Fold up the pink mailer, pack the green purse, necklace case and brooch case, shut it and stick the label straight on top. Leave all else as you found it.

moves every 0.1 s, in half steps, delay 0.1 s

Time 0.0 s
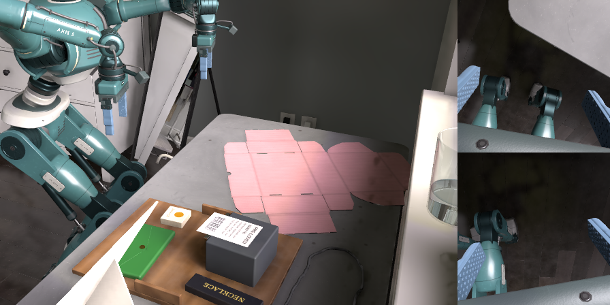C527 R429637552501600500493500400110e361557532 L483631648500600500493500400110e456585717

hold
R500496500 L500496500
R500488500e500488500 L500488500e500488500
R500474500e500472500 L500474500e500474500
R500462500e500460500 L500462500e500462500
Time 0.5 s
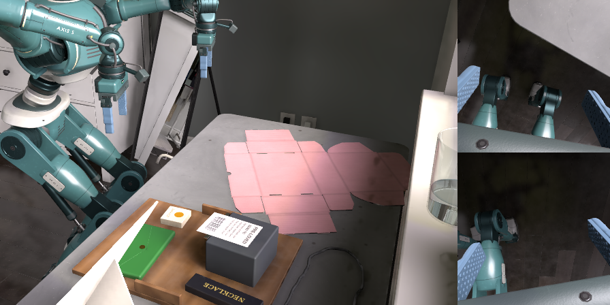C527 R429635552501600500493500400110e360556532 L483629648500600500493500400110e455584716

R500454500e498458501 L500454500e500456500
R500448500e496456502 L500446500e499452498
R500452500e498458501 L500450500e499454498
R500456500e500458500 L500458500e500458500
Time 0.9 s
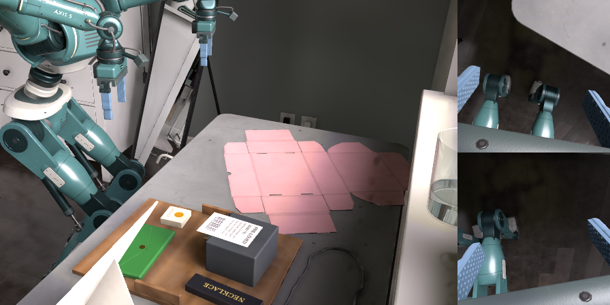C527 R429625552501600500493500400110e360547532 L483618648500600500493500400110e455575716

R500458500e500458500 L500460500e500460500
R500458500e500458500 L500458500e500458500
R500462500e502460499 L500460500e500458500
R500462500e502460499 L500462500e500460500
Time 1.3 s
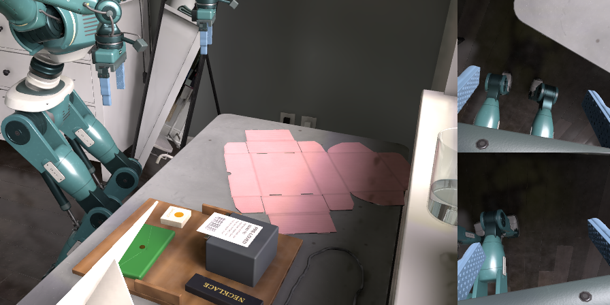C527 R429616552501600500493500400110e360538532 L483609648500600500493500400110e455566716

R500460500e500458500 L500460500e500460500
R500456500e500458500 L500458500e500458500
R500456500e500458500 L500456500e500456500
R500458500e500458500 L500458500e500458500
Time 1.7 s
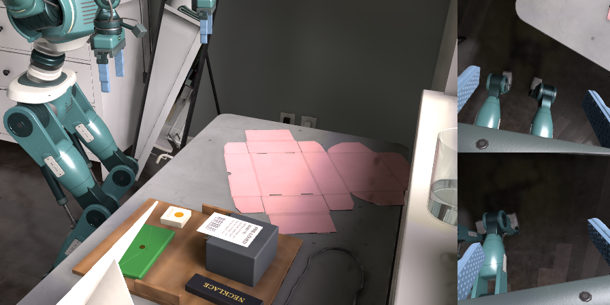C527 R429607552501600500493500400110e360529532 L483601648500600500493500400110e455557716

R500460500e500458500 L500460500e500460500
R500460500e500458500 L500460500e500460500
R500468500e504460498 L500468500e501462502
R500480500e505468497 L500478500e501472502
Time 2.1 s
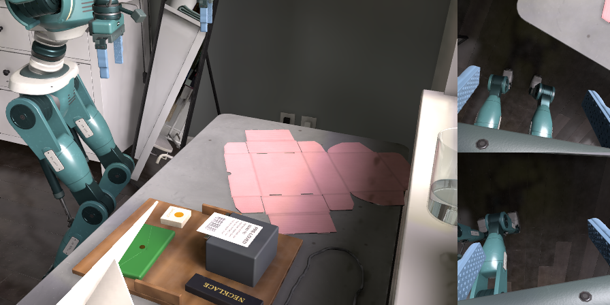C527 R429598552501600500493500400110e360520532 L483592648500600500493500400110e455548716

R500492500
hold
hold
hold
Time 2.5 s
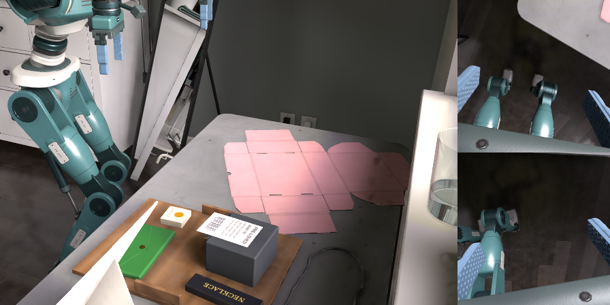C527 R429597552500600500493500400110e361516532 L483591648500600500493500400110e456545716

hold
hold
B503497498
B507493495
B511487492
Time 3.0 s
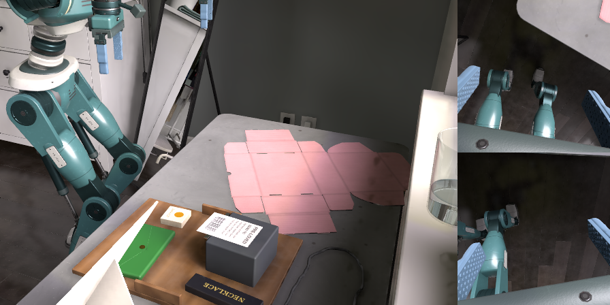C527 R429596552501600499492500400110e361516532 L483590647500600500493500400110e456545716

B516482489
B520478486
B524474483
B526470481
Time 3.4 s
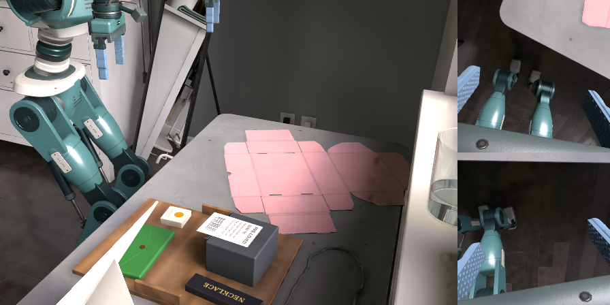C527 R432597540501600500489500401110e363516524 L490590634500600500489500401110e464545706

B529467479
B531465477
B533463475
B534462475
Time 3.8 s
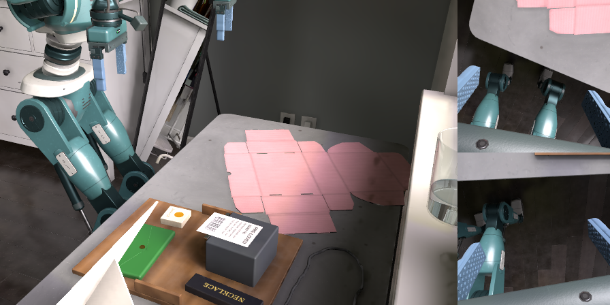C527 R436597521501600500482500402110e365516510 L499590610500600500483500402110e477545685

B534462475
B534462475
B533462476
B532464477
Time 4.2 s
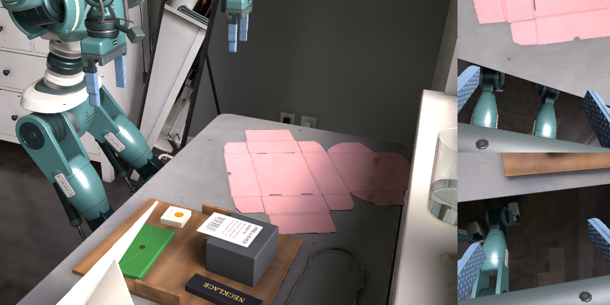C527 R439597498501600500475500403110e368516492 L509590583500600500475500403110e492545658

B530466478
B527470480
B524473483
B521477485
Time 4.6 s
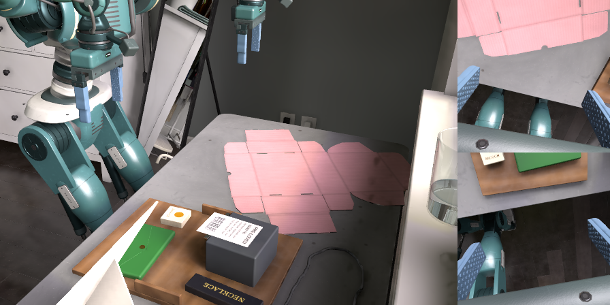C527 R440597478500600500469500405110e369516477 L515590558500600500469500405110e504545634

B517481487
B513486490
B508491494
B504496498
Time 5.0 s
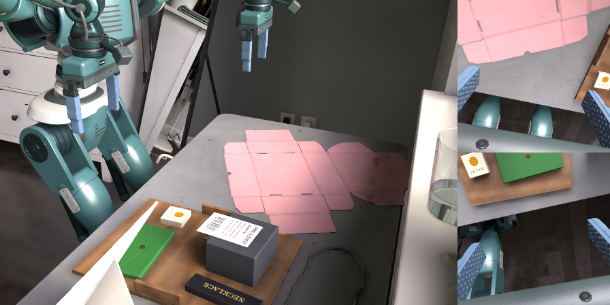C527 R440597468500600500466500406110e369516468 L518590545500600500466500406110e510545619

hold
hold
hold
hold
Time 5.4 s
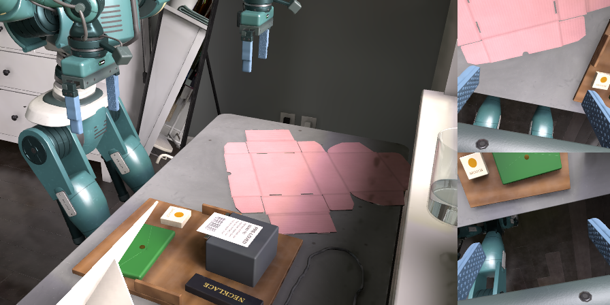C527 R440597467500600500466500406110e369516466 L518590545500600500466500406110e511545618

hold
E513504
E535510
E556515
E560516
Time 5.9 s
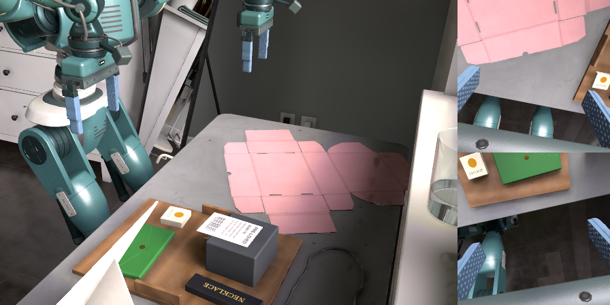C527 R440597467500600500466500406110e369516466 L518590544500600500466500406110e511545618

E544512
hold
hold
hold
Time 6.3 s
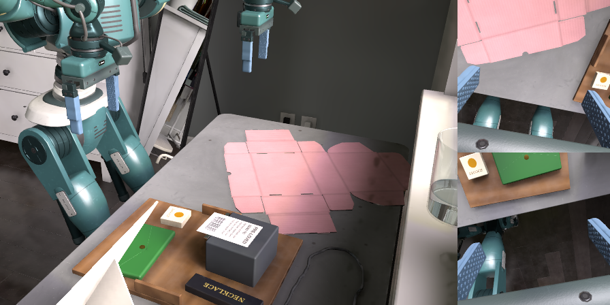C527 R440597467500600500466500406110e369516466 L518590544500600500466500406110e511545618

hold
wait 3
L499500498498498501500
L493502495496496505500
L486504489493492508500
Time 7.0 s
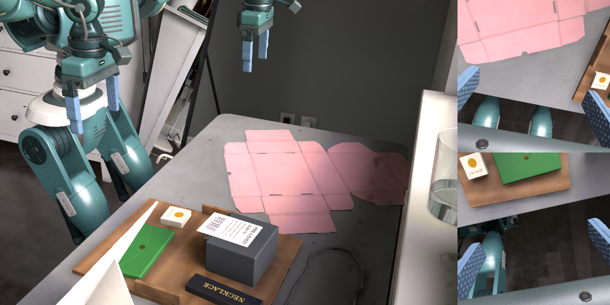C527 R440597467500600500466500406110e369516466 L518590544499600499467499406110e511545618

L480504483489488513500e502504508
L473504478482482518500e504506512
L466502473479478524500e504506516
L457498466477472530500e505512513
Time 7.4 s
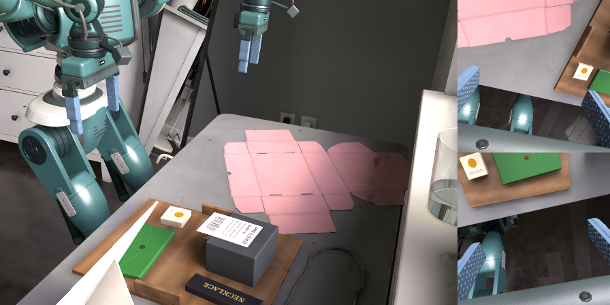C527 R440597467500600500466500406110e369516466 L513591540489599489478486403110e511546620

L455492460475466535500e505516522
L449484459473462543500e506518524
L448472457473456552500e506522529
L452460455475450560500e506524529
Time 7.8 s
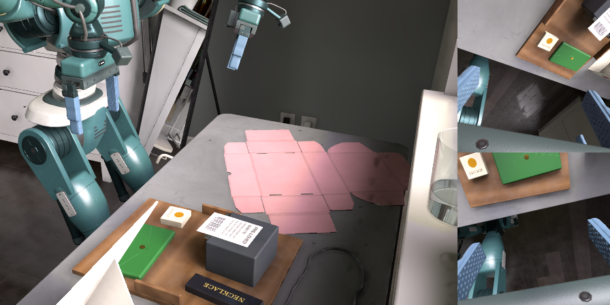C527 R440597467500600500466500406110e369516466 L503589532468588465510467406110e512549624

L456448453477446568500e505522527
L464436456480444578500e504524529
L477424460484442587500e502524535
L493414465486440595500e501528538
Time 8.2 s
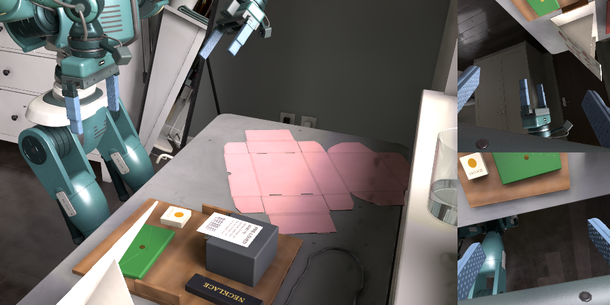C527 R440597467500600500466500406110e369516466 L494577522450558436562473427110e513554630

L515412472490438602500e500530543
L537412481494440611500e499532541
L561420491496442619500e497530542
L581432501496444626500e495530543
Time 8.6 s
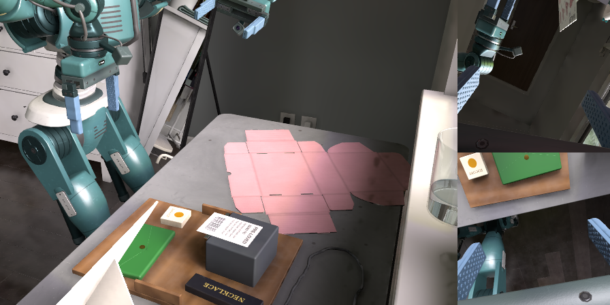C527 R440596467501600500466500406110e369516466 L499558517457515411587532463110e513559638

L599450512497446630500
L612474525497448632500
L621500539496448635500
L621532550496450635500
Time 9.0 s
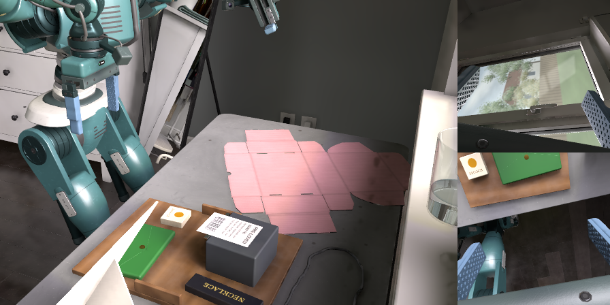C527 R440597467500600500466500406110e369516467 L521550520497488401531594488110e512564647

L614558560493450634500
L602586571493448634500e484524540
L582606579495446629500e484514542
L559620589495444622500e483514540
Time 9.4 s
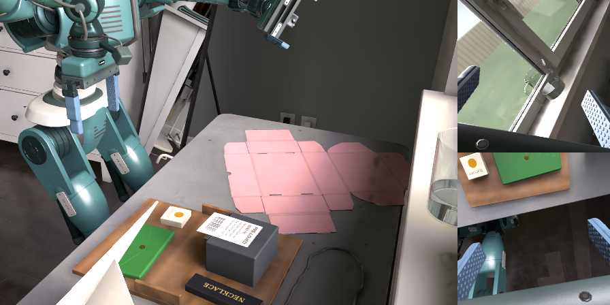C527 R440596467500600500466500406110e369516466 L544564534541503409443579477110e509570656

L534632595497440616500e482518539
L509634601501438610500e483510536
L486630604503438602500
L467622605506440594500
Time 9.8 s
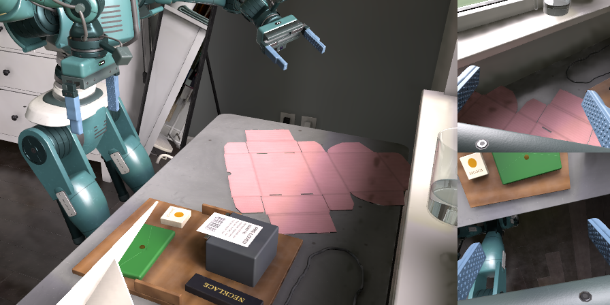C527 R440597467500600500466500406110e369516466 L549592555557546432419515443110e505573665

L450612604511440587500
L438598602515444578500
L428582596519448567500
L426566592521450559500
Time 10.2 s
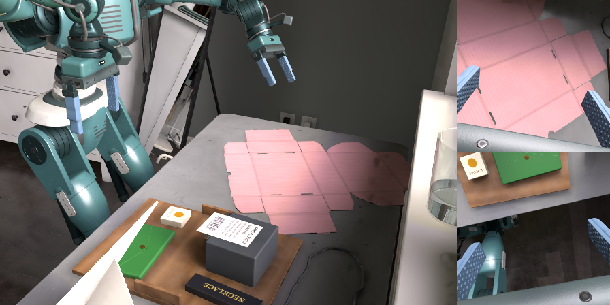C527 R440597467500600500466500406110e369516466 L537614577541581459454480414110e501576672

L425552586522454552500
L428540578523460544500
L437528569522466538500
L443518559521472532500
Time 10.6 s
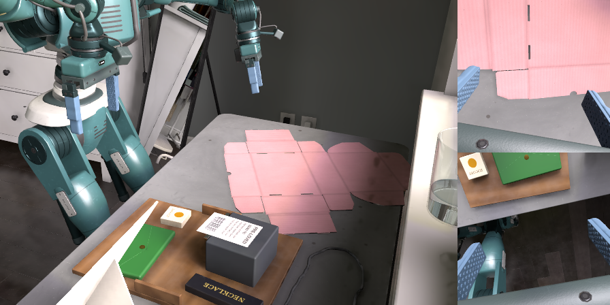C527 R440597467500600500466500406110e369516466 L521625595518597483491485402110e497576677

L452512550519478524500
L462508540516482519500
L473504530512486514500
L482502518507492510500
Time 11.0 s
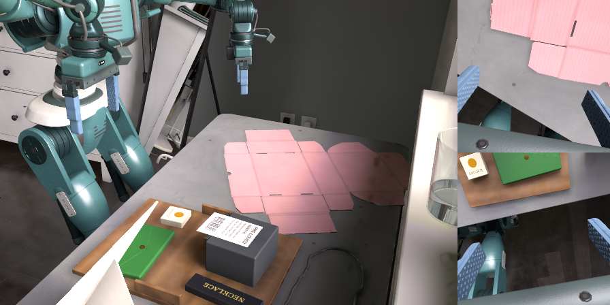C527 R440597467500600500466500406110e369516466 L511627605503600498509497400110e495575679

hold
L498500501
hold
hold
Re495516491
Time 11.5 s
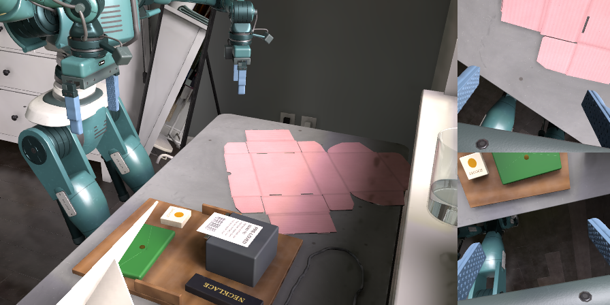C527 R440597467500600500466500406110e369516466 L509627607500600500512500401110e495575680

Re488542477
Re483562468
Re487572466
Re492574468
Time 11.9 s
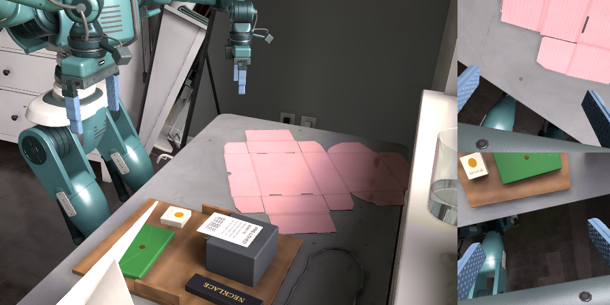C527 R440597467501600500466500406110e367524462 L509627607500600500512500401110e495575680

Re494572471
Re499568476
Re503562480
Re505556484
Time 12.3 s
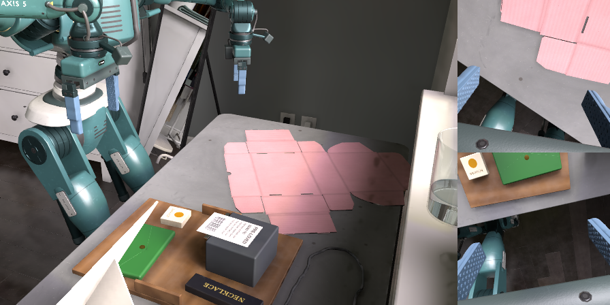C527 R440597467501600500465500406110e365539456 L509627607500600500512500401110e495575680

Re503548487
R499500498e504540491
Re505534493
hold
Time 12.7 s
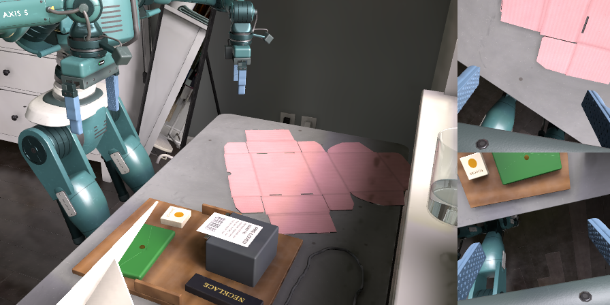C527 R440597467501600500465500406110e366549454 L509627607500600500512500401110e495575680

Re504518495
Re504520495
hold
Re503512496
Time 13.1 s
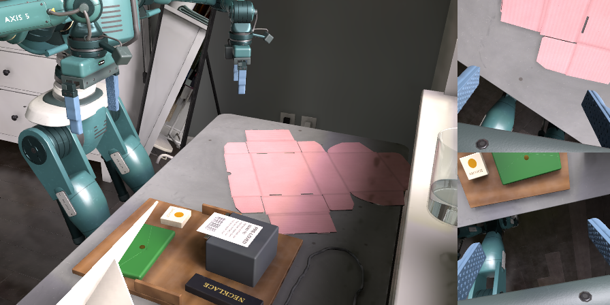C527 R440597467501600500465500406110e367554453 L509627607500600500512500401110e495575680

hold
Re504514498 Le499500498
R510508506500498500460 L500504500502500499460
R546526519500492500460 L500518500502500499460
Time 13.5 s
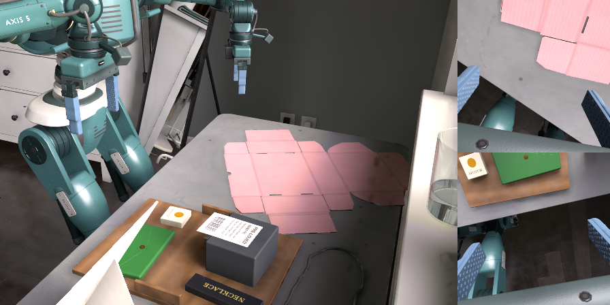C527 R440597467500600500465500406110e367556453 L509627607500600500512500401110e495575680

R575548531500488500460 L500532500500500500460
R591554536500488500460e603534473 L503538501498500501460
R592554538500488500460 L500538500500500500460
R591552536499486498460 L498536501500500500460
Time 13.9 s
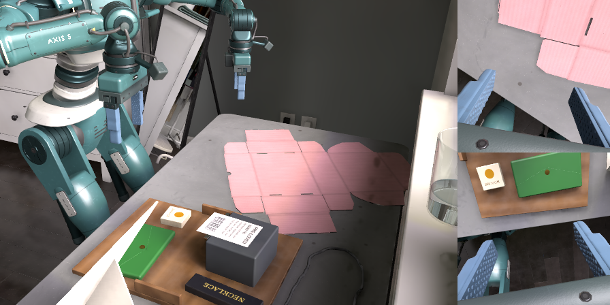C527 R456606474500600500473500404078e383562448 L510634607500600500512500401075e494577680

R589556537500486500460 L500536500500500500460
R589554537500486500460 L501536502500500500460
R590554539501486497460 L500536500500500500460
R591554536501488497460 L500536500500500500460
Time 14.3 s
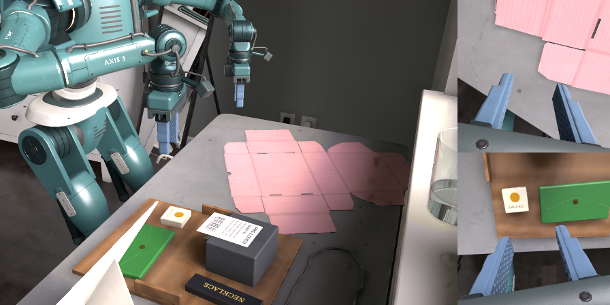C527 R475618482499600500483499401042e406570448 L509641607500600500511500401039e494580679

R591556536500488500463 L500536500500500500466
R592556538500486500500 L500536500
R589554537501486497500e582524541 L500536500
R591554536501486497500 L500532500
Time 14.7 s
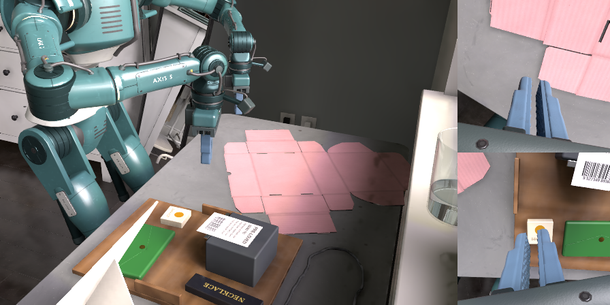C527 R494630490499600500493500400006e425577455 L509649607500600500511500401003e493583679

R591554536501486497500 L500528500
R589558537501488497500 L500526500
R585562533499488498500 L500524500
R570574527500488500500 L500520500
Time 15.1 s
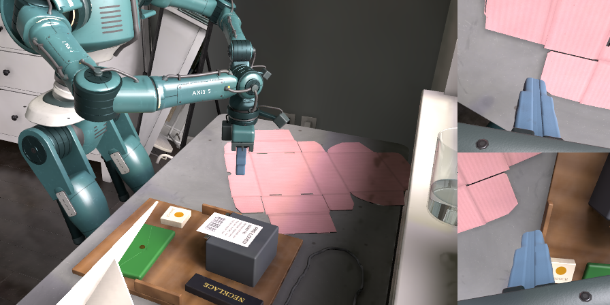C527 R513642498500600500503500400000e442582466 L509655607500600501512501401000e493586678

R550578519501488497500 L500518500
R528572510501490497500 L500516500
R510556502501494497500 L499512498
R502530499 L500506500
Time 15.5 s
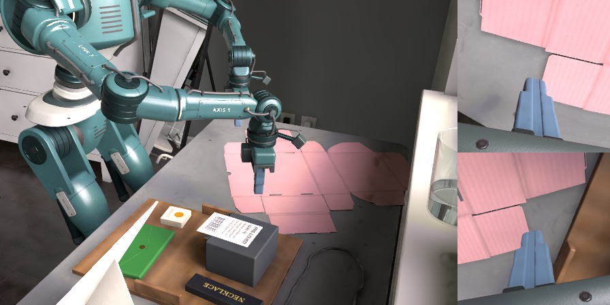C527 R522657502500600500511500401000e452588478 L510659607500600501511501401000e492587677

L500502500
R500500500500500500500
hold
hold
R500528496 L503524501
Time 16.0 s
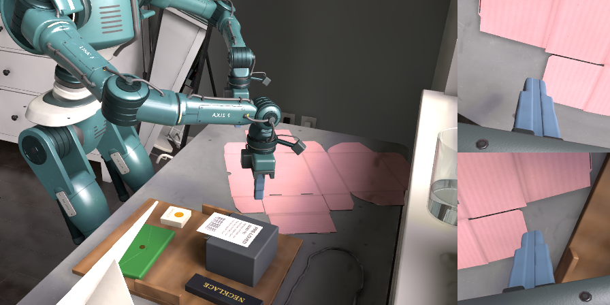C527 R522659502500600500511500401000e451590480 L509660607500600500511500401000e492588677

R499554494 L503548501
R499558494 L501552502
R501542497 L501540502
R499530498 L501528502
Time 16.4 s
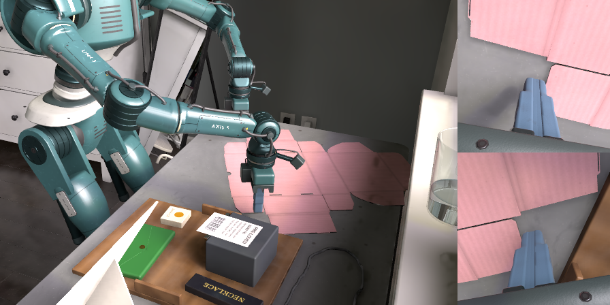C527 R522669501500600500511500401000e452593482 L510668607500600501511501401000e492591676

R501524497 L501522502
R501518497 L502516499
R500514500 L502514499
hold
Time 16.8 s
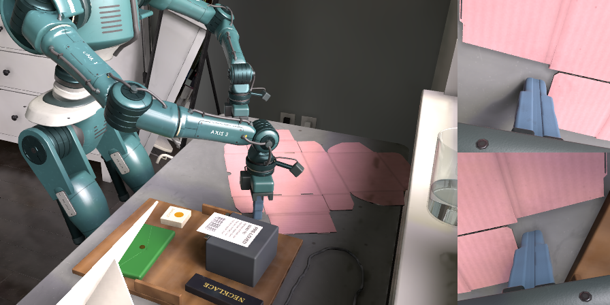C527 R522672500500600500511500401000e452596484 L510673607500600500511500401000e491593675

hold
R496508505 L500504496
R493504508 L497502490
R492502515 L498500483
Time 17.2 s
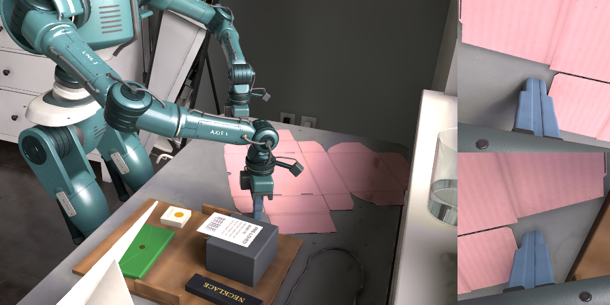C527 R522672500500600500511499401000e452596484 L510673607500600501511501401000e491593675

R494502519 L499500480
R497502513
L502500495
hold
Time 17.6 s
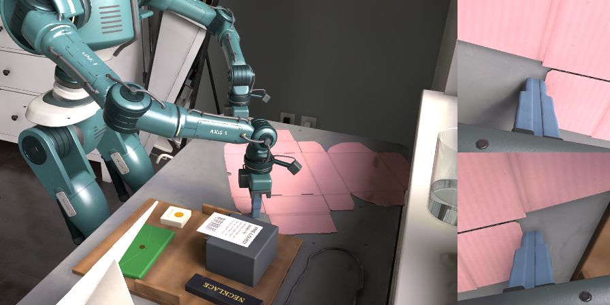C527 R521672502500600499511499401000e451596484 L510673605500600501511501401000e492594673

hold
R487502514503502501500 L501500502497502499500
R475502522503504501500 L501500511497506499500e499488512
R467502528503506501500 L500500518499508498500
R462502531503508501500 L499500521499510498500
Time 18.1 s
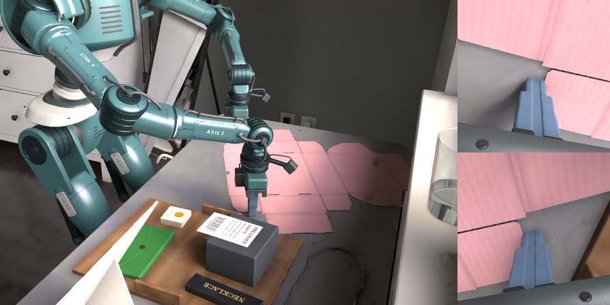C527 R518672504500600499509499400000e450596482 L510673607500600501509501400000e492593674

R459502535503510501500 L499500523498510501500
R456502536503512501500e479504482 L497500524498512501500
R454502537503512501500 L498500526497512499500
R451502541503512501500 L499500528499512498500
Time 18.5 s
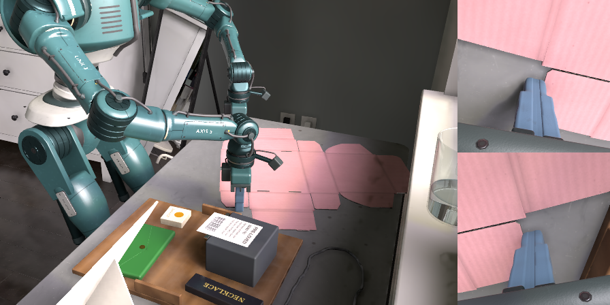C527 R510672509501600499501499400000e445598478 L509672612500600501501501400000e490590678

R448502543501512502500 L500502530500514500500
R449502545501514502500 L500502530498514501500
R447502545504514503500 L500502530498514501500
R446502548504514503500 L498502530500514500500
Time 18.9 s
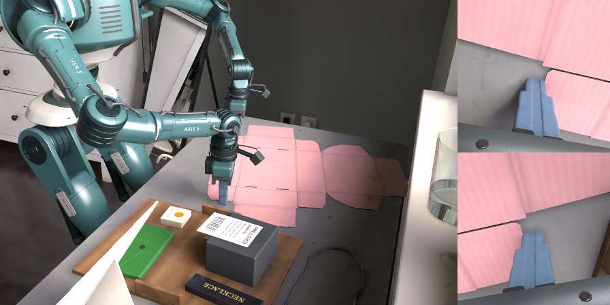C527 R500672516501600498491498400000e440600475 L510672619500600501492501400000e488587682

R446502548503512501500 L498502530500514500500
R448502547503512501500 L499502528498516501500
R450502546504512503500 L499502525498514501500
R452502547503512501500 L499502525500514500500
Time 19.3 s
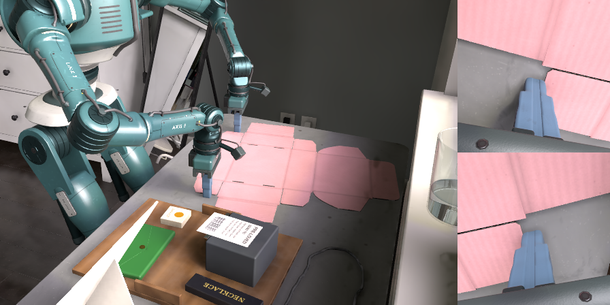C527 R489672524501600499481499402000e436603474 L510672625500600501481501402000e485584686

R456502545503512501500e491512505 L499502525500512500500
R459502542503512501500e493510504 L498502522498512501500
R462502540504510503500 L498502519500512500500
R464502539504510503500 L498502519500510500500
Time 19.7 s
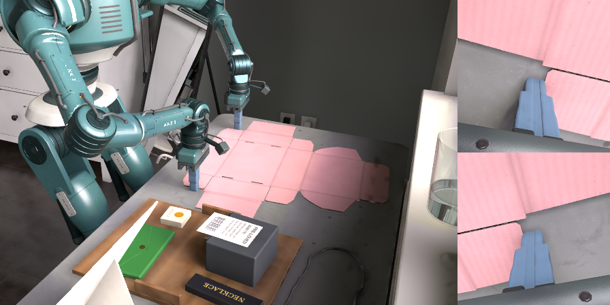C527 R481672531501600498472499404000e434605474 L510672630500600501473501404000e483582689

R468502534503508501500 L501502515498508501500
R474502532504506500500 L500502513500508500500
R483502520
L498502501500502500500
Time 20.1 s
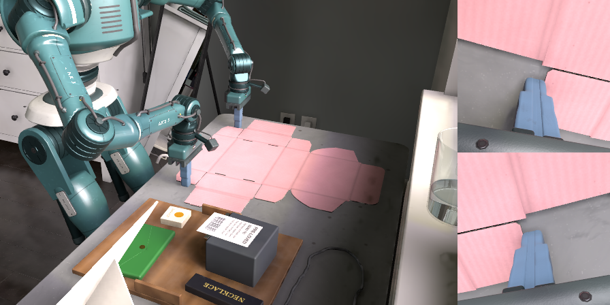C527 R475672537501600499467499406000e433608476 L510672633501600501467501406000e482580691

R497502508
hold
hold
R500494509501502502500 L497494495
R498484510 L497484490498502501500
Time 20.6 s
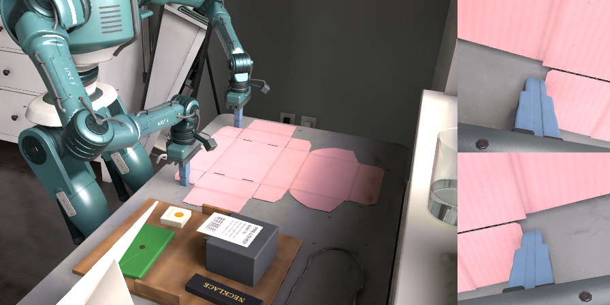C527 R475672537500600499466499406000e432608476 L510672634501600501466501406000e482580691

R503474510 L497474486
R505468513504500498500 L496468484
R507464519 L494464480
R507460523 L492462475
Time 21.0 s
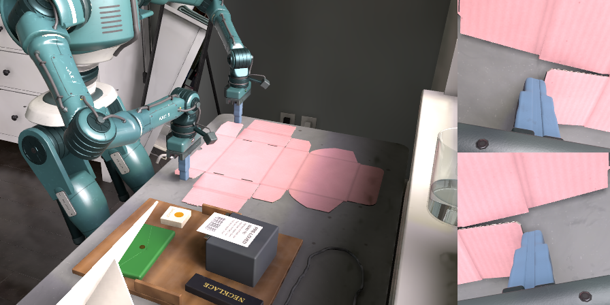C527 R475667538499600499465498406000e433607476 L510667633501600501466502406000e481579692

R512460532 L488462468
R514464540 L484466461
R520472551505498497500 L480474449495500503500
R521484559510498497500 L479486441491500505500
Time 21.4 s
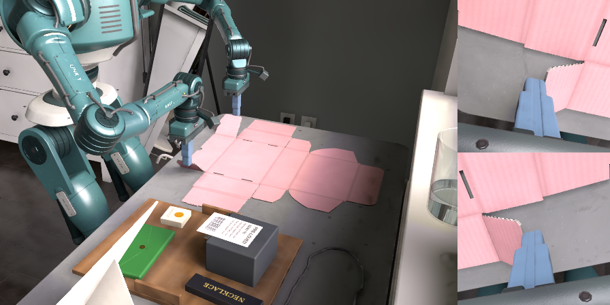C527 R477659543500600499465498406000e438606478 L508658627501600502466502406000e482577692

R522500561515500494500 L477500438483500507500
R523504558522500491500e503510514 L479502441477500507500
R521510554528500488500 L479510446473500509500
R519518549528500490500 L481520451472500510500e501506497
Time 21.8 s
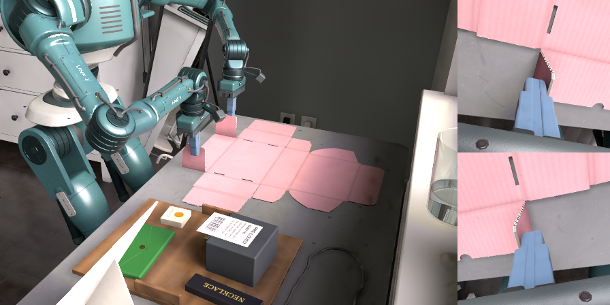C527 R481658556504599511466512407000e442608484 L503658614496599489466488407000e485580689

R515528542527500491500 L484528456472500510500
R515532537527500491500 L487532462473500509500
R511536530524500490500 L489534470477500507500
R509534522520500492500 L493534477481500507500
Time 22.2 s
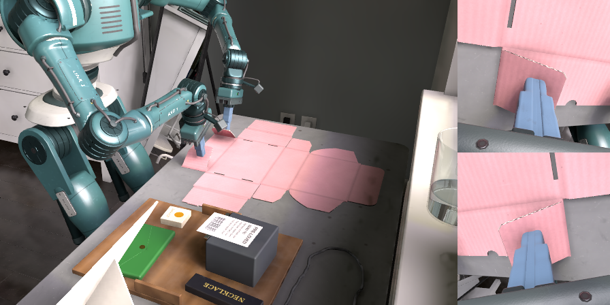C527 R485664565511595530467532411000e437613485 L500664606489595469468467411000e485583688

R506530515515500494500 L493530483485500506500
R504522512 L494522489
R501496506498500501500 L498496496502500499500
R499468498488500504500 L501468502512500496500
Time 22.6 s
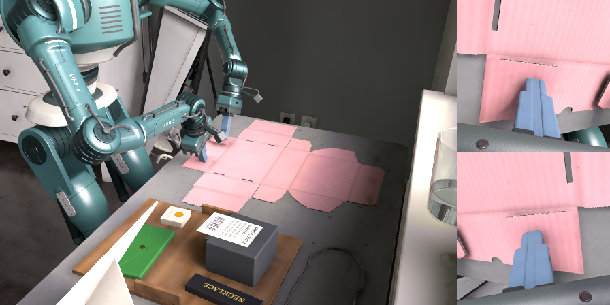C527 R486669567514591538469541414000e433616486 L499669603487591461469459414000e484586687

R494450485481500507500 L506450515519500493500
R493444470475500508500 L515444528525500492500
R506434452475500508500e540456486 L538434534525500492500
R527430434480500508500 L565430534520500492500
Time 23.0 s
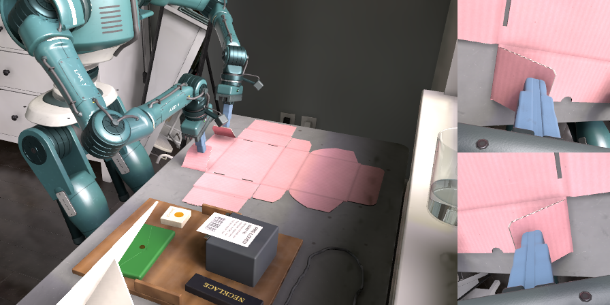C527 R485659563510596525467527409000e439612486 L501659606491596475467473409000e485582688

R551450420481500507500 L591452527519500493500
R566482414481500507500 L608482521520500494500
R576504411481500507500 L614504515520500494500e541508454
R577516413481500507500 L614516515519500493500e541508449
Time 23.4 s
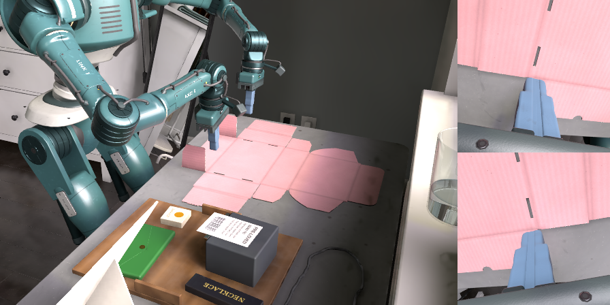C527 R496651546504599511466512407000e445603482 L521651612496599489466488407000e489579685

R576526416483500507500 L612528516517500493500e539512446
R574534417487500505500 L609536515513500495500
R572540418 L608540514507500496500
R570542423 L604542514
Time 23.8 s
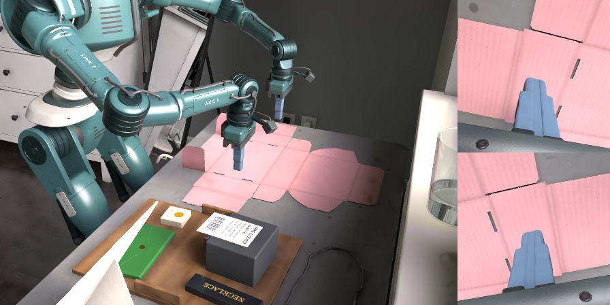C527 R512657528499600500466500406000e450598484 L544656615499600499466499406000e498582673

R557546437 L587546511
R543548453 L566548506
R526544473 L539546502
R514538488 L521540501
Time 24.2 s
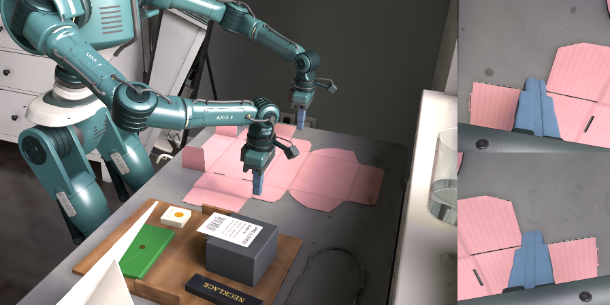C527 R523666516499600500466500406000e454597488 L561666618499600500466499406000e503587660

R507530496 L507532501
R503524501 L502524499
R502514504 L498516496
R503508510 L495510491
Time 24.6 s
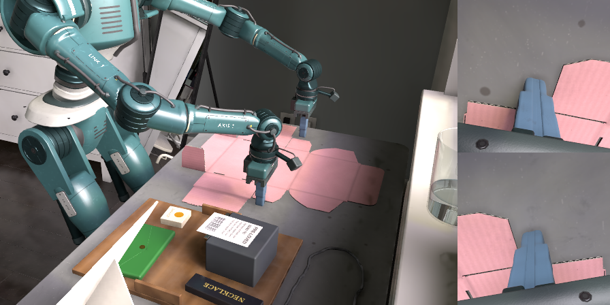C527 R524672515500600500466500406000e455599492 L562672618500600500466500406000e503590655

R507504519 L493504481
R511502530 L491502473
R507502523e510494515 L494500480
L497500490
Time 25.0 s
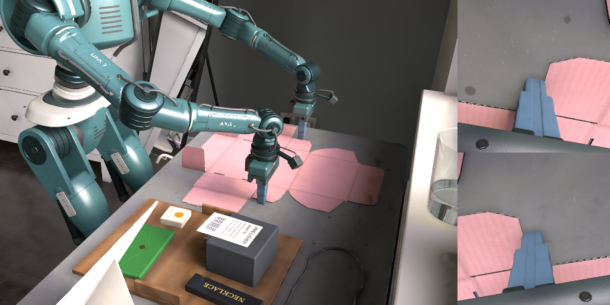C527 R525672517499600499465498406000e457599495 L561672614500600501466501406000e504591654

hold
hold
R500494513504500498500 L499492489498502501500
R497484513504502498500 L503482487498504501500
R499474512 L501472484
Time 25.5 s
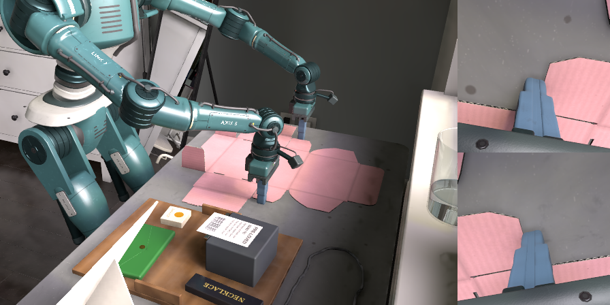C527 R525672518499600498465498406000e457598495 L561672615501600501466501406000e504591654

R503468514 L496468484
R507464519 L493466481
R508462525 L491464478
R510460533 L488462468e506480503
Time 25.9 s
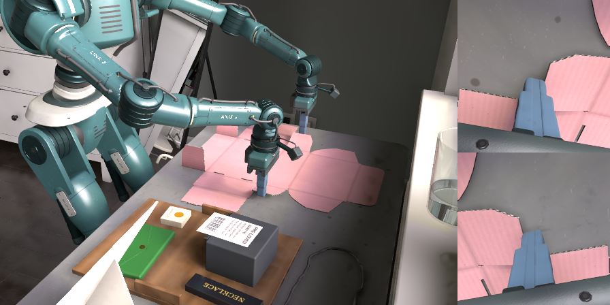C527 R525666519500600498464498407000e457597493 L561666613501600501465502406000e504588655

R514464540 L486464460
R518474552506498499500 L481474451495502503500
R521484561508498498500 L480486443492502502500
R522500565515500494500 L477500438485500506500
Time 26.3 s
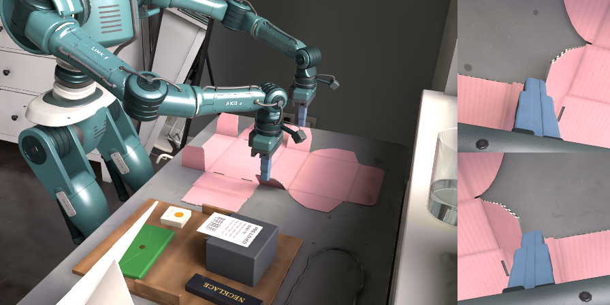C527 R528658525500600499464499407000e459593495 L559657607500600500465501407000e506585655

R523504558522500491500 L479504441476500510500
R520512552528500488500 L479512446472500512500
R519518549528500490500 L481520451472500510500
R516528544527500491500 L482528457473500509500
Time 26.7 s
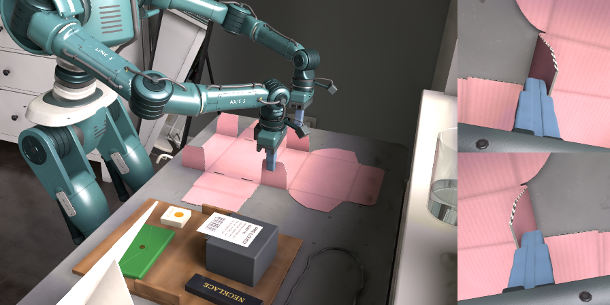C527 R532659537506599514465515408000e460596501 L554658594495599486465485408000e505588653

R515534537526500489500 L485532463475500508500
R513536529524500490500 L488534468478500509500
R510534524520500492500 L492534475480500508500
R507530517515500494500 L493532483485500506500
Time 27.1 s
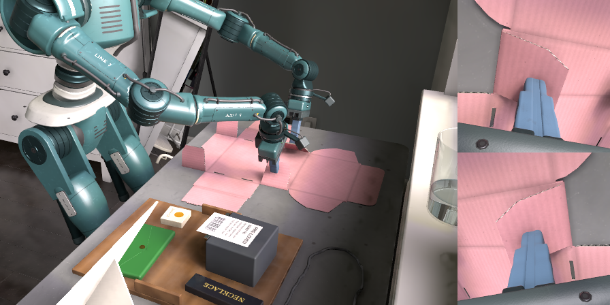C527 R535665546512594532467534412000e458601504 L551665586488594468466466412000e503594651

R504522512 L497524490490500503500
R502496504498500501500e504492500 L498496496502500499500
R499468498488500504500e511478487 L501466502512500496500e511474512
R494450485479500507500 L507448517520500492500e515460517
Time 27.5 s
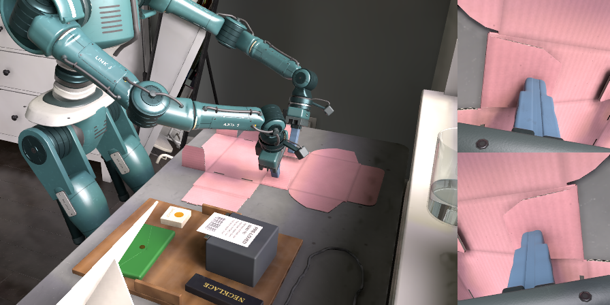C527 R536669548514592538467540415000e458602506 L550669583486591462467459415000e502597649

R485442472473500509500 L508444532524500490500e514458522
R465432464471500513500 L500434552524500490500
R442428462469500514500 L487430570521500493500
R420448458468500512500 L472450589520500494500
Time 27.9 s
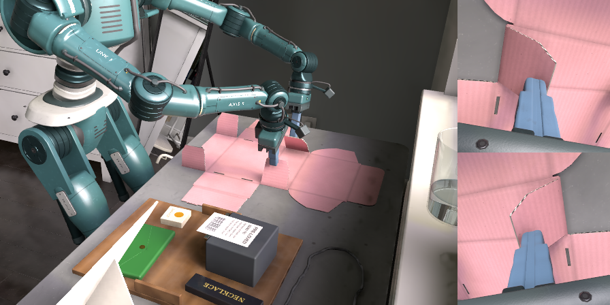C527 R533657543508597521465522409000e460596500 L551656590492597477465476410000e504588655

R404478449466500513500 L463480603517500493500
R399506440467500515500 L465506611517500493500
R404520432467500515500 L474520610518500495500
R417530422471500513500 L491530608518500495500
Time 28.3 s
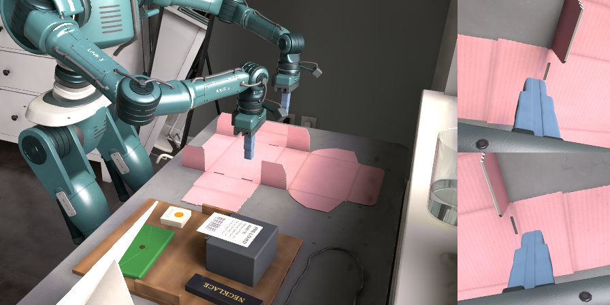C527 R514650533500600497464497407000e455594488 L544650611497599490464490407000e498582672

R428538413477500512500 L505538610513500495500
R434544412e448504443 L513542608508500498500e472488537
R442544418495500503500 L514544601
R453546434 L513544581
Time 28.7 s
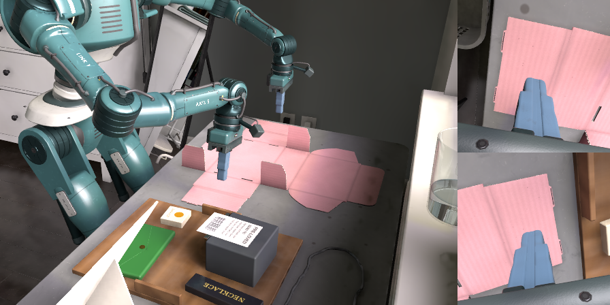C527 R498657515493598481465480409000e446596477 L544658634500600500464500407000e492580682

R465548455 L507548562
R482544473 L506546537
R491538487 L502538517
R497530495 L502530504
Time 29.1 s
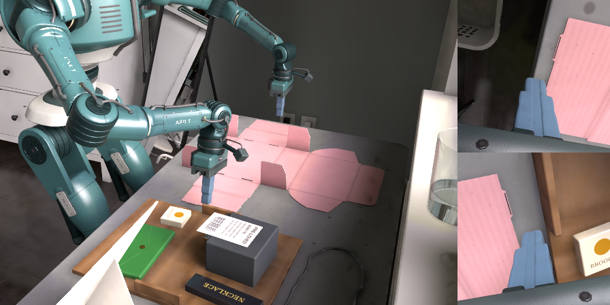C527 R491667505493598480465479409000e437598470 L545667648500600500464500407000e489581685

R499520498 L500522500
R502512504 L500512496
R502508508 L495506491
R506504515 L493504481
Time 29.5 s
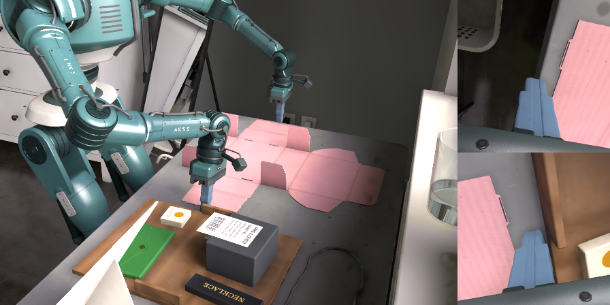C527 R490672504493598480465479409000e436599471 L546672648500600500464500407000e489583683

R508502520 L490502476
R507502517 L492502480
hold
hold
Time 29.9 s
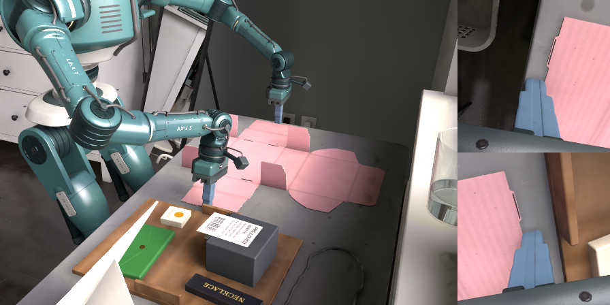C527 R491672507493598480465478409000e438600473 L544672645500600500464500407000e490584683

R499496507517500493500 L500492491496502502500
R499486512530502489500 L503482487490502503500
R502474512537502485500 L502472486482502505500
R506466515539500484500e458484463 L496468484475500508500
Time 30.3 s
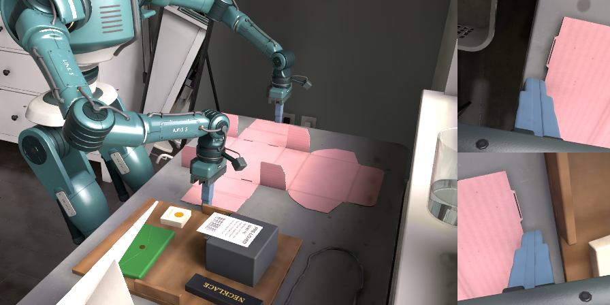C527 R491671507496599489463488408000e433600470 L545671644499600498464498407000e489583683

R510462524539498484500 L493464477471500513500
R513458534537498485500 L488460468467502515500
R518460547539498484500 L483462455466502513500
R522466561539500484500 L478468439466502513500
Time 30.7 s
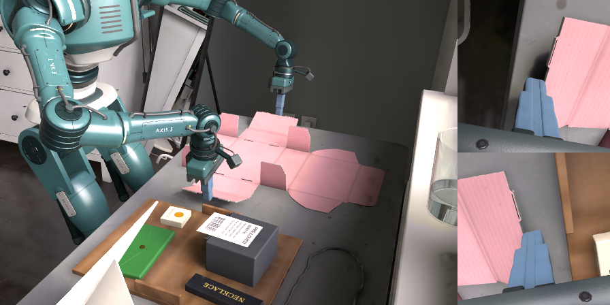C527 R492664509506599515463516408000e425597463 L544663642492598480465478409000e488581686

R528480576532500488500 L473482426474502511500e503500496
R528492571522500491500 L475494434485500506500
R520516552 L481518451
R508544529505498497500 L489544474
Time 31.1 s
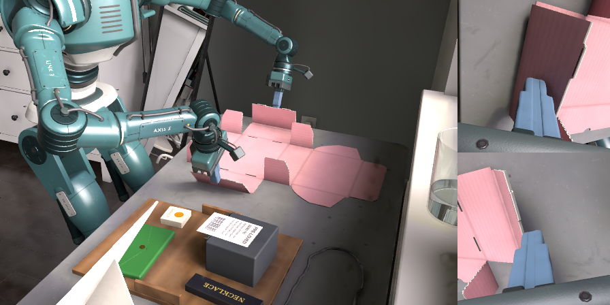C527 R497658521514592535466538414000e424599464 L539658629486592463466461414000e488581686

R502560512 L498556492
R501558502496500502500 L501556502504500498500
R499542498483500507500 L501542506517500493500
R498524496472500512500 L502526508528500490500
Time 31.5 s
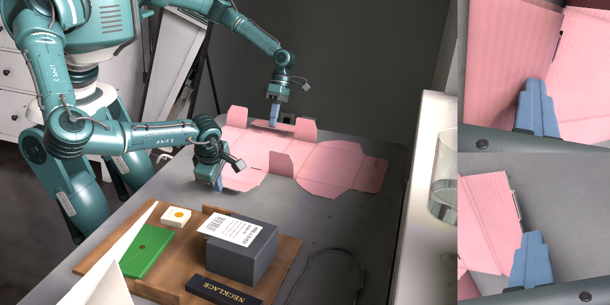C527 R498669524514592536466539414000e426604468 L538668626486592464466461414000e489586682

R497512495466500513500 L504514507534500487500
R499508494466500513500 L504514507536500486500
R500506496466500513500 L504516507534500487500
R502506499469500514500 L501516506531500486500
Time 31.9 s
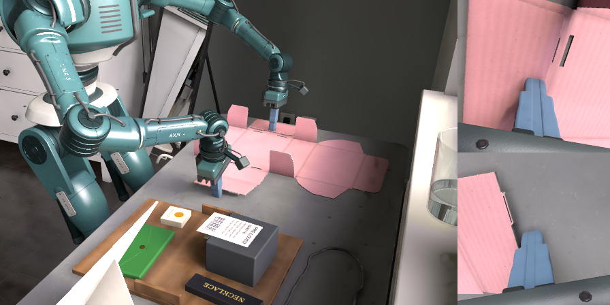C527 R497672524506599515464516408000e434604473 L538671627494599485464484408000e491585680

R505506504480500508500 L499514498520500492500
R506504512e520496512 L496514493
L495514491e504498495
L495514494498500501500e504500495
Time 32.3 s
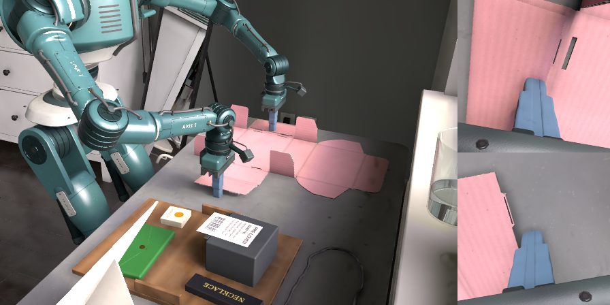C527 R497672524500600499463499407000e441603478 L538671627501600501463501407000e493586677

hold
hold
L505484504484502508500
L514458513469504514500
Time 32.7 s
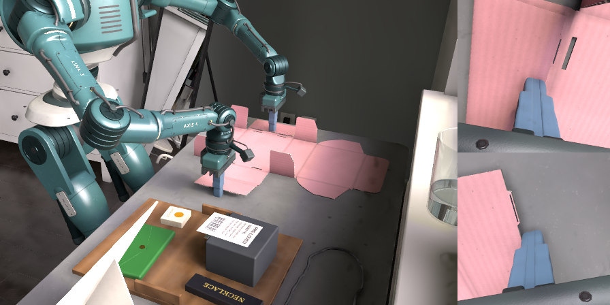C527 R498672524500600499463499407000e441603478 L538671626501600501464501407000e494585677

L524446533464502514500
L521456545464500514500
L523472553465500516500
L524488555467500515500
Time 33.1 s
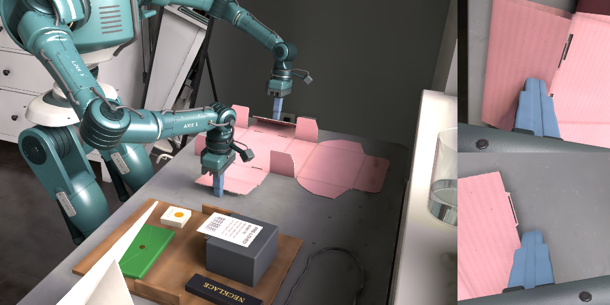C527 R498672524500600499463499407000e441603478 L541662632491597478463476410000e490581684

L521508550478500509500
L516530539
L510546524502500499500
L507550514507500496500
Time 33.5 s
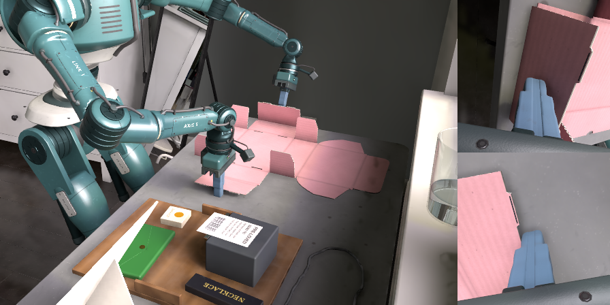C527 R498672525500600499463499407000e441603478 L546663642484591462465459416000e489583684

L505540509519500493500
L504526507528500488500
L505512504533500485500
L502508504533498485500e507484501
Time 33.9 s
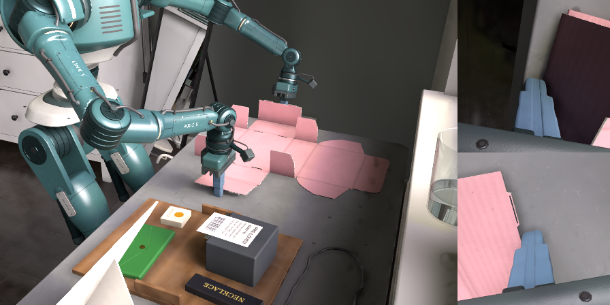C527 R498672525500600499463499407000e441603478 L547671644489596473463471412000e490585682

L502506499533498485500
L501504497531500486500
L497502490519500493500
L493502483
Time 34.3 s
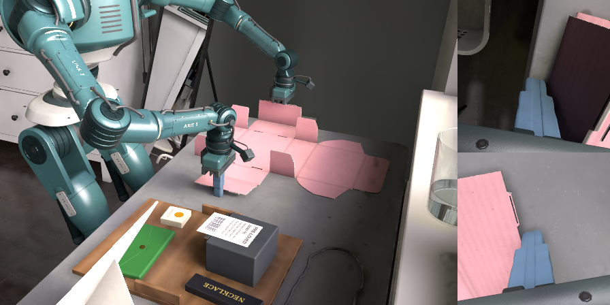C527 R498672525500600499463499407000e441603478 L547672645499600497462497407000e491583681

L495500487500500500500
hold
hold
hold
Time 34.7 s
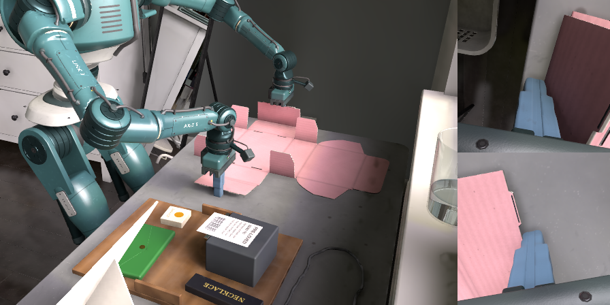C527 R498672525500600499463499407000e441603478 L546672643501600501462501407000e492583681

R502494504506502499500 L496500488
R500484500510502497500 L494500483
R500474496519500493500 L490500476498500501500
R497468490526498489500 L484500470498498501500
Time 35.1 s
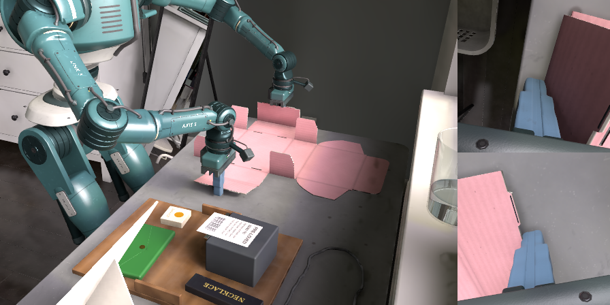C527 R498670524501600503462503407000e440602477 L546672642501600501463501407000e492583681

R500462487530498489500 L479500464
R501460488532496488500 L477500460498498501500
R506460499534496487500 L477500460498496501500
R511464512532496488500 L475500461
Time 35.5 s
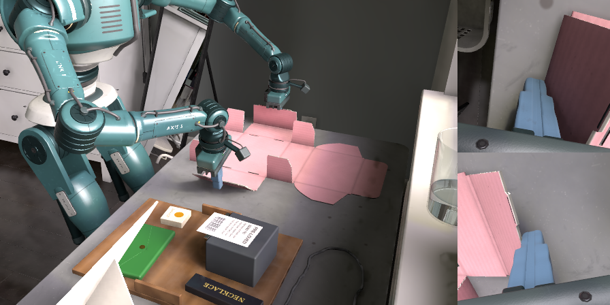C527 R497663521509597523465525410000e431600468 L542672636501600501464502407000e492584680

R517476532524496490500 L479502464496498502500
R518490543515498494500 L483502471
R514518536 L491500482
R508544520504500498500
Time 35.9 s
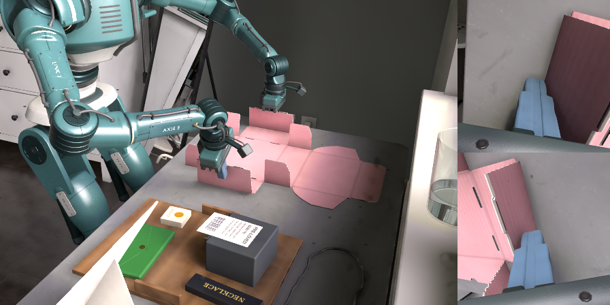C527 R501659526513592537468539414000e428601467 L539672630501600501466501406000e493584679

R501558506
R498556496496500502500
R496542493483500507500
R497528495472500510500
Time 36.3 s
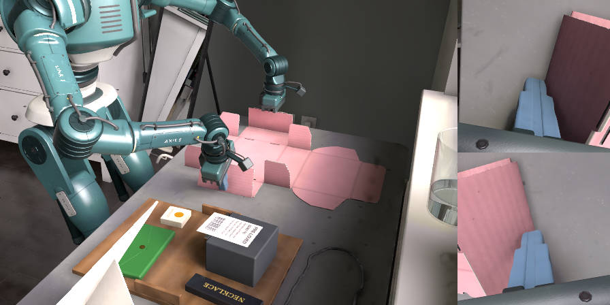C527 R501669527513593535468538413000e429605471 L538672629501600500466501406000e493585679

R496520497466500513500
R498514501466500513500e548490527
R501510502465498511500
R501506502468500512500
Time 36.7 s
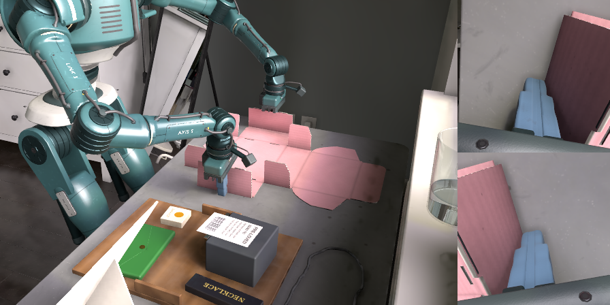C527 R500672526504599512466513407000e437604475 L538672629501600500466500406000e493585679

R504506507480500508500 L499502498
R505504513
R506504515
hold
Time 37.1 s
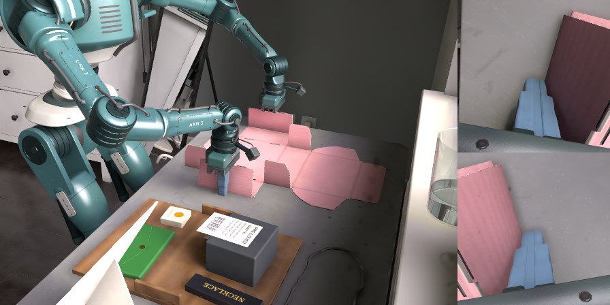C527 R500672526499600498466498406000e444603481 L538672630501600500466501406000e493585679

hold
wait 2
R501496511504500498500 L500492491
R500486509504502498500 L501484488
R502476508 L500476487498502501500
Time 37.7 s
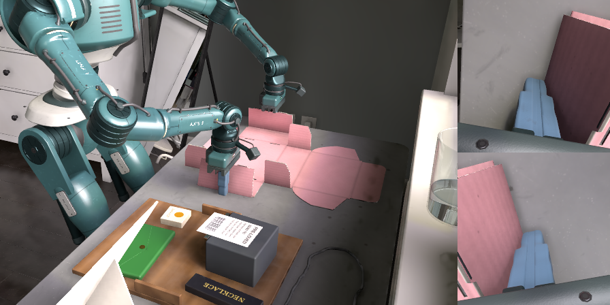C527 R501672527499600499466498406000e444603481 L538672630501600501466501406000e493585679

R503468510 L497470486
R506464515 L495464482e505484502
R508458520 L493460477e505482502
R510456528 L490460472
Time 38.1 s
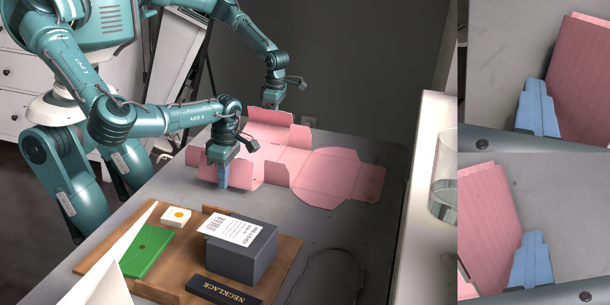C527 R501667527499600499465499406000e444601480 L539666628501600501465501406000e493582680

R514460536 L487462466
R516466544 L483468459
R520470551 L480474452
R521480559 L479482446
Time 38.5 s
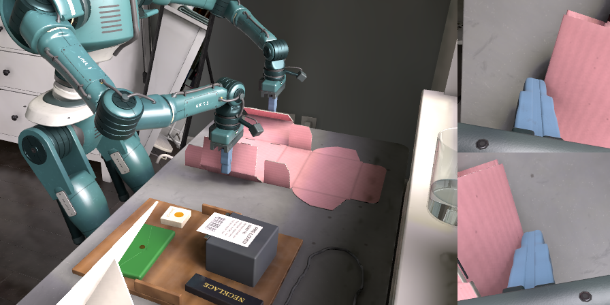C527 R503658532499600498465498406000e448598482 L537657623501600501465501406000e494580679

R524490564 L476492440
R523492562 L478494439
R519496551 L480496448
R501502502e501496497 L499502498
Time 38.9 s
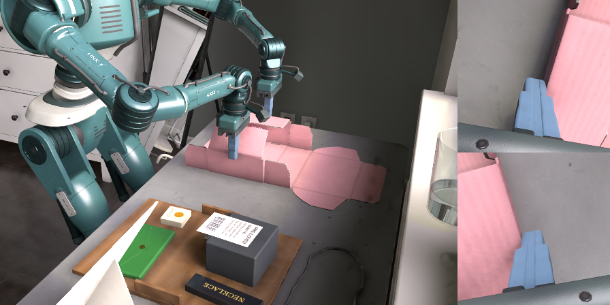C527 R507654545500600499465499406000e455598491 L532654611501600500465500406000e497581675

R481504447e474494450 L520506555
R470496412500498500500 L523500592
R473484408500494500500 L511490600500502500500
R483470428500480500500 L484484587500508500500
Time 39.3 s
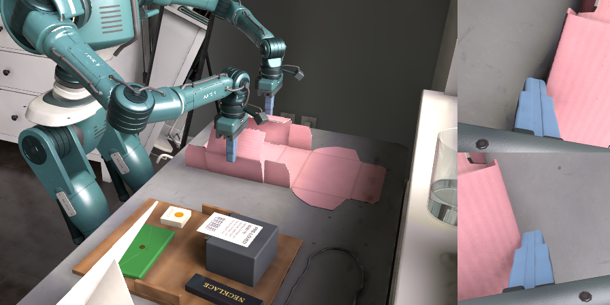C527 R505654537500600500465500406000e451597484 L534654619500600500465500406000e494580679

R493460452500468500500 L455482566500516500500
R503450476500464500500 L438482541500526500500
R510446493500462500500 L431484522500534500500
R516446510500462500500 L428488508501538502500
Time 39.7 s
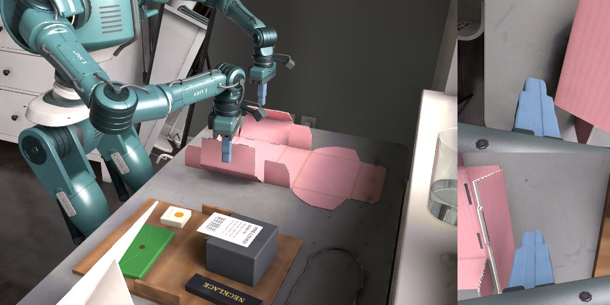C527 R503646526500600500484500401000e447592475 L527650633501600500455500411000e484573691

R520450521501462502540 L429490498501538502500
R525460532501462502540 L434492485500538500500
R528470542500462500540 L436494472500538500500
R529484548500462500540 L441498461500538500500
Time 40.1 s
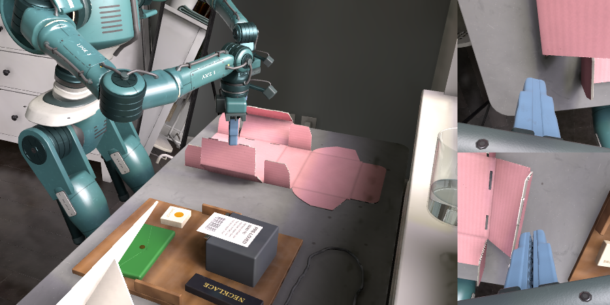C527 R507636530500600500513500401007e452586478 L511648633501600500432500427000e478570696

R530492550500462500540 L447500451500538500500e525512478
R531498551499464498540e535484545 L452500446501536502500
R529500552499464498540 L454500443500538500500
R528498553500462500540 L453502443500538500500
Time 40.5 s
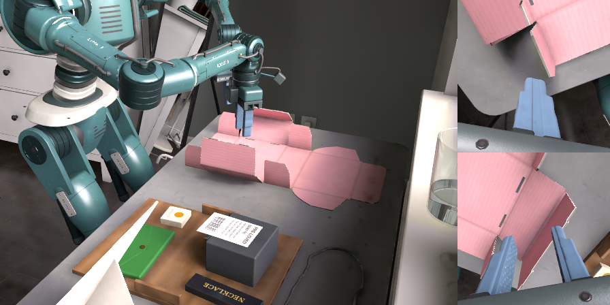C527 R513633540500600500539500408043e460583487 L500647623500600500414500449000e482572693

R528500553500462500540 L454502445500538500500
R530502554500462500540 L453504443500538500500
R529506552502462499540 L454508443500538500500
R527516547502462499500 L457512443500536500500
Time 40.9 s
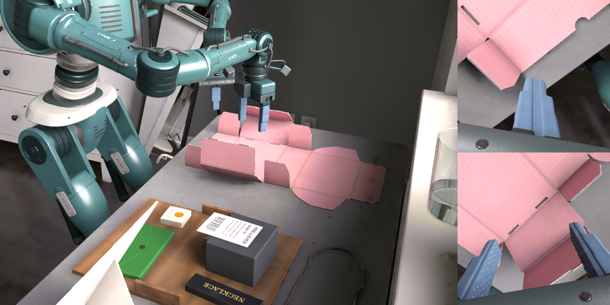C527 R519634552499600499564500423079e466581499 L490648611501600500403501475000e490579684

R521532541500464500500 L461518442500536500500
R516546530499464498500 L465524441500538500500
R509554518501462497500 L468530442500538500500
R505558506502462499500 L470532441500538500500e526530428
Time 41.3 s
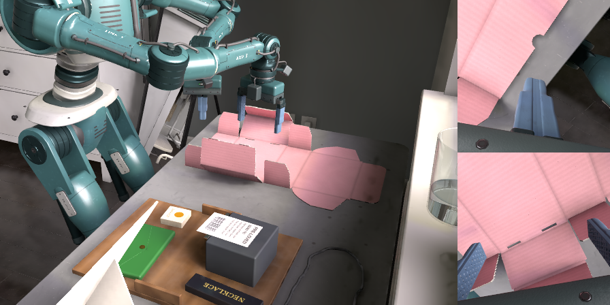C527 R524640560499600499582500443110e469582510 L482652599501600500400501503000e497587671

R501564502502464499500 L471536443500536500500
R500578500500478500500 L474540446500532500500
R500592500500492500500 L476546449500526500500
R500584500 L483548464500514500500
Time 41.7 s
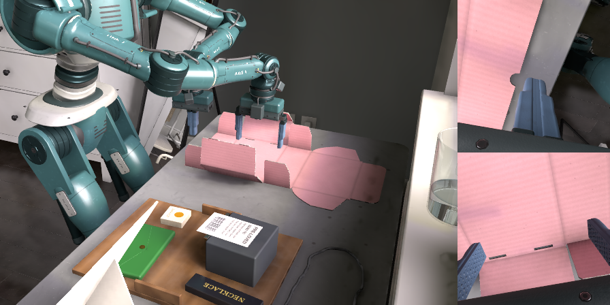C527 R524654561500600500593500464110e467588514 L476660586500600500404500529000e501594656

R500566500e493522522 L491548478
R500548500 L496540488
R500536500 L499528494
R500530500 L504520498
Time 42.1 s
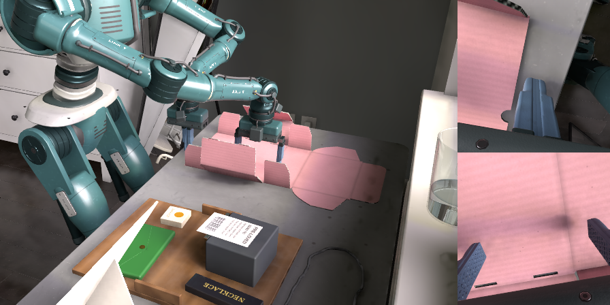C527 R524669561500600500594500465110e466593519 L473670581500600501406500535000e500600648

R500524500 L507514496
R500518500 L515506494
L522502491
L520500494
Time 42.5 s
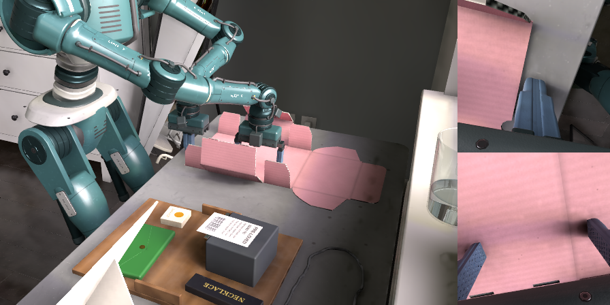C527 R525672561501600500594499465109e465595521 L474673580501600500406500535000e500601648

R497518499
hold
hold
L512496496499500498500
L512490494498502496500
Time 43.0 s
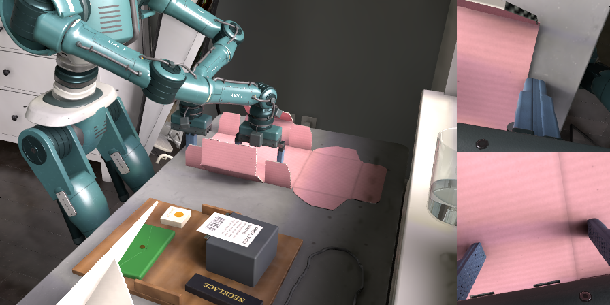C527 R525672561501600500594499465110e465595521 L476673579500600501406499535000e500601648

L514482493494500489500
L515476494492500480500
L517470493488500472500
L520464492487500471500
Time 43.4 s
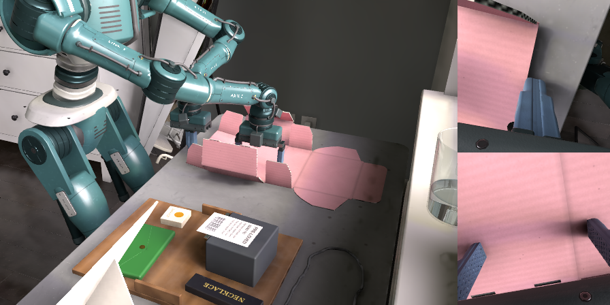C527 R525672561500600500594499465109e465595521 L476670579506600498407506536000e500600648

L528458490489498470500
L530456489490498472540
L512460496493500481540
L495468503495500491540e505490497
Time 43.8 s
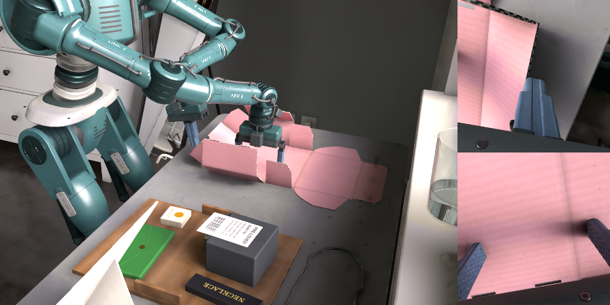C527 R525672561501600500594499465109e465595521 L479662578525597491410526535001e501599648

L496496502499500498533
L512526496
L523550493501500502500
L527554491499500503500
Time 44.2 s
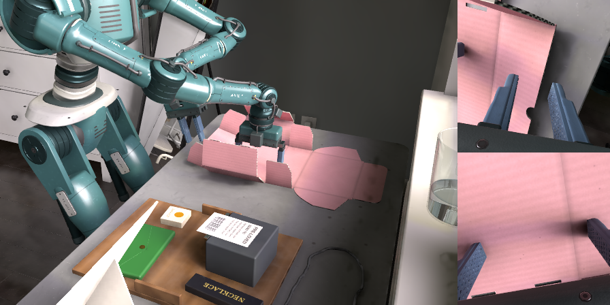C527 R525672561501600500594499465109e465594521 L480661578528595490411530534038e501598648

L528524488488504504492
L528490490476508506484
L525472492471510506500
L529472492471508506487
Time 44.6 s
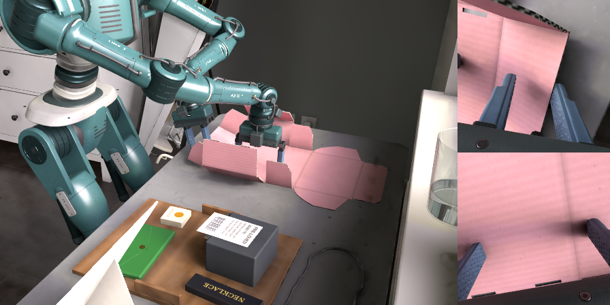C527 R525672561501600500594499465109e465594521 L484666576524595481411530534034e500598653

L528476490470510507500
L531478491470510507491
L533482490471510506500
L531486491473510505487
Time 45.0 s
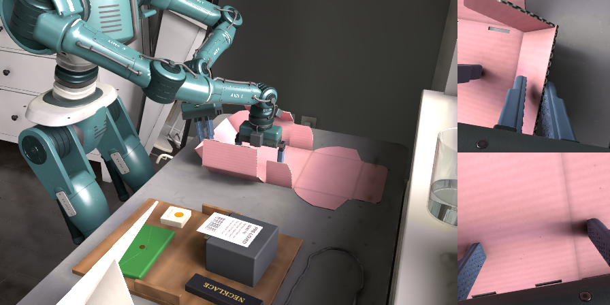C527 R525672561501600500594499465109e465594521 L489661574517590460412532534013e498592666

L520492494481506503500
L506498499
L498500501
hold
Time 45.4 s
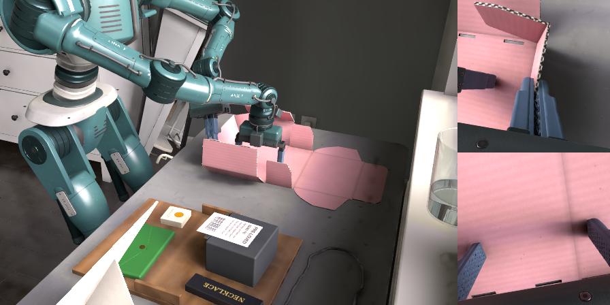C527 R525672561501600500594499465109e465594521 L492659573514584448412534533003e496589671

hold
R501502497503500501500
R507488492504500500500 L501500502502502504500
R525474478506500499500 L506500499506502515500
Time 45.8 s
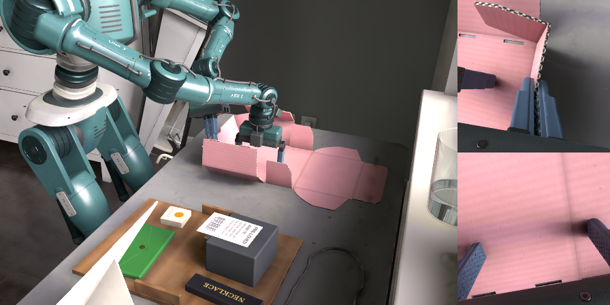C527 R525672561501600500594500465110e465595521 L492659573514584448412535533002e496589671

R540468464508500498500 L512502496512500528500
R552476448510500497500 L515502494513500534500e534462466
R555484433511500494500 L515506494514500536500e533466463
R531492421511500494500 L517508493516500535500e526480464
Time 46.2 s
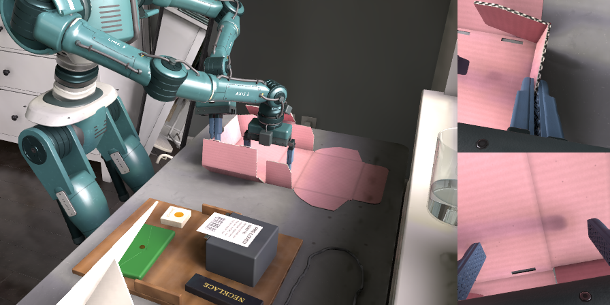C527 R532666554502600506594500465110e467591519 L494659572500588453408519535002e500584668

R502500418512500496500 L515510494515500533500e520492465
R492502446 L510512497510500520500
hold
L499512503503500501500
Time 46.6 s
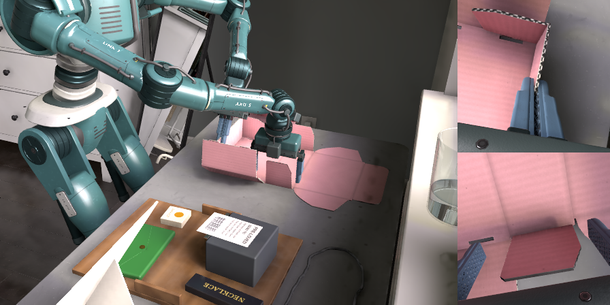C527 R536665539505599513594500465110e465592507 L497658571481589460407496536002e505580662

hold
hold
hold
hold
hold
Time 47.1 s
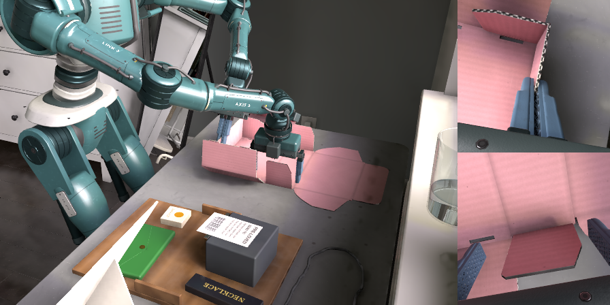C527 R535665539505599513594500465110e465592507 L497658571481589460407496535002e505580662

R503502501
hold
hold
hold
R494504497
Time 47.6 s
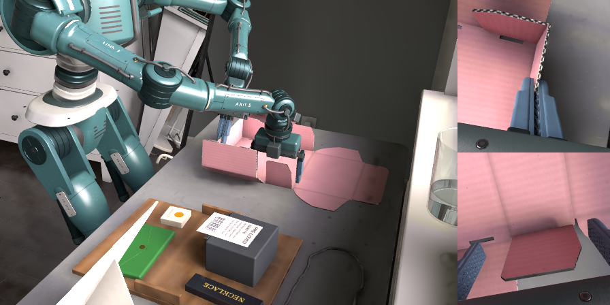C527 R536665539505599513594500465110e465592508 L497658571481589460407496535002e505580662

R486506494500502500500
R487500496
R490488498
R490480503
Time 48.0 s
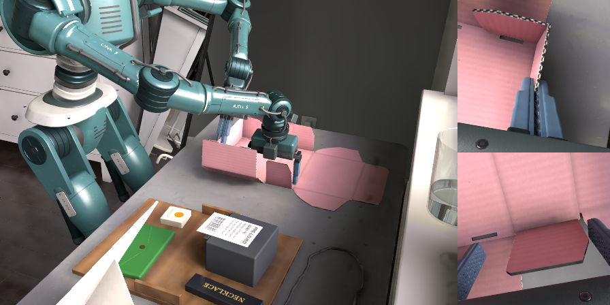C527 R533666538505599513593500464110e463593504 L497658571481589460407496535002e505580662

R488478504496500502500
R484474508495500503500e501482484
R476472510493498504500
R470470511491498505500
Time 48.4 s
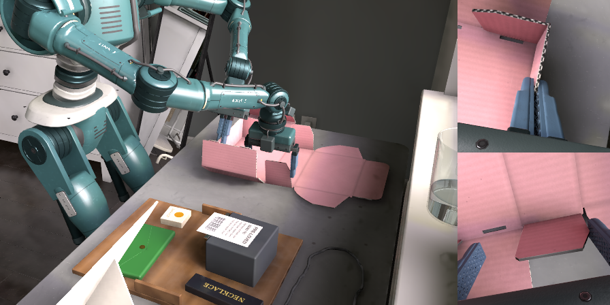C527 R531661539505599511593499464110e463591500 L497658571481589460407496535002e505580662

R466472513491500505500
R463476515492500506500
R459480517492500506492
R457486518494500505500
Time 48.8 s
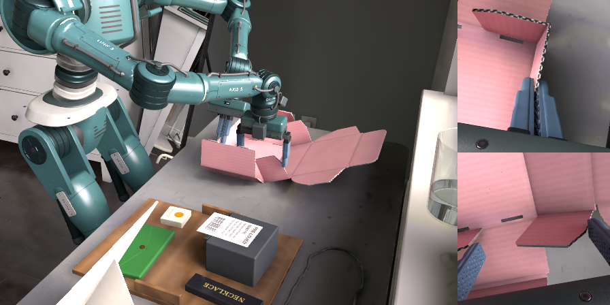C527 R525654541503600504593499464110e463588496 L497658571480589460407495536002e505580662

R457494518494498505486
R457502518
R459508517500500504494
R462514513
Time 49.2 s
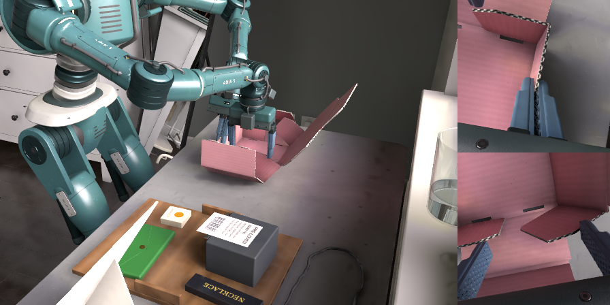C527 R517651545502600499593498464094e462587494 L497658571480589460407495536002e505580662

R468518512501500506491
R475520508
R483520507500500504489
R490522503
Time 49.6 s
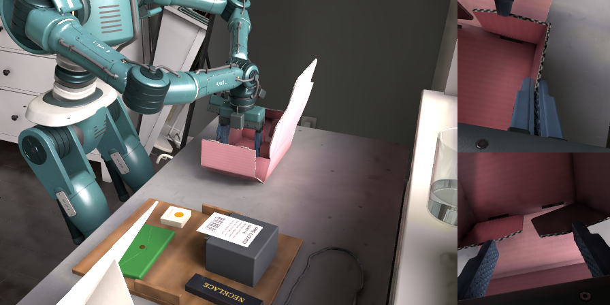C527 R511653547502600500593498464080e460589492 L497658571480589460407495536002e505580662

R494520501
R497518499
hold
hold
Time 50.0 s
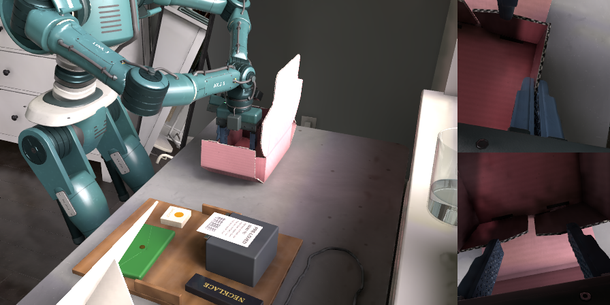C527 R510654548502600499593498464069e460590492 L497658571480589460407496536002e505580662

L501512502503498501516
hold
hold
L502502499500500500500
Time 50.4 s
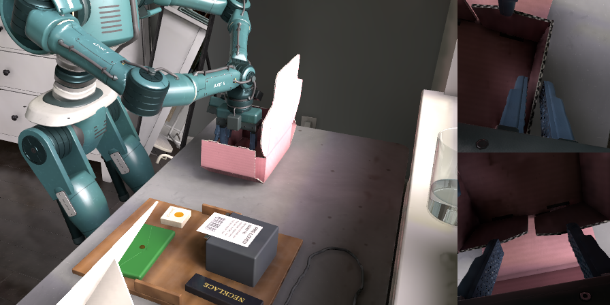C527 R510654548502600499593498464069e460590492 L497660571480590461407495535018e505581661

L502488504
L503466510
L505452522499496503500
L508448541497486506500
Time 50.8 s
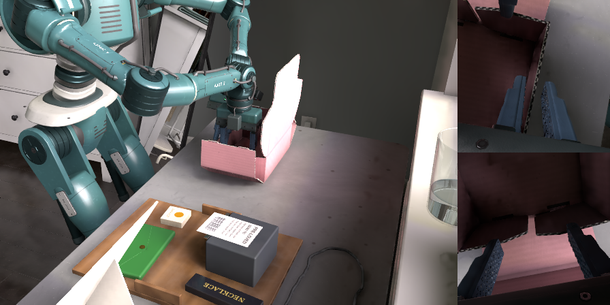C527 R510654548502600499593498464069e460590492 L497655573480590460406495535018e504579663

L512456557497478511500
L512474566495472516500
L514490570493468517500
L514500571493466517500
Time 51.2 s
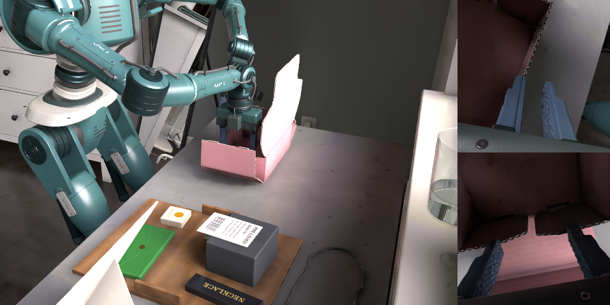C527 R510654548502600499593498464069e460590492 L499647585480586454402488519018e497574677

L515504573495466516500
L515504573493466517500
L517506572493466517500
L520508573493466517500
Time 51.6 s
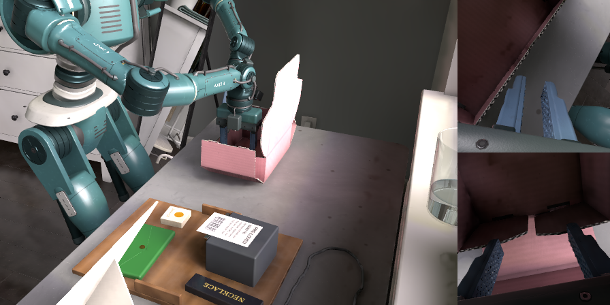C527 R510654548502600499593498464069e460590492 L502647601483582445403476494018e485571691

L522508572495466516537
L522508572495466516500
L523510571493466517500
L525512570493466517500
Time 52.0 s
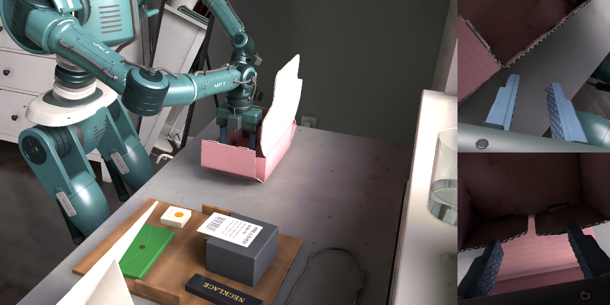C527 R510654548502600499593498464069e460590492 L506648617489577438411464472035e474567699

L527512569493466517500
L527512569495466516500
L530512570495466516500
L531514569493466517500
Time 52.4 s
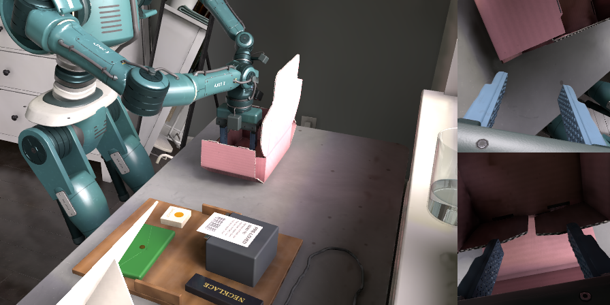C527 R510654548502600499593498464069e460590492 L511651632497573432425453453055e467564703

L542514559493466517500
L557512540495466516500
L568510514495466516500
L574510486492466515500
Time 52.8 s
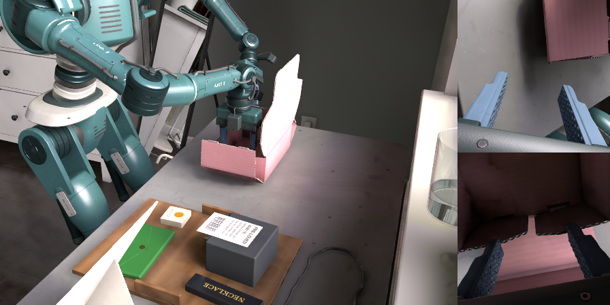C527 R510654548501600499593498464069e460590492 L521653643506570429446442439055e467564703

L574508469492466515500
L572506461495466516500e543518475
L578504455497474513500e549520468
L589506450498486505500e555534458
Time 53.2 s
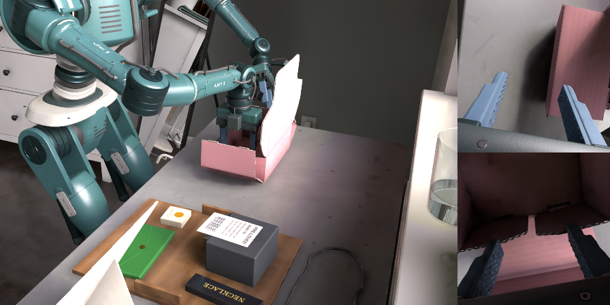C527 R510654548501600499593498464069e460590492 L536654636515568428469434432055e475568699

L565512444e543542462
L520512438e520530478
L485514436
L474514432
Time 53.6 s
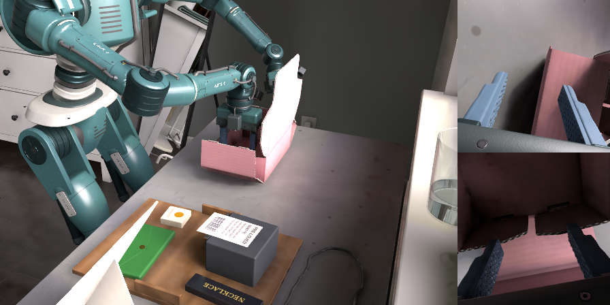C527 R510654548501600499593499464069e460590492 L546656624517567428472433431055e483575691

L473506431502500499500
L473490431505500497500
L471482432512500496500
R499518498 L472482433517502493500
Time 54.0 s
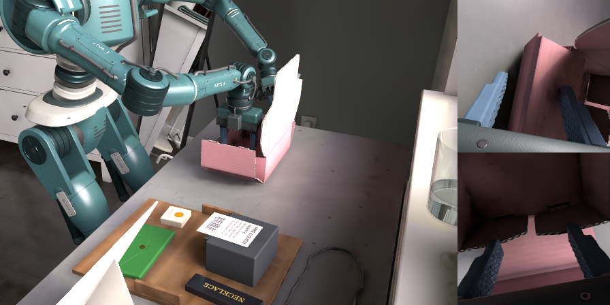C527 R510654548501600500593499464069e460590492 L540656610518569430472436429055e485576690

L479486446519500493500e547446464
L487494462519500493500e547442460
L493498477521500493500e539450462
L494500485518500495500e526472471
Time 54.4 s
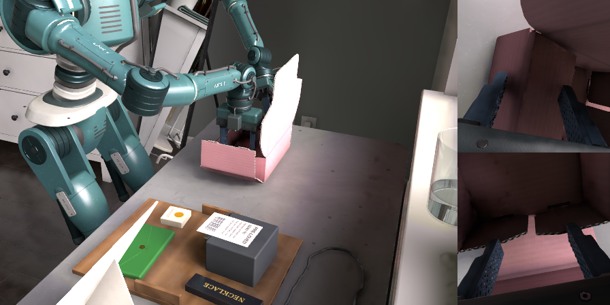C527 R510654548501600499593499464069e460590492 L536653599522577440468448421056e494565683

L497502490e514486484
Le507494492
L499502494498500501500
hold
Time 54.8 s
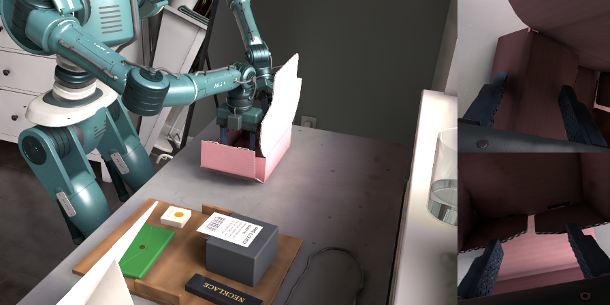C527 R510654548501600499593499464069e460590492 L536653599524580445467454418056e497561680

L499502494
hold
L497506495504500500494
L498510496517500493500
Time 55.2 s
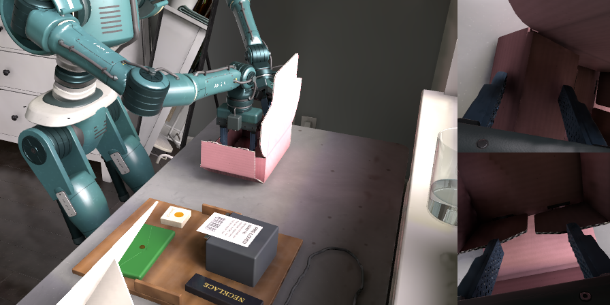C527 R510654548501600499593499464069e460590492 L536653599524580446467454418056e497561680

L502512499528500488492e503524494
L504512498532500488500
L504514498534498487495
L502518499534498487497
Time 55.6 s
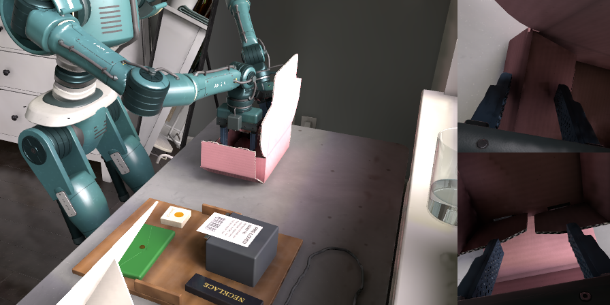C527 R510654548501600499593499464069e460590492 L536655599531588464464476410043e498564678

L502524499529500487492
L504530503524500490490
L503536505517500493487
L501542506
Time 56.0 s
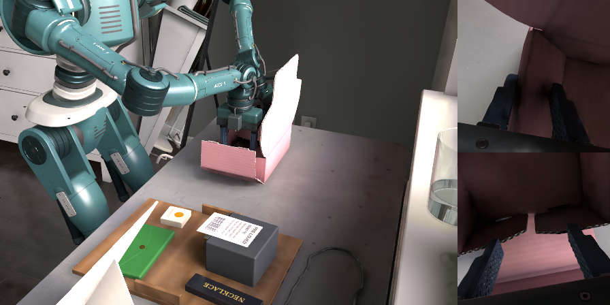C527 R510654548501600500593499464069e460590492 L537659600540590482463498407031e503566670

L502544508502500504490
L504540512500500504490
L502536508499500503496
L499528507501500502495
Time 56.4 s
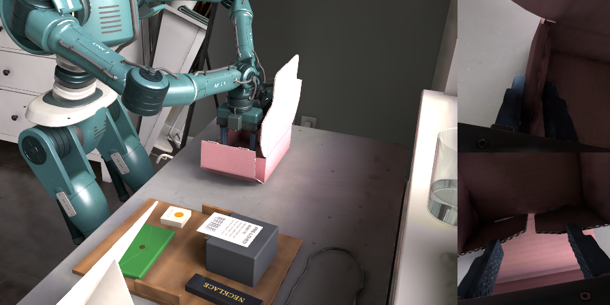C527 R510654548501600500593499464069e460590492 L538665601541590484463500407019e504570668

L499520507
L498516505502500504491
hold
L497512499502500504505
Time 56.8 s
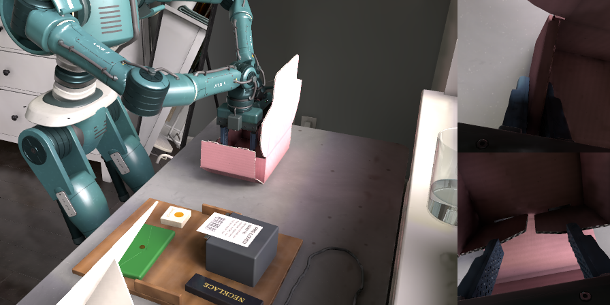C527 R510654548501600500593499464069e460590492 L538667602541590484463500407011e504571668

hold
hold
L501506506e502492499
L502504508501500502497e501490502
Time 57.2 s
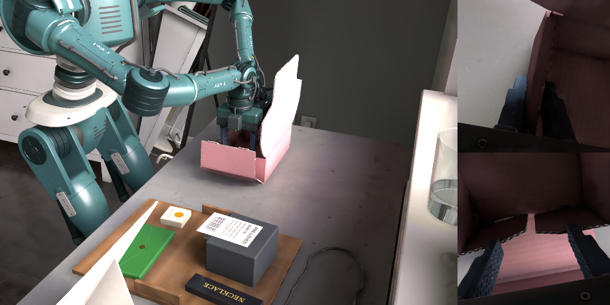C527 R510654548501600500593499464069e460590492 L537667602540590484463500407017e504572668

L504502507e499496503
hold
hold
L503502505503498501492
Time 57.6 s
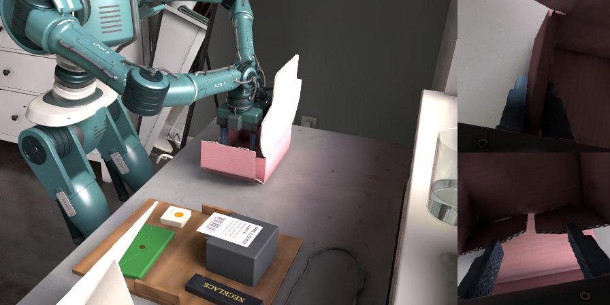C527 R510654548501600500593499464069e460590492 L537667602540590484462500407015e504571668

hold
hold
hold
L501502502
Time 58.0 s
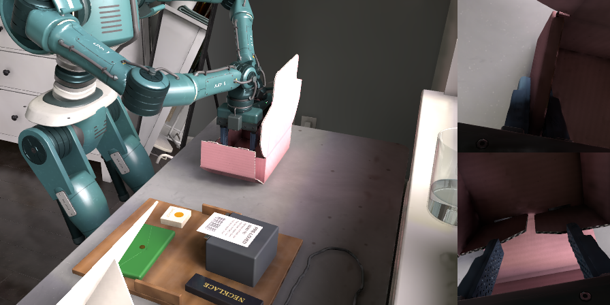C527 R510654548501600500593499464069e460590492 L538667603540590485463500407009e504571668

hold
hold
hold
L500514500
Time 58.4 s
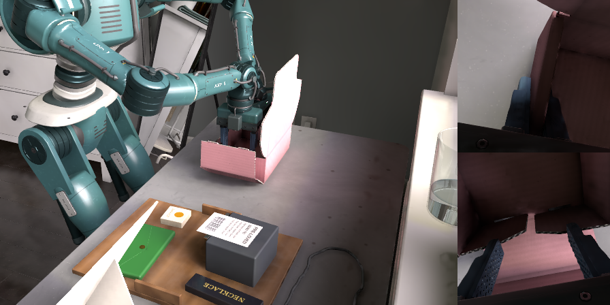C527 R510654548501600500593499464069e460590492 L538668603540590485464501407009e504571667

L500526500
L500534500
L500542500499502503500
L498540501
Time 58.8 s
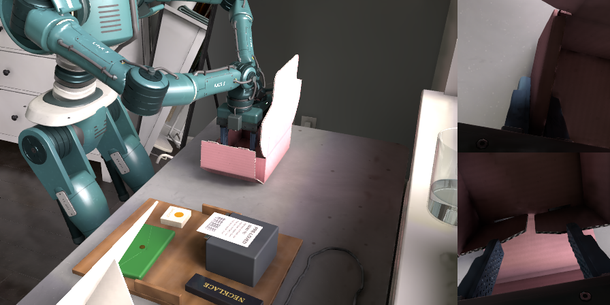C527 R510654548501600500593499464069e460590492 L538668603541590485464501407009e504572667

hold
L498538501
hold
hold
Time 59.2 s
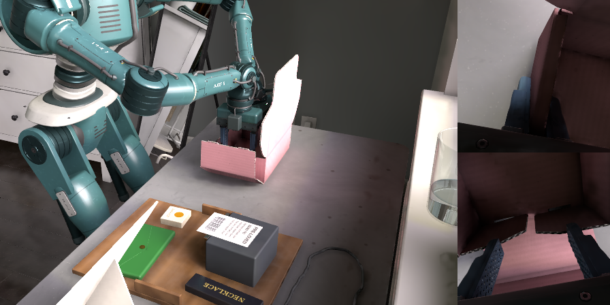C527 R510654548502600500593499464069e460590492 L538669603540590485464500407009e504572667

hold
R496500497 L500536500499502503517
R495480498502500504500
R493464499507512501500
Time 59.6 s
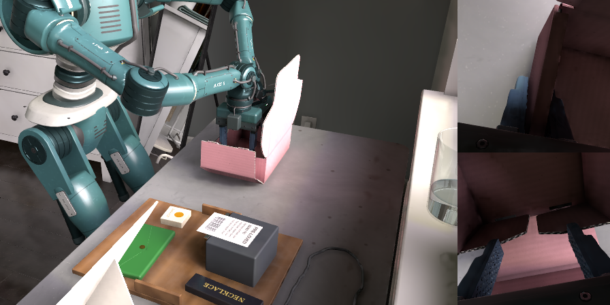C527 R509653547500600500593500464069e460590492 L537670602539591485463500407019e504572667

R491458500513524500500e488486468
R488460502517530498500
R485460501518532500500 L504526503
R481464498518532500500 L504516503
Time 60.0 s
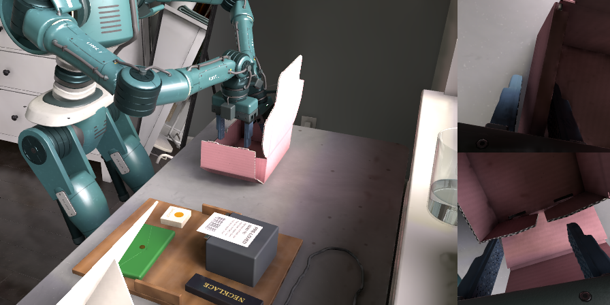C527 R506644548503599510586503449069e457588486 L537670602537591484463499407026e504572667

R481466494520532499486 L504506503
R482470487520532499500
R480474479520532499500 L504506500
R483480471520534499500 L503508501500500496500
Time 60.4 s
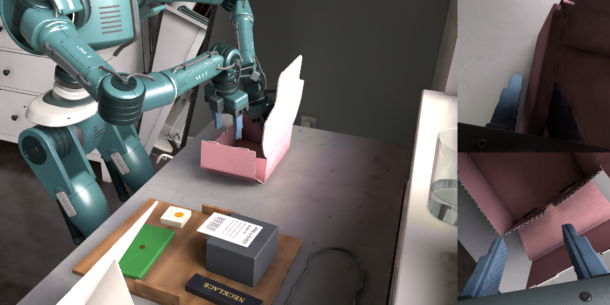C527 R502636546508597523571510430056e450589477 L537670602538591484463499407026e504572667

R487486466518534500500 L503508501
R488494463518532500500
R489498461519532497500
R492500459519532497500
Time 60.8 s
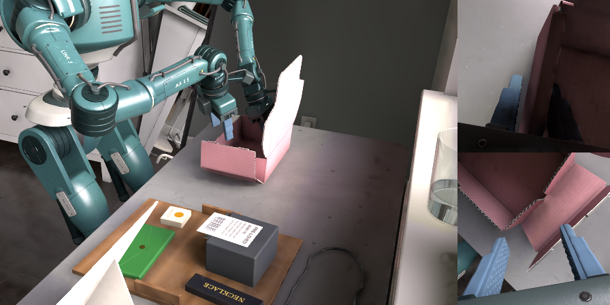C527 R499633538516593533552520417055e439591468 L537669602539591485463500407026e504572667

R492500459518532500500
R493500461518532500500
R492500459520532499500
R492500459519532497500
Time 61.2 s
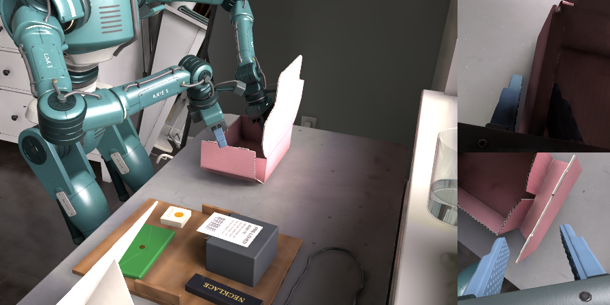C527 R497633529526588540532532411055e426592461 L537669602539591485463500407026e504572667

R494504458519534497500
R498512461519534497500
R502520465520532499500
R509528473518532500500
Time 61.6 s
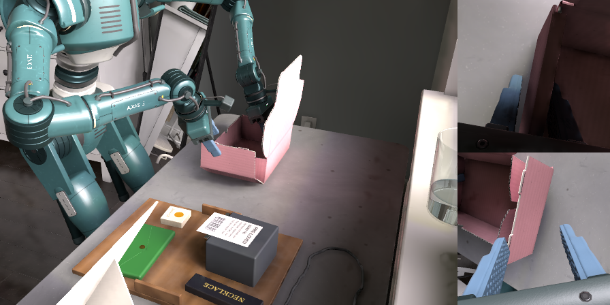C527 R496634521538581545510544411055e413592456 L537669602539591485463500407026e504572667

R515536481517532498500
R516540492519532497500
R519542497520534499500
R520542499520534499500
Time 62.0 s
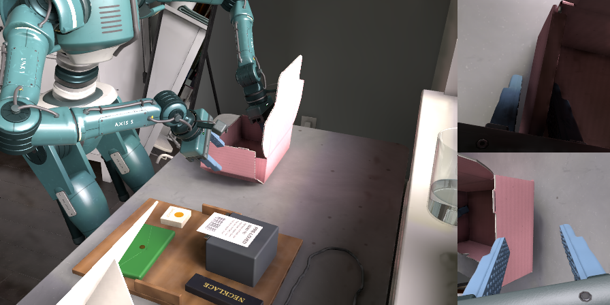C527 R499642517550574545490556418055e406595456 L537669602539591485463500407026e504572667

R521542501517532498500
R523552501514526497500e497532520
R526560507511520499500e506536524
R527544526506512499500
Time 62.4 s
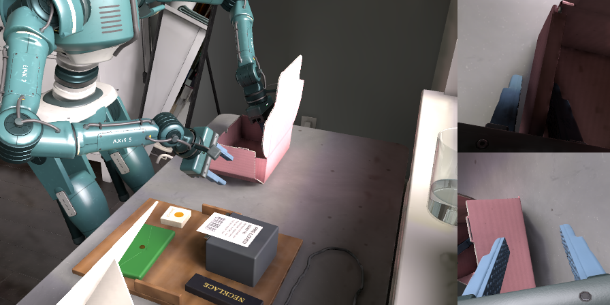C527 R503652518560568542475566429055e404602460 L537669603539591485463500407026e504572667

R527520552
R527506565
R526506568498500501500
R526500568495500503500
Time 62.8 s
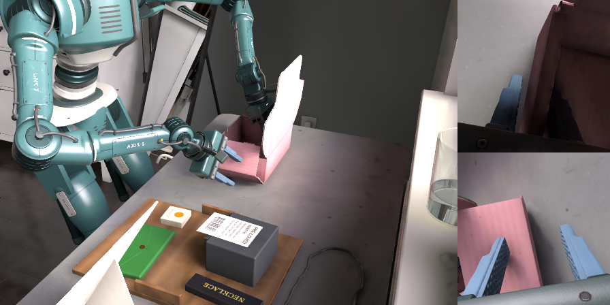C527 R509656528562567541473567431055e409610467 L537669602539591485463500407026e504572667

R527490569491498505500
R528488571485498506500
R525490566480500508500
R520496552474500511500
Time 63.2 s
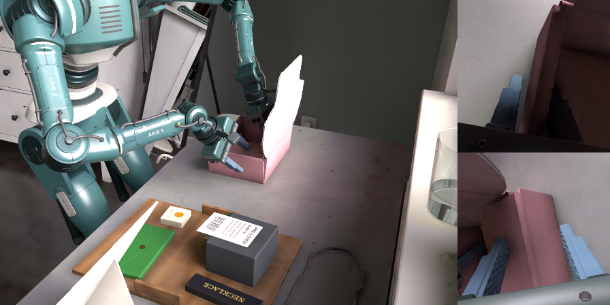C527 R515654543560572536471561426055e420617477 L537669602539591485463500407026e504572667

R517500536472500512500e563494539
R509502518481500507500
hold
R500502500
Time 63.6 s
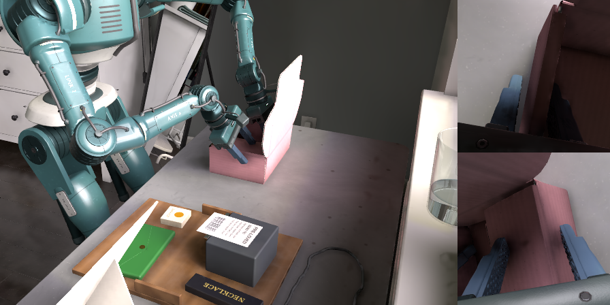C527 R517654549555580524467547418055e432617486 L537669603539591485463500407026e504572667

hold
R501502502496498502495
R500506500486498507500
R500512500472500512495
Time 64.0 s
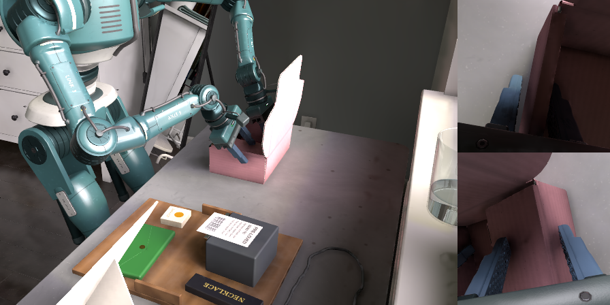C527 R517654549554581522467545417051e432617486 L537669602539591485463500407026e504572667

R500514500466500513500
R500514500464500514497
R501516497465500516500
R500520496465500516493
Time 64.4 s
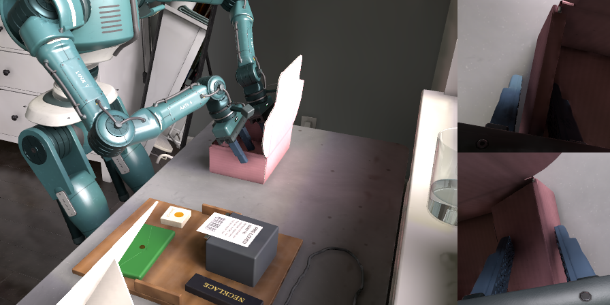C527 R517656549546589502464521409045e440615492 L537669602539591485463500407026e504572667

R499528494472500512500
R499534494480500508490
R497538490488500504500
R498536492496500502488
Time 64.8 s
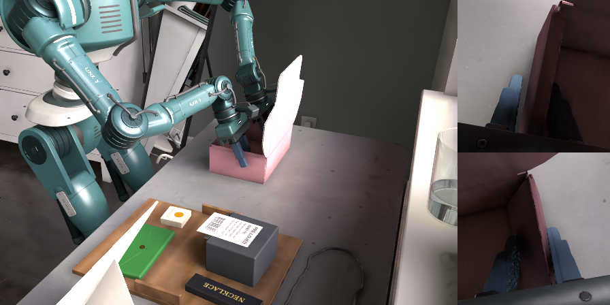C527 R517661548539591485463500407028e446613499 L537669602539591485463500407026e504572667

R496538488
R497538490501500502493
R496528493
R497516495e499500494
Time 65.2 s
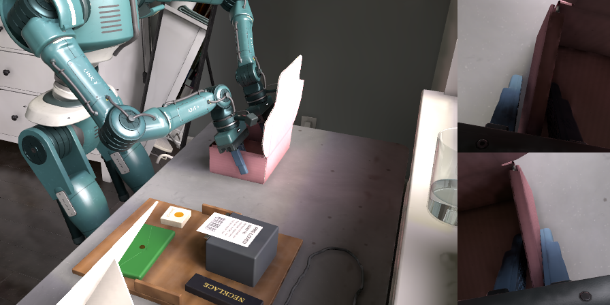C527 R516667546540591485464500407016e444615499 L537669602539591485463500407026e504572667

hold
hold
R500506496
R500506496500500500503
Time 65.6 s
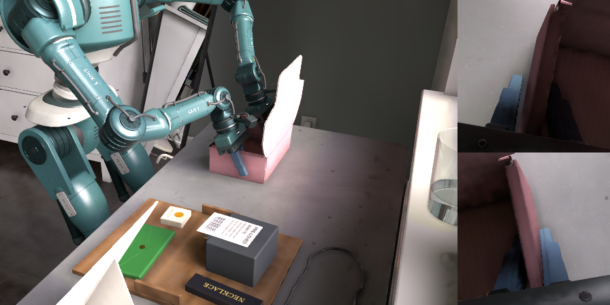C527 R516668546540591485464500407015e445615498 L537669602539591485463500407026e504572667

hold
hold
R500506496
R499508494500502500490
R498510492
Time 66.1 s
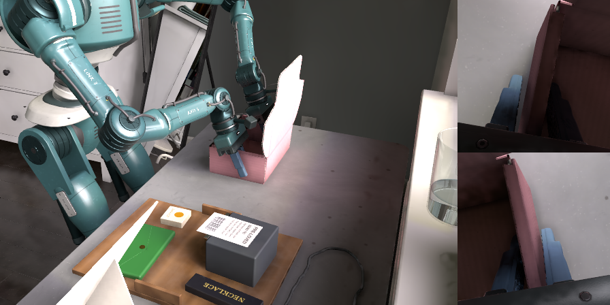C527 R516668546540591485463500407016e444615498 L537669602539591485463500407026e504572667

hold
R499508494500500500496
R500508496
hold
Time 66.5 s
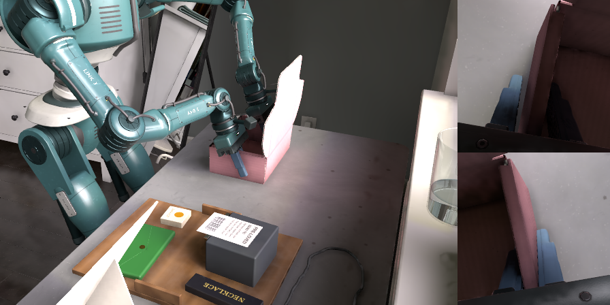C527 R515668546539591484463500407009e444615498 L537669602539591485463500407026e504572667

hold
hold
hold
R501518497
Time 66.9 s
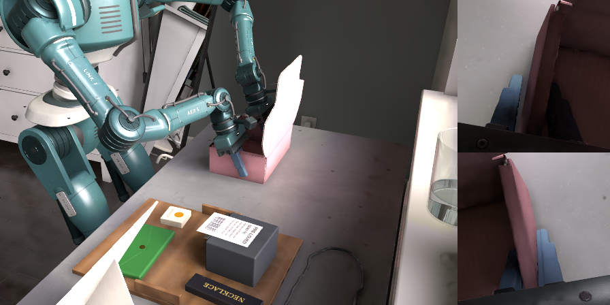C527 R515668546539591484463500407009e444615498 L537669602539591485463500407026e504572667

R502528499
R502538499
R502546499
R501546497
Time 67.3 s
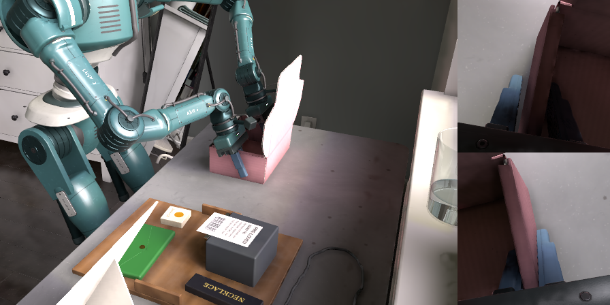C527 R516669546540590484463500407009e444615499 L537669602539591485463500407026e504572667

R501546497
hold
hold
R502540499500500500513
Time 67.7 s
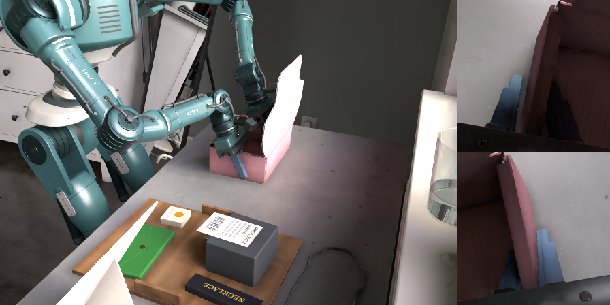C527 R515669546539591484463500407009e444615499 L537669602539591485463500407026e504572667

hold
hold
R503538496
R503530494497502495504 L501506502
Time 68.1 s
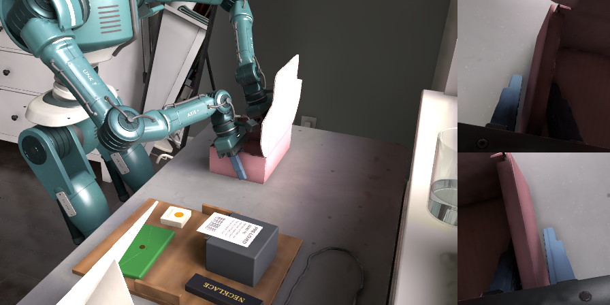C527 R515670546538592486464501407022e444615499 L537669602539591485463500407026e504572667

R503496492 L502484504
R500456491 L500456504e494472519
R494418497 L495424503e489456531
R482404505 L484410508e483454536
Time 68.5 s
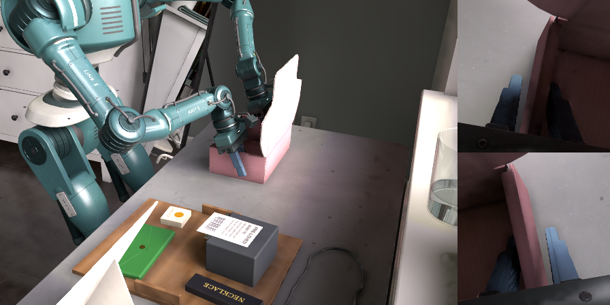C527 R515664545538591485464500407026e444615497 L537663603539591485463500407026e503570669

R479422502 L484416517500502500500e476456544
R478440493 L490428523500506500500
R472446472498500501500e495482464 L496448522499514498500
R464448453499496503500e485478449 L499464516497524499500e464496543
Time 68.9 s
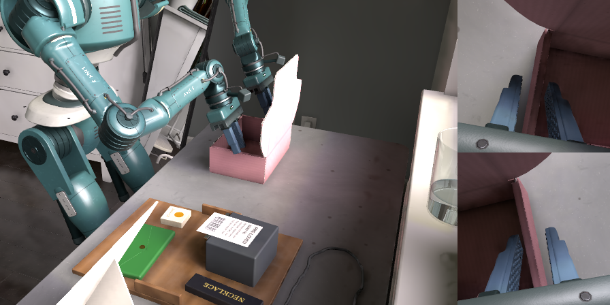C527 R510648545540591485463500407026e445611493 L534646607539590483460500408026e498560678

R464462444498484505500 L505474513497530499500
R467482441497472508500 L506478515497530499514
R471494439496466509500 L508478516496530497500
R473496440494464510540 L509480518497530499500
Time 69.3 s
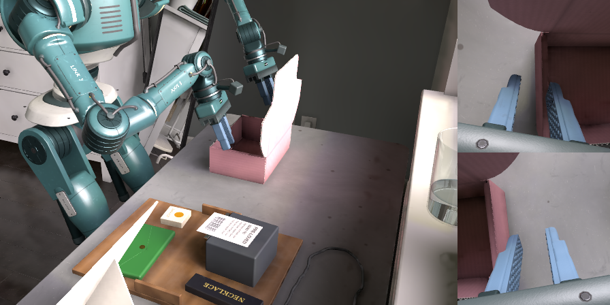C527 R503641533538592489477497403026e440607481 L535640610535590473442498419033e491559686

R471498440494464510540 L509480518497532499500
R471498439497464511540 L512480519496532497500e473504525
R469498440497466511540 L512482519496530497500
R468498442496466509540 L512484519497530499500
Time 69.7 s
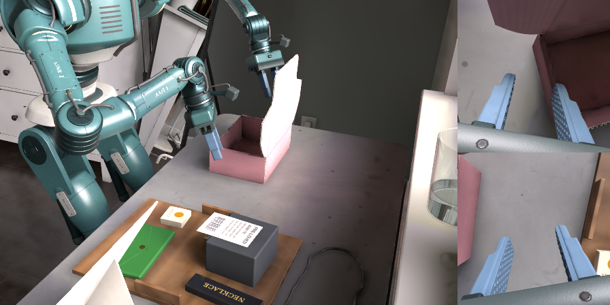C527 R497640520533594495504493400051e430601468 L537636614529588463425497434040e485558692

R465500441496464509540 L512482519497532499500
R463502442495464512540 L512482519497532499500
R463502442495464512537 L513482520496530497500
R463500442497464511500 L513484520496530497500
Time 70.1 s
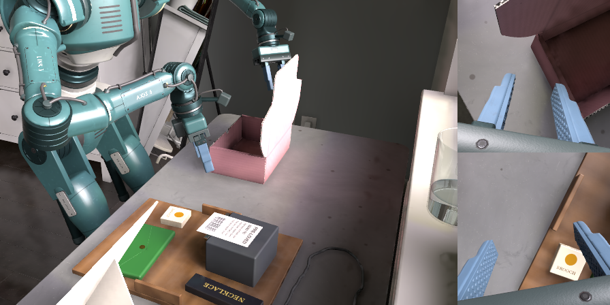C527 R489640507527596499530491405087e420594459 L540631617520587455412496453040e482559694

R462500441496466509500 L512484519497532499500
R461500442496466509500e453460475 L513482516497532499500
R462502443496464509500 L515482512496532497500
R462500443496464509500 L519482510496530497500
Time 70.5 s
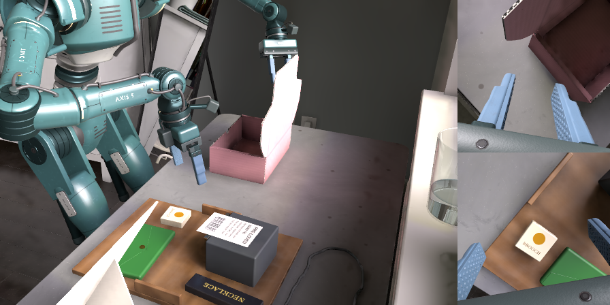C527 R481640495520598502554491416110e409586453 L543628621510586449404496474040e481559695

R461502442495464512500 L522482507497530499500
R462500441495466512500 L522484502497530499500
R462500441496466509500 L521484498496532497500
R461500442496464509500 L522486495496532497500
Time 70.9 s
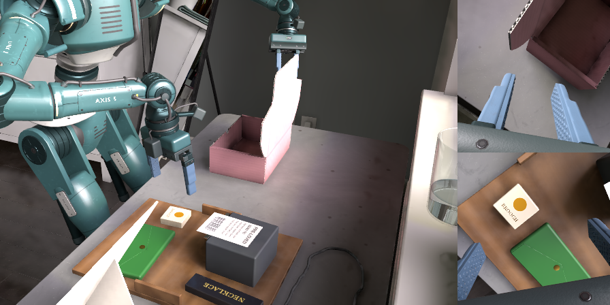C527 R473640482512599503575493434110e400580450 L547624623500584446400497496040e486559692

R461502442494464510500 L522486491496530497500
R462504441494464510500 L523490488499530498500e536490461
R463508442497464511500 L521490484499530498500
R462514443497468511500 L522488482497530499500
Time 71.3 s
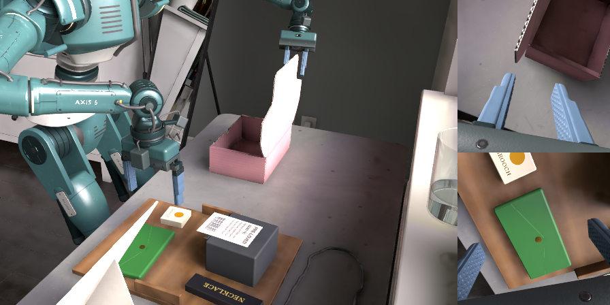C527 R465641470504600501590497456110e392575448 L552621621488583446402499519040e493558685

R467520449497480506500 L527490479497526499500
R475524461498492501500 L531490477497520499500
R486516478 L520494483499512498500
R495506491
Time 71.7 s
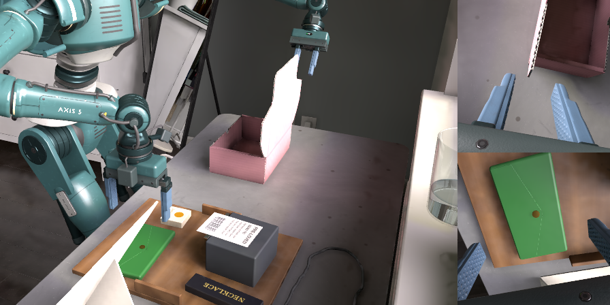C527 R458645460500600500595500468110e387572448 L558619616479582447407500536040e501558675

hold
hold
R500540500500498500500
R499576498
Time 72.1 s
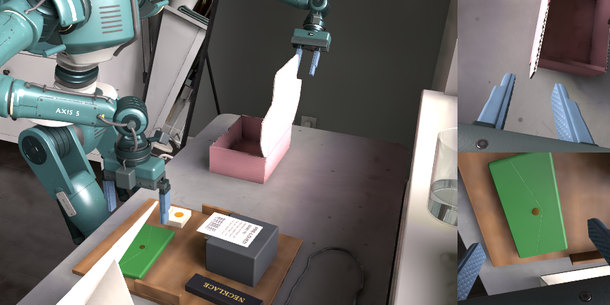C527 R458646459501600500595499468110e386572449 L558619616479582447407500537040e502558673

R499584498
R501568497
R500556500
R500542500
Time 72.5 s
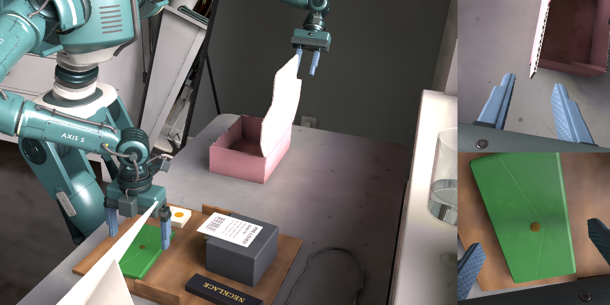C527 R458662459500600500595500469110e389577449 L558619616479582447407500537040e502558673

R500530500
R500522500
R500514500
hold
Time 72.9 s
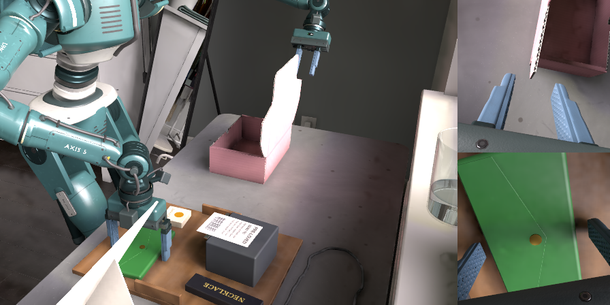C527 R458668459500600500595500469110e391581450 L558619616479582447407500537040e502558673

hold
R500498500498500501460
R500498500498500501460
R500500500500500500460
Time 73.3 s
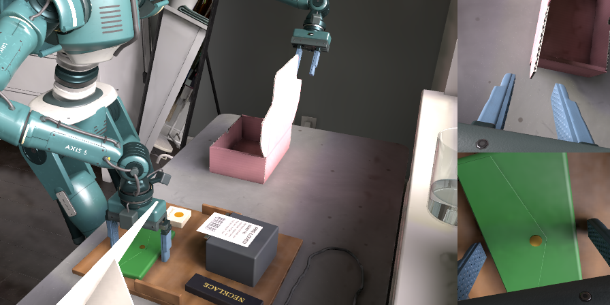C527 R458669459500600500595500469105e391581450 L558619616479582447407500537040e502558673

R500500500500500500460
R500500500500500500460
R500500500500500500490
R500500500500500500490
R500500500500500500490
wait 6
R499500498
hold
hold
hold
R500480500
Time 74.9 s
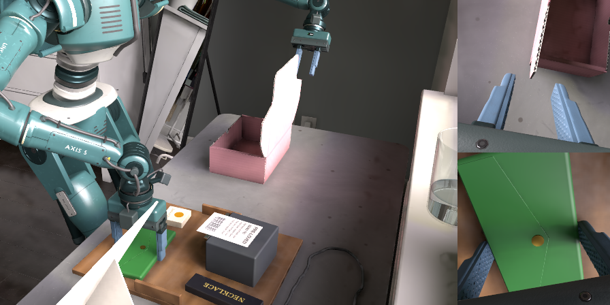C527 R458669459500600500595500469089e391581450 L558619616479582447407500537040e502558673

R500456500
R502430499
R502414504
R505402509
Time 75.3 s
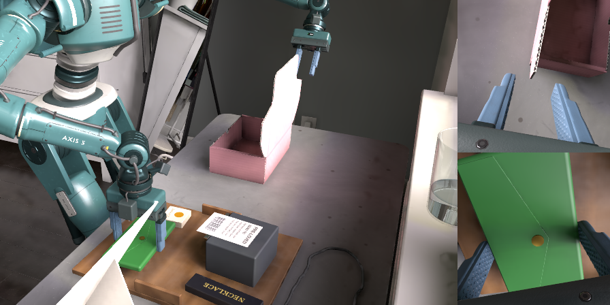C527 R458660459500600500595500468089e389578449 L558619616479582447407500537040e502558673

R511400521
R529430552e528496497
R547468582e558520499
R555492598
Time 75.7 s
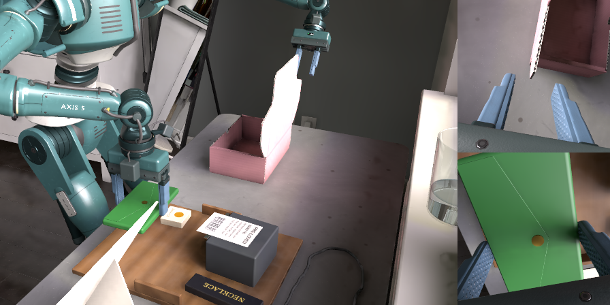C527 R461641464500600500595500468089e389573448 L558619616479582447407500537040e502558673

R556500599501502502500
R556504599
R556504599500502500500
R556504599
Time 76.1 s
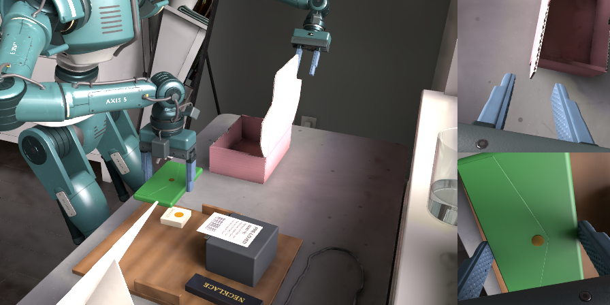C527 R473641485499600500595501467089e407582451 L558619616479582447407500537040e502558673

R557502601501502497500
R555504602
R552506601500502500500
R551506602500502500500e589518562
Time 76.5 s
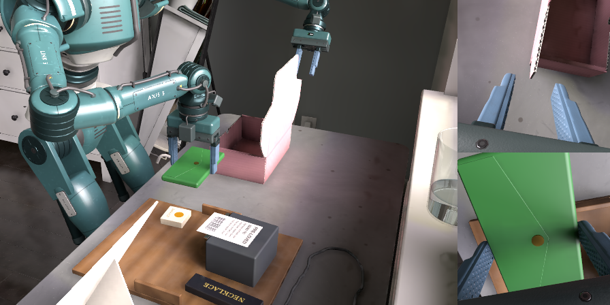C527 R485642507500600500594500466089e426590460 L558619616479582447407500537040e502558673

R551506602
R549506603502502499500
R547508604
R545508605500502500500
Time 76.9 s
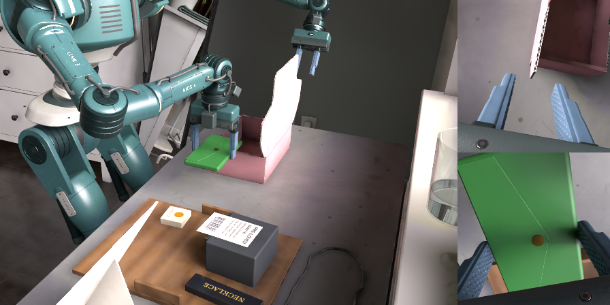C527 R496643529500600500594500465089e444594474 L558619616479582447407500537040e502558673

R545508605499502498500
R544508603
R544508603
R544508603
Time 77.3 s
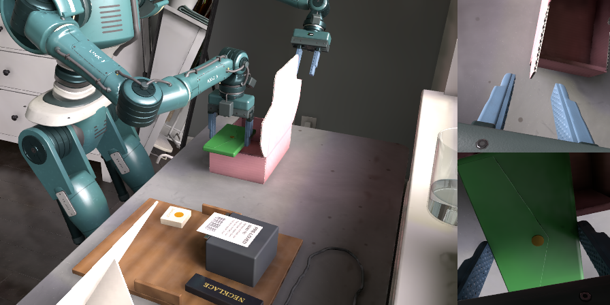C527 R505645551500600500593500463089e457596494 L558619616479582447407500537040e502558673

R542510602502500499500
R537508589
R530506568
R518502538
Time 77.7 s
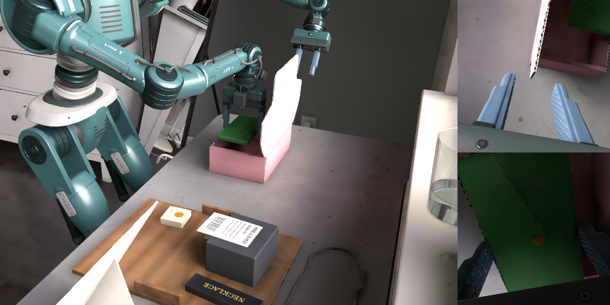C527 R515647574500600500593500463089e466593519 L558619616479582447407500537040e502558673

hold
hold
hold
R513542495
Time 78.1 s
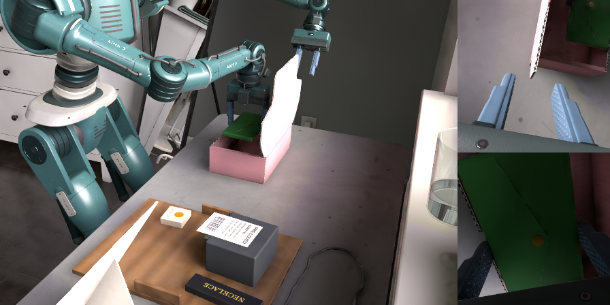C527 R516648577500600500593500463089e466593521 L558619616479582447407500537040e502558673

R522580491
R519588493
R512570496
R505552497 L500498500
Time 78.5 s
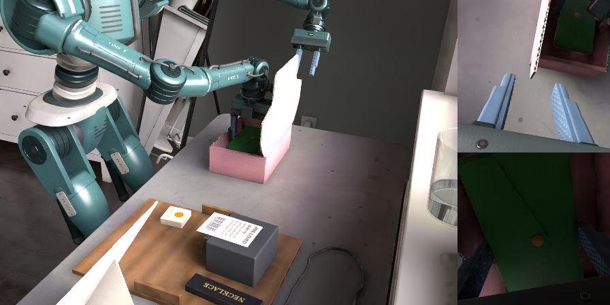C527 R519660576500600500593500463089e464596525 L558619616479582447407500537040e502558673

R504538498
R500528500
R500520500500500500510
R500510500
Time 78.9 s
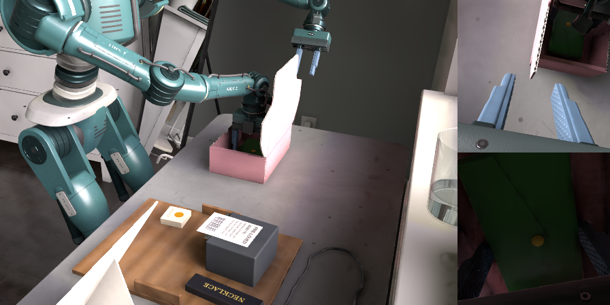C527 R520669576500600500593500464089e463599529 L558619616479582447407500537040e502558673

R500504500
hold
hold
hold
R500460500e512484480
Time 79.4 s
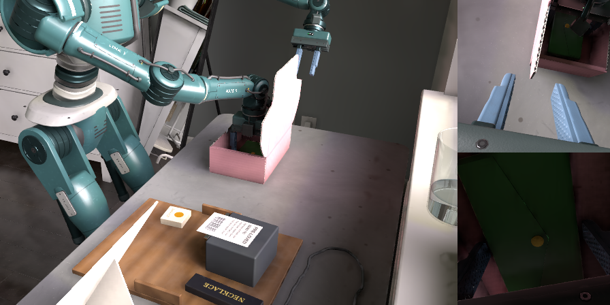C527 R520671576500600500593500463099e463599530 L558619616479582447407500537040e502558673

R500424500
R496420500
R488434502
R478430498
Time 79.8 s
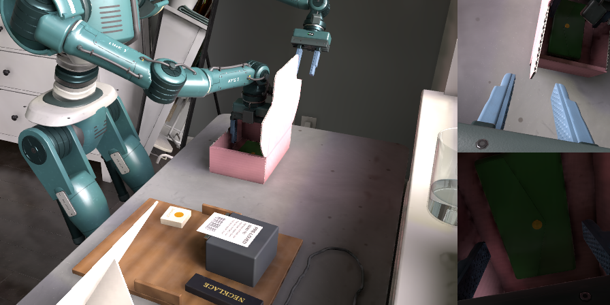C527 R520659576500600500593500463099e465595524 L558619616479582447407500537040e502558673

R472422485
R465432455500506500500
R460454426500514500500
R458478407501524497500e470510398
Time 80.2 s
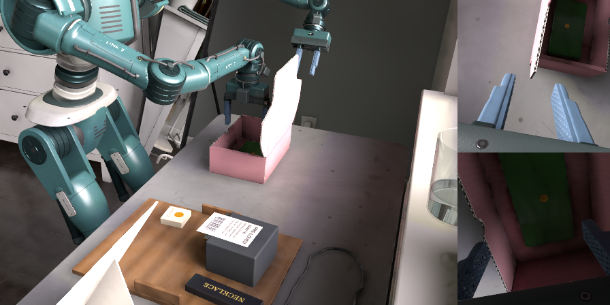C527 R514644572501600500592499462099e465593514 L558619616479582447407500537040e502558673

R461494403501532497463e460512401
R462500400501538497500
R464500399501538497500
R464500399503538496500
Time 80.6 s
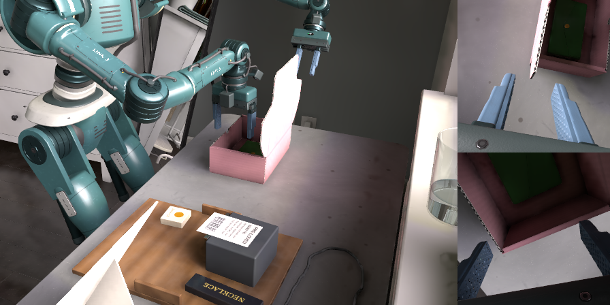C527 R506641552504600501582497443089e457596493 L558619616479582447407500537040e502558673

R465500401503538496500
R463498402501538497500
R466498403501536497500
R471498400500536496500
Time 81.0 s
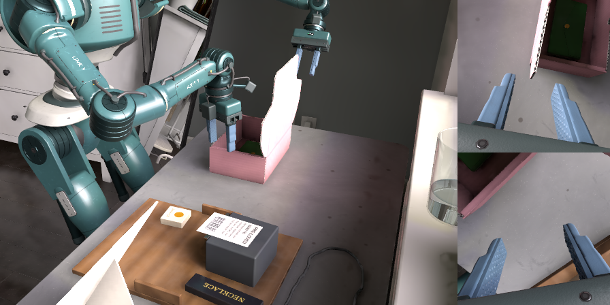C527 R498641531507600501563496422062e443598476 L558619616479582447407500537040e502558673

R476500397502538495500
R486500395503538496500
R493500395501536497500
R502498395500536496500
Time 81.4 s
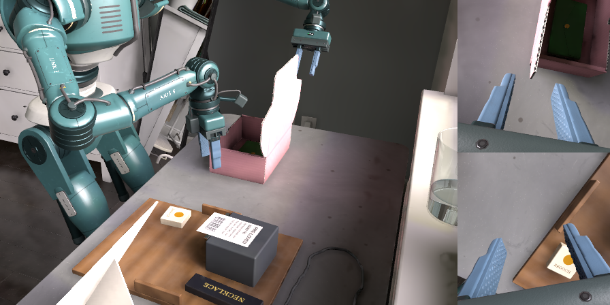C527 R493641509511599500539496408062e428596464 L558619616479582447407500537040e502558673

R505500396502538495500
R506500393502538495500
R506500393502538495500e464478478
R507498395502538495500e470478482
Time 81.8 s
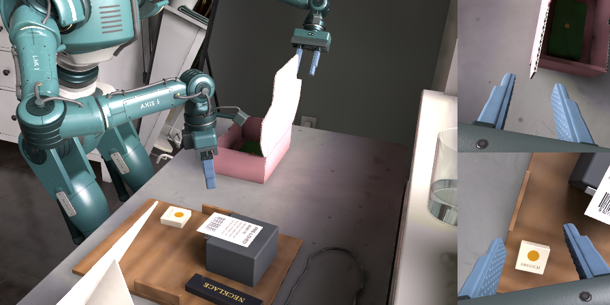C527 R494640486514599498512496401062e417593458 L558619616479582447407500537040e502558673

R508498394500538496500e477482485
R506500393500536496500
R506498393502536495500
R506498393502538495500
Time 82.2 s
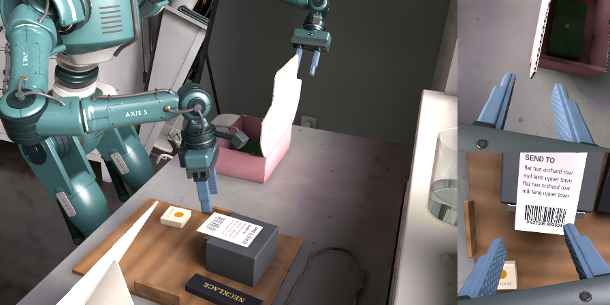C527 R495640464516599494485497401062e412589454 L558619616479582447407500537040e502559673

R505502396502536495500
R506506398500532496500
R505512405500526496500
R504520426499516498500
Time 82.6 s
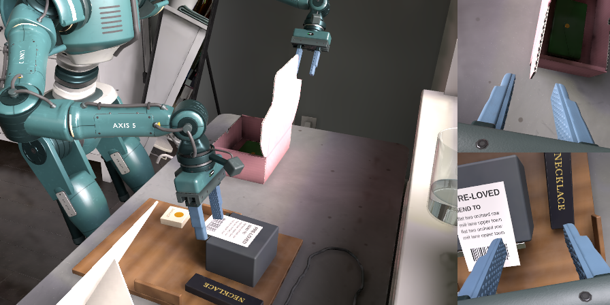C527 R496641441518598492459500409062e411587454 L558619616479582447407500537040e502558673

R505526448
R504518473
hold
hold
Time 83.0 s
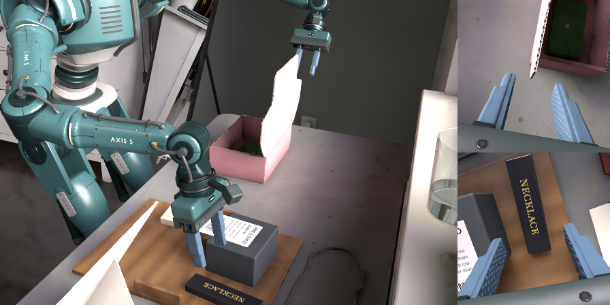C527 R497645429518598491453500412062e415588455 L558619616479582447407500537040e502558673

hold
R503538501500500500491
R507574501500502500500
R509584500
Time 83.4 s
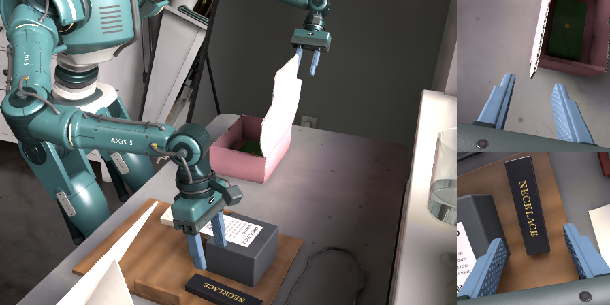C527 R497647429518598490453500412061e415589455 L558619616479582447407500537040e502558673

R512570496
R511554494499500498500
R509542495
R505530497
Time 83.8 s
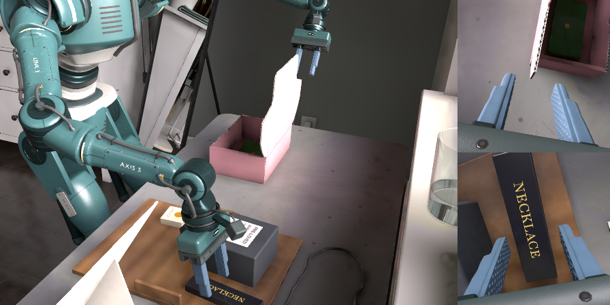C527 R499663429518598490453500412053e420595459 L558619616479582447407500537040e502558673

R504522498
R502512499
hold
R500500500
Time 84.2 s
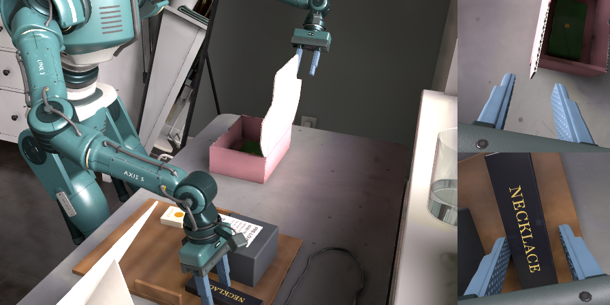C527 R500668428518598490453500412053e422597461 L558619616479582447407500537040e502558673

R500500500500500500460
R500500500500500500460
R500500500500500500460
R500500500500500500460
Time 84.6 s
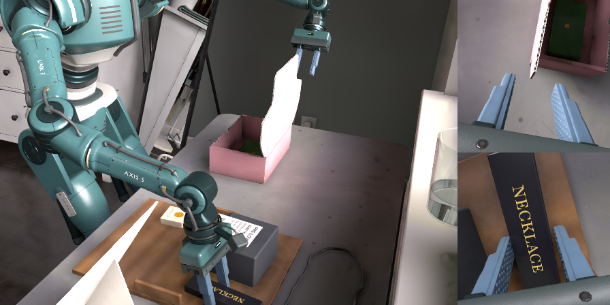C527 R500668428518598490453500412040e422597461 L558619616479582447407500537040e502558673

hold
hold
R496480502
R493460504e482480482
R488436504
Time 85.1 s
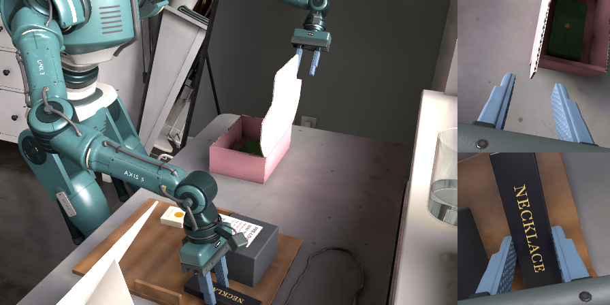C527 R500667428518598490453500412038e421596461 L558619616479582447407500537040e502558673

R487418509
R485404515
R482404527
R486428555501494502500
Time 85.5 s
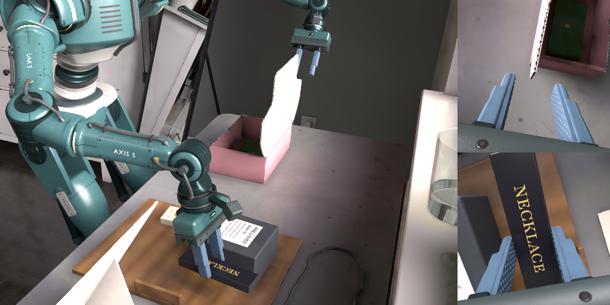C527 R497651430519598490453500412038e415590456 L558619616479582447407500537040e502558673

R490460584501488502500
R493486596501476502500
R496498592502466499500
R498504591502462499500
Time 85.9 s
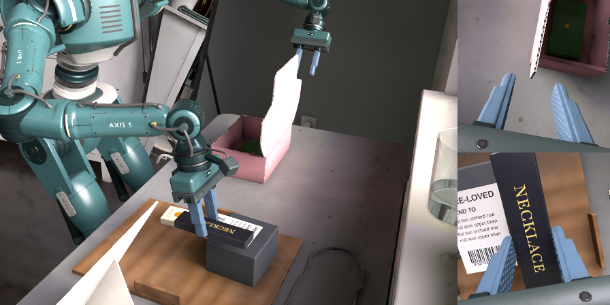C527 R495640445519598491461499408038e409588453 L558619616479582447407500537040e502558673

R496504592501462502500e500502500
R496502592501462502500
R497500589500460500500
R495502590502460499500
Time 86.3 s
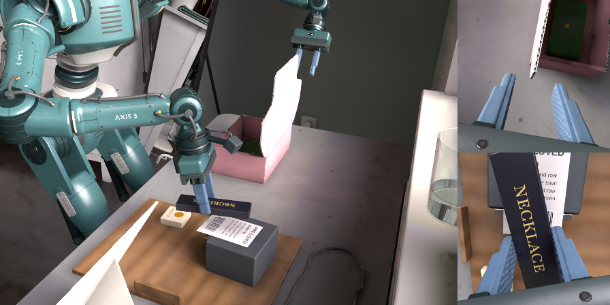C527 R494640465520598497488499401038e409588453 L558619616479582447407500537040e502558673

R496504592502460499500
R497502589500462500500
R497502589500462500500
R498502591500462500500
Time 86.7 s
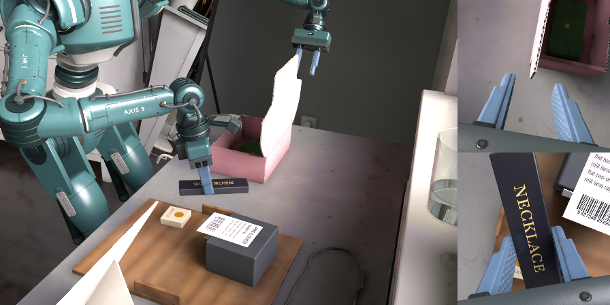C527 R493641484521598503517500401038e412591455 L558619616479582447407500537040e502558673

R499502590501462502500
R503502589501462502500
R506502589500462500500
R509504588500462500500
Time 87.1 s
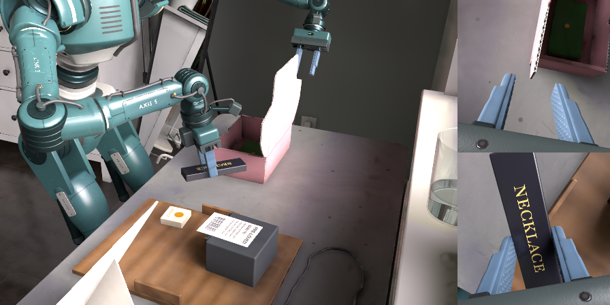C527 R493642504518598509544500410038e419595459 L558619616479582447407500537040e502558673

R514504587502460499500
R516506588502460499500
R520506586500462500500e560506541
R524506586500462500500
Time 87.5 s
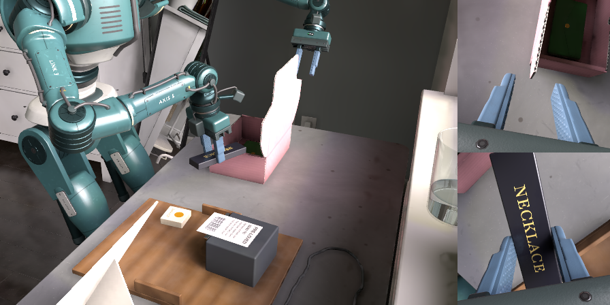C527 R496643522515598514568500427038e430599467 L558619616479582447407500537040e502558673

R528506585502462499500
R530506584502462499500
R532506583500464500500
R534506588500470500500
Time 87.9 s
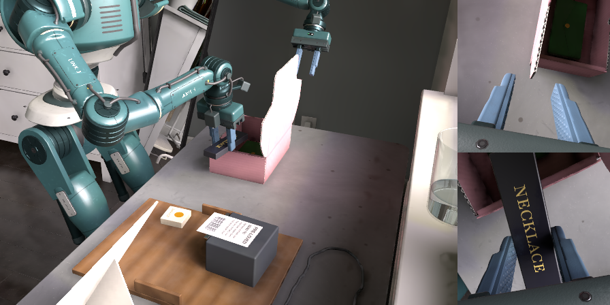C527 R501644541510598518586500449038e443600478 L558619616479582447407500537040e502558673

R536508592502480499500
R541508596501490497500
R541508596
R537506584
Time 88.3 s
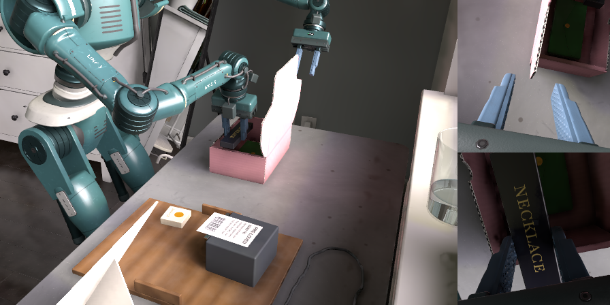C527 R509646560507598519593501463038e455600494 L558619616479582447407500537040e502558673

R528506567
R517502536
hold
hold
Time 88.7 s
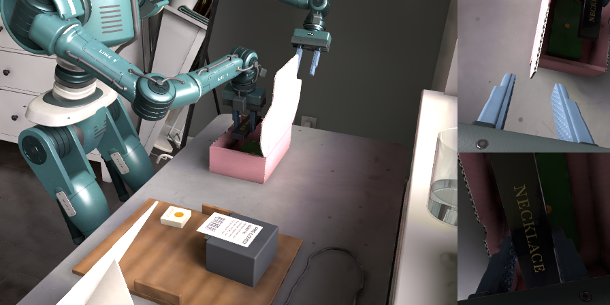C527 R515647574508598519593500464038e461599508 L558619616479582447407500537040e502558673

hold
R509536495
R519570493
R517576493
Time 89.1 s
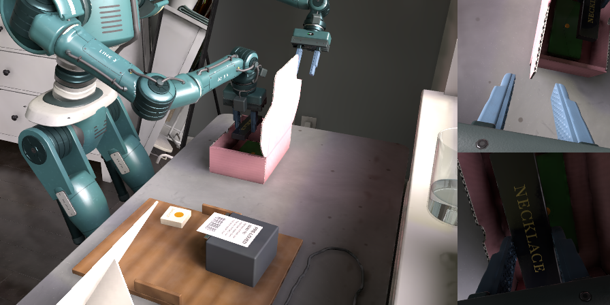C527 R516649574508598519593500463038e461599508 L558619616479582447407500537040e502558673

R512558496
R505544497
R502532499500502500500
R500522500
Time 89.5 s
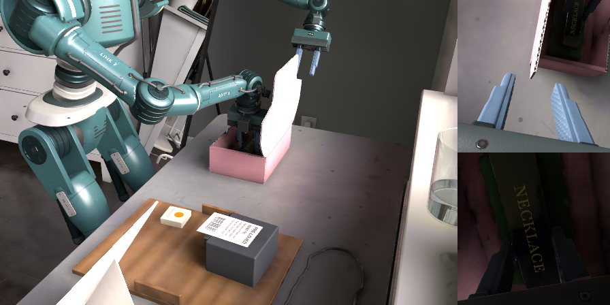C527 R519663573508598519593500463038e459603512 L558619616479582447407500537040e502558673

R500516500500500500518
R500510500
hold
hold
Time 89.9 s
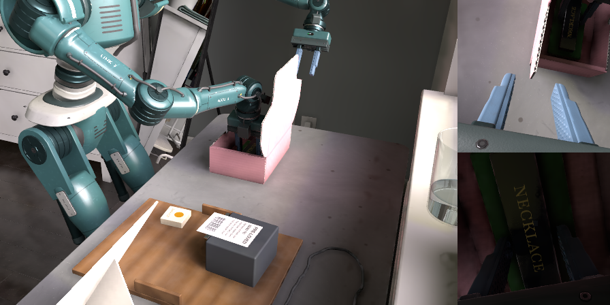C527 R519667573508598519593500463053e458604513 L558619616479582447407500537040e502558673

hold
hold
R498462492e507484478
R494426485
R488424490
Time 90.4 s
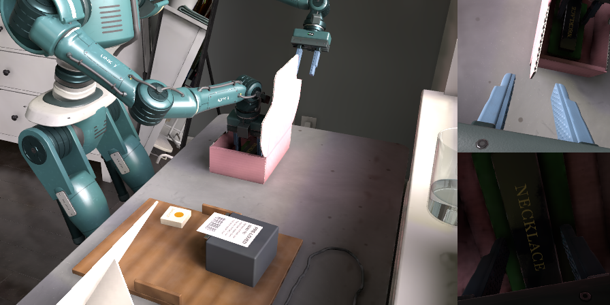C527 R518664572508598519593500463056e459603511 L558619616479582447407500537040e502558673

R483438498
R474436489
R466432468498500501500
R459448438495498503500
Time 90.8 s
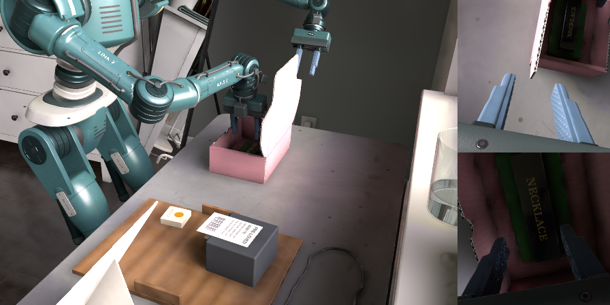C527 R515649570508598519593500463056e460599504 L558619616479582447407500537040e502558673

R457472412493496504521
R457490399493498504500
R459498395493498504500
R460500397493496504500
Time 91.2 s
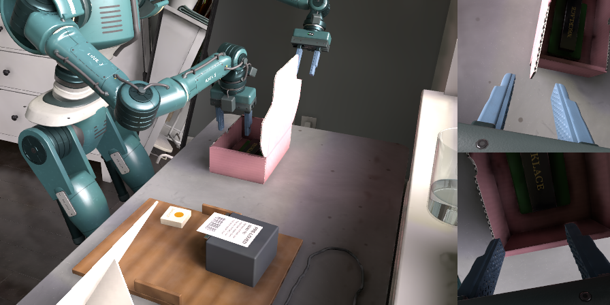C527 R506641554507599515593499464070e454598489 L558619616479582447407500537040e502558673

R460500397493496504500e448482426
R460498397493498504500
R460498397491498505500
R457498399491498505500
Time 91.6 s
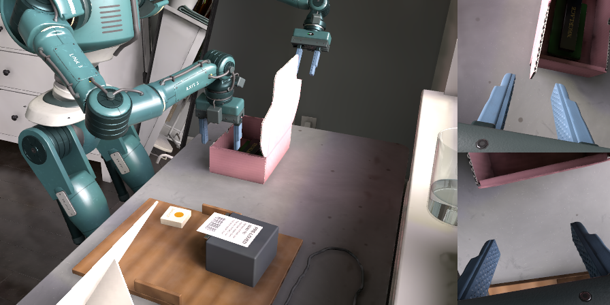C527 R498641532505599510594499466077e442595473 L558619616479582447407500537040e502558673

R451498401493498504500
R443498403493498504500
R439500408493498504500
R438506415493498504500
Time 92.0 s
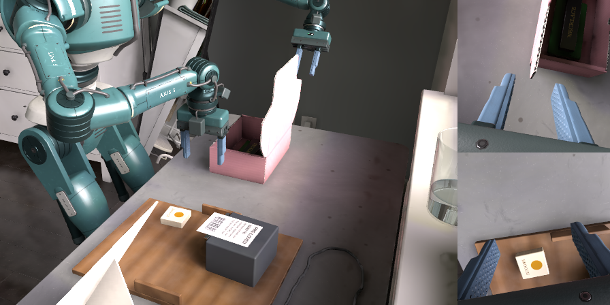C527 R487640510502600505595500467077e427591461 L558619616479582447407500537040e502558673

R442514422493498504500
R454522441495498503500
R467524458
R482516478
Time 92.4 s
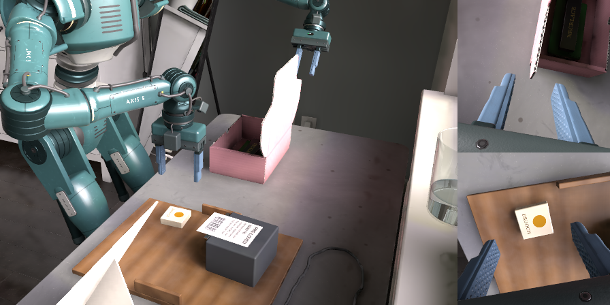C527 R475643494500600500595500469077e412586453 L558619616479582447407500537040e502558673

R494506492
hold
hold
R504538500500498500500
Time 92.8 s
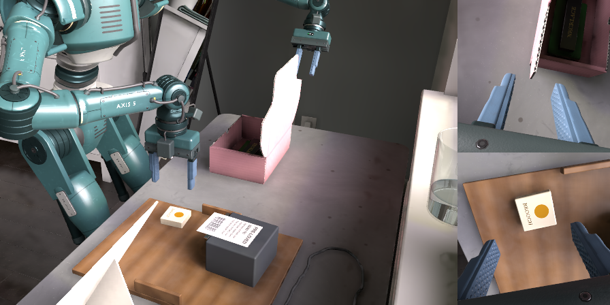C527 R473645491500600500595500469077e409586453 L558619616479582447407500537040e502558673

R509576500
R507586501500498500500
R503570501
R500554500
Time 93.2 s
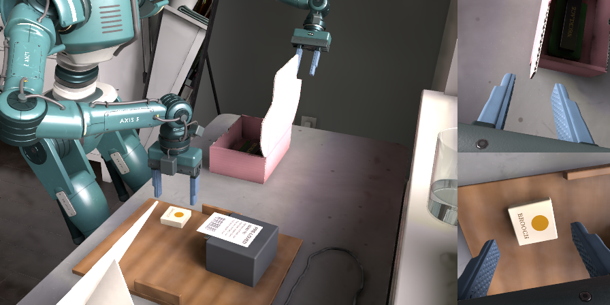C527 R474657491499600500595501470077e410590455 L558619616479582447407500537040e502558673

R500542500
R500532500
R502524499
R500512500
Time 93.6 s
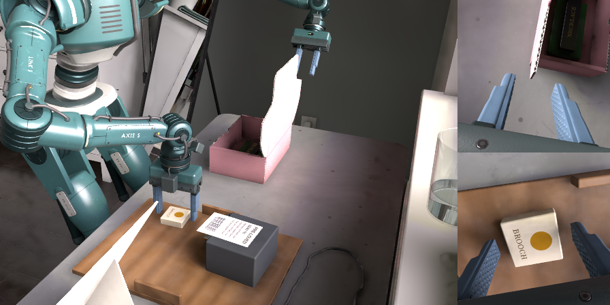C527 R474667492500600500596500470077e410594456 L558619616479582447407500537040e502558673

hold
R500500500
R499500498500500500460
R500500500500500500460
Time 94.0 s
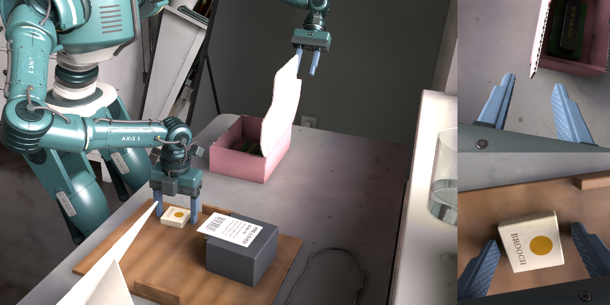C527 R474669492500600500596500470077e410595457 L558619616479582447407500537040e502558673

R500500500500500500460
R500500500500500500460
R500500500500500500460
R500500500500500500490
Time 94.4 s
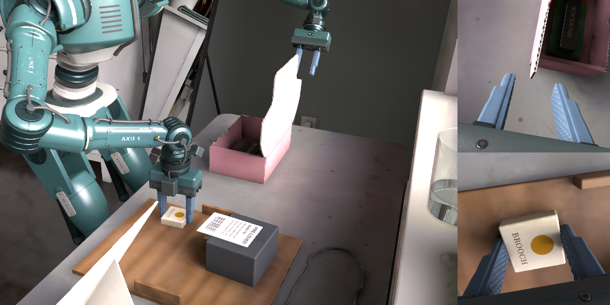C527 R474669491500600500596500470054e410595457 L558619616479582447407500537040e502558673

R500500500500500500490
R500500500500500500490
R500500500500500500490
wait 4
R500482500
R500462500e502480490
R500440500
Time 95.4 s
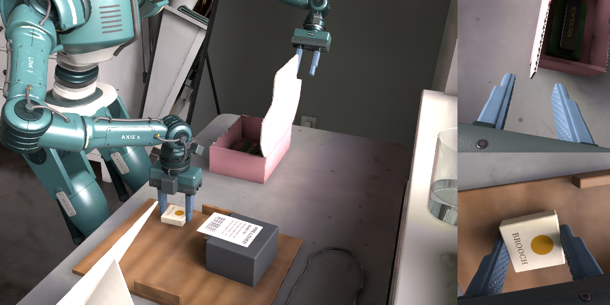C527 R474666491500600500596500470053e410594457 L558619616479582447407500537040e502558673

R500426500
R502410504
R507406510
R525426535
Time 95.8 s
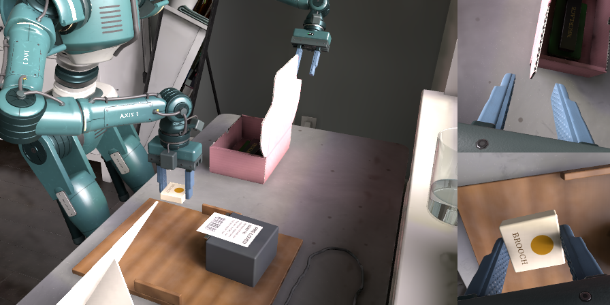C527 R474649492500600500595500470053e410588454 L558619616479582447407500537040e502558673

R541456562500502500500
R553482581
R557498588500504500500
R554506591
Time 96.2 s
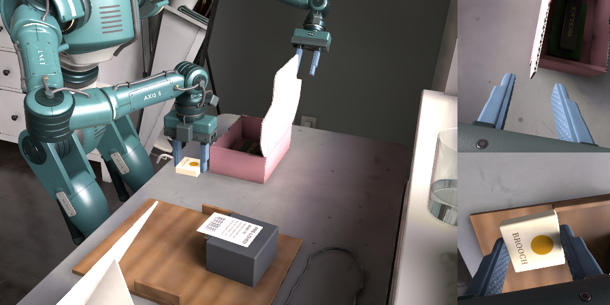C527 R483641505500600500595500469053e422589458 L558619616479582447407500537040e502558673

R550508591500502500500
R546510593500502500500
R546510593499504498500e572512566
R544508594
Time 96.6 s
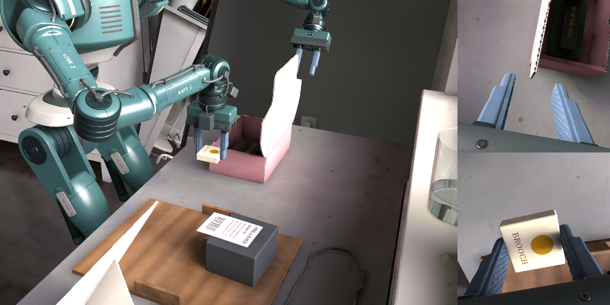C527 R494643525499600500594501467053e439595470 L558619616479582447407500537040e502558673

R543508597502502499500
R542508598502504499500
R542508598
R541508596500502500500
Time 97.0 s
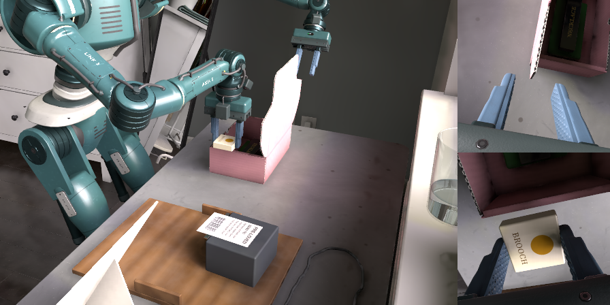C527 R503645546500600500593500464053e453596487 L558619616479582447407500537040e502558673

R541508596500502500500
R540508594
R538508591
R532508580
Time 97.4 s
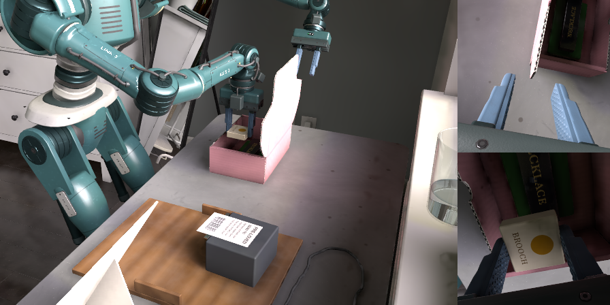C527 R512647566499600500593501463053e463596507 L558619616479582447407500537040e502558673

R526506563
R516502535
hold
hold
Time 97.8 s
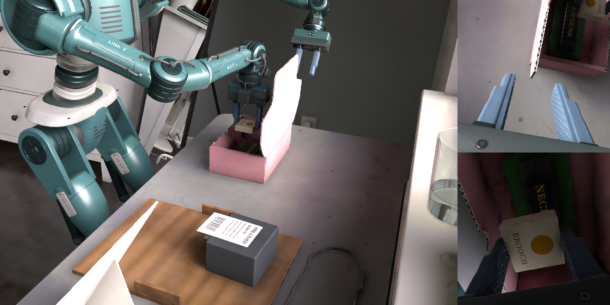C527 R516648577500600500593500463053e466593522 L558619616479582447407500537040e502558673

hold
R512528496
R520554492
R519558493
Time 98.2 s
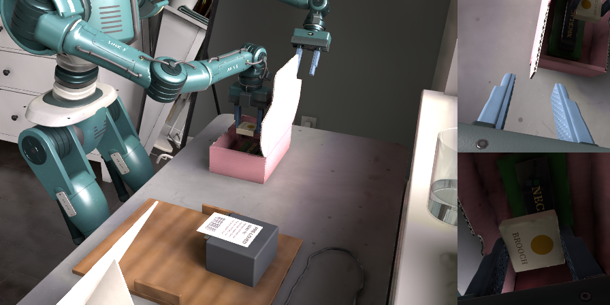C527 R518651577499600500593500463053e466594522 L558619616479582447407500537040e502558673

R512546496
R504532500
R502526499
R502520499
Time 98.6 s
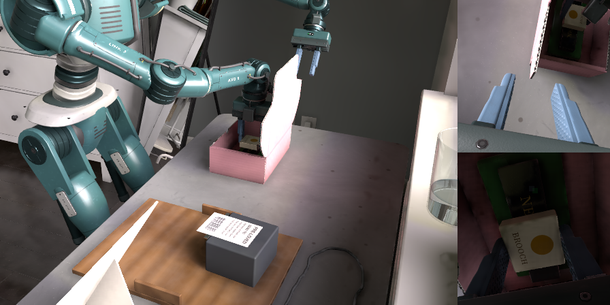C527 R520660576500600500593500464053e465596526 L558619616479582447407500537040e502558673

R502516499500502500518
hold
hold
hold
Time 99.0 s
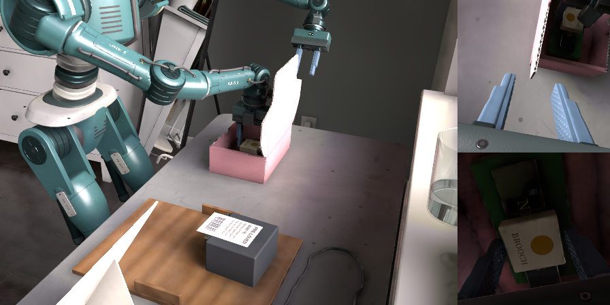C527 R520663576500600500593500463067e464597527 L558619616479582447407500537040e502558673

hold
hold
R500462500e508482485
R496422497
R480404492
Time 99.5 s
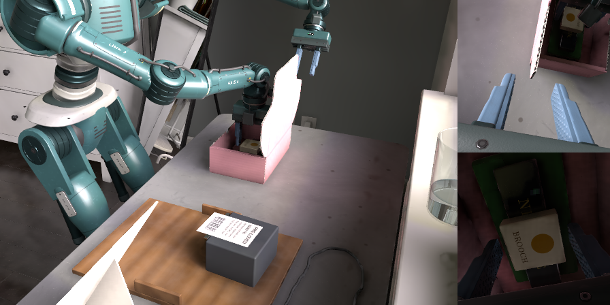C527 R520660576500600500593500463071e465596526 L558619616479582447407500537040e502558673

R464410483500498500500
R459424456502498499500
R459442429504500500469
R462456414514500497500
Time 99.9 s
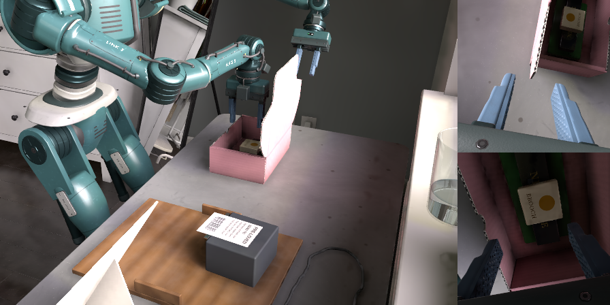C527 R514641572501600500593499464071e465592514 L558619616479582447407500537040e502558673

R466464412525500492500
R467468409530500489500
R468468408532500488500e420512384
R469466410530500489500
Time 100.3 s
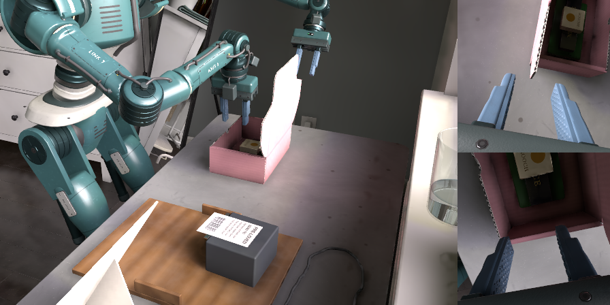C527 R507633553507598516593499463042e455596489 L558619616479582447407500537040e502558673

R472464411530500489500
R492464412532500488500
R522464416532500488500
R557470437528500490500
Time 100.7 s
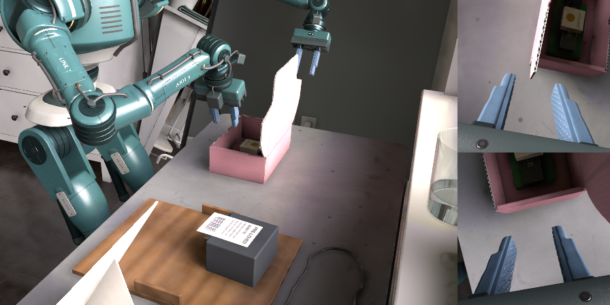C527 R502625534516591538593499463040e436597469 L558619616479582447407500537040e502558673

R581476456525500492500
R583482473515500494500
R569488480
R537494490
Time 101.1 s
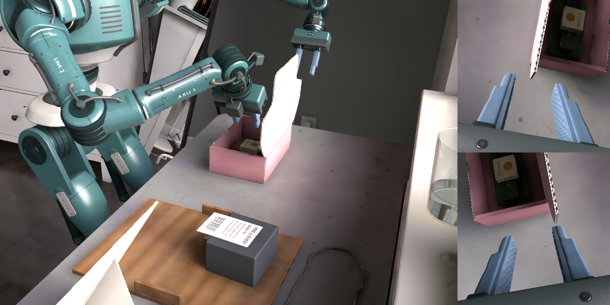C527 R516620523521582553593500463040e437595469 L558619616479582447407500537040e502558673

R512498496
hold
R500500500
R502506504500500500490 L498506496500500500490
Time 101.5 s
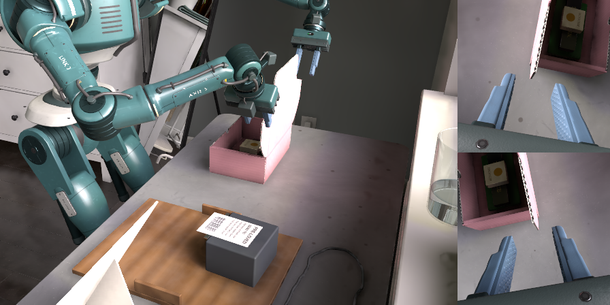C527 R521619522521582553593500463040e440594471 L558619616479582447407500537040e502558673

R508532520499500498500 L490534480497500499500
R515560537498500496479 L483560464496500497484
R514562540 L483560464
R511544530 L488544472
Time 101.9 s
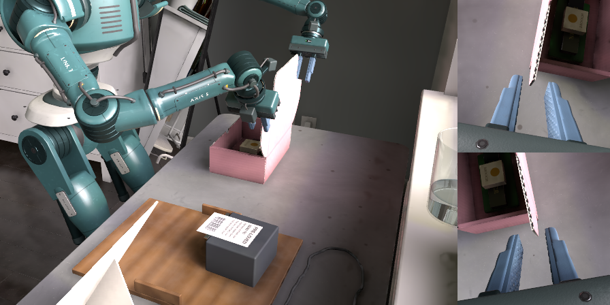C527 R523625526522582553593499463021e441597473 L556625612480582446407502537021e502561673

R506522515 L494522485
L497508495e503496496
hold
R500500500500500500482 L500498500500500500482
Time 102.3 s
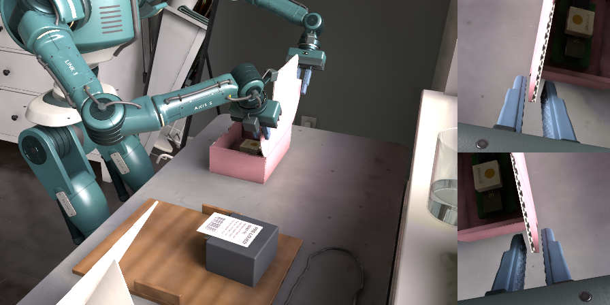C527 R524631530522582553593498463018e442599476 L554631608480582446407502537018e503563671

hold
hold
hold
hold
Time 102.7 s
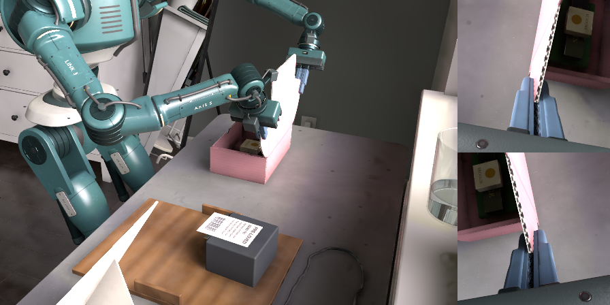C527 R524631530522582552593498463002e442599476 L554631608480582446407502537002e503563671

hold
R493498504502516499500 L495500503500484500500
R486500507502532499500 L487500505500468500500
R483500511502538499500 L482500505499460498500
R485500510503538501500 L482500505500460500500
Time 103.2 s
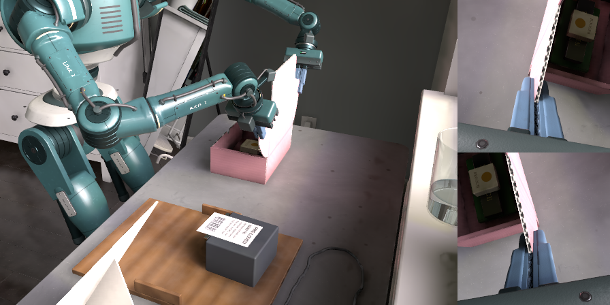C527 R523631530529582550588498453002e439601475 L553631609486582444403502526002e500562676

R488500511501538502500 L483500502501460502500
R488500511501540502500 L483502502501462502500
R486500512501540502500e492508502 L482500500500462500500e474486529
R489500513501538502500 L483500498500460500500e476484524
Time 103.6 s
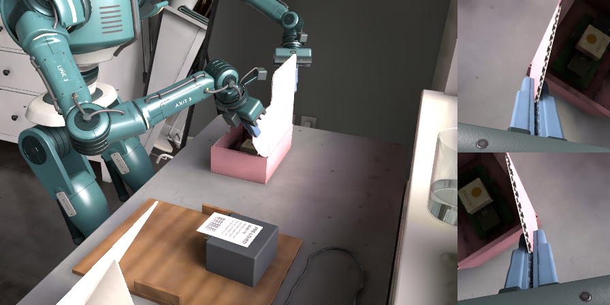C527 R520631533542581540571498430002e434604473 L549631609503581442400501497002e493561685

R490502512501538502500 L483500498501460502500e479486520
R489502514502540504500 L483502498501462502500
R492500515501540502500 L485502497501462502500
R492500515501540502500 L484502495501460502500e489500510
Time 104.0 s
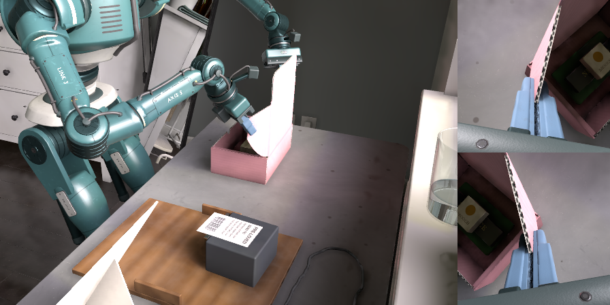C527 R518631535552581527548499413002e433607475 L546631608519581445405501469002e488558689

R495500516501538502500 L486500494501460502500e491504509
R495502516501538502500 L486502494501460502500
R497502515501540502500 L486502491501462502500
R497502515501540502500 L488502490501460502500
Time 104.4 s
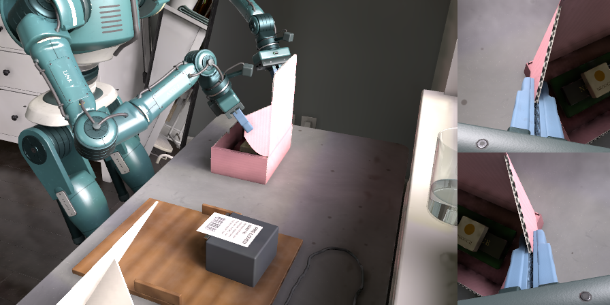C527 R516631539557581512522499402002e435611482 L542631607533582453418500443002e486558691

R499502516502540504500 L489500488501460502500
R501502515501540502500 L489500488501460502500
R499502516501540502500 L489502488500460500500
R499504516500540500500 L489502488499460498500
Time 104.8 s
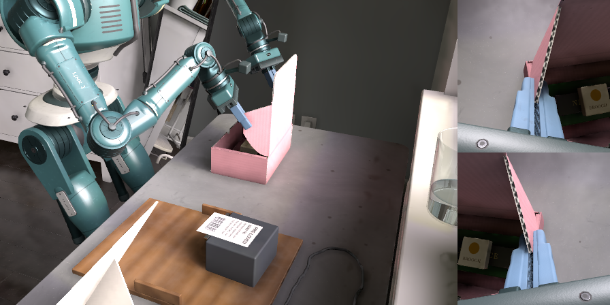C527 R516631543558581496493500400002e440615492 L539631604545582464437500422002e489559689

R500504518498540496500 L489504488496460497500
R498506517499538494500 L487506489495464494500e526512468
R490512512494524485500 L485510497493476486500e512514485
R483516507491510478500 L482516505490490476500
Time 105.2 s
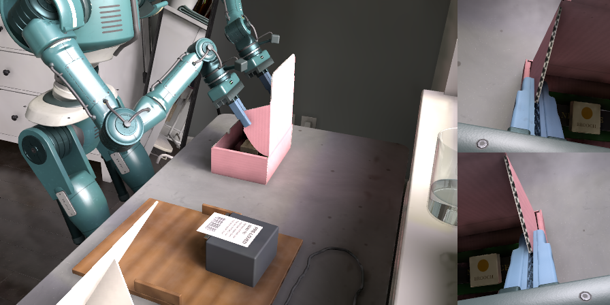C527 R516632547558579479466500406002e443617502 L537632601556579476461500408002e494562683

R480522506488502472500 L480520510488496472500
R480524506487502471500 L480522510487498471500
R480526506486502469500e471512488 L480526510486498469500
R479528504486502469500 L480526510486498469500
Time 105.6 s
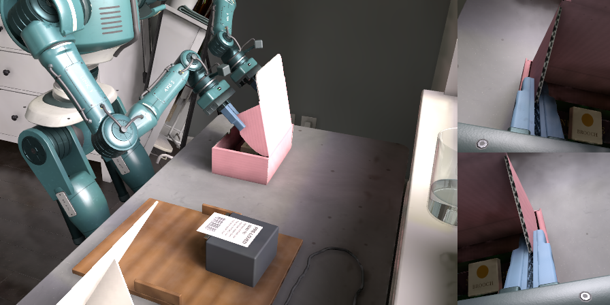C527 R512635549571564471462501407002e438621501 L533635602572564473465500406002e492568685

R481528503486502469500 L482528509486498469500
R484530504486502469500 L484530508487498471500
R486528503488500472500 L487528509488498472500
R489522501490500476500 L490524507491498478500
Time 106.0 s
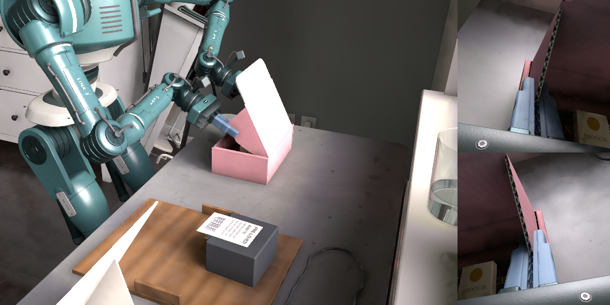C527 R509640550584542466462501407002e433624500 L529640603585542467464499407002e491577684

R494514501 L494514505494498488500
R497506499498502496500 L497508504
hold
hold
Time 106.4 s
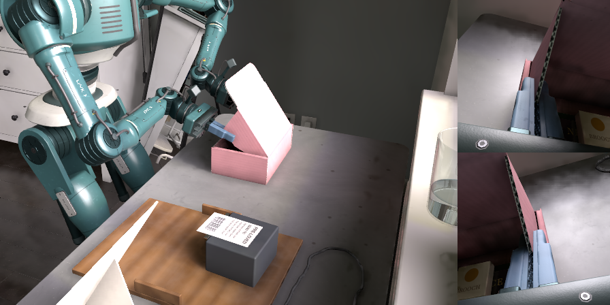C527 R507643551588531465463501407002e430625500 L528643604589530466465499406002e490583682

R501502497500500500522
hold
hold
hold
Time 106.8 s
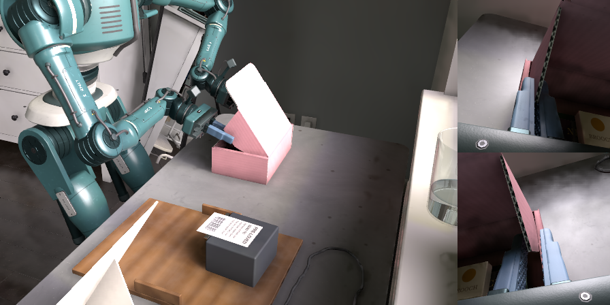C527 R507643550588531465463501407020e430625500 L528643604589530467465499406002e490583682

R496500505
R471490513500502500500e496504505
R444478518500500500500e488506504
R435462500497496504500e481502481
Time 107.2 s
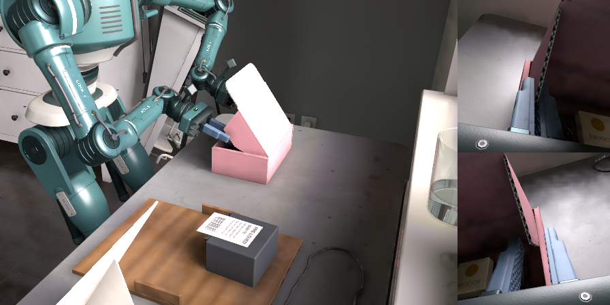C527 R503642552588531464462501407024e430626501 L528643604589530467465499406002e490583682

R438454476496492509500e480492456
R453454470493484517500
R467458476491476522540
R483456480488472524540
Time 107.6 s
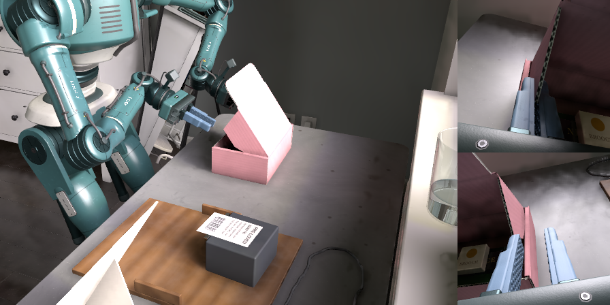C527 R491633548588538471471495404024e426624493 L528643604589530467465499406002e490583682

R493452481488472524540
R503452485489474526540e527460461
R510452488489474526540
R518452491489472526540
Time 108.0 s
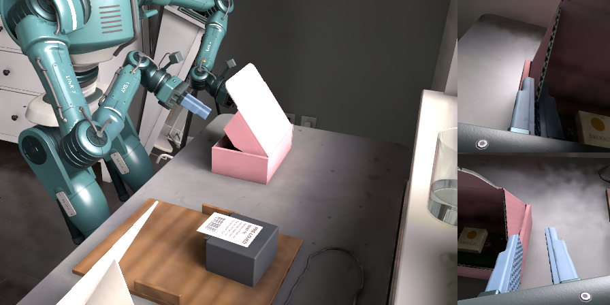C527 R490623545584552485493483402030e428617483 L528643604589530466465499406002e490583682

R521454493489472526540
R521454493489472526536
R521454493489472526500
R524456494489474526500
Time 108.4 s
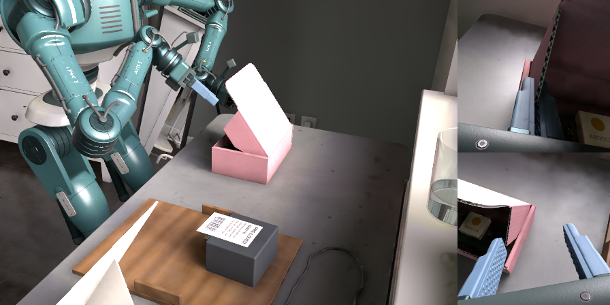C527 R494613543575566496517476404066e436608478 L528643604589530466465499406002e490583682

R527458500491474525500
R531462508491472525500
R536468517489472526500e551446512
R538478525489472526500e555434514
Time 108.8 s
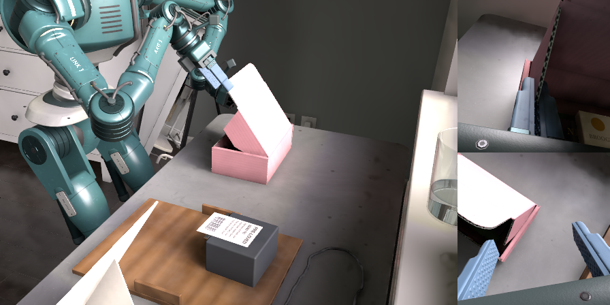C527 R501604543561579504540474412080e445598478 L528643604589530466465499406002e490583682

R539486532491474525500e551438521
R539496536491474525500e548456536
R536500540491472525500e544462542
R535502541489472526500e544450541
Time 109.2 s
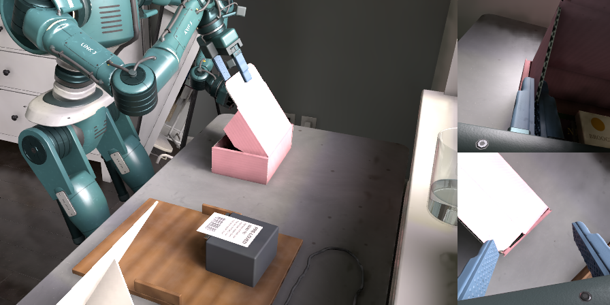C527 R509602550543590508562477425080e456586483 L528643604589530466465499406002e490583682

R536502540488472524500e543444543
R538502539490472523500 Le504496498
R536504540491474525500
R533506542491474525500
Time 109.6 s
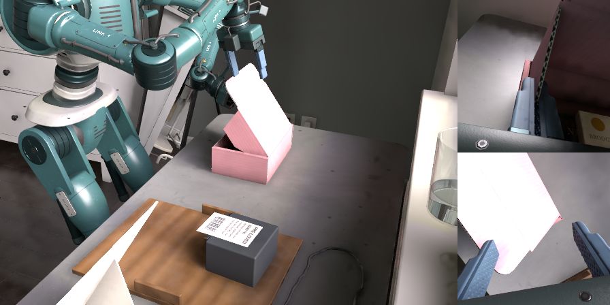C527 R517602559524597507579485441080e465576493 L528643604589530466465499406002e491583682

R531510542490472523500
R527516543490472523500
R522520543490476523500e520464582
R517524541494484514500e513470565
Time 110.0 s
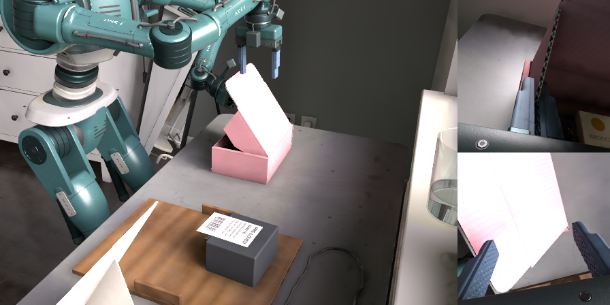C527 R522605568504600502591497459080e471570510 L528643604589530467465499406002e491582682

R511524535497494504500
R489528526
R468532521
R464538514
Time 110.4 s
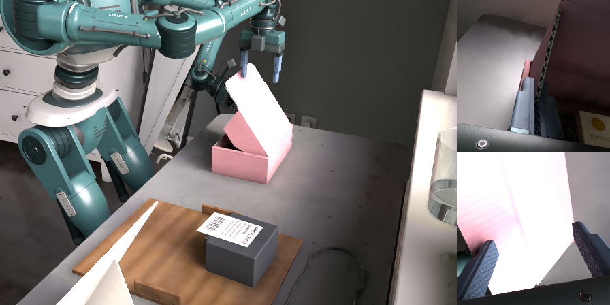C527 R522611575500600500593500464080e473567520 L528643604589530466465499406002e491583682

R468546512
R472556510
R475560508
R488558504
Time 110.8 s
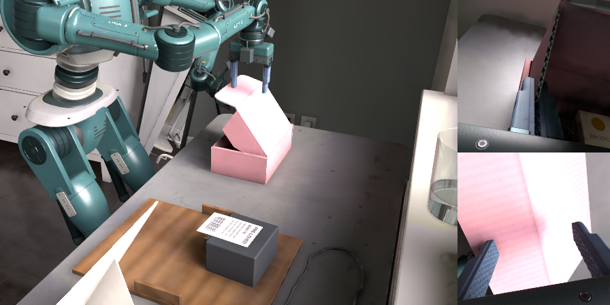C527 R516620577500600500593500463079e472574517 L527644604589530466465499406002e491583682

R502554499498500501493
R511548494
R514540493500500500486
R514528493
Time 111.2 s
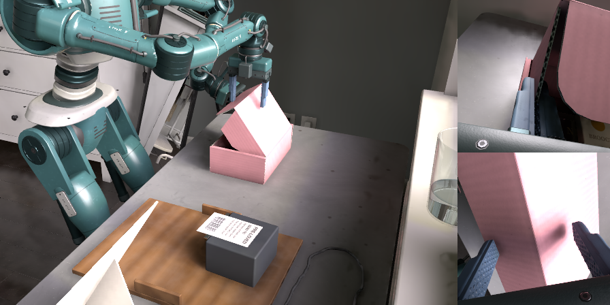C527 R516630577499600500593500463080e471579518 L527644604589530466464499407002e491583682

R514520493
hold
R505506497
hold
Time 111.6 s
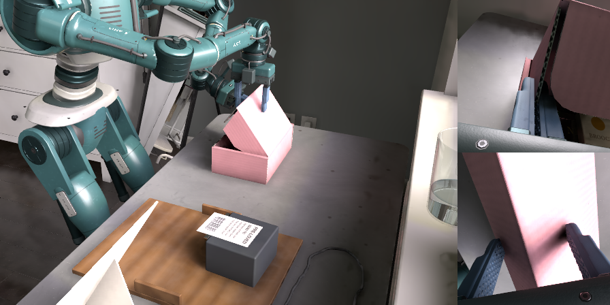C527 R518632576500600500593500463067e471580518 L528644605589531467465499406002e491582682

hold
hold
R502506499
hold
hold
L500500500500502500522
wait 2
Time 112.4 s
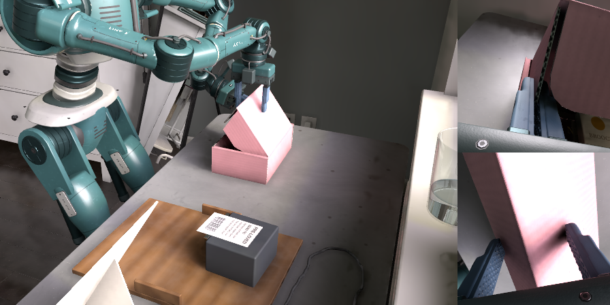C527 R518633576500600500593500464066e471580518 L528644604589531466465499406007e491582682

L500500500
hold
hold
L488494506
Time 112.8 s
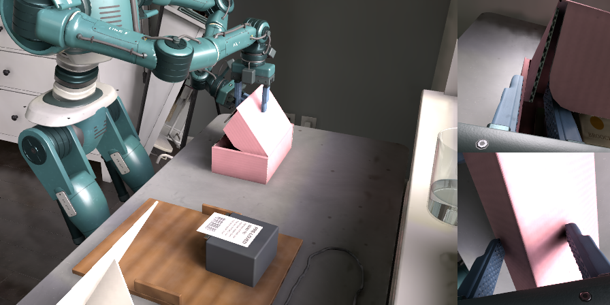C527 R518633576500600500593500464066e471580518 L528643604589531466465499407024e491582682

L464484518500498500500
R504506500500500500490 L463480537
R511508499498500496490 L486482555
R507514501498500492490 L505488567
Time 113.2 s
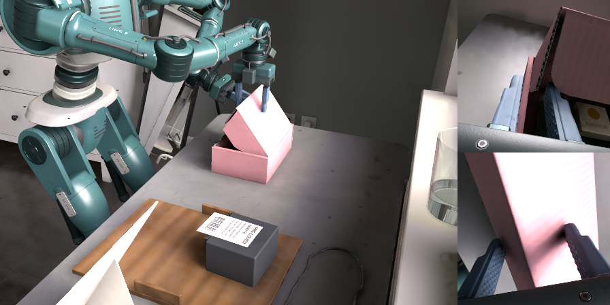C527 R519633576500600500593499464060e471580518 L522640610589531467465499406024e487581686

R498522501494500485500 L514488574
R488532499490500480497 L513490561
R487536500488500477500 L507494526
R487538500489500474500e496508488 L503500505
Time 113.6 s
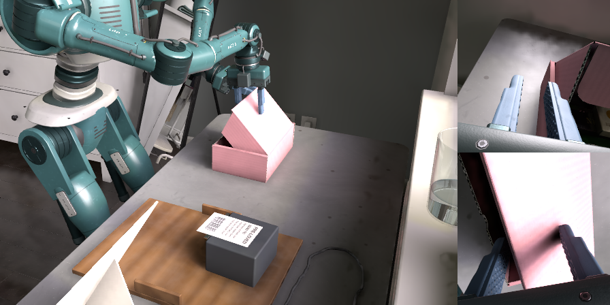C527 R518637578513599495592486464054e470582517 L524638622589531467465499406024e477572697

R487538500489500474500e495510491
R491536500491500478500
R493532499492502484500
R496528497494502488500
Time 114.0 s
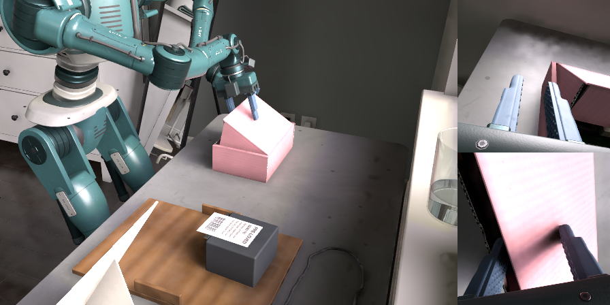C527 R515643579531594489588467466054e469584516 L524638623589531467465499406024e476572697

R496526497494500489500
R499520498496500493500
hold
hold
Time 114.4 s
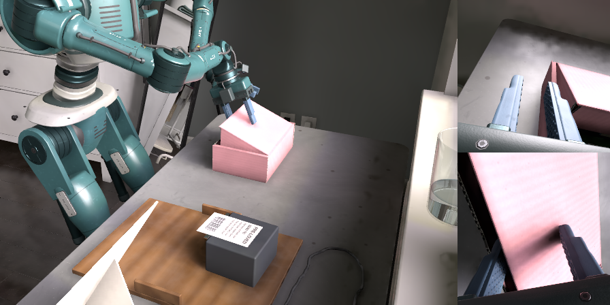C527 R514647579538591486585459467054e468586516 L524638623589531467465499406024e476572697

hold
R497506508506502515526
R492508520511504530532
R488512520514504536500
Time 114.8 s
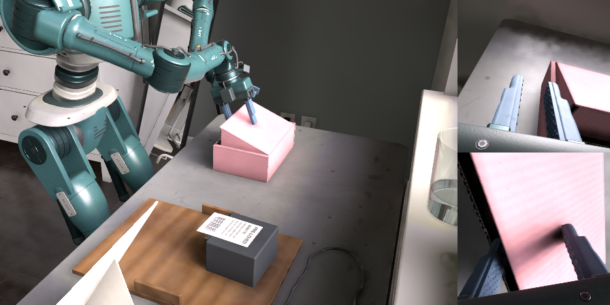C527 R514647580532594488587466465066e468587517 L524638622589531467465499406024e476572697

R486514512514502536500
R489518506515500533500
R493518504513500529500
R496520502509500522500
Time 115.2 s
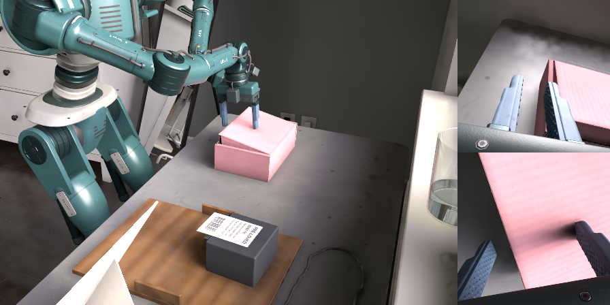C527 R511650582509600497592491462086e468589520 L524638623589531467465499406024e476572697

R498522501505500513500 L500500500
R500520500503500505500
R500518500
R500514500501500502500
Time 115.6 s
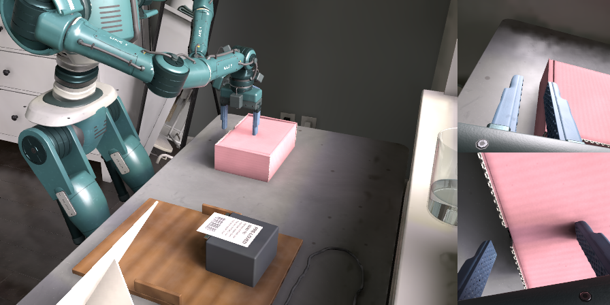C527 R511653582501600500592499462085e467591522 L524638622589531467465499406024e476572697

hold
hold
hold
R499490498 L515496499498506514476
R496464493 L527492500497512529500
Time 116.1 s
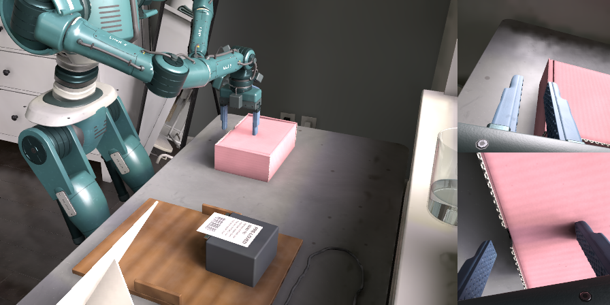C527 R511653583502600499592498462085e467591522 L524638622589531467465499406024e476572697

R492438472500500500500e507470458 L530486500497516533500
R487430448497500495460 L526486498497516533500
R483450423494502488460 L526486498497514533500
R478476410492502480460 L524488499499514532500
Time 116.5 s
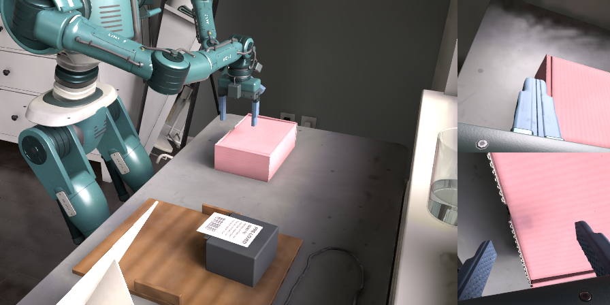C527 R509642577503600499592497462083e468586514 L529636622577548458458488410000e468564702

R478492414490502480460 L520488499499514528500
R481498429492500484467 L516490496496510522500
R486500438494500488500 L514494497497508520500
R487500439494502488500 L514494497498508519500
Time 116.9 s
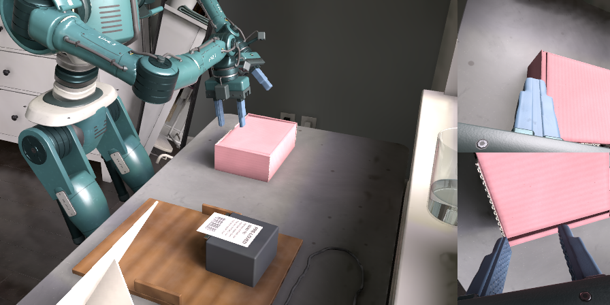C527 R505639560517598493590482462047e463585496 L534633622561561450453477415000e465562704

R486500438493502486500 L515492494498508519500
R485502436493500486500 L514492493498508519500
R484502434493500486500 L513494491498510522500
R481500420491502482500e458484436 L515496485498512526500
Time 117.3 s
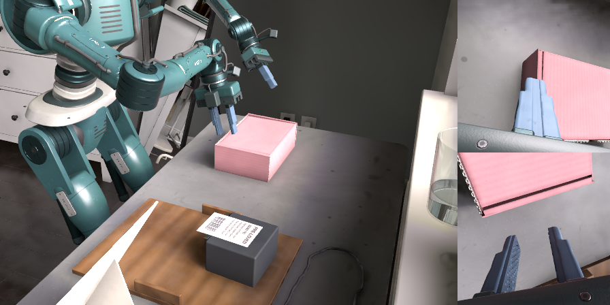C527 R502639546527596488588471462032e457584484 L537631621550568446452469418000e467562703

R477500404489502479500 L518494479498514530500
R474498394490502476500 L514496470497516533500
R473500390489502474500 L511496465495516534500
R473500390487502475500 L508502464495516534500
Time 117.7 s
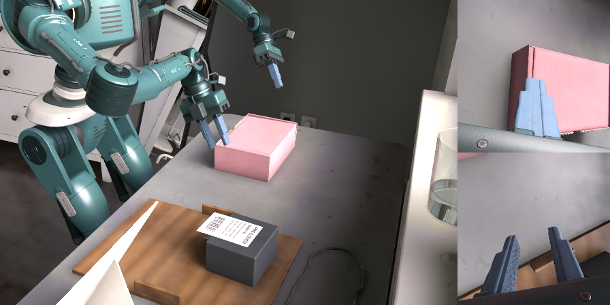C527 R498639527541589481582455464032e445582469 L541630617529575441452458423000e475563699

R473498392487502475500 L506504463497516533500
R473498390487502475500 L501506463498514535500
R473498390489502474500 L499506462498514535500
R471498391489502474500e385474460 L499508462497514533500
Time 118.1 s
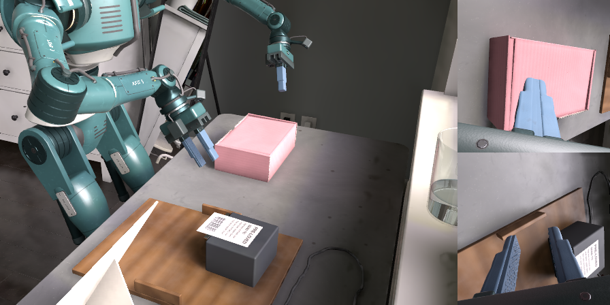C527 R492638504557578473571437468032e424579455 L542631609502577437456444430000e487566690

R471496391489502474500 L501506463497516533500
R470494394487502475500 L501506463497516533500
R466496396488502477500 L499506464497514533500
R469496410492502480500 L499504464497514533500
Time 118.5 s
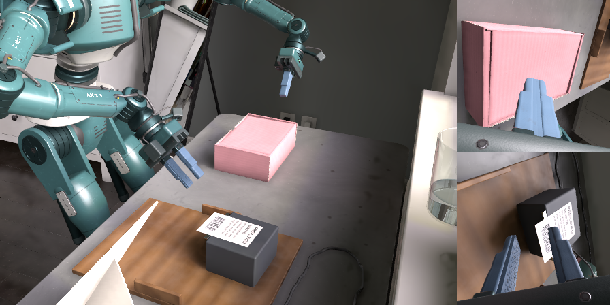C527 R485638480570564467557423473032e399574448 L542632601476573436464432436000e498570678

R473496426495502487500 L501502463497514533500
R483498455497500495500 L501502475498510522500
L500502491498504510500
hold
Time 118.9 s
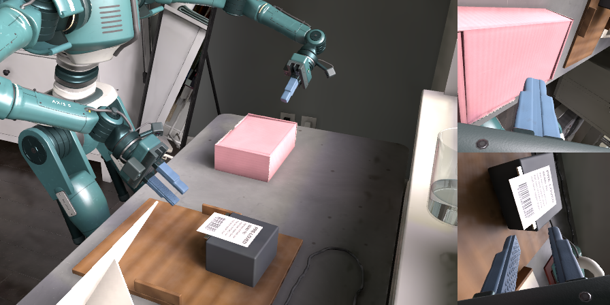C527 R480637465575555464549416476032e384569448 L542633594455564437474424441000e505575663

hold
R509516504493502486497
R518530509486502473500
R520538512483500468500
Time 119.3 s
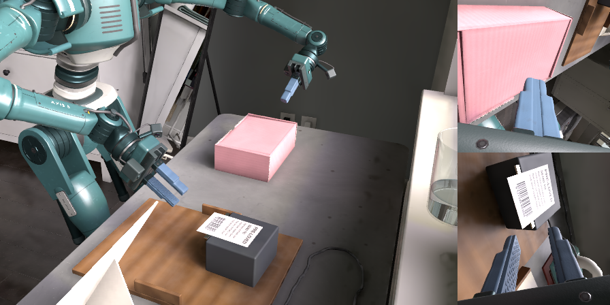C527 R480638465577551462546414478029e386571448 L542633594454563437475423441000e505575663

R522536511483500468500e551552507
R526536507486500469500
R534532500489500474500
R542526490493500486500
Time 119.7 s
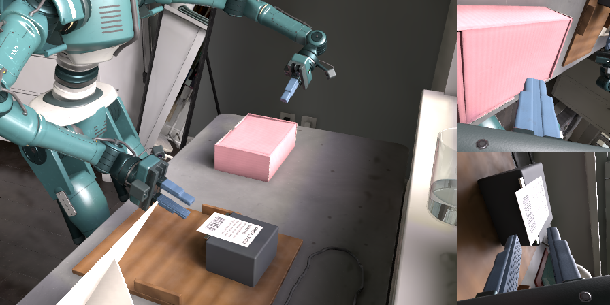C527 R485646467586528458525404488029e396582450 L542633594454563437475423441000e505575663

R547514482
R542506481
R530502484
R516500492
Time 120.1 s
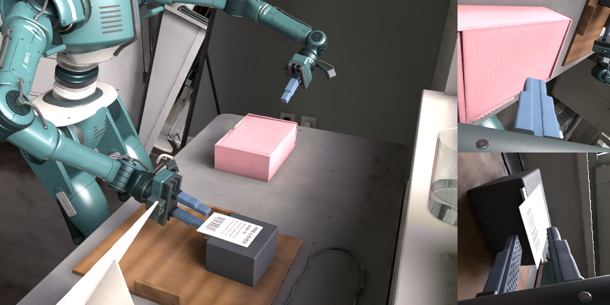C527 R494650464588521457519402491029e403587452 L543633594454563437475423441000e505575663

hold
hold
R500500500500500500471
hold
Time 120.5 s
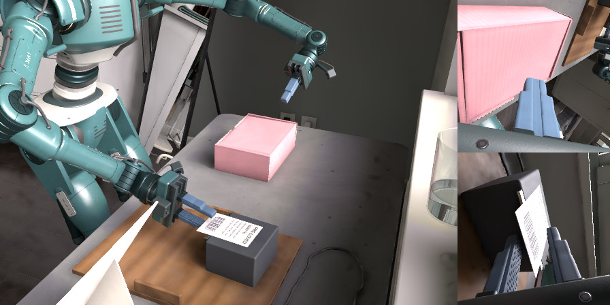C527 R496650463588521457519402491029e404588453 L543633594454563437475423441000e505575663

hold
hold
hold
hold
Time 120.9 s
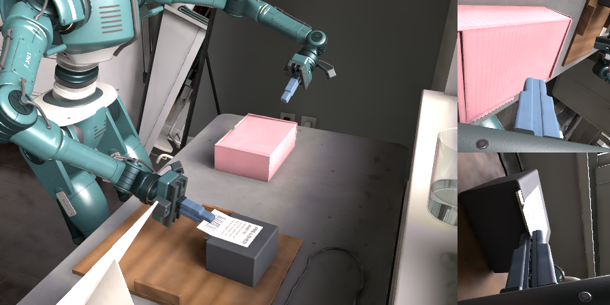C527 R496649463588520457519402491000e404588453 L542633594454563437475423441000e505575663

hold
hold
R489494506
R479482511
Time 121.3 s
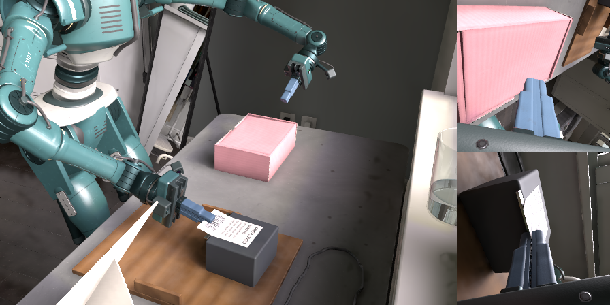C527 R496649463588520457518402491000e404587452 L543633594454563437475423441000e505575663

R469464514
R474448516e473468487
R485436532e486472489
R499436555
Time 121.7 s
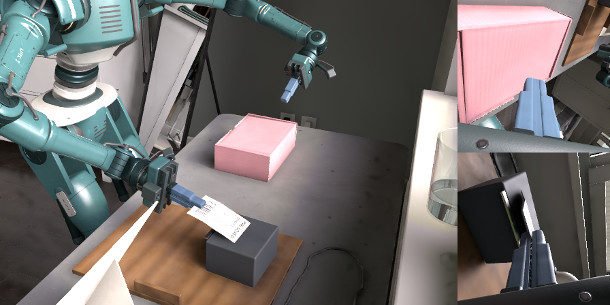C527 R491641466588521457519402491000e399583451 L542633594454563437475423441000e505575663

R512456579500498500500 L500500500
R521482597
R525498609500498500500e576552530
R526502611e584556540
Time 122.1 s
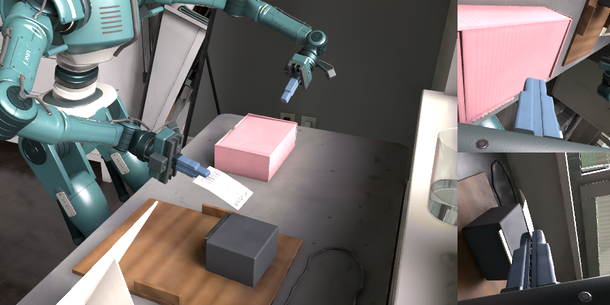C527 R494633484588521458519402491000e405586452 L542633594454563437475423441000e505575663

R525502609500498500500e581556548
R526502606e579556556
R526500606500498500500e576552564
R525502609e571550571
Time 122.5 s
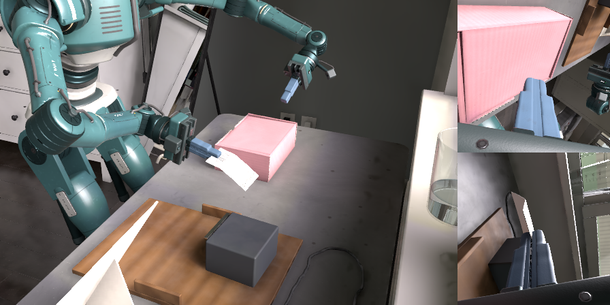C527 R499633507589521459519402491000e422597462 L542633594454563437475423441000e505575663

R525502609500498500500e566546579
R525500609e562542585
R526500606500498500500e557536588
R527500608e551532591
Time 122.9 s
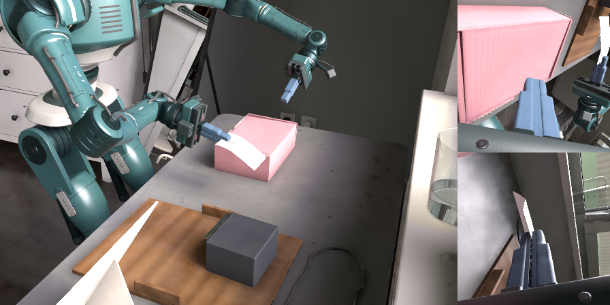C527 R504634531589521460519402491000e436607478 L543633594454563437475423441000e505575663

R525502609500498500500e545526596
R525502609e537520598
R524504607500498500500e531516599
R524508607500496500500e525512600
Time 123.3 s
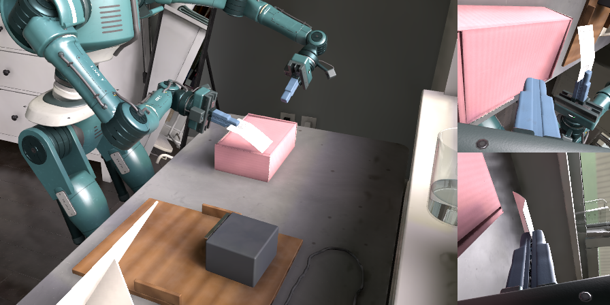C527 R510634554589521460519402492000e446613499 L543633594454563437475423441000e505575663

R524514607e518508601
R523518601e511504600
R518520587
R514518567
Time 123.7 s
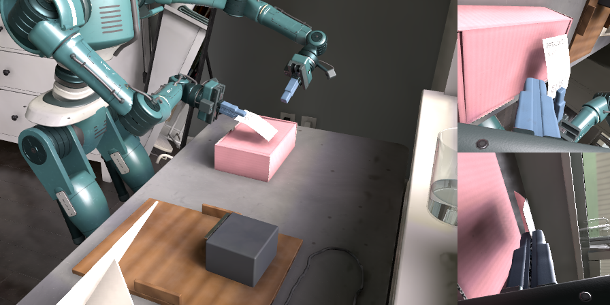C527 R514637576590520461519402492000e450615521 L543633594454563437475423441000e505575663

R509514538
hold
hold
hold
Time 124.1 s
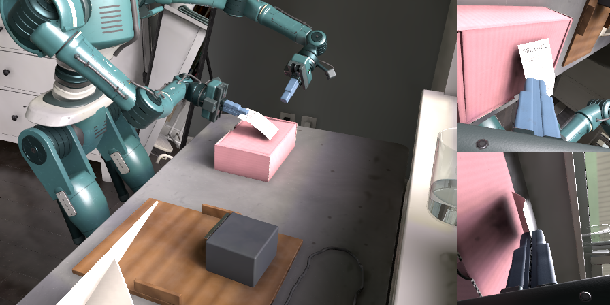C527 R516639583590520462519402492000e450615532 L543633594454563437475423441000e505575663

hold
R498524501 L483518464e503502489
R496548502 L467534427e508510476
R496550500 L461546416
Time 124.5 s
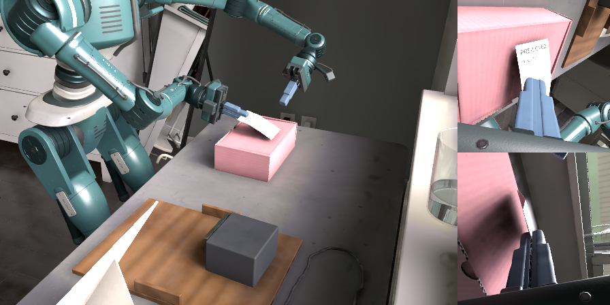C527 R516643583590521462519402492000e449616532 L540635589454563437475423441000e506575662

R496534500 L468550433
R496518502 L478550453
L488546472
L494538485
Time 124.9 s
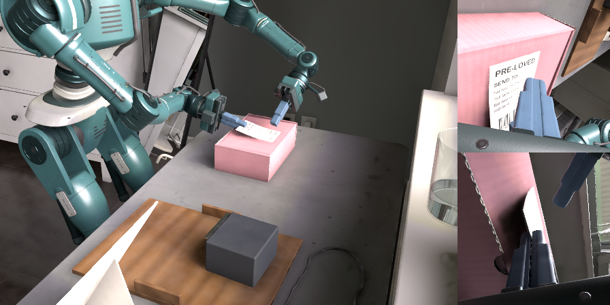C527 R515649583590520462519402492000e447618534 L534647576454563437475423441000e507582654

L496528493
L498522496
L500518500
L502512499
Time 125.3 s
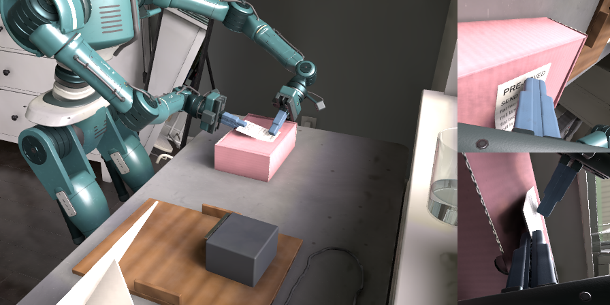C527 R515649583590521462519402492000e447618534 L534651575454563437475423441000e507584652

L502512499502498499500
hold
hold
R496496502500500500514 L502514499
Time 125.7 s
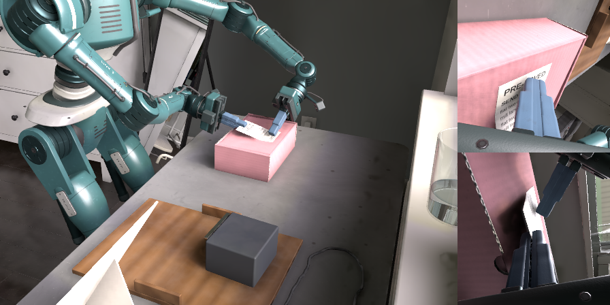C527 R515649583590521462519402492000e447618533 L534651575454563437475423441000e507585652

R495492503
R495492503 L502516499
R491496505504500503500
R478496509507500514500
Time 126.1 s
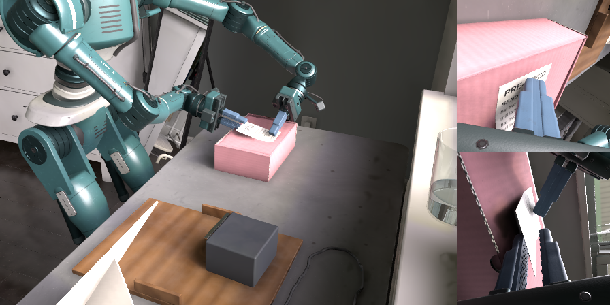C527 R514647583590521462519402492014e447618533 L534651575454562436475423442000e507585652

R471492513512500528486
R482480509514500536500
R505470497514500536500
R541478483515500533500e524480481
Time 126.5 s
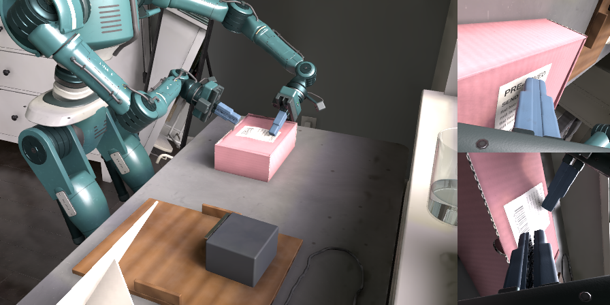C527 R510644585584541465538409484000e447618531 L534651575455562436475423442000e507585652

R568494471514500531500e528474481
R576510468513500529500
R567520472510500524500
R548528480506500515500
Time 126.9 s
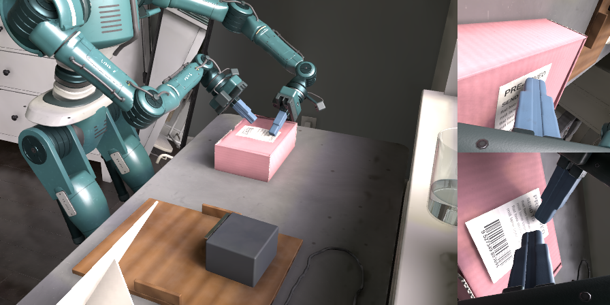C527 R523644579572562470557422476000e452614528 L534651575455562436475423442000e507585652

R532532488503500505500
R519528493
R509524495
R500518500
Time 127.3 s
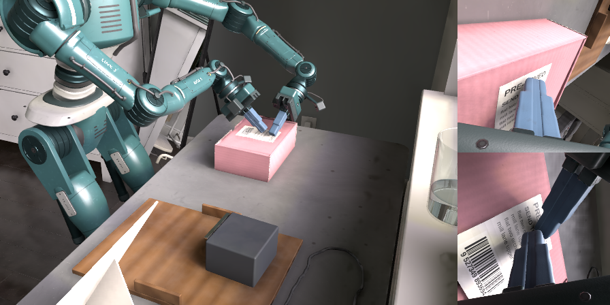C527 R529649577570566471561425474000e453613528 L534651575455562436475422442000e507585652

R493512504
R476510510
R457510518
R447512523
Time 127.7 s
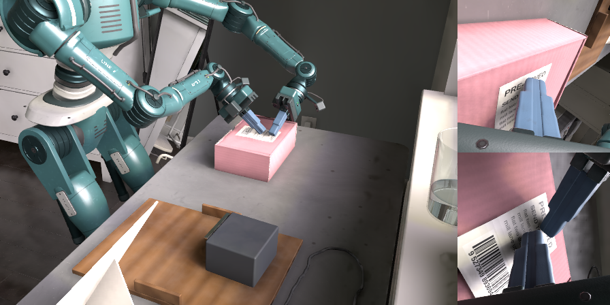C527 R527650578571564471559423475000e452614528 L534651575454562436475423442000e507585652

R447512523
R448512522
R454510519
R469510514
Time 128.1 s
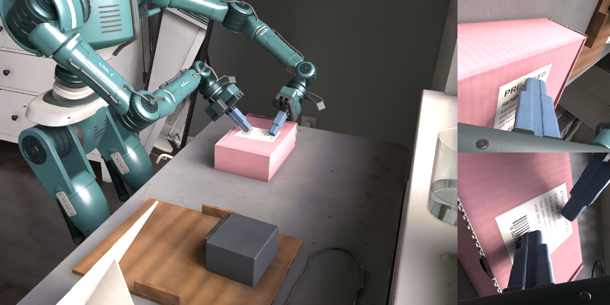C527 R517651582571564471559423475000e448617529 L534651575454562436475422442000e507585652

hold
hold
hold
R495496503 L500500500
R491480500500500504540 L503480505504500498540e505478513
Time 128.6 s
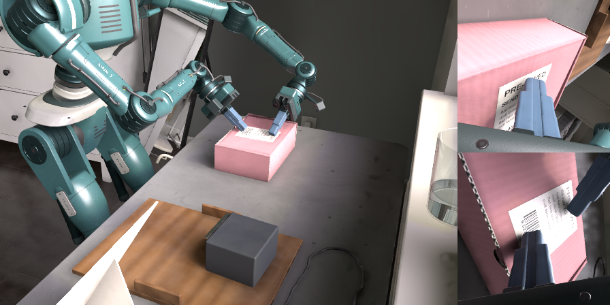C527 R515651583571564470559423475000e447618530 L534651575454562436475423442000e507585652

R478446489501500502540e510492481 L513452529502500499540e504464529
R462420475500500500540 L523430558500500500540e496458545
R449424450500500500540 L521430579500500500540e487458558
R443442426500500500540 L515440589500500500540
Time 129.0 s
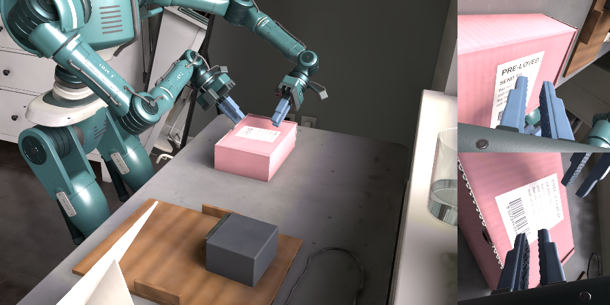C527 R510641581570565471560424475016e449617526 L536642581455563437475423441019e507579658

R442452413498500501535 L509446595
R442456413e463516433 L507450596
R447458419500502500500e420550467 L505454592
R450462425e393568494 L506458585
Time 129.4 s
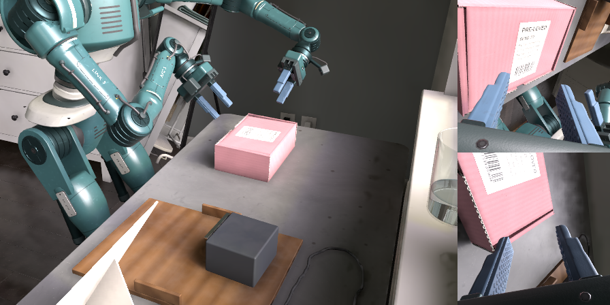C527 R497628562570566472561425475056e439622510 L539629603455563437475423441059e500571674

R462474441e417550505 L504470559
R483488471497502499500e462522501 L500488527
hold
hold
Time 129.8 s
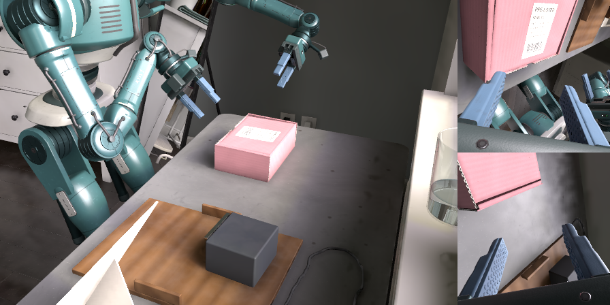C527 R490624553570566471561425474060e429629510 L539624613455563437475423441059e498569677

R500500500
L500500500
hold
hold
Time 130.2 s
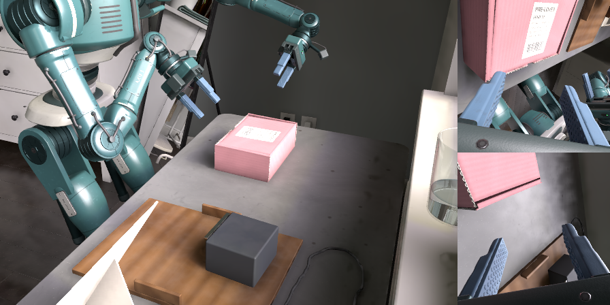C527 R490624553569566471561425474060e429629510 L539624613455563437475423441059e498569677

hold
hold
hold
hold
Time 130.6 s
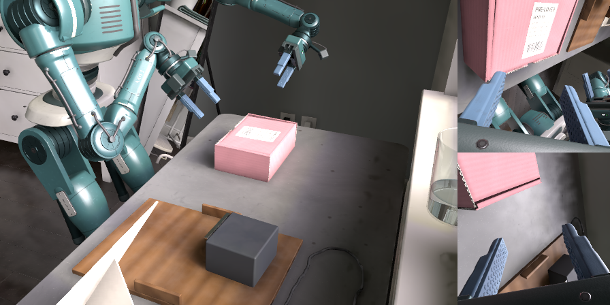C527 R490624553569566471560425474060e429629510 L539624613455563437475423441059e498569677

done
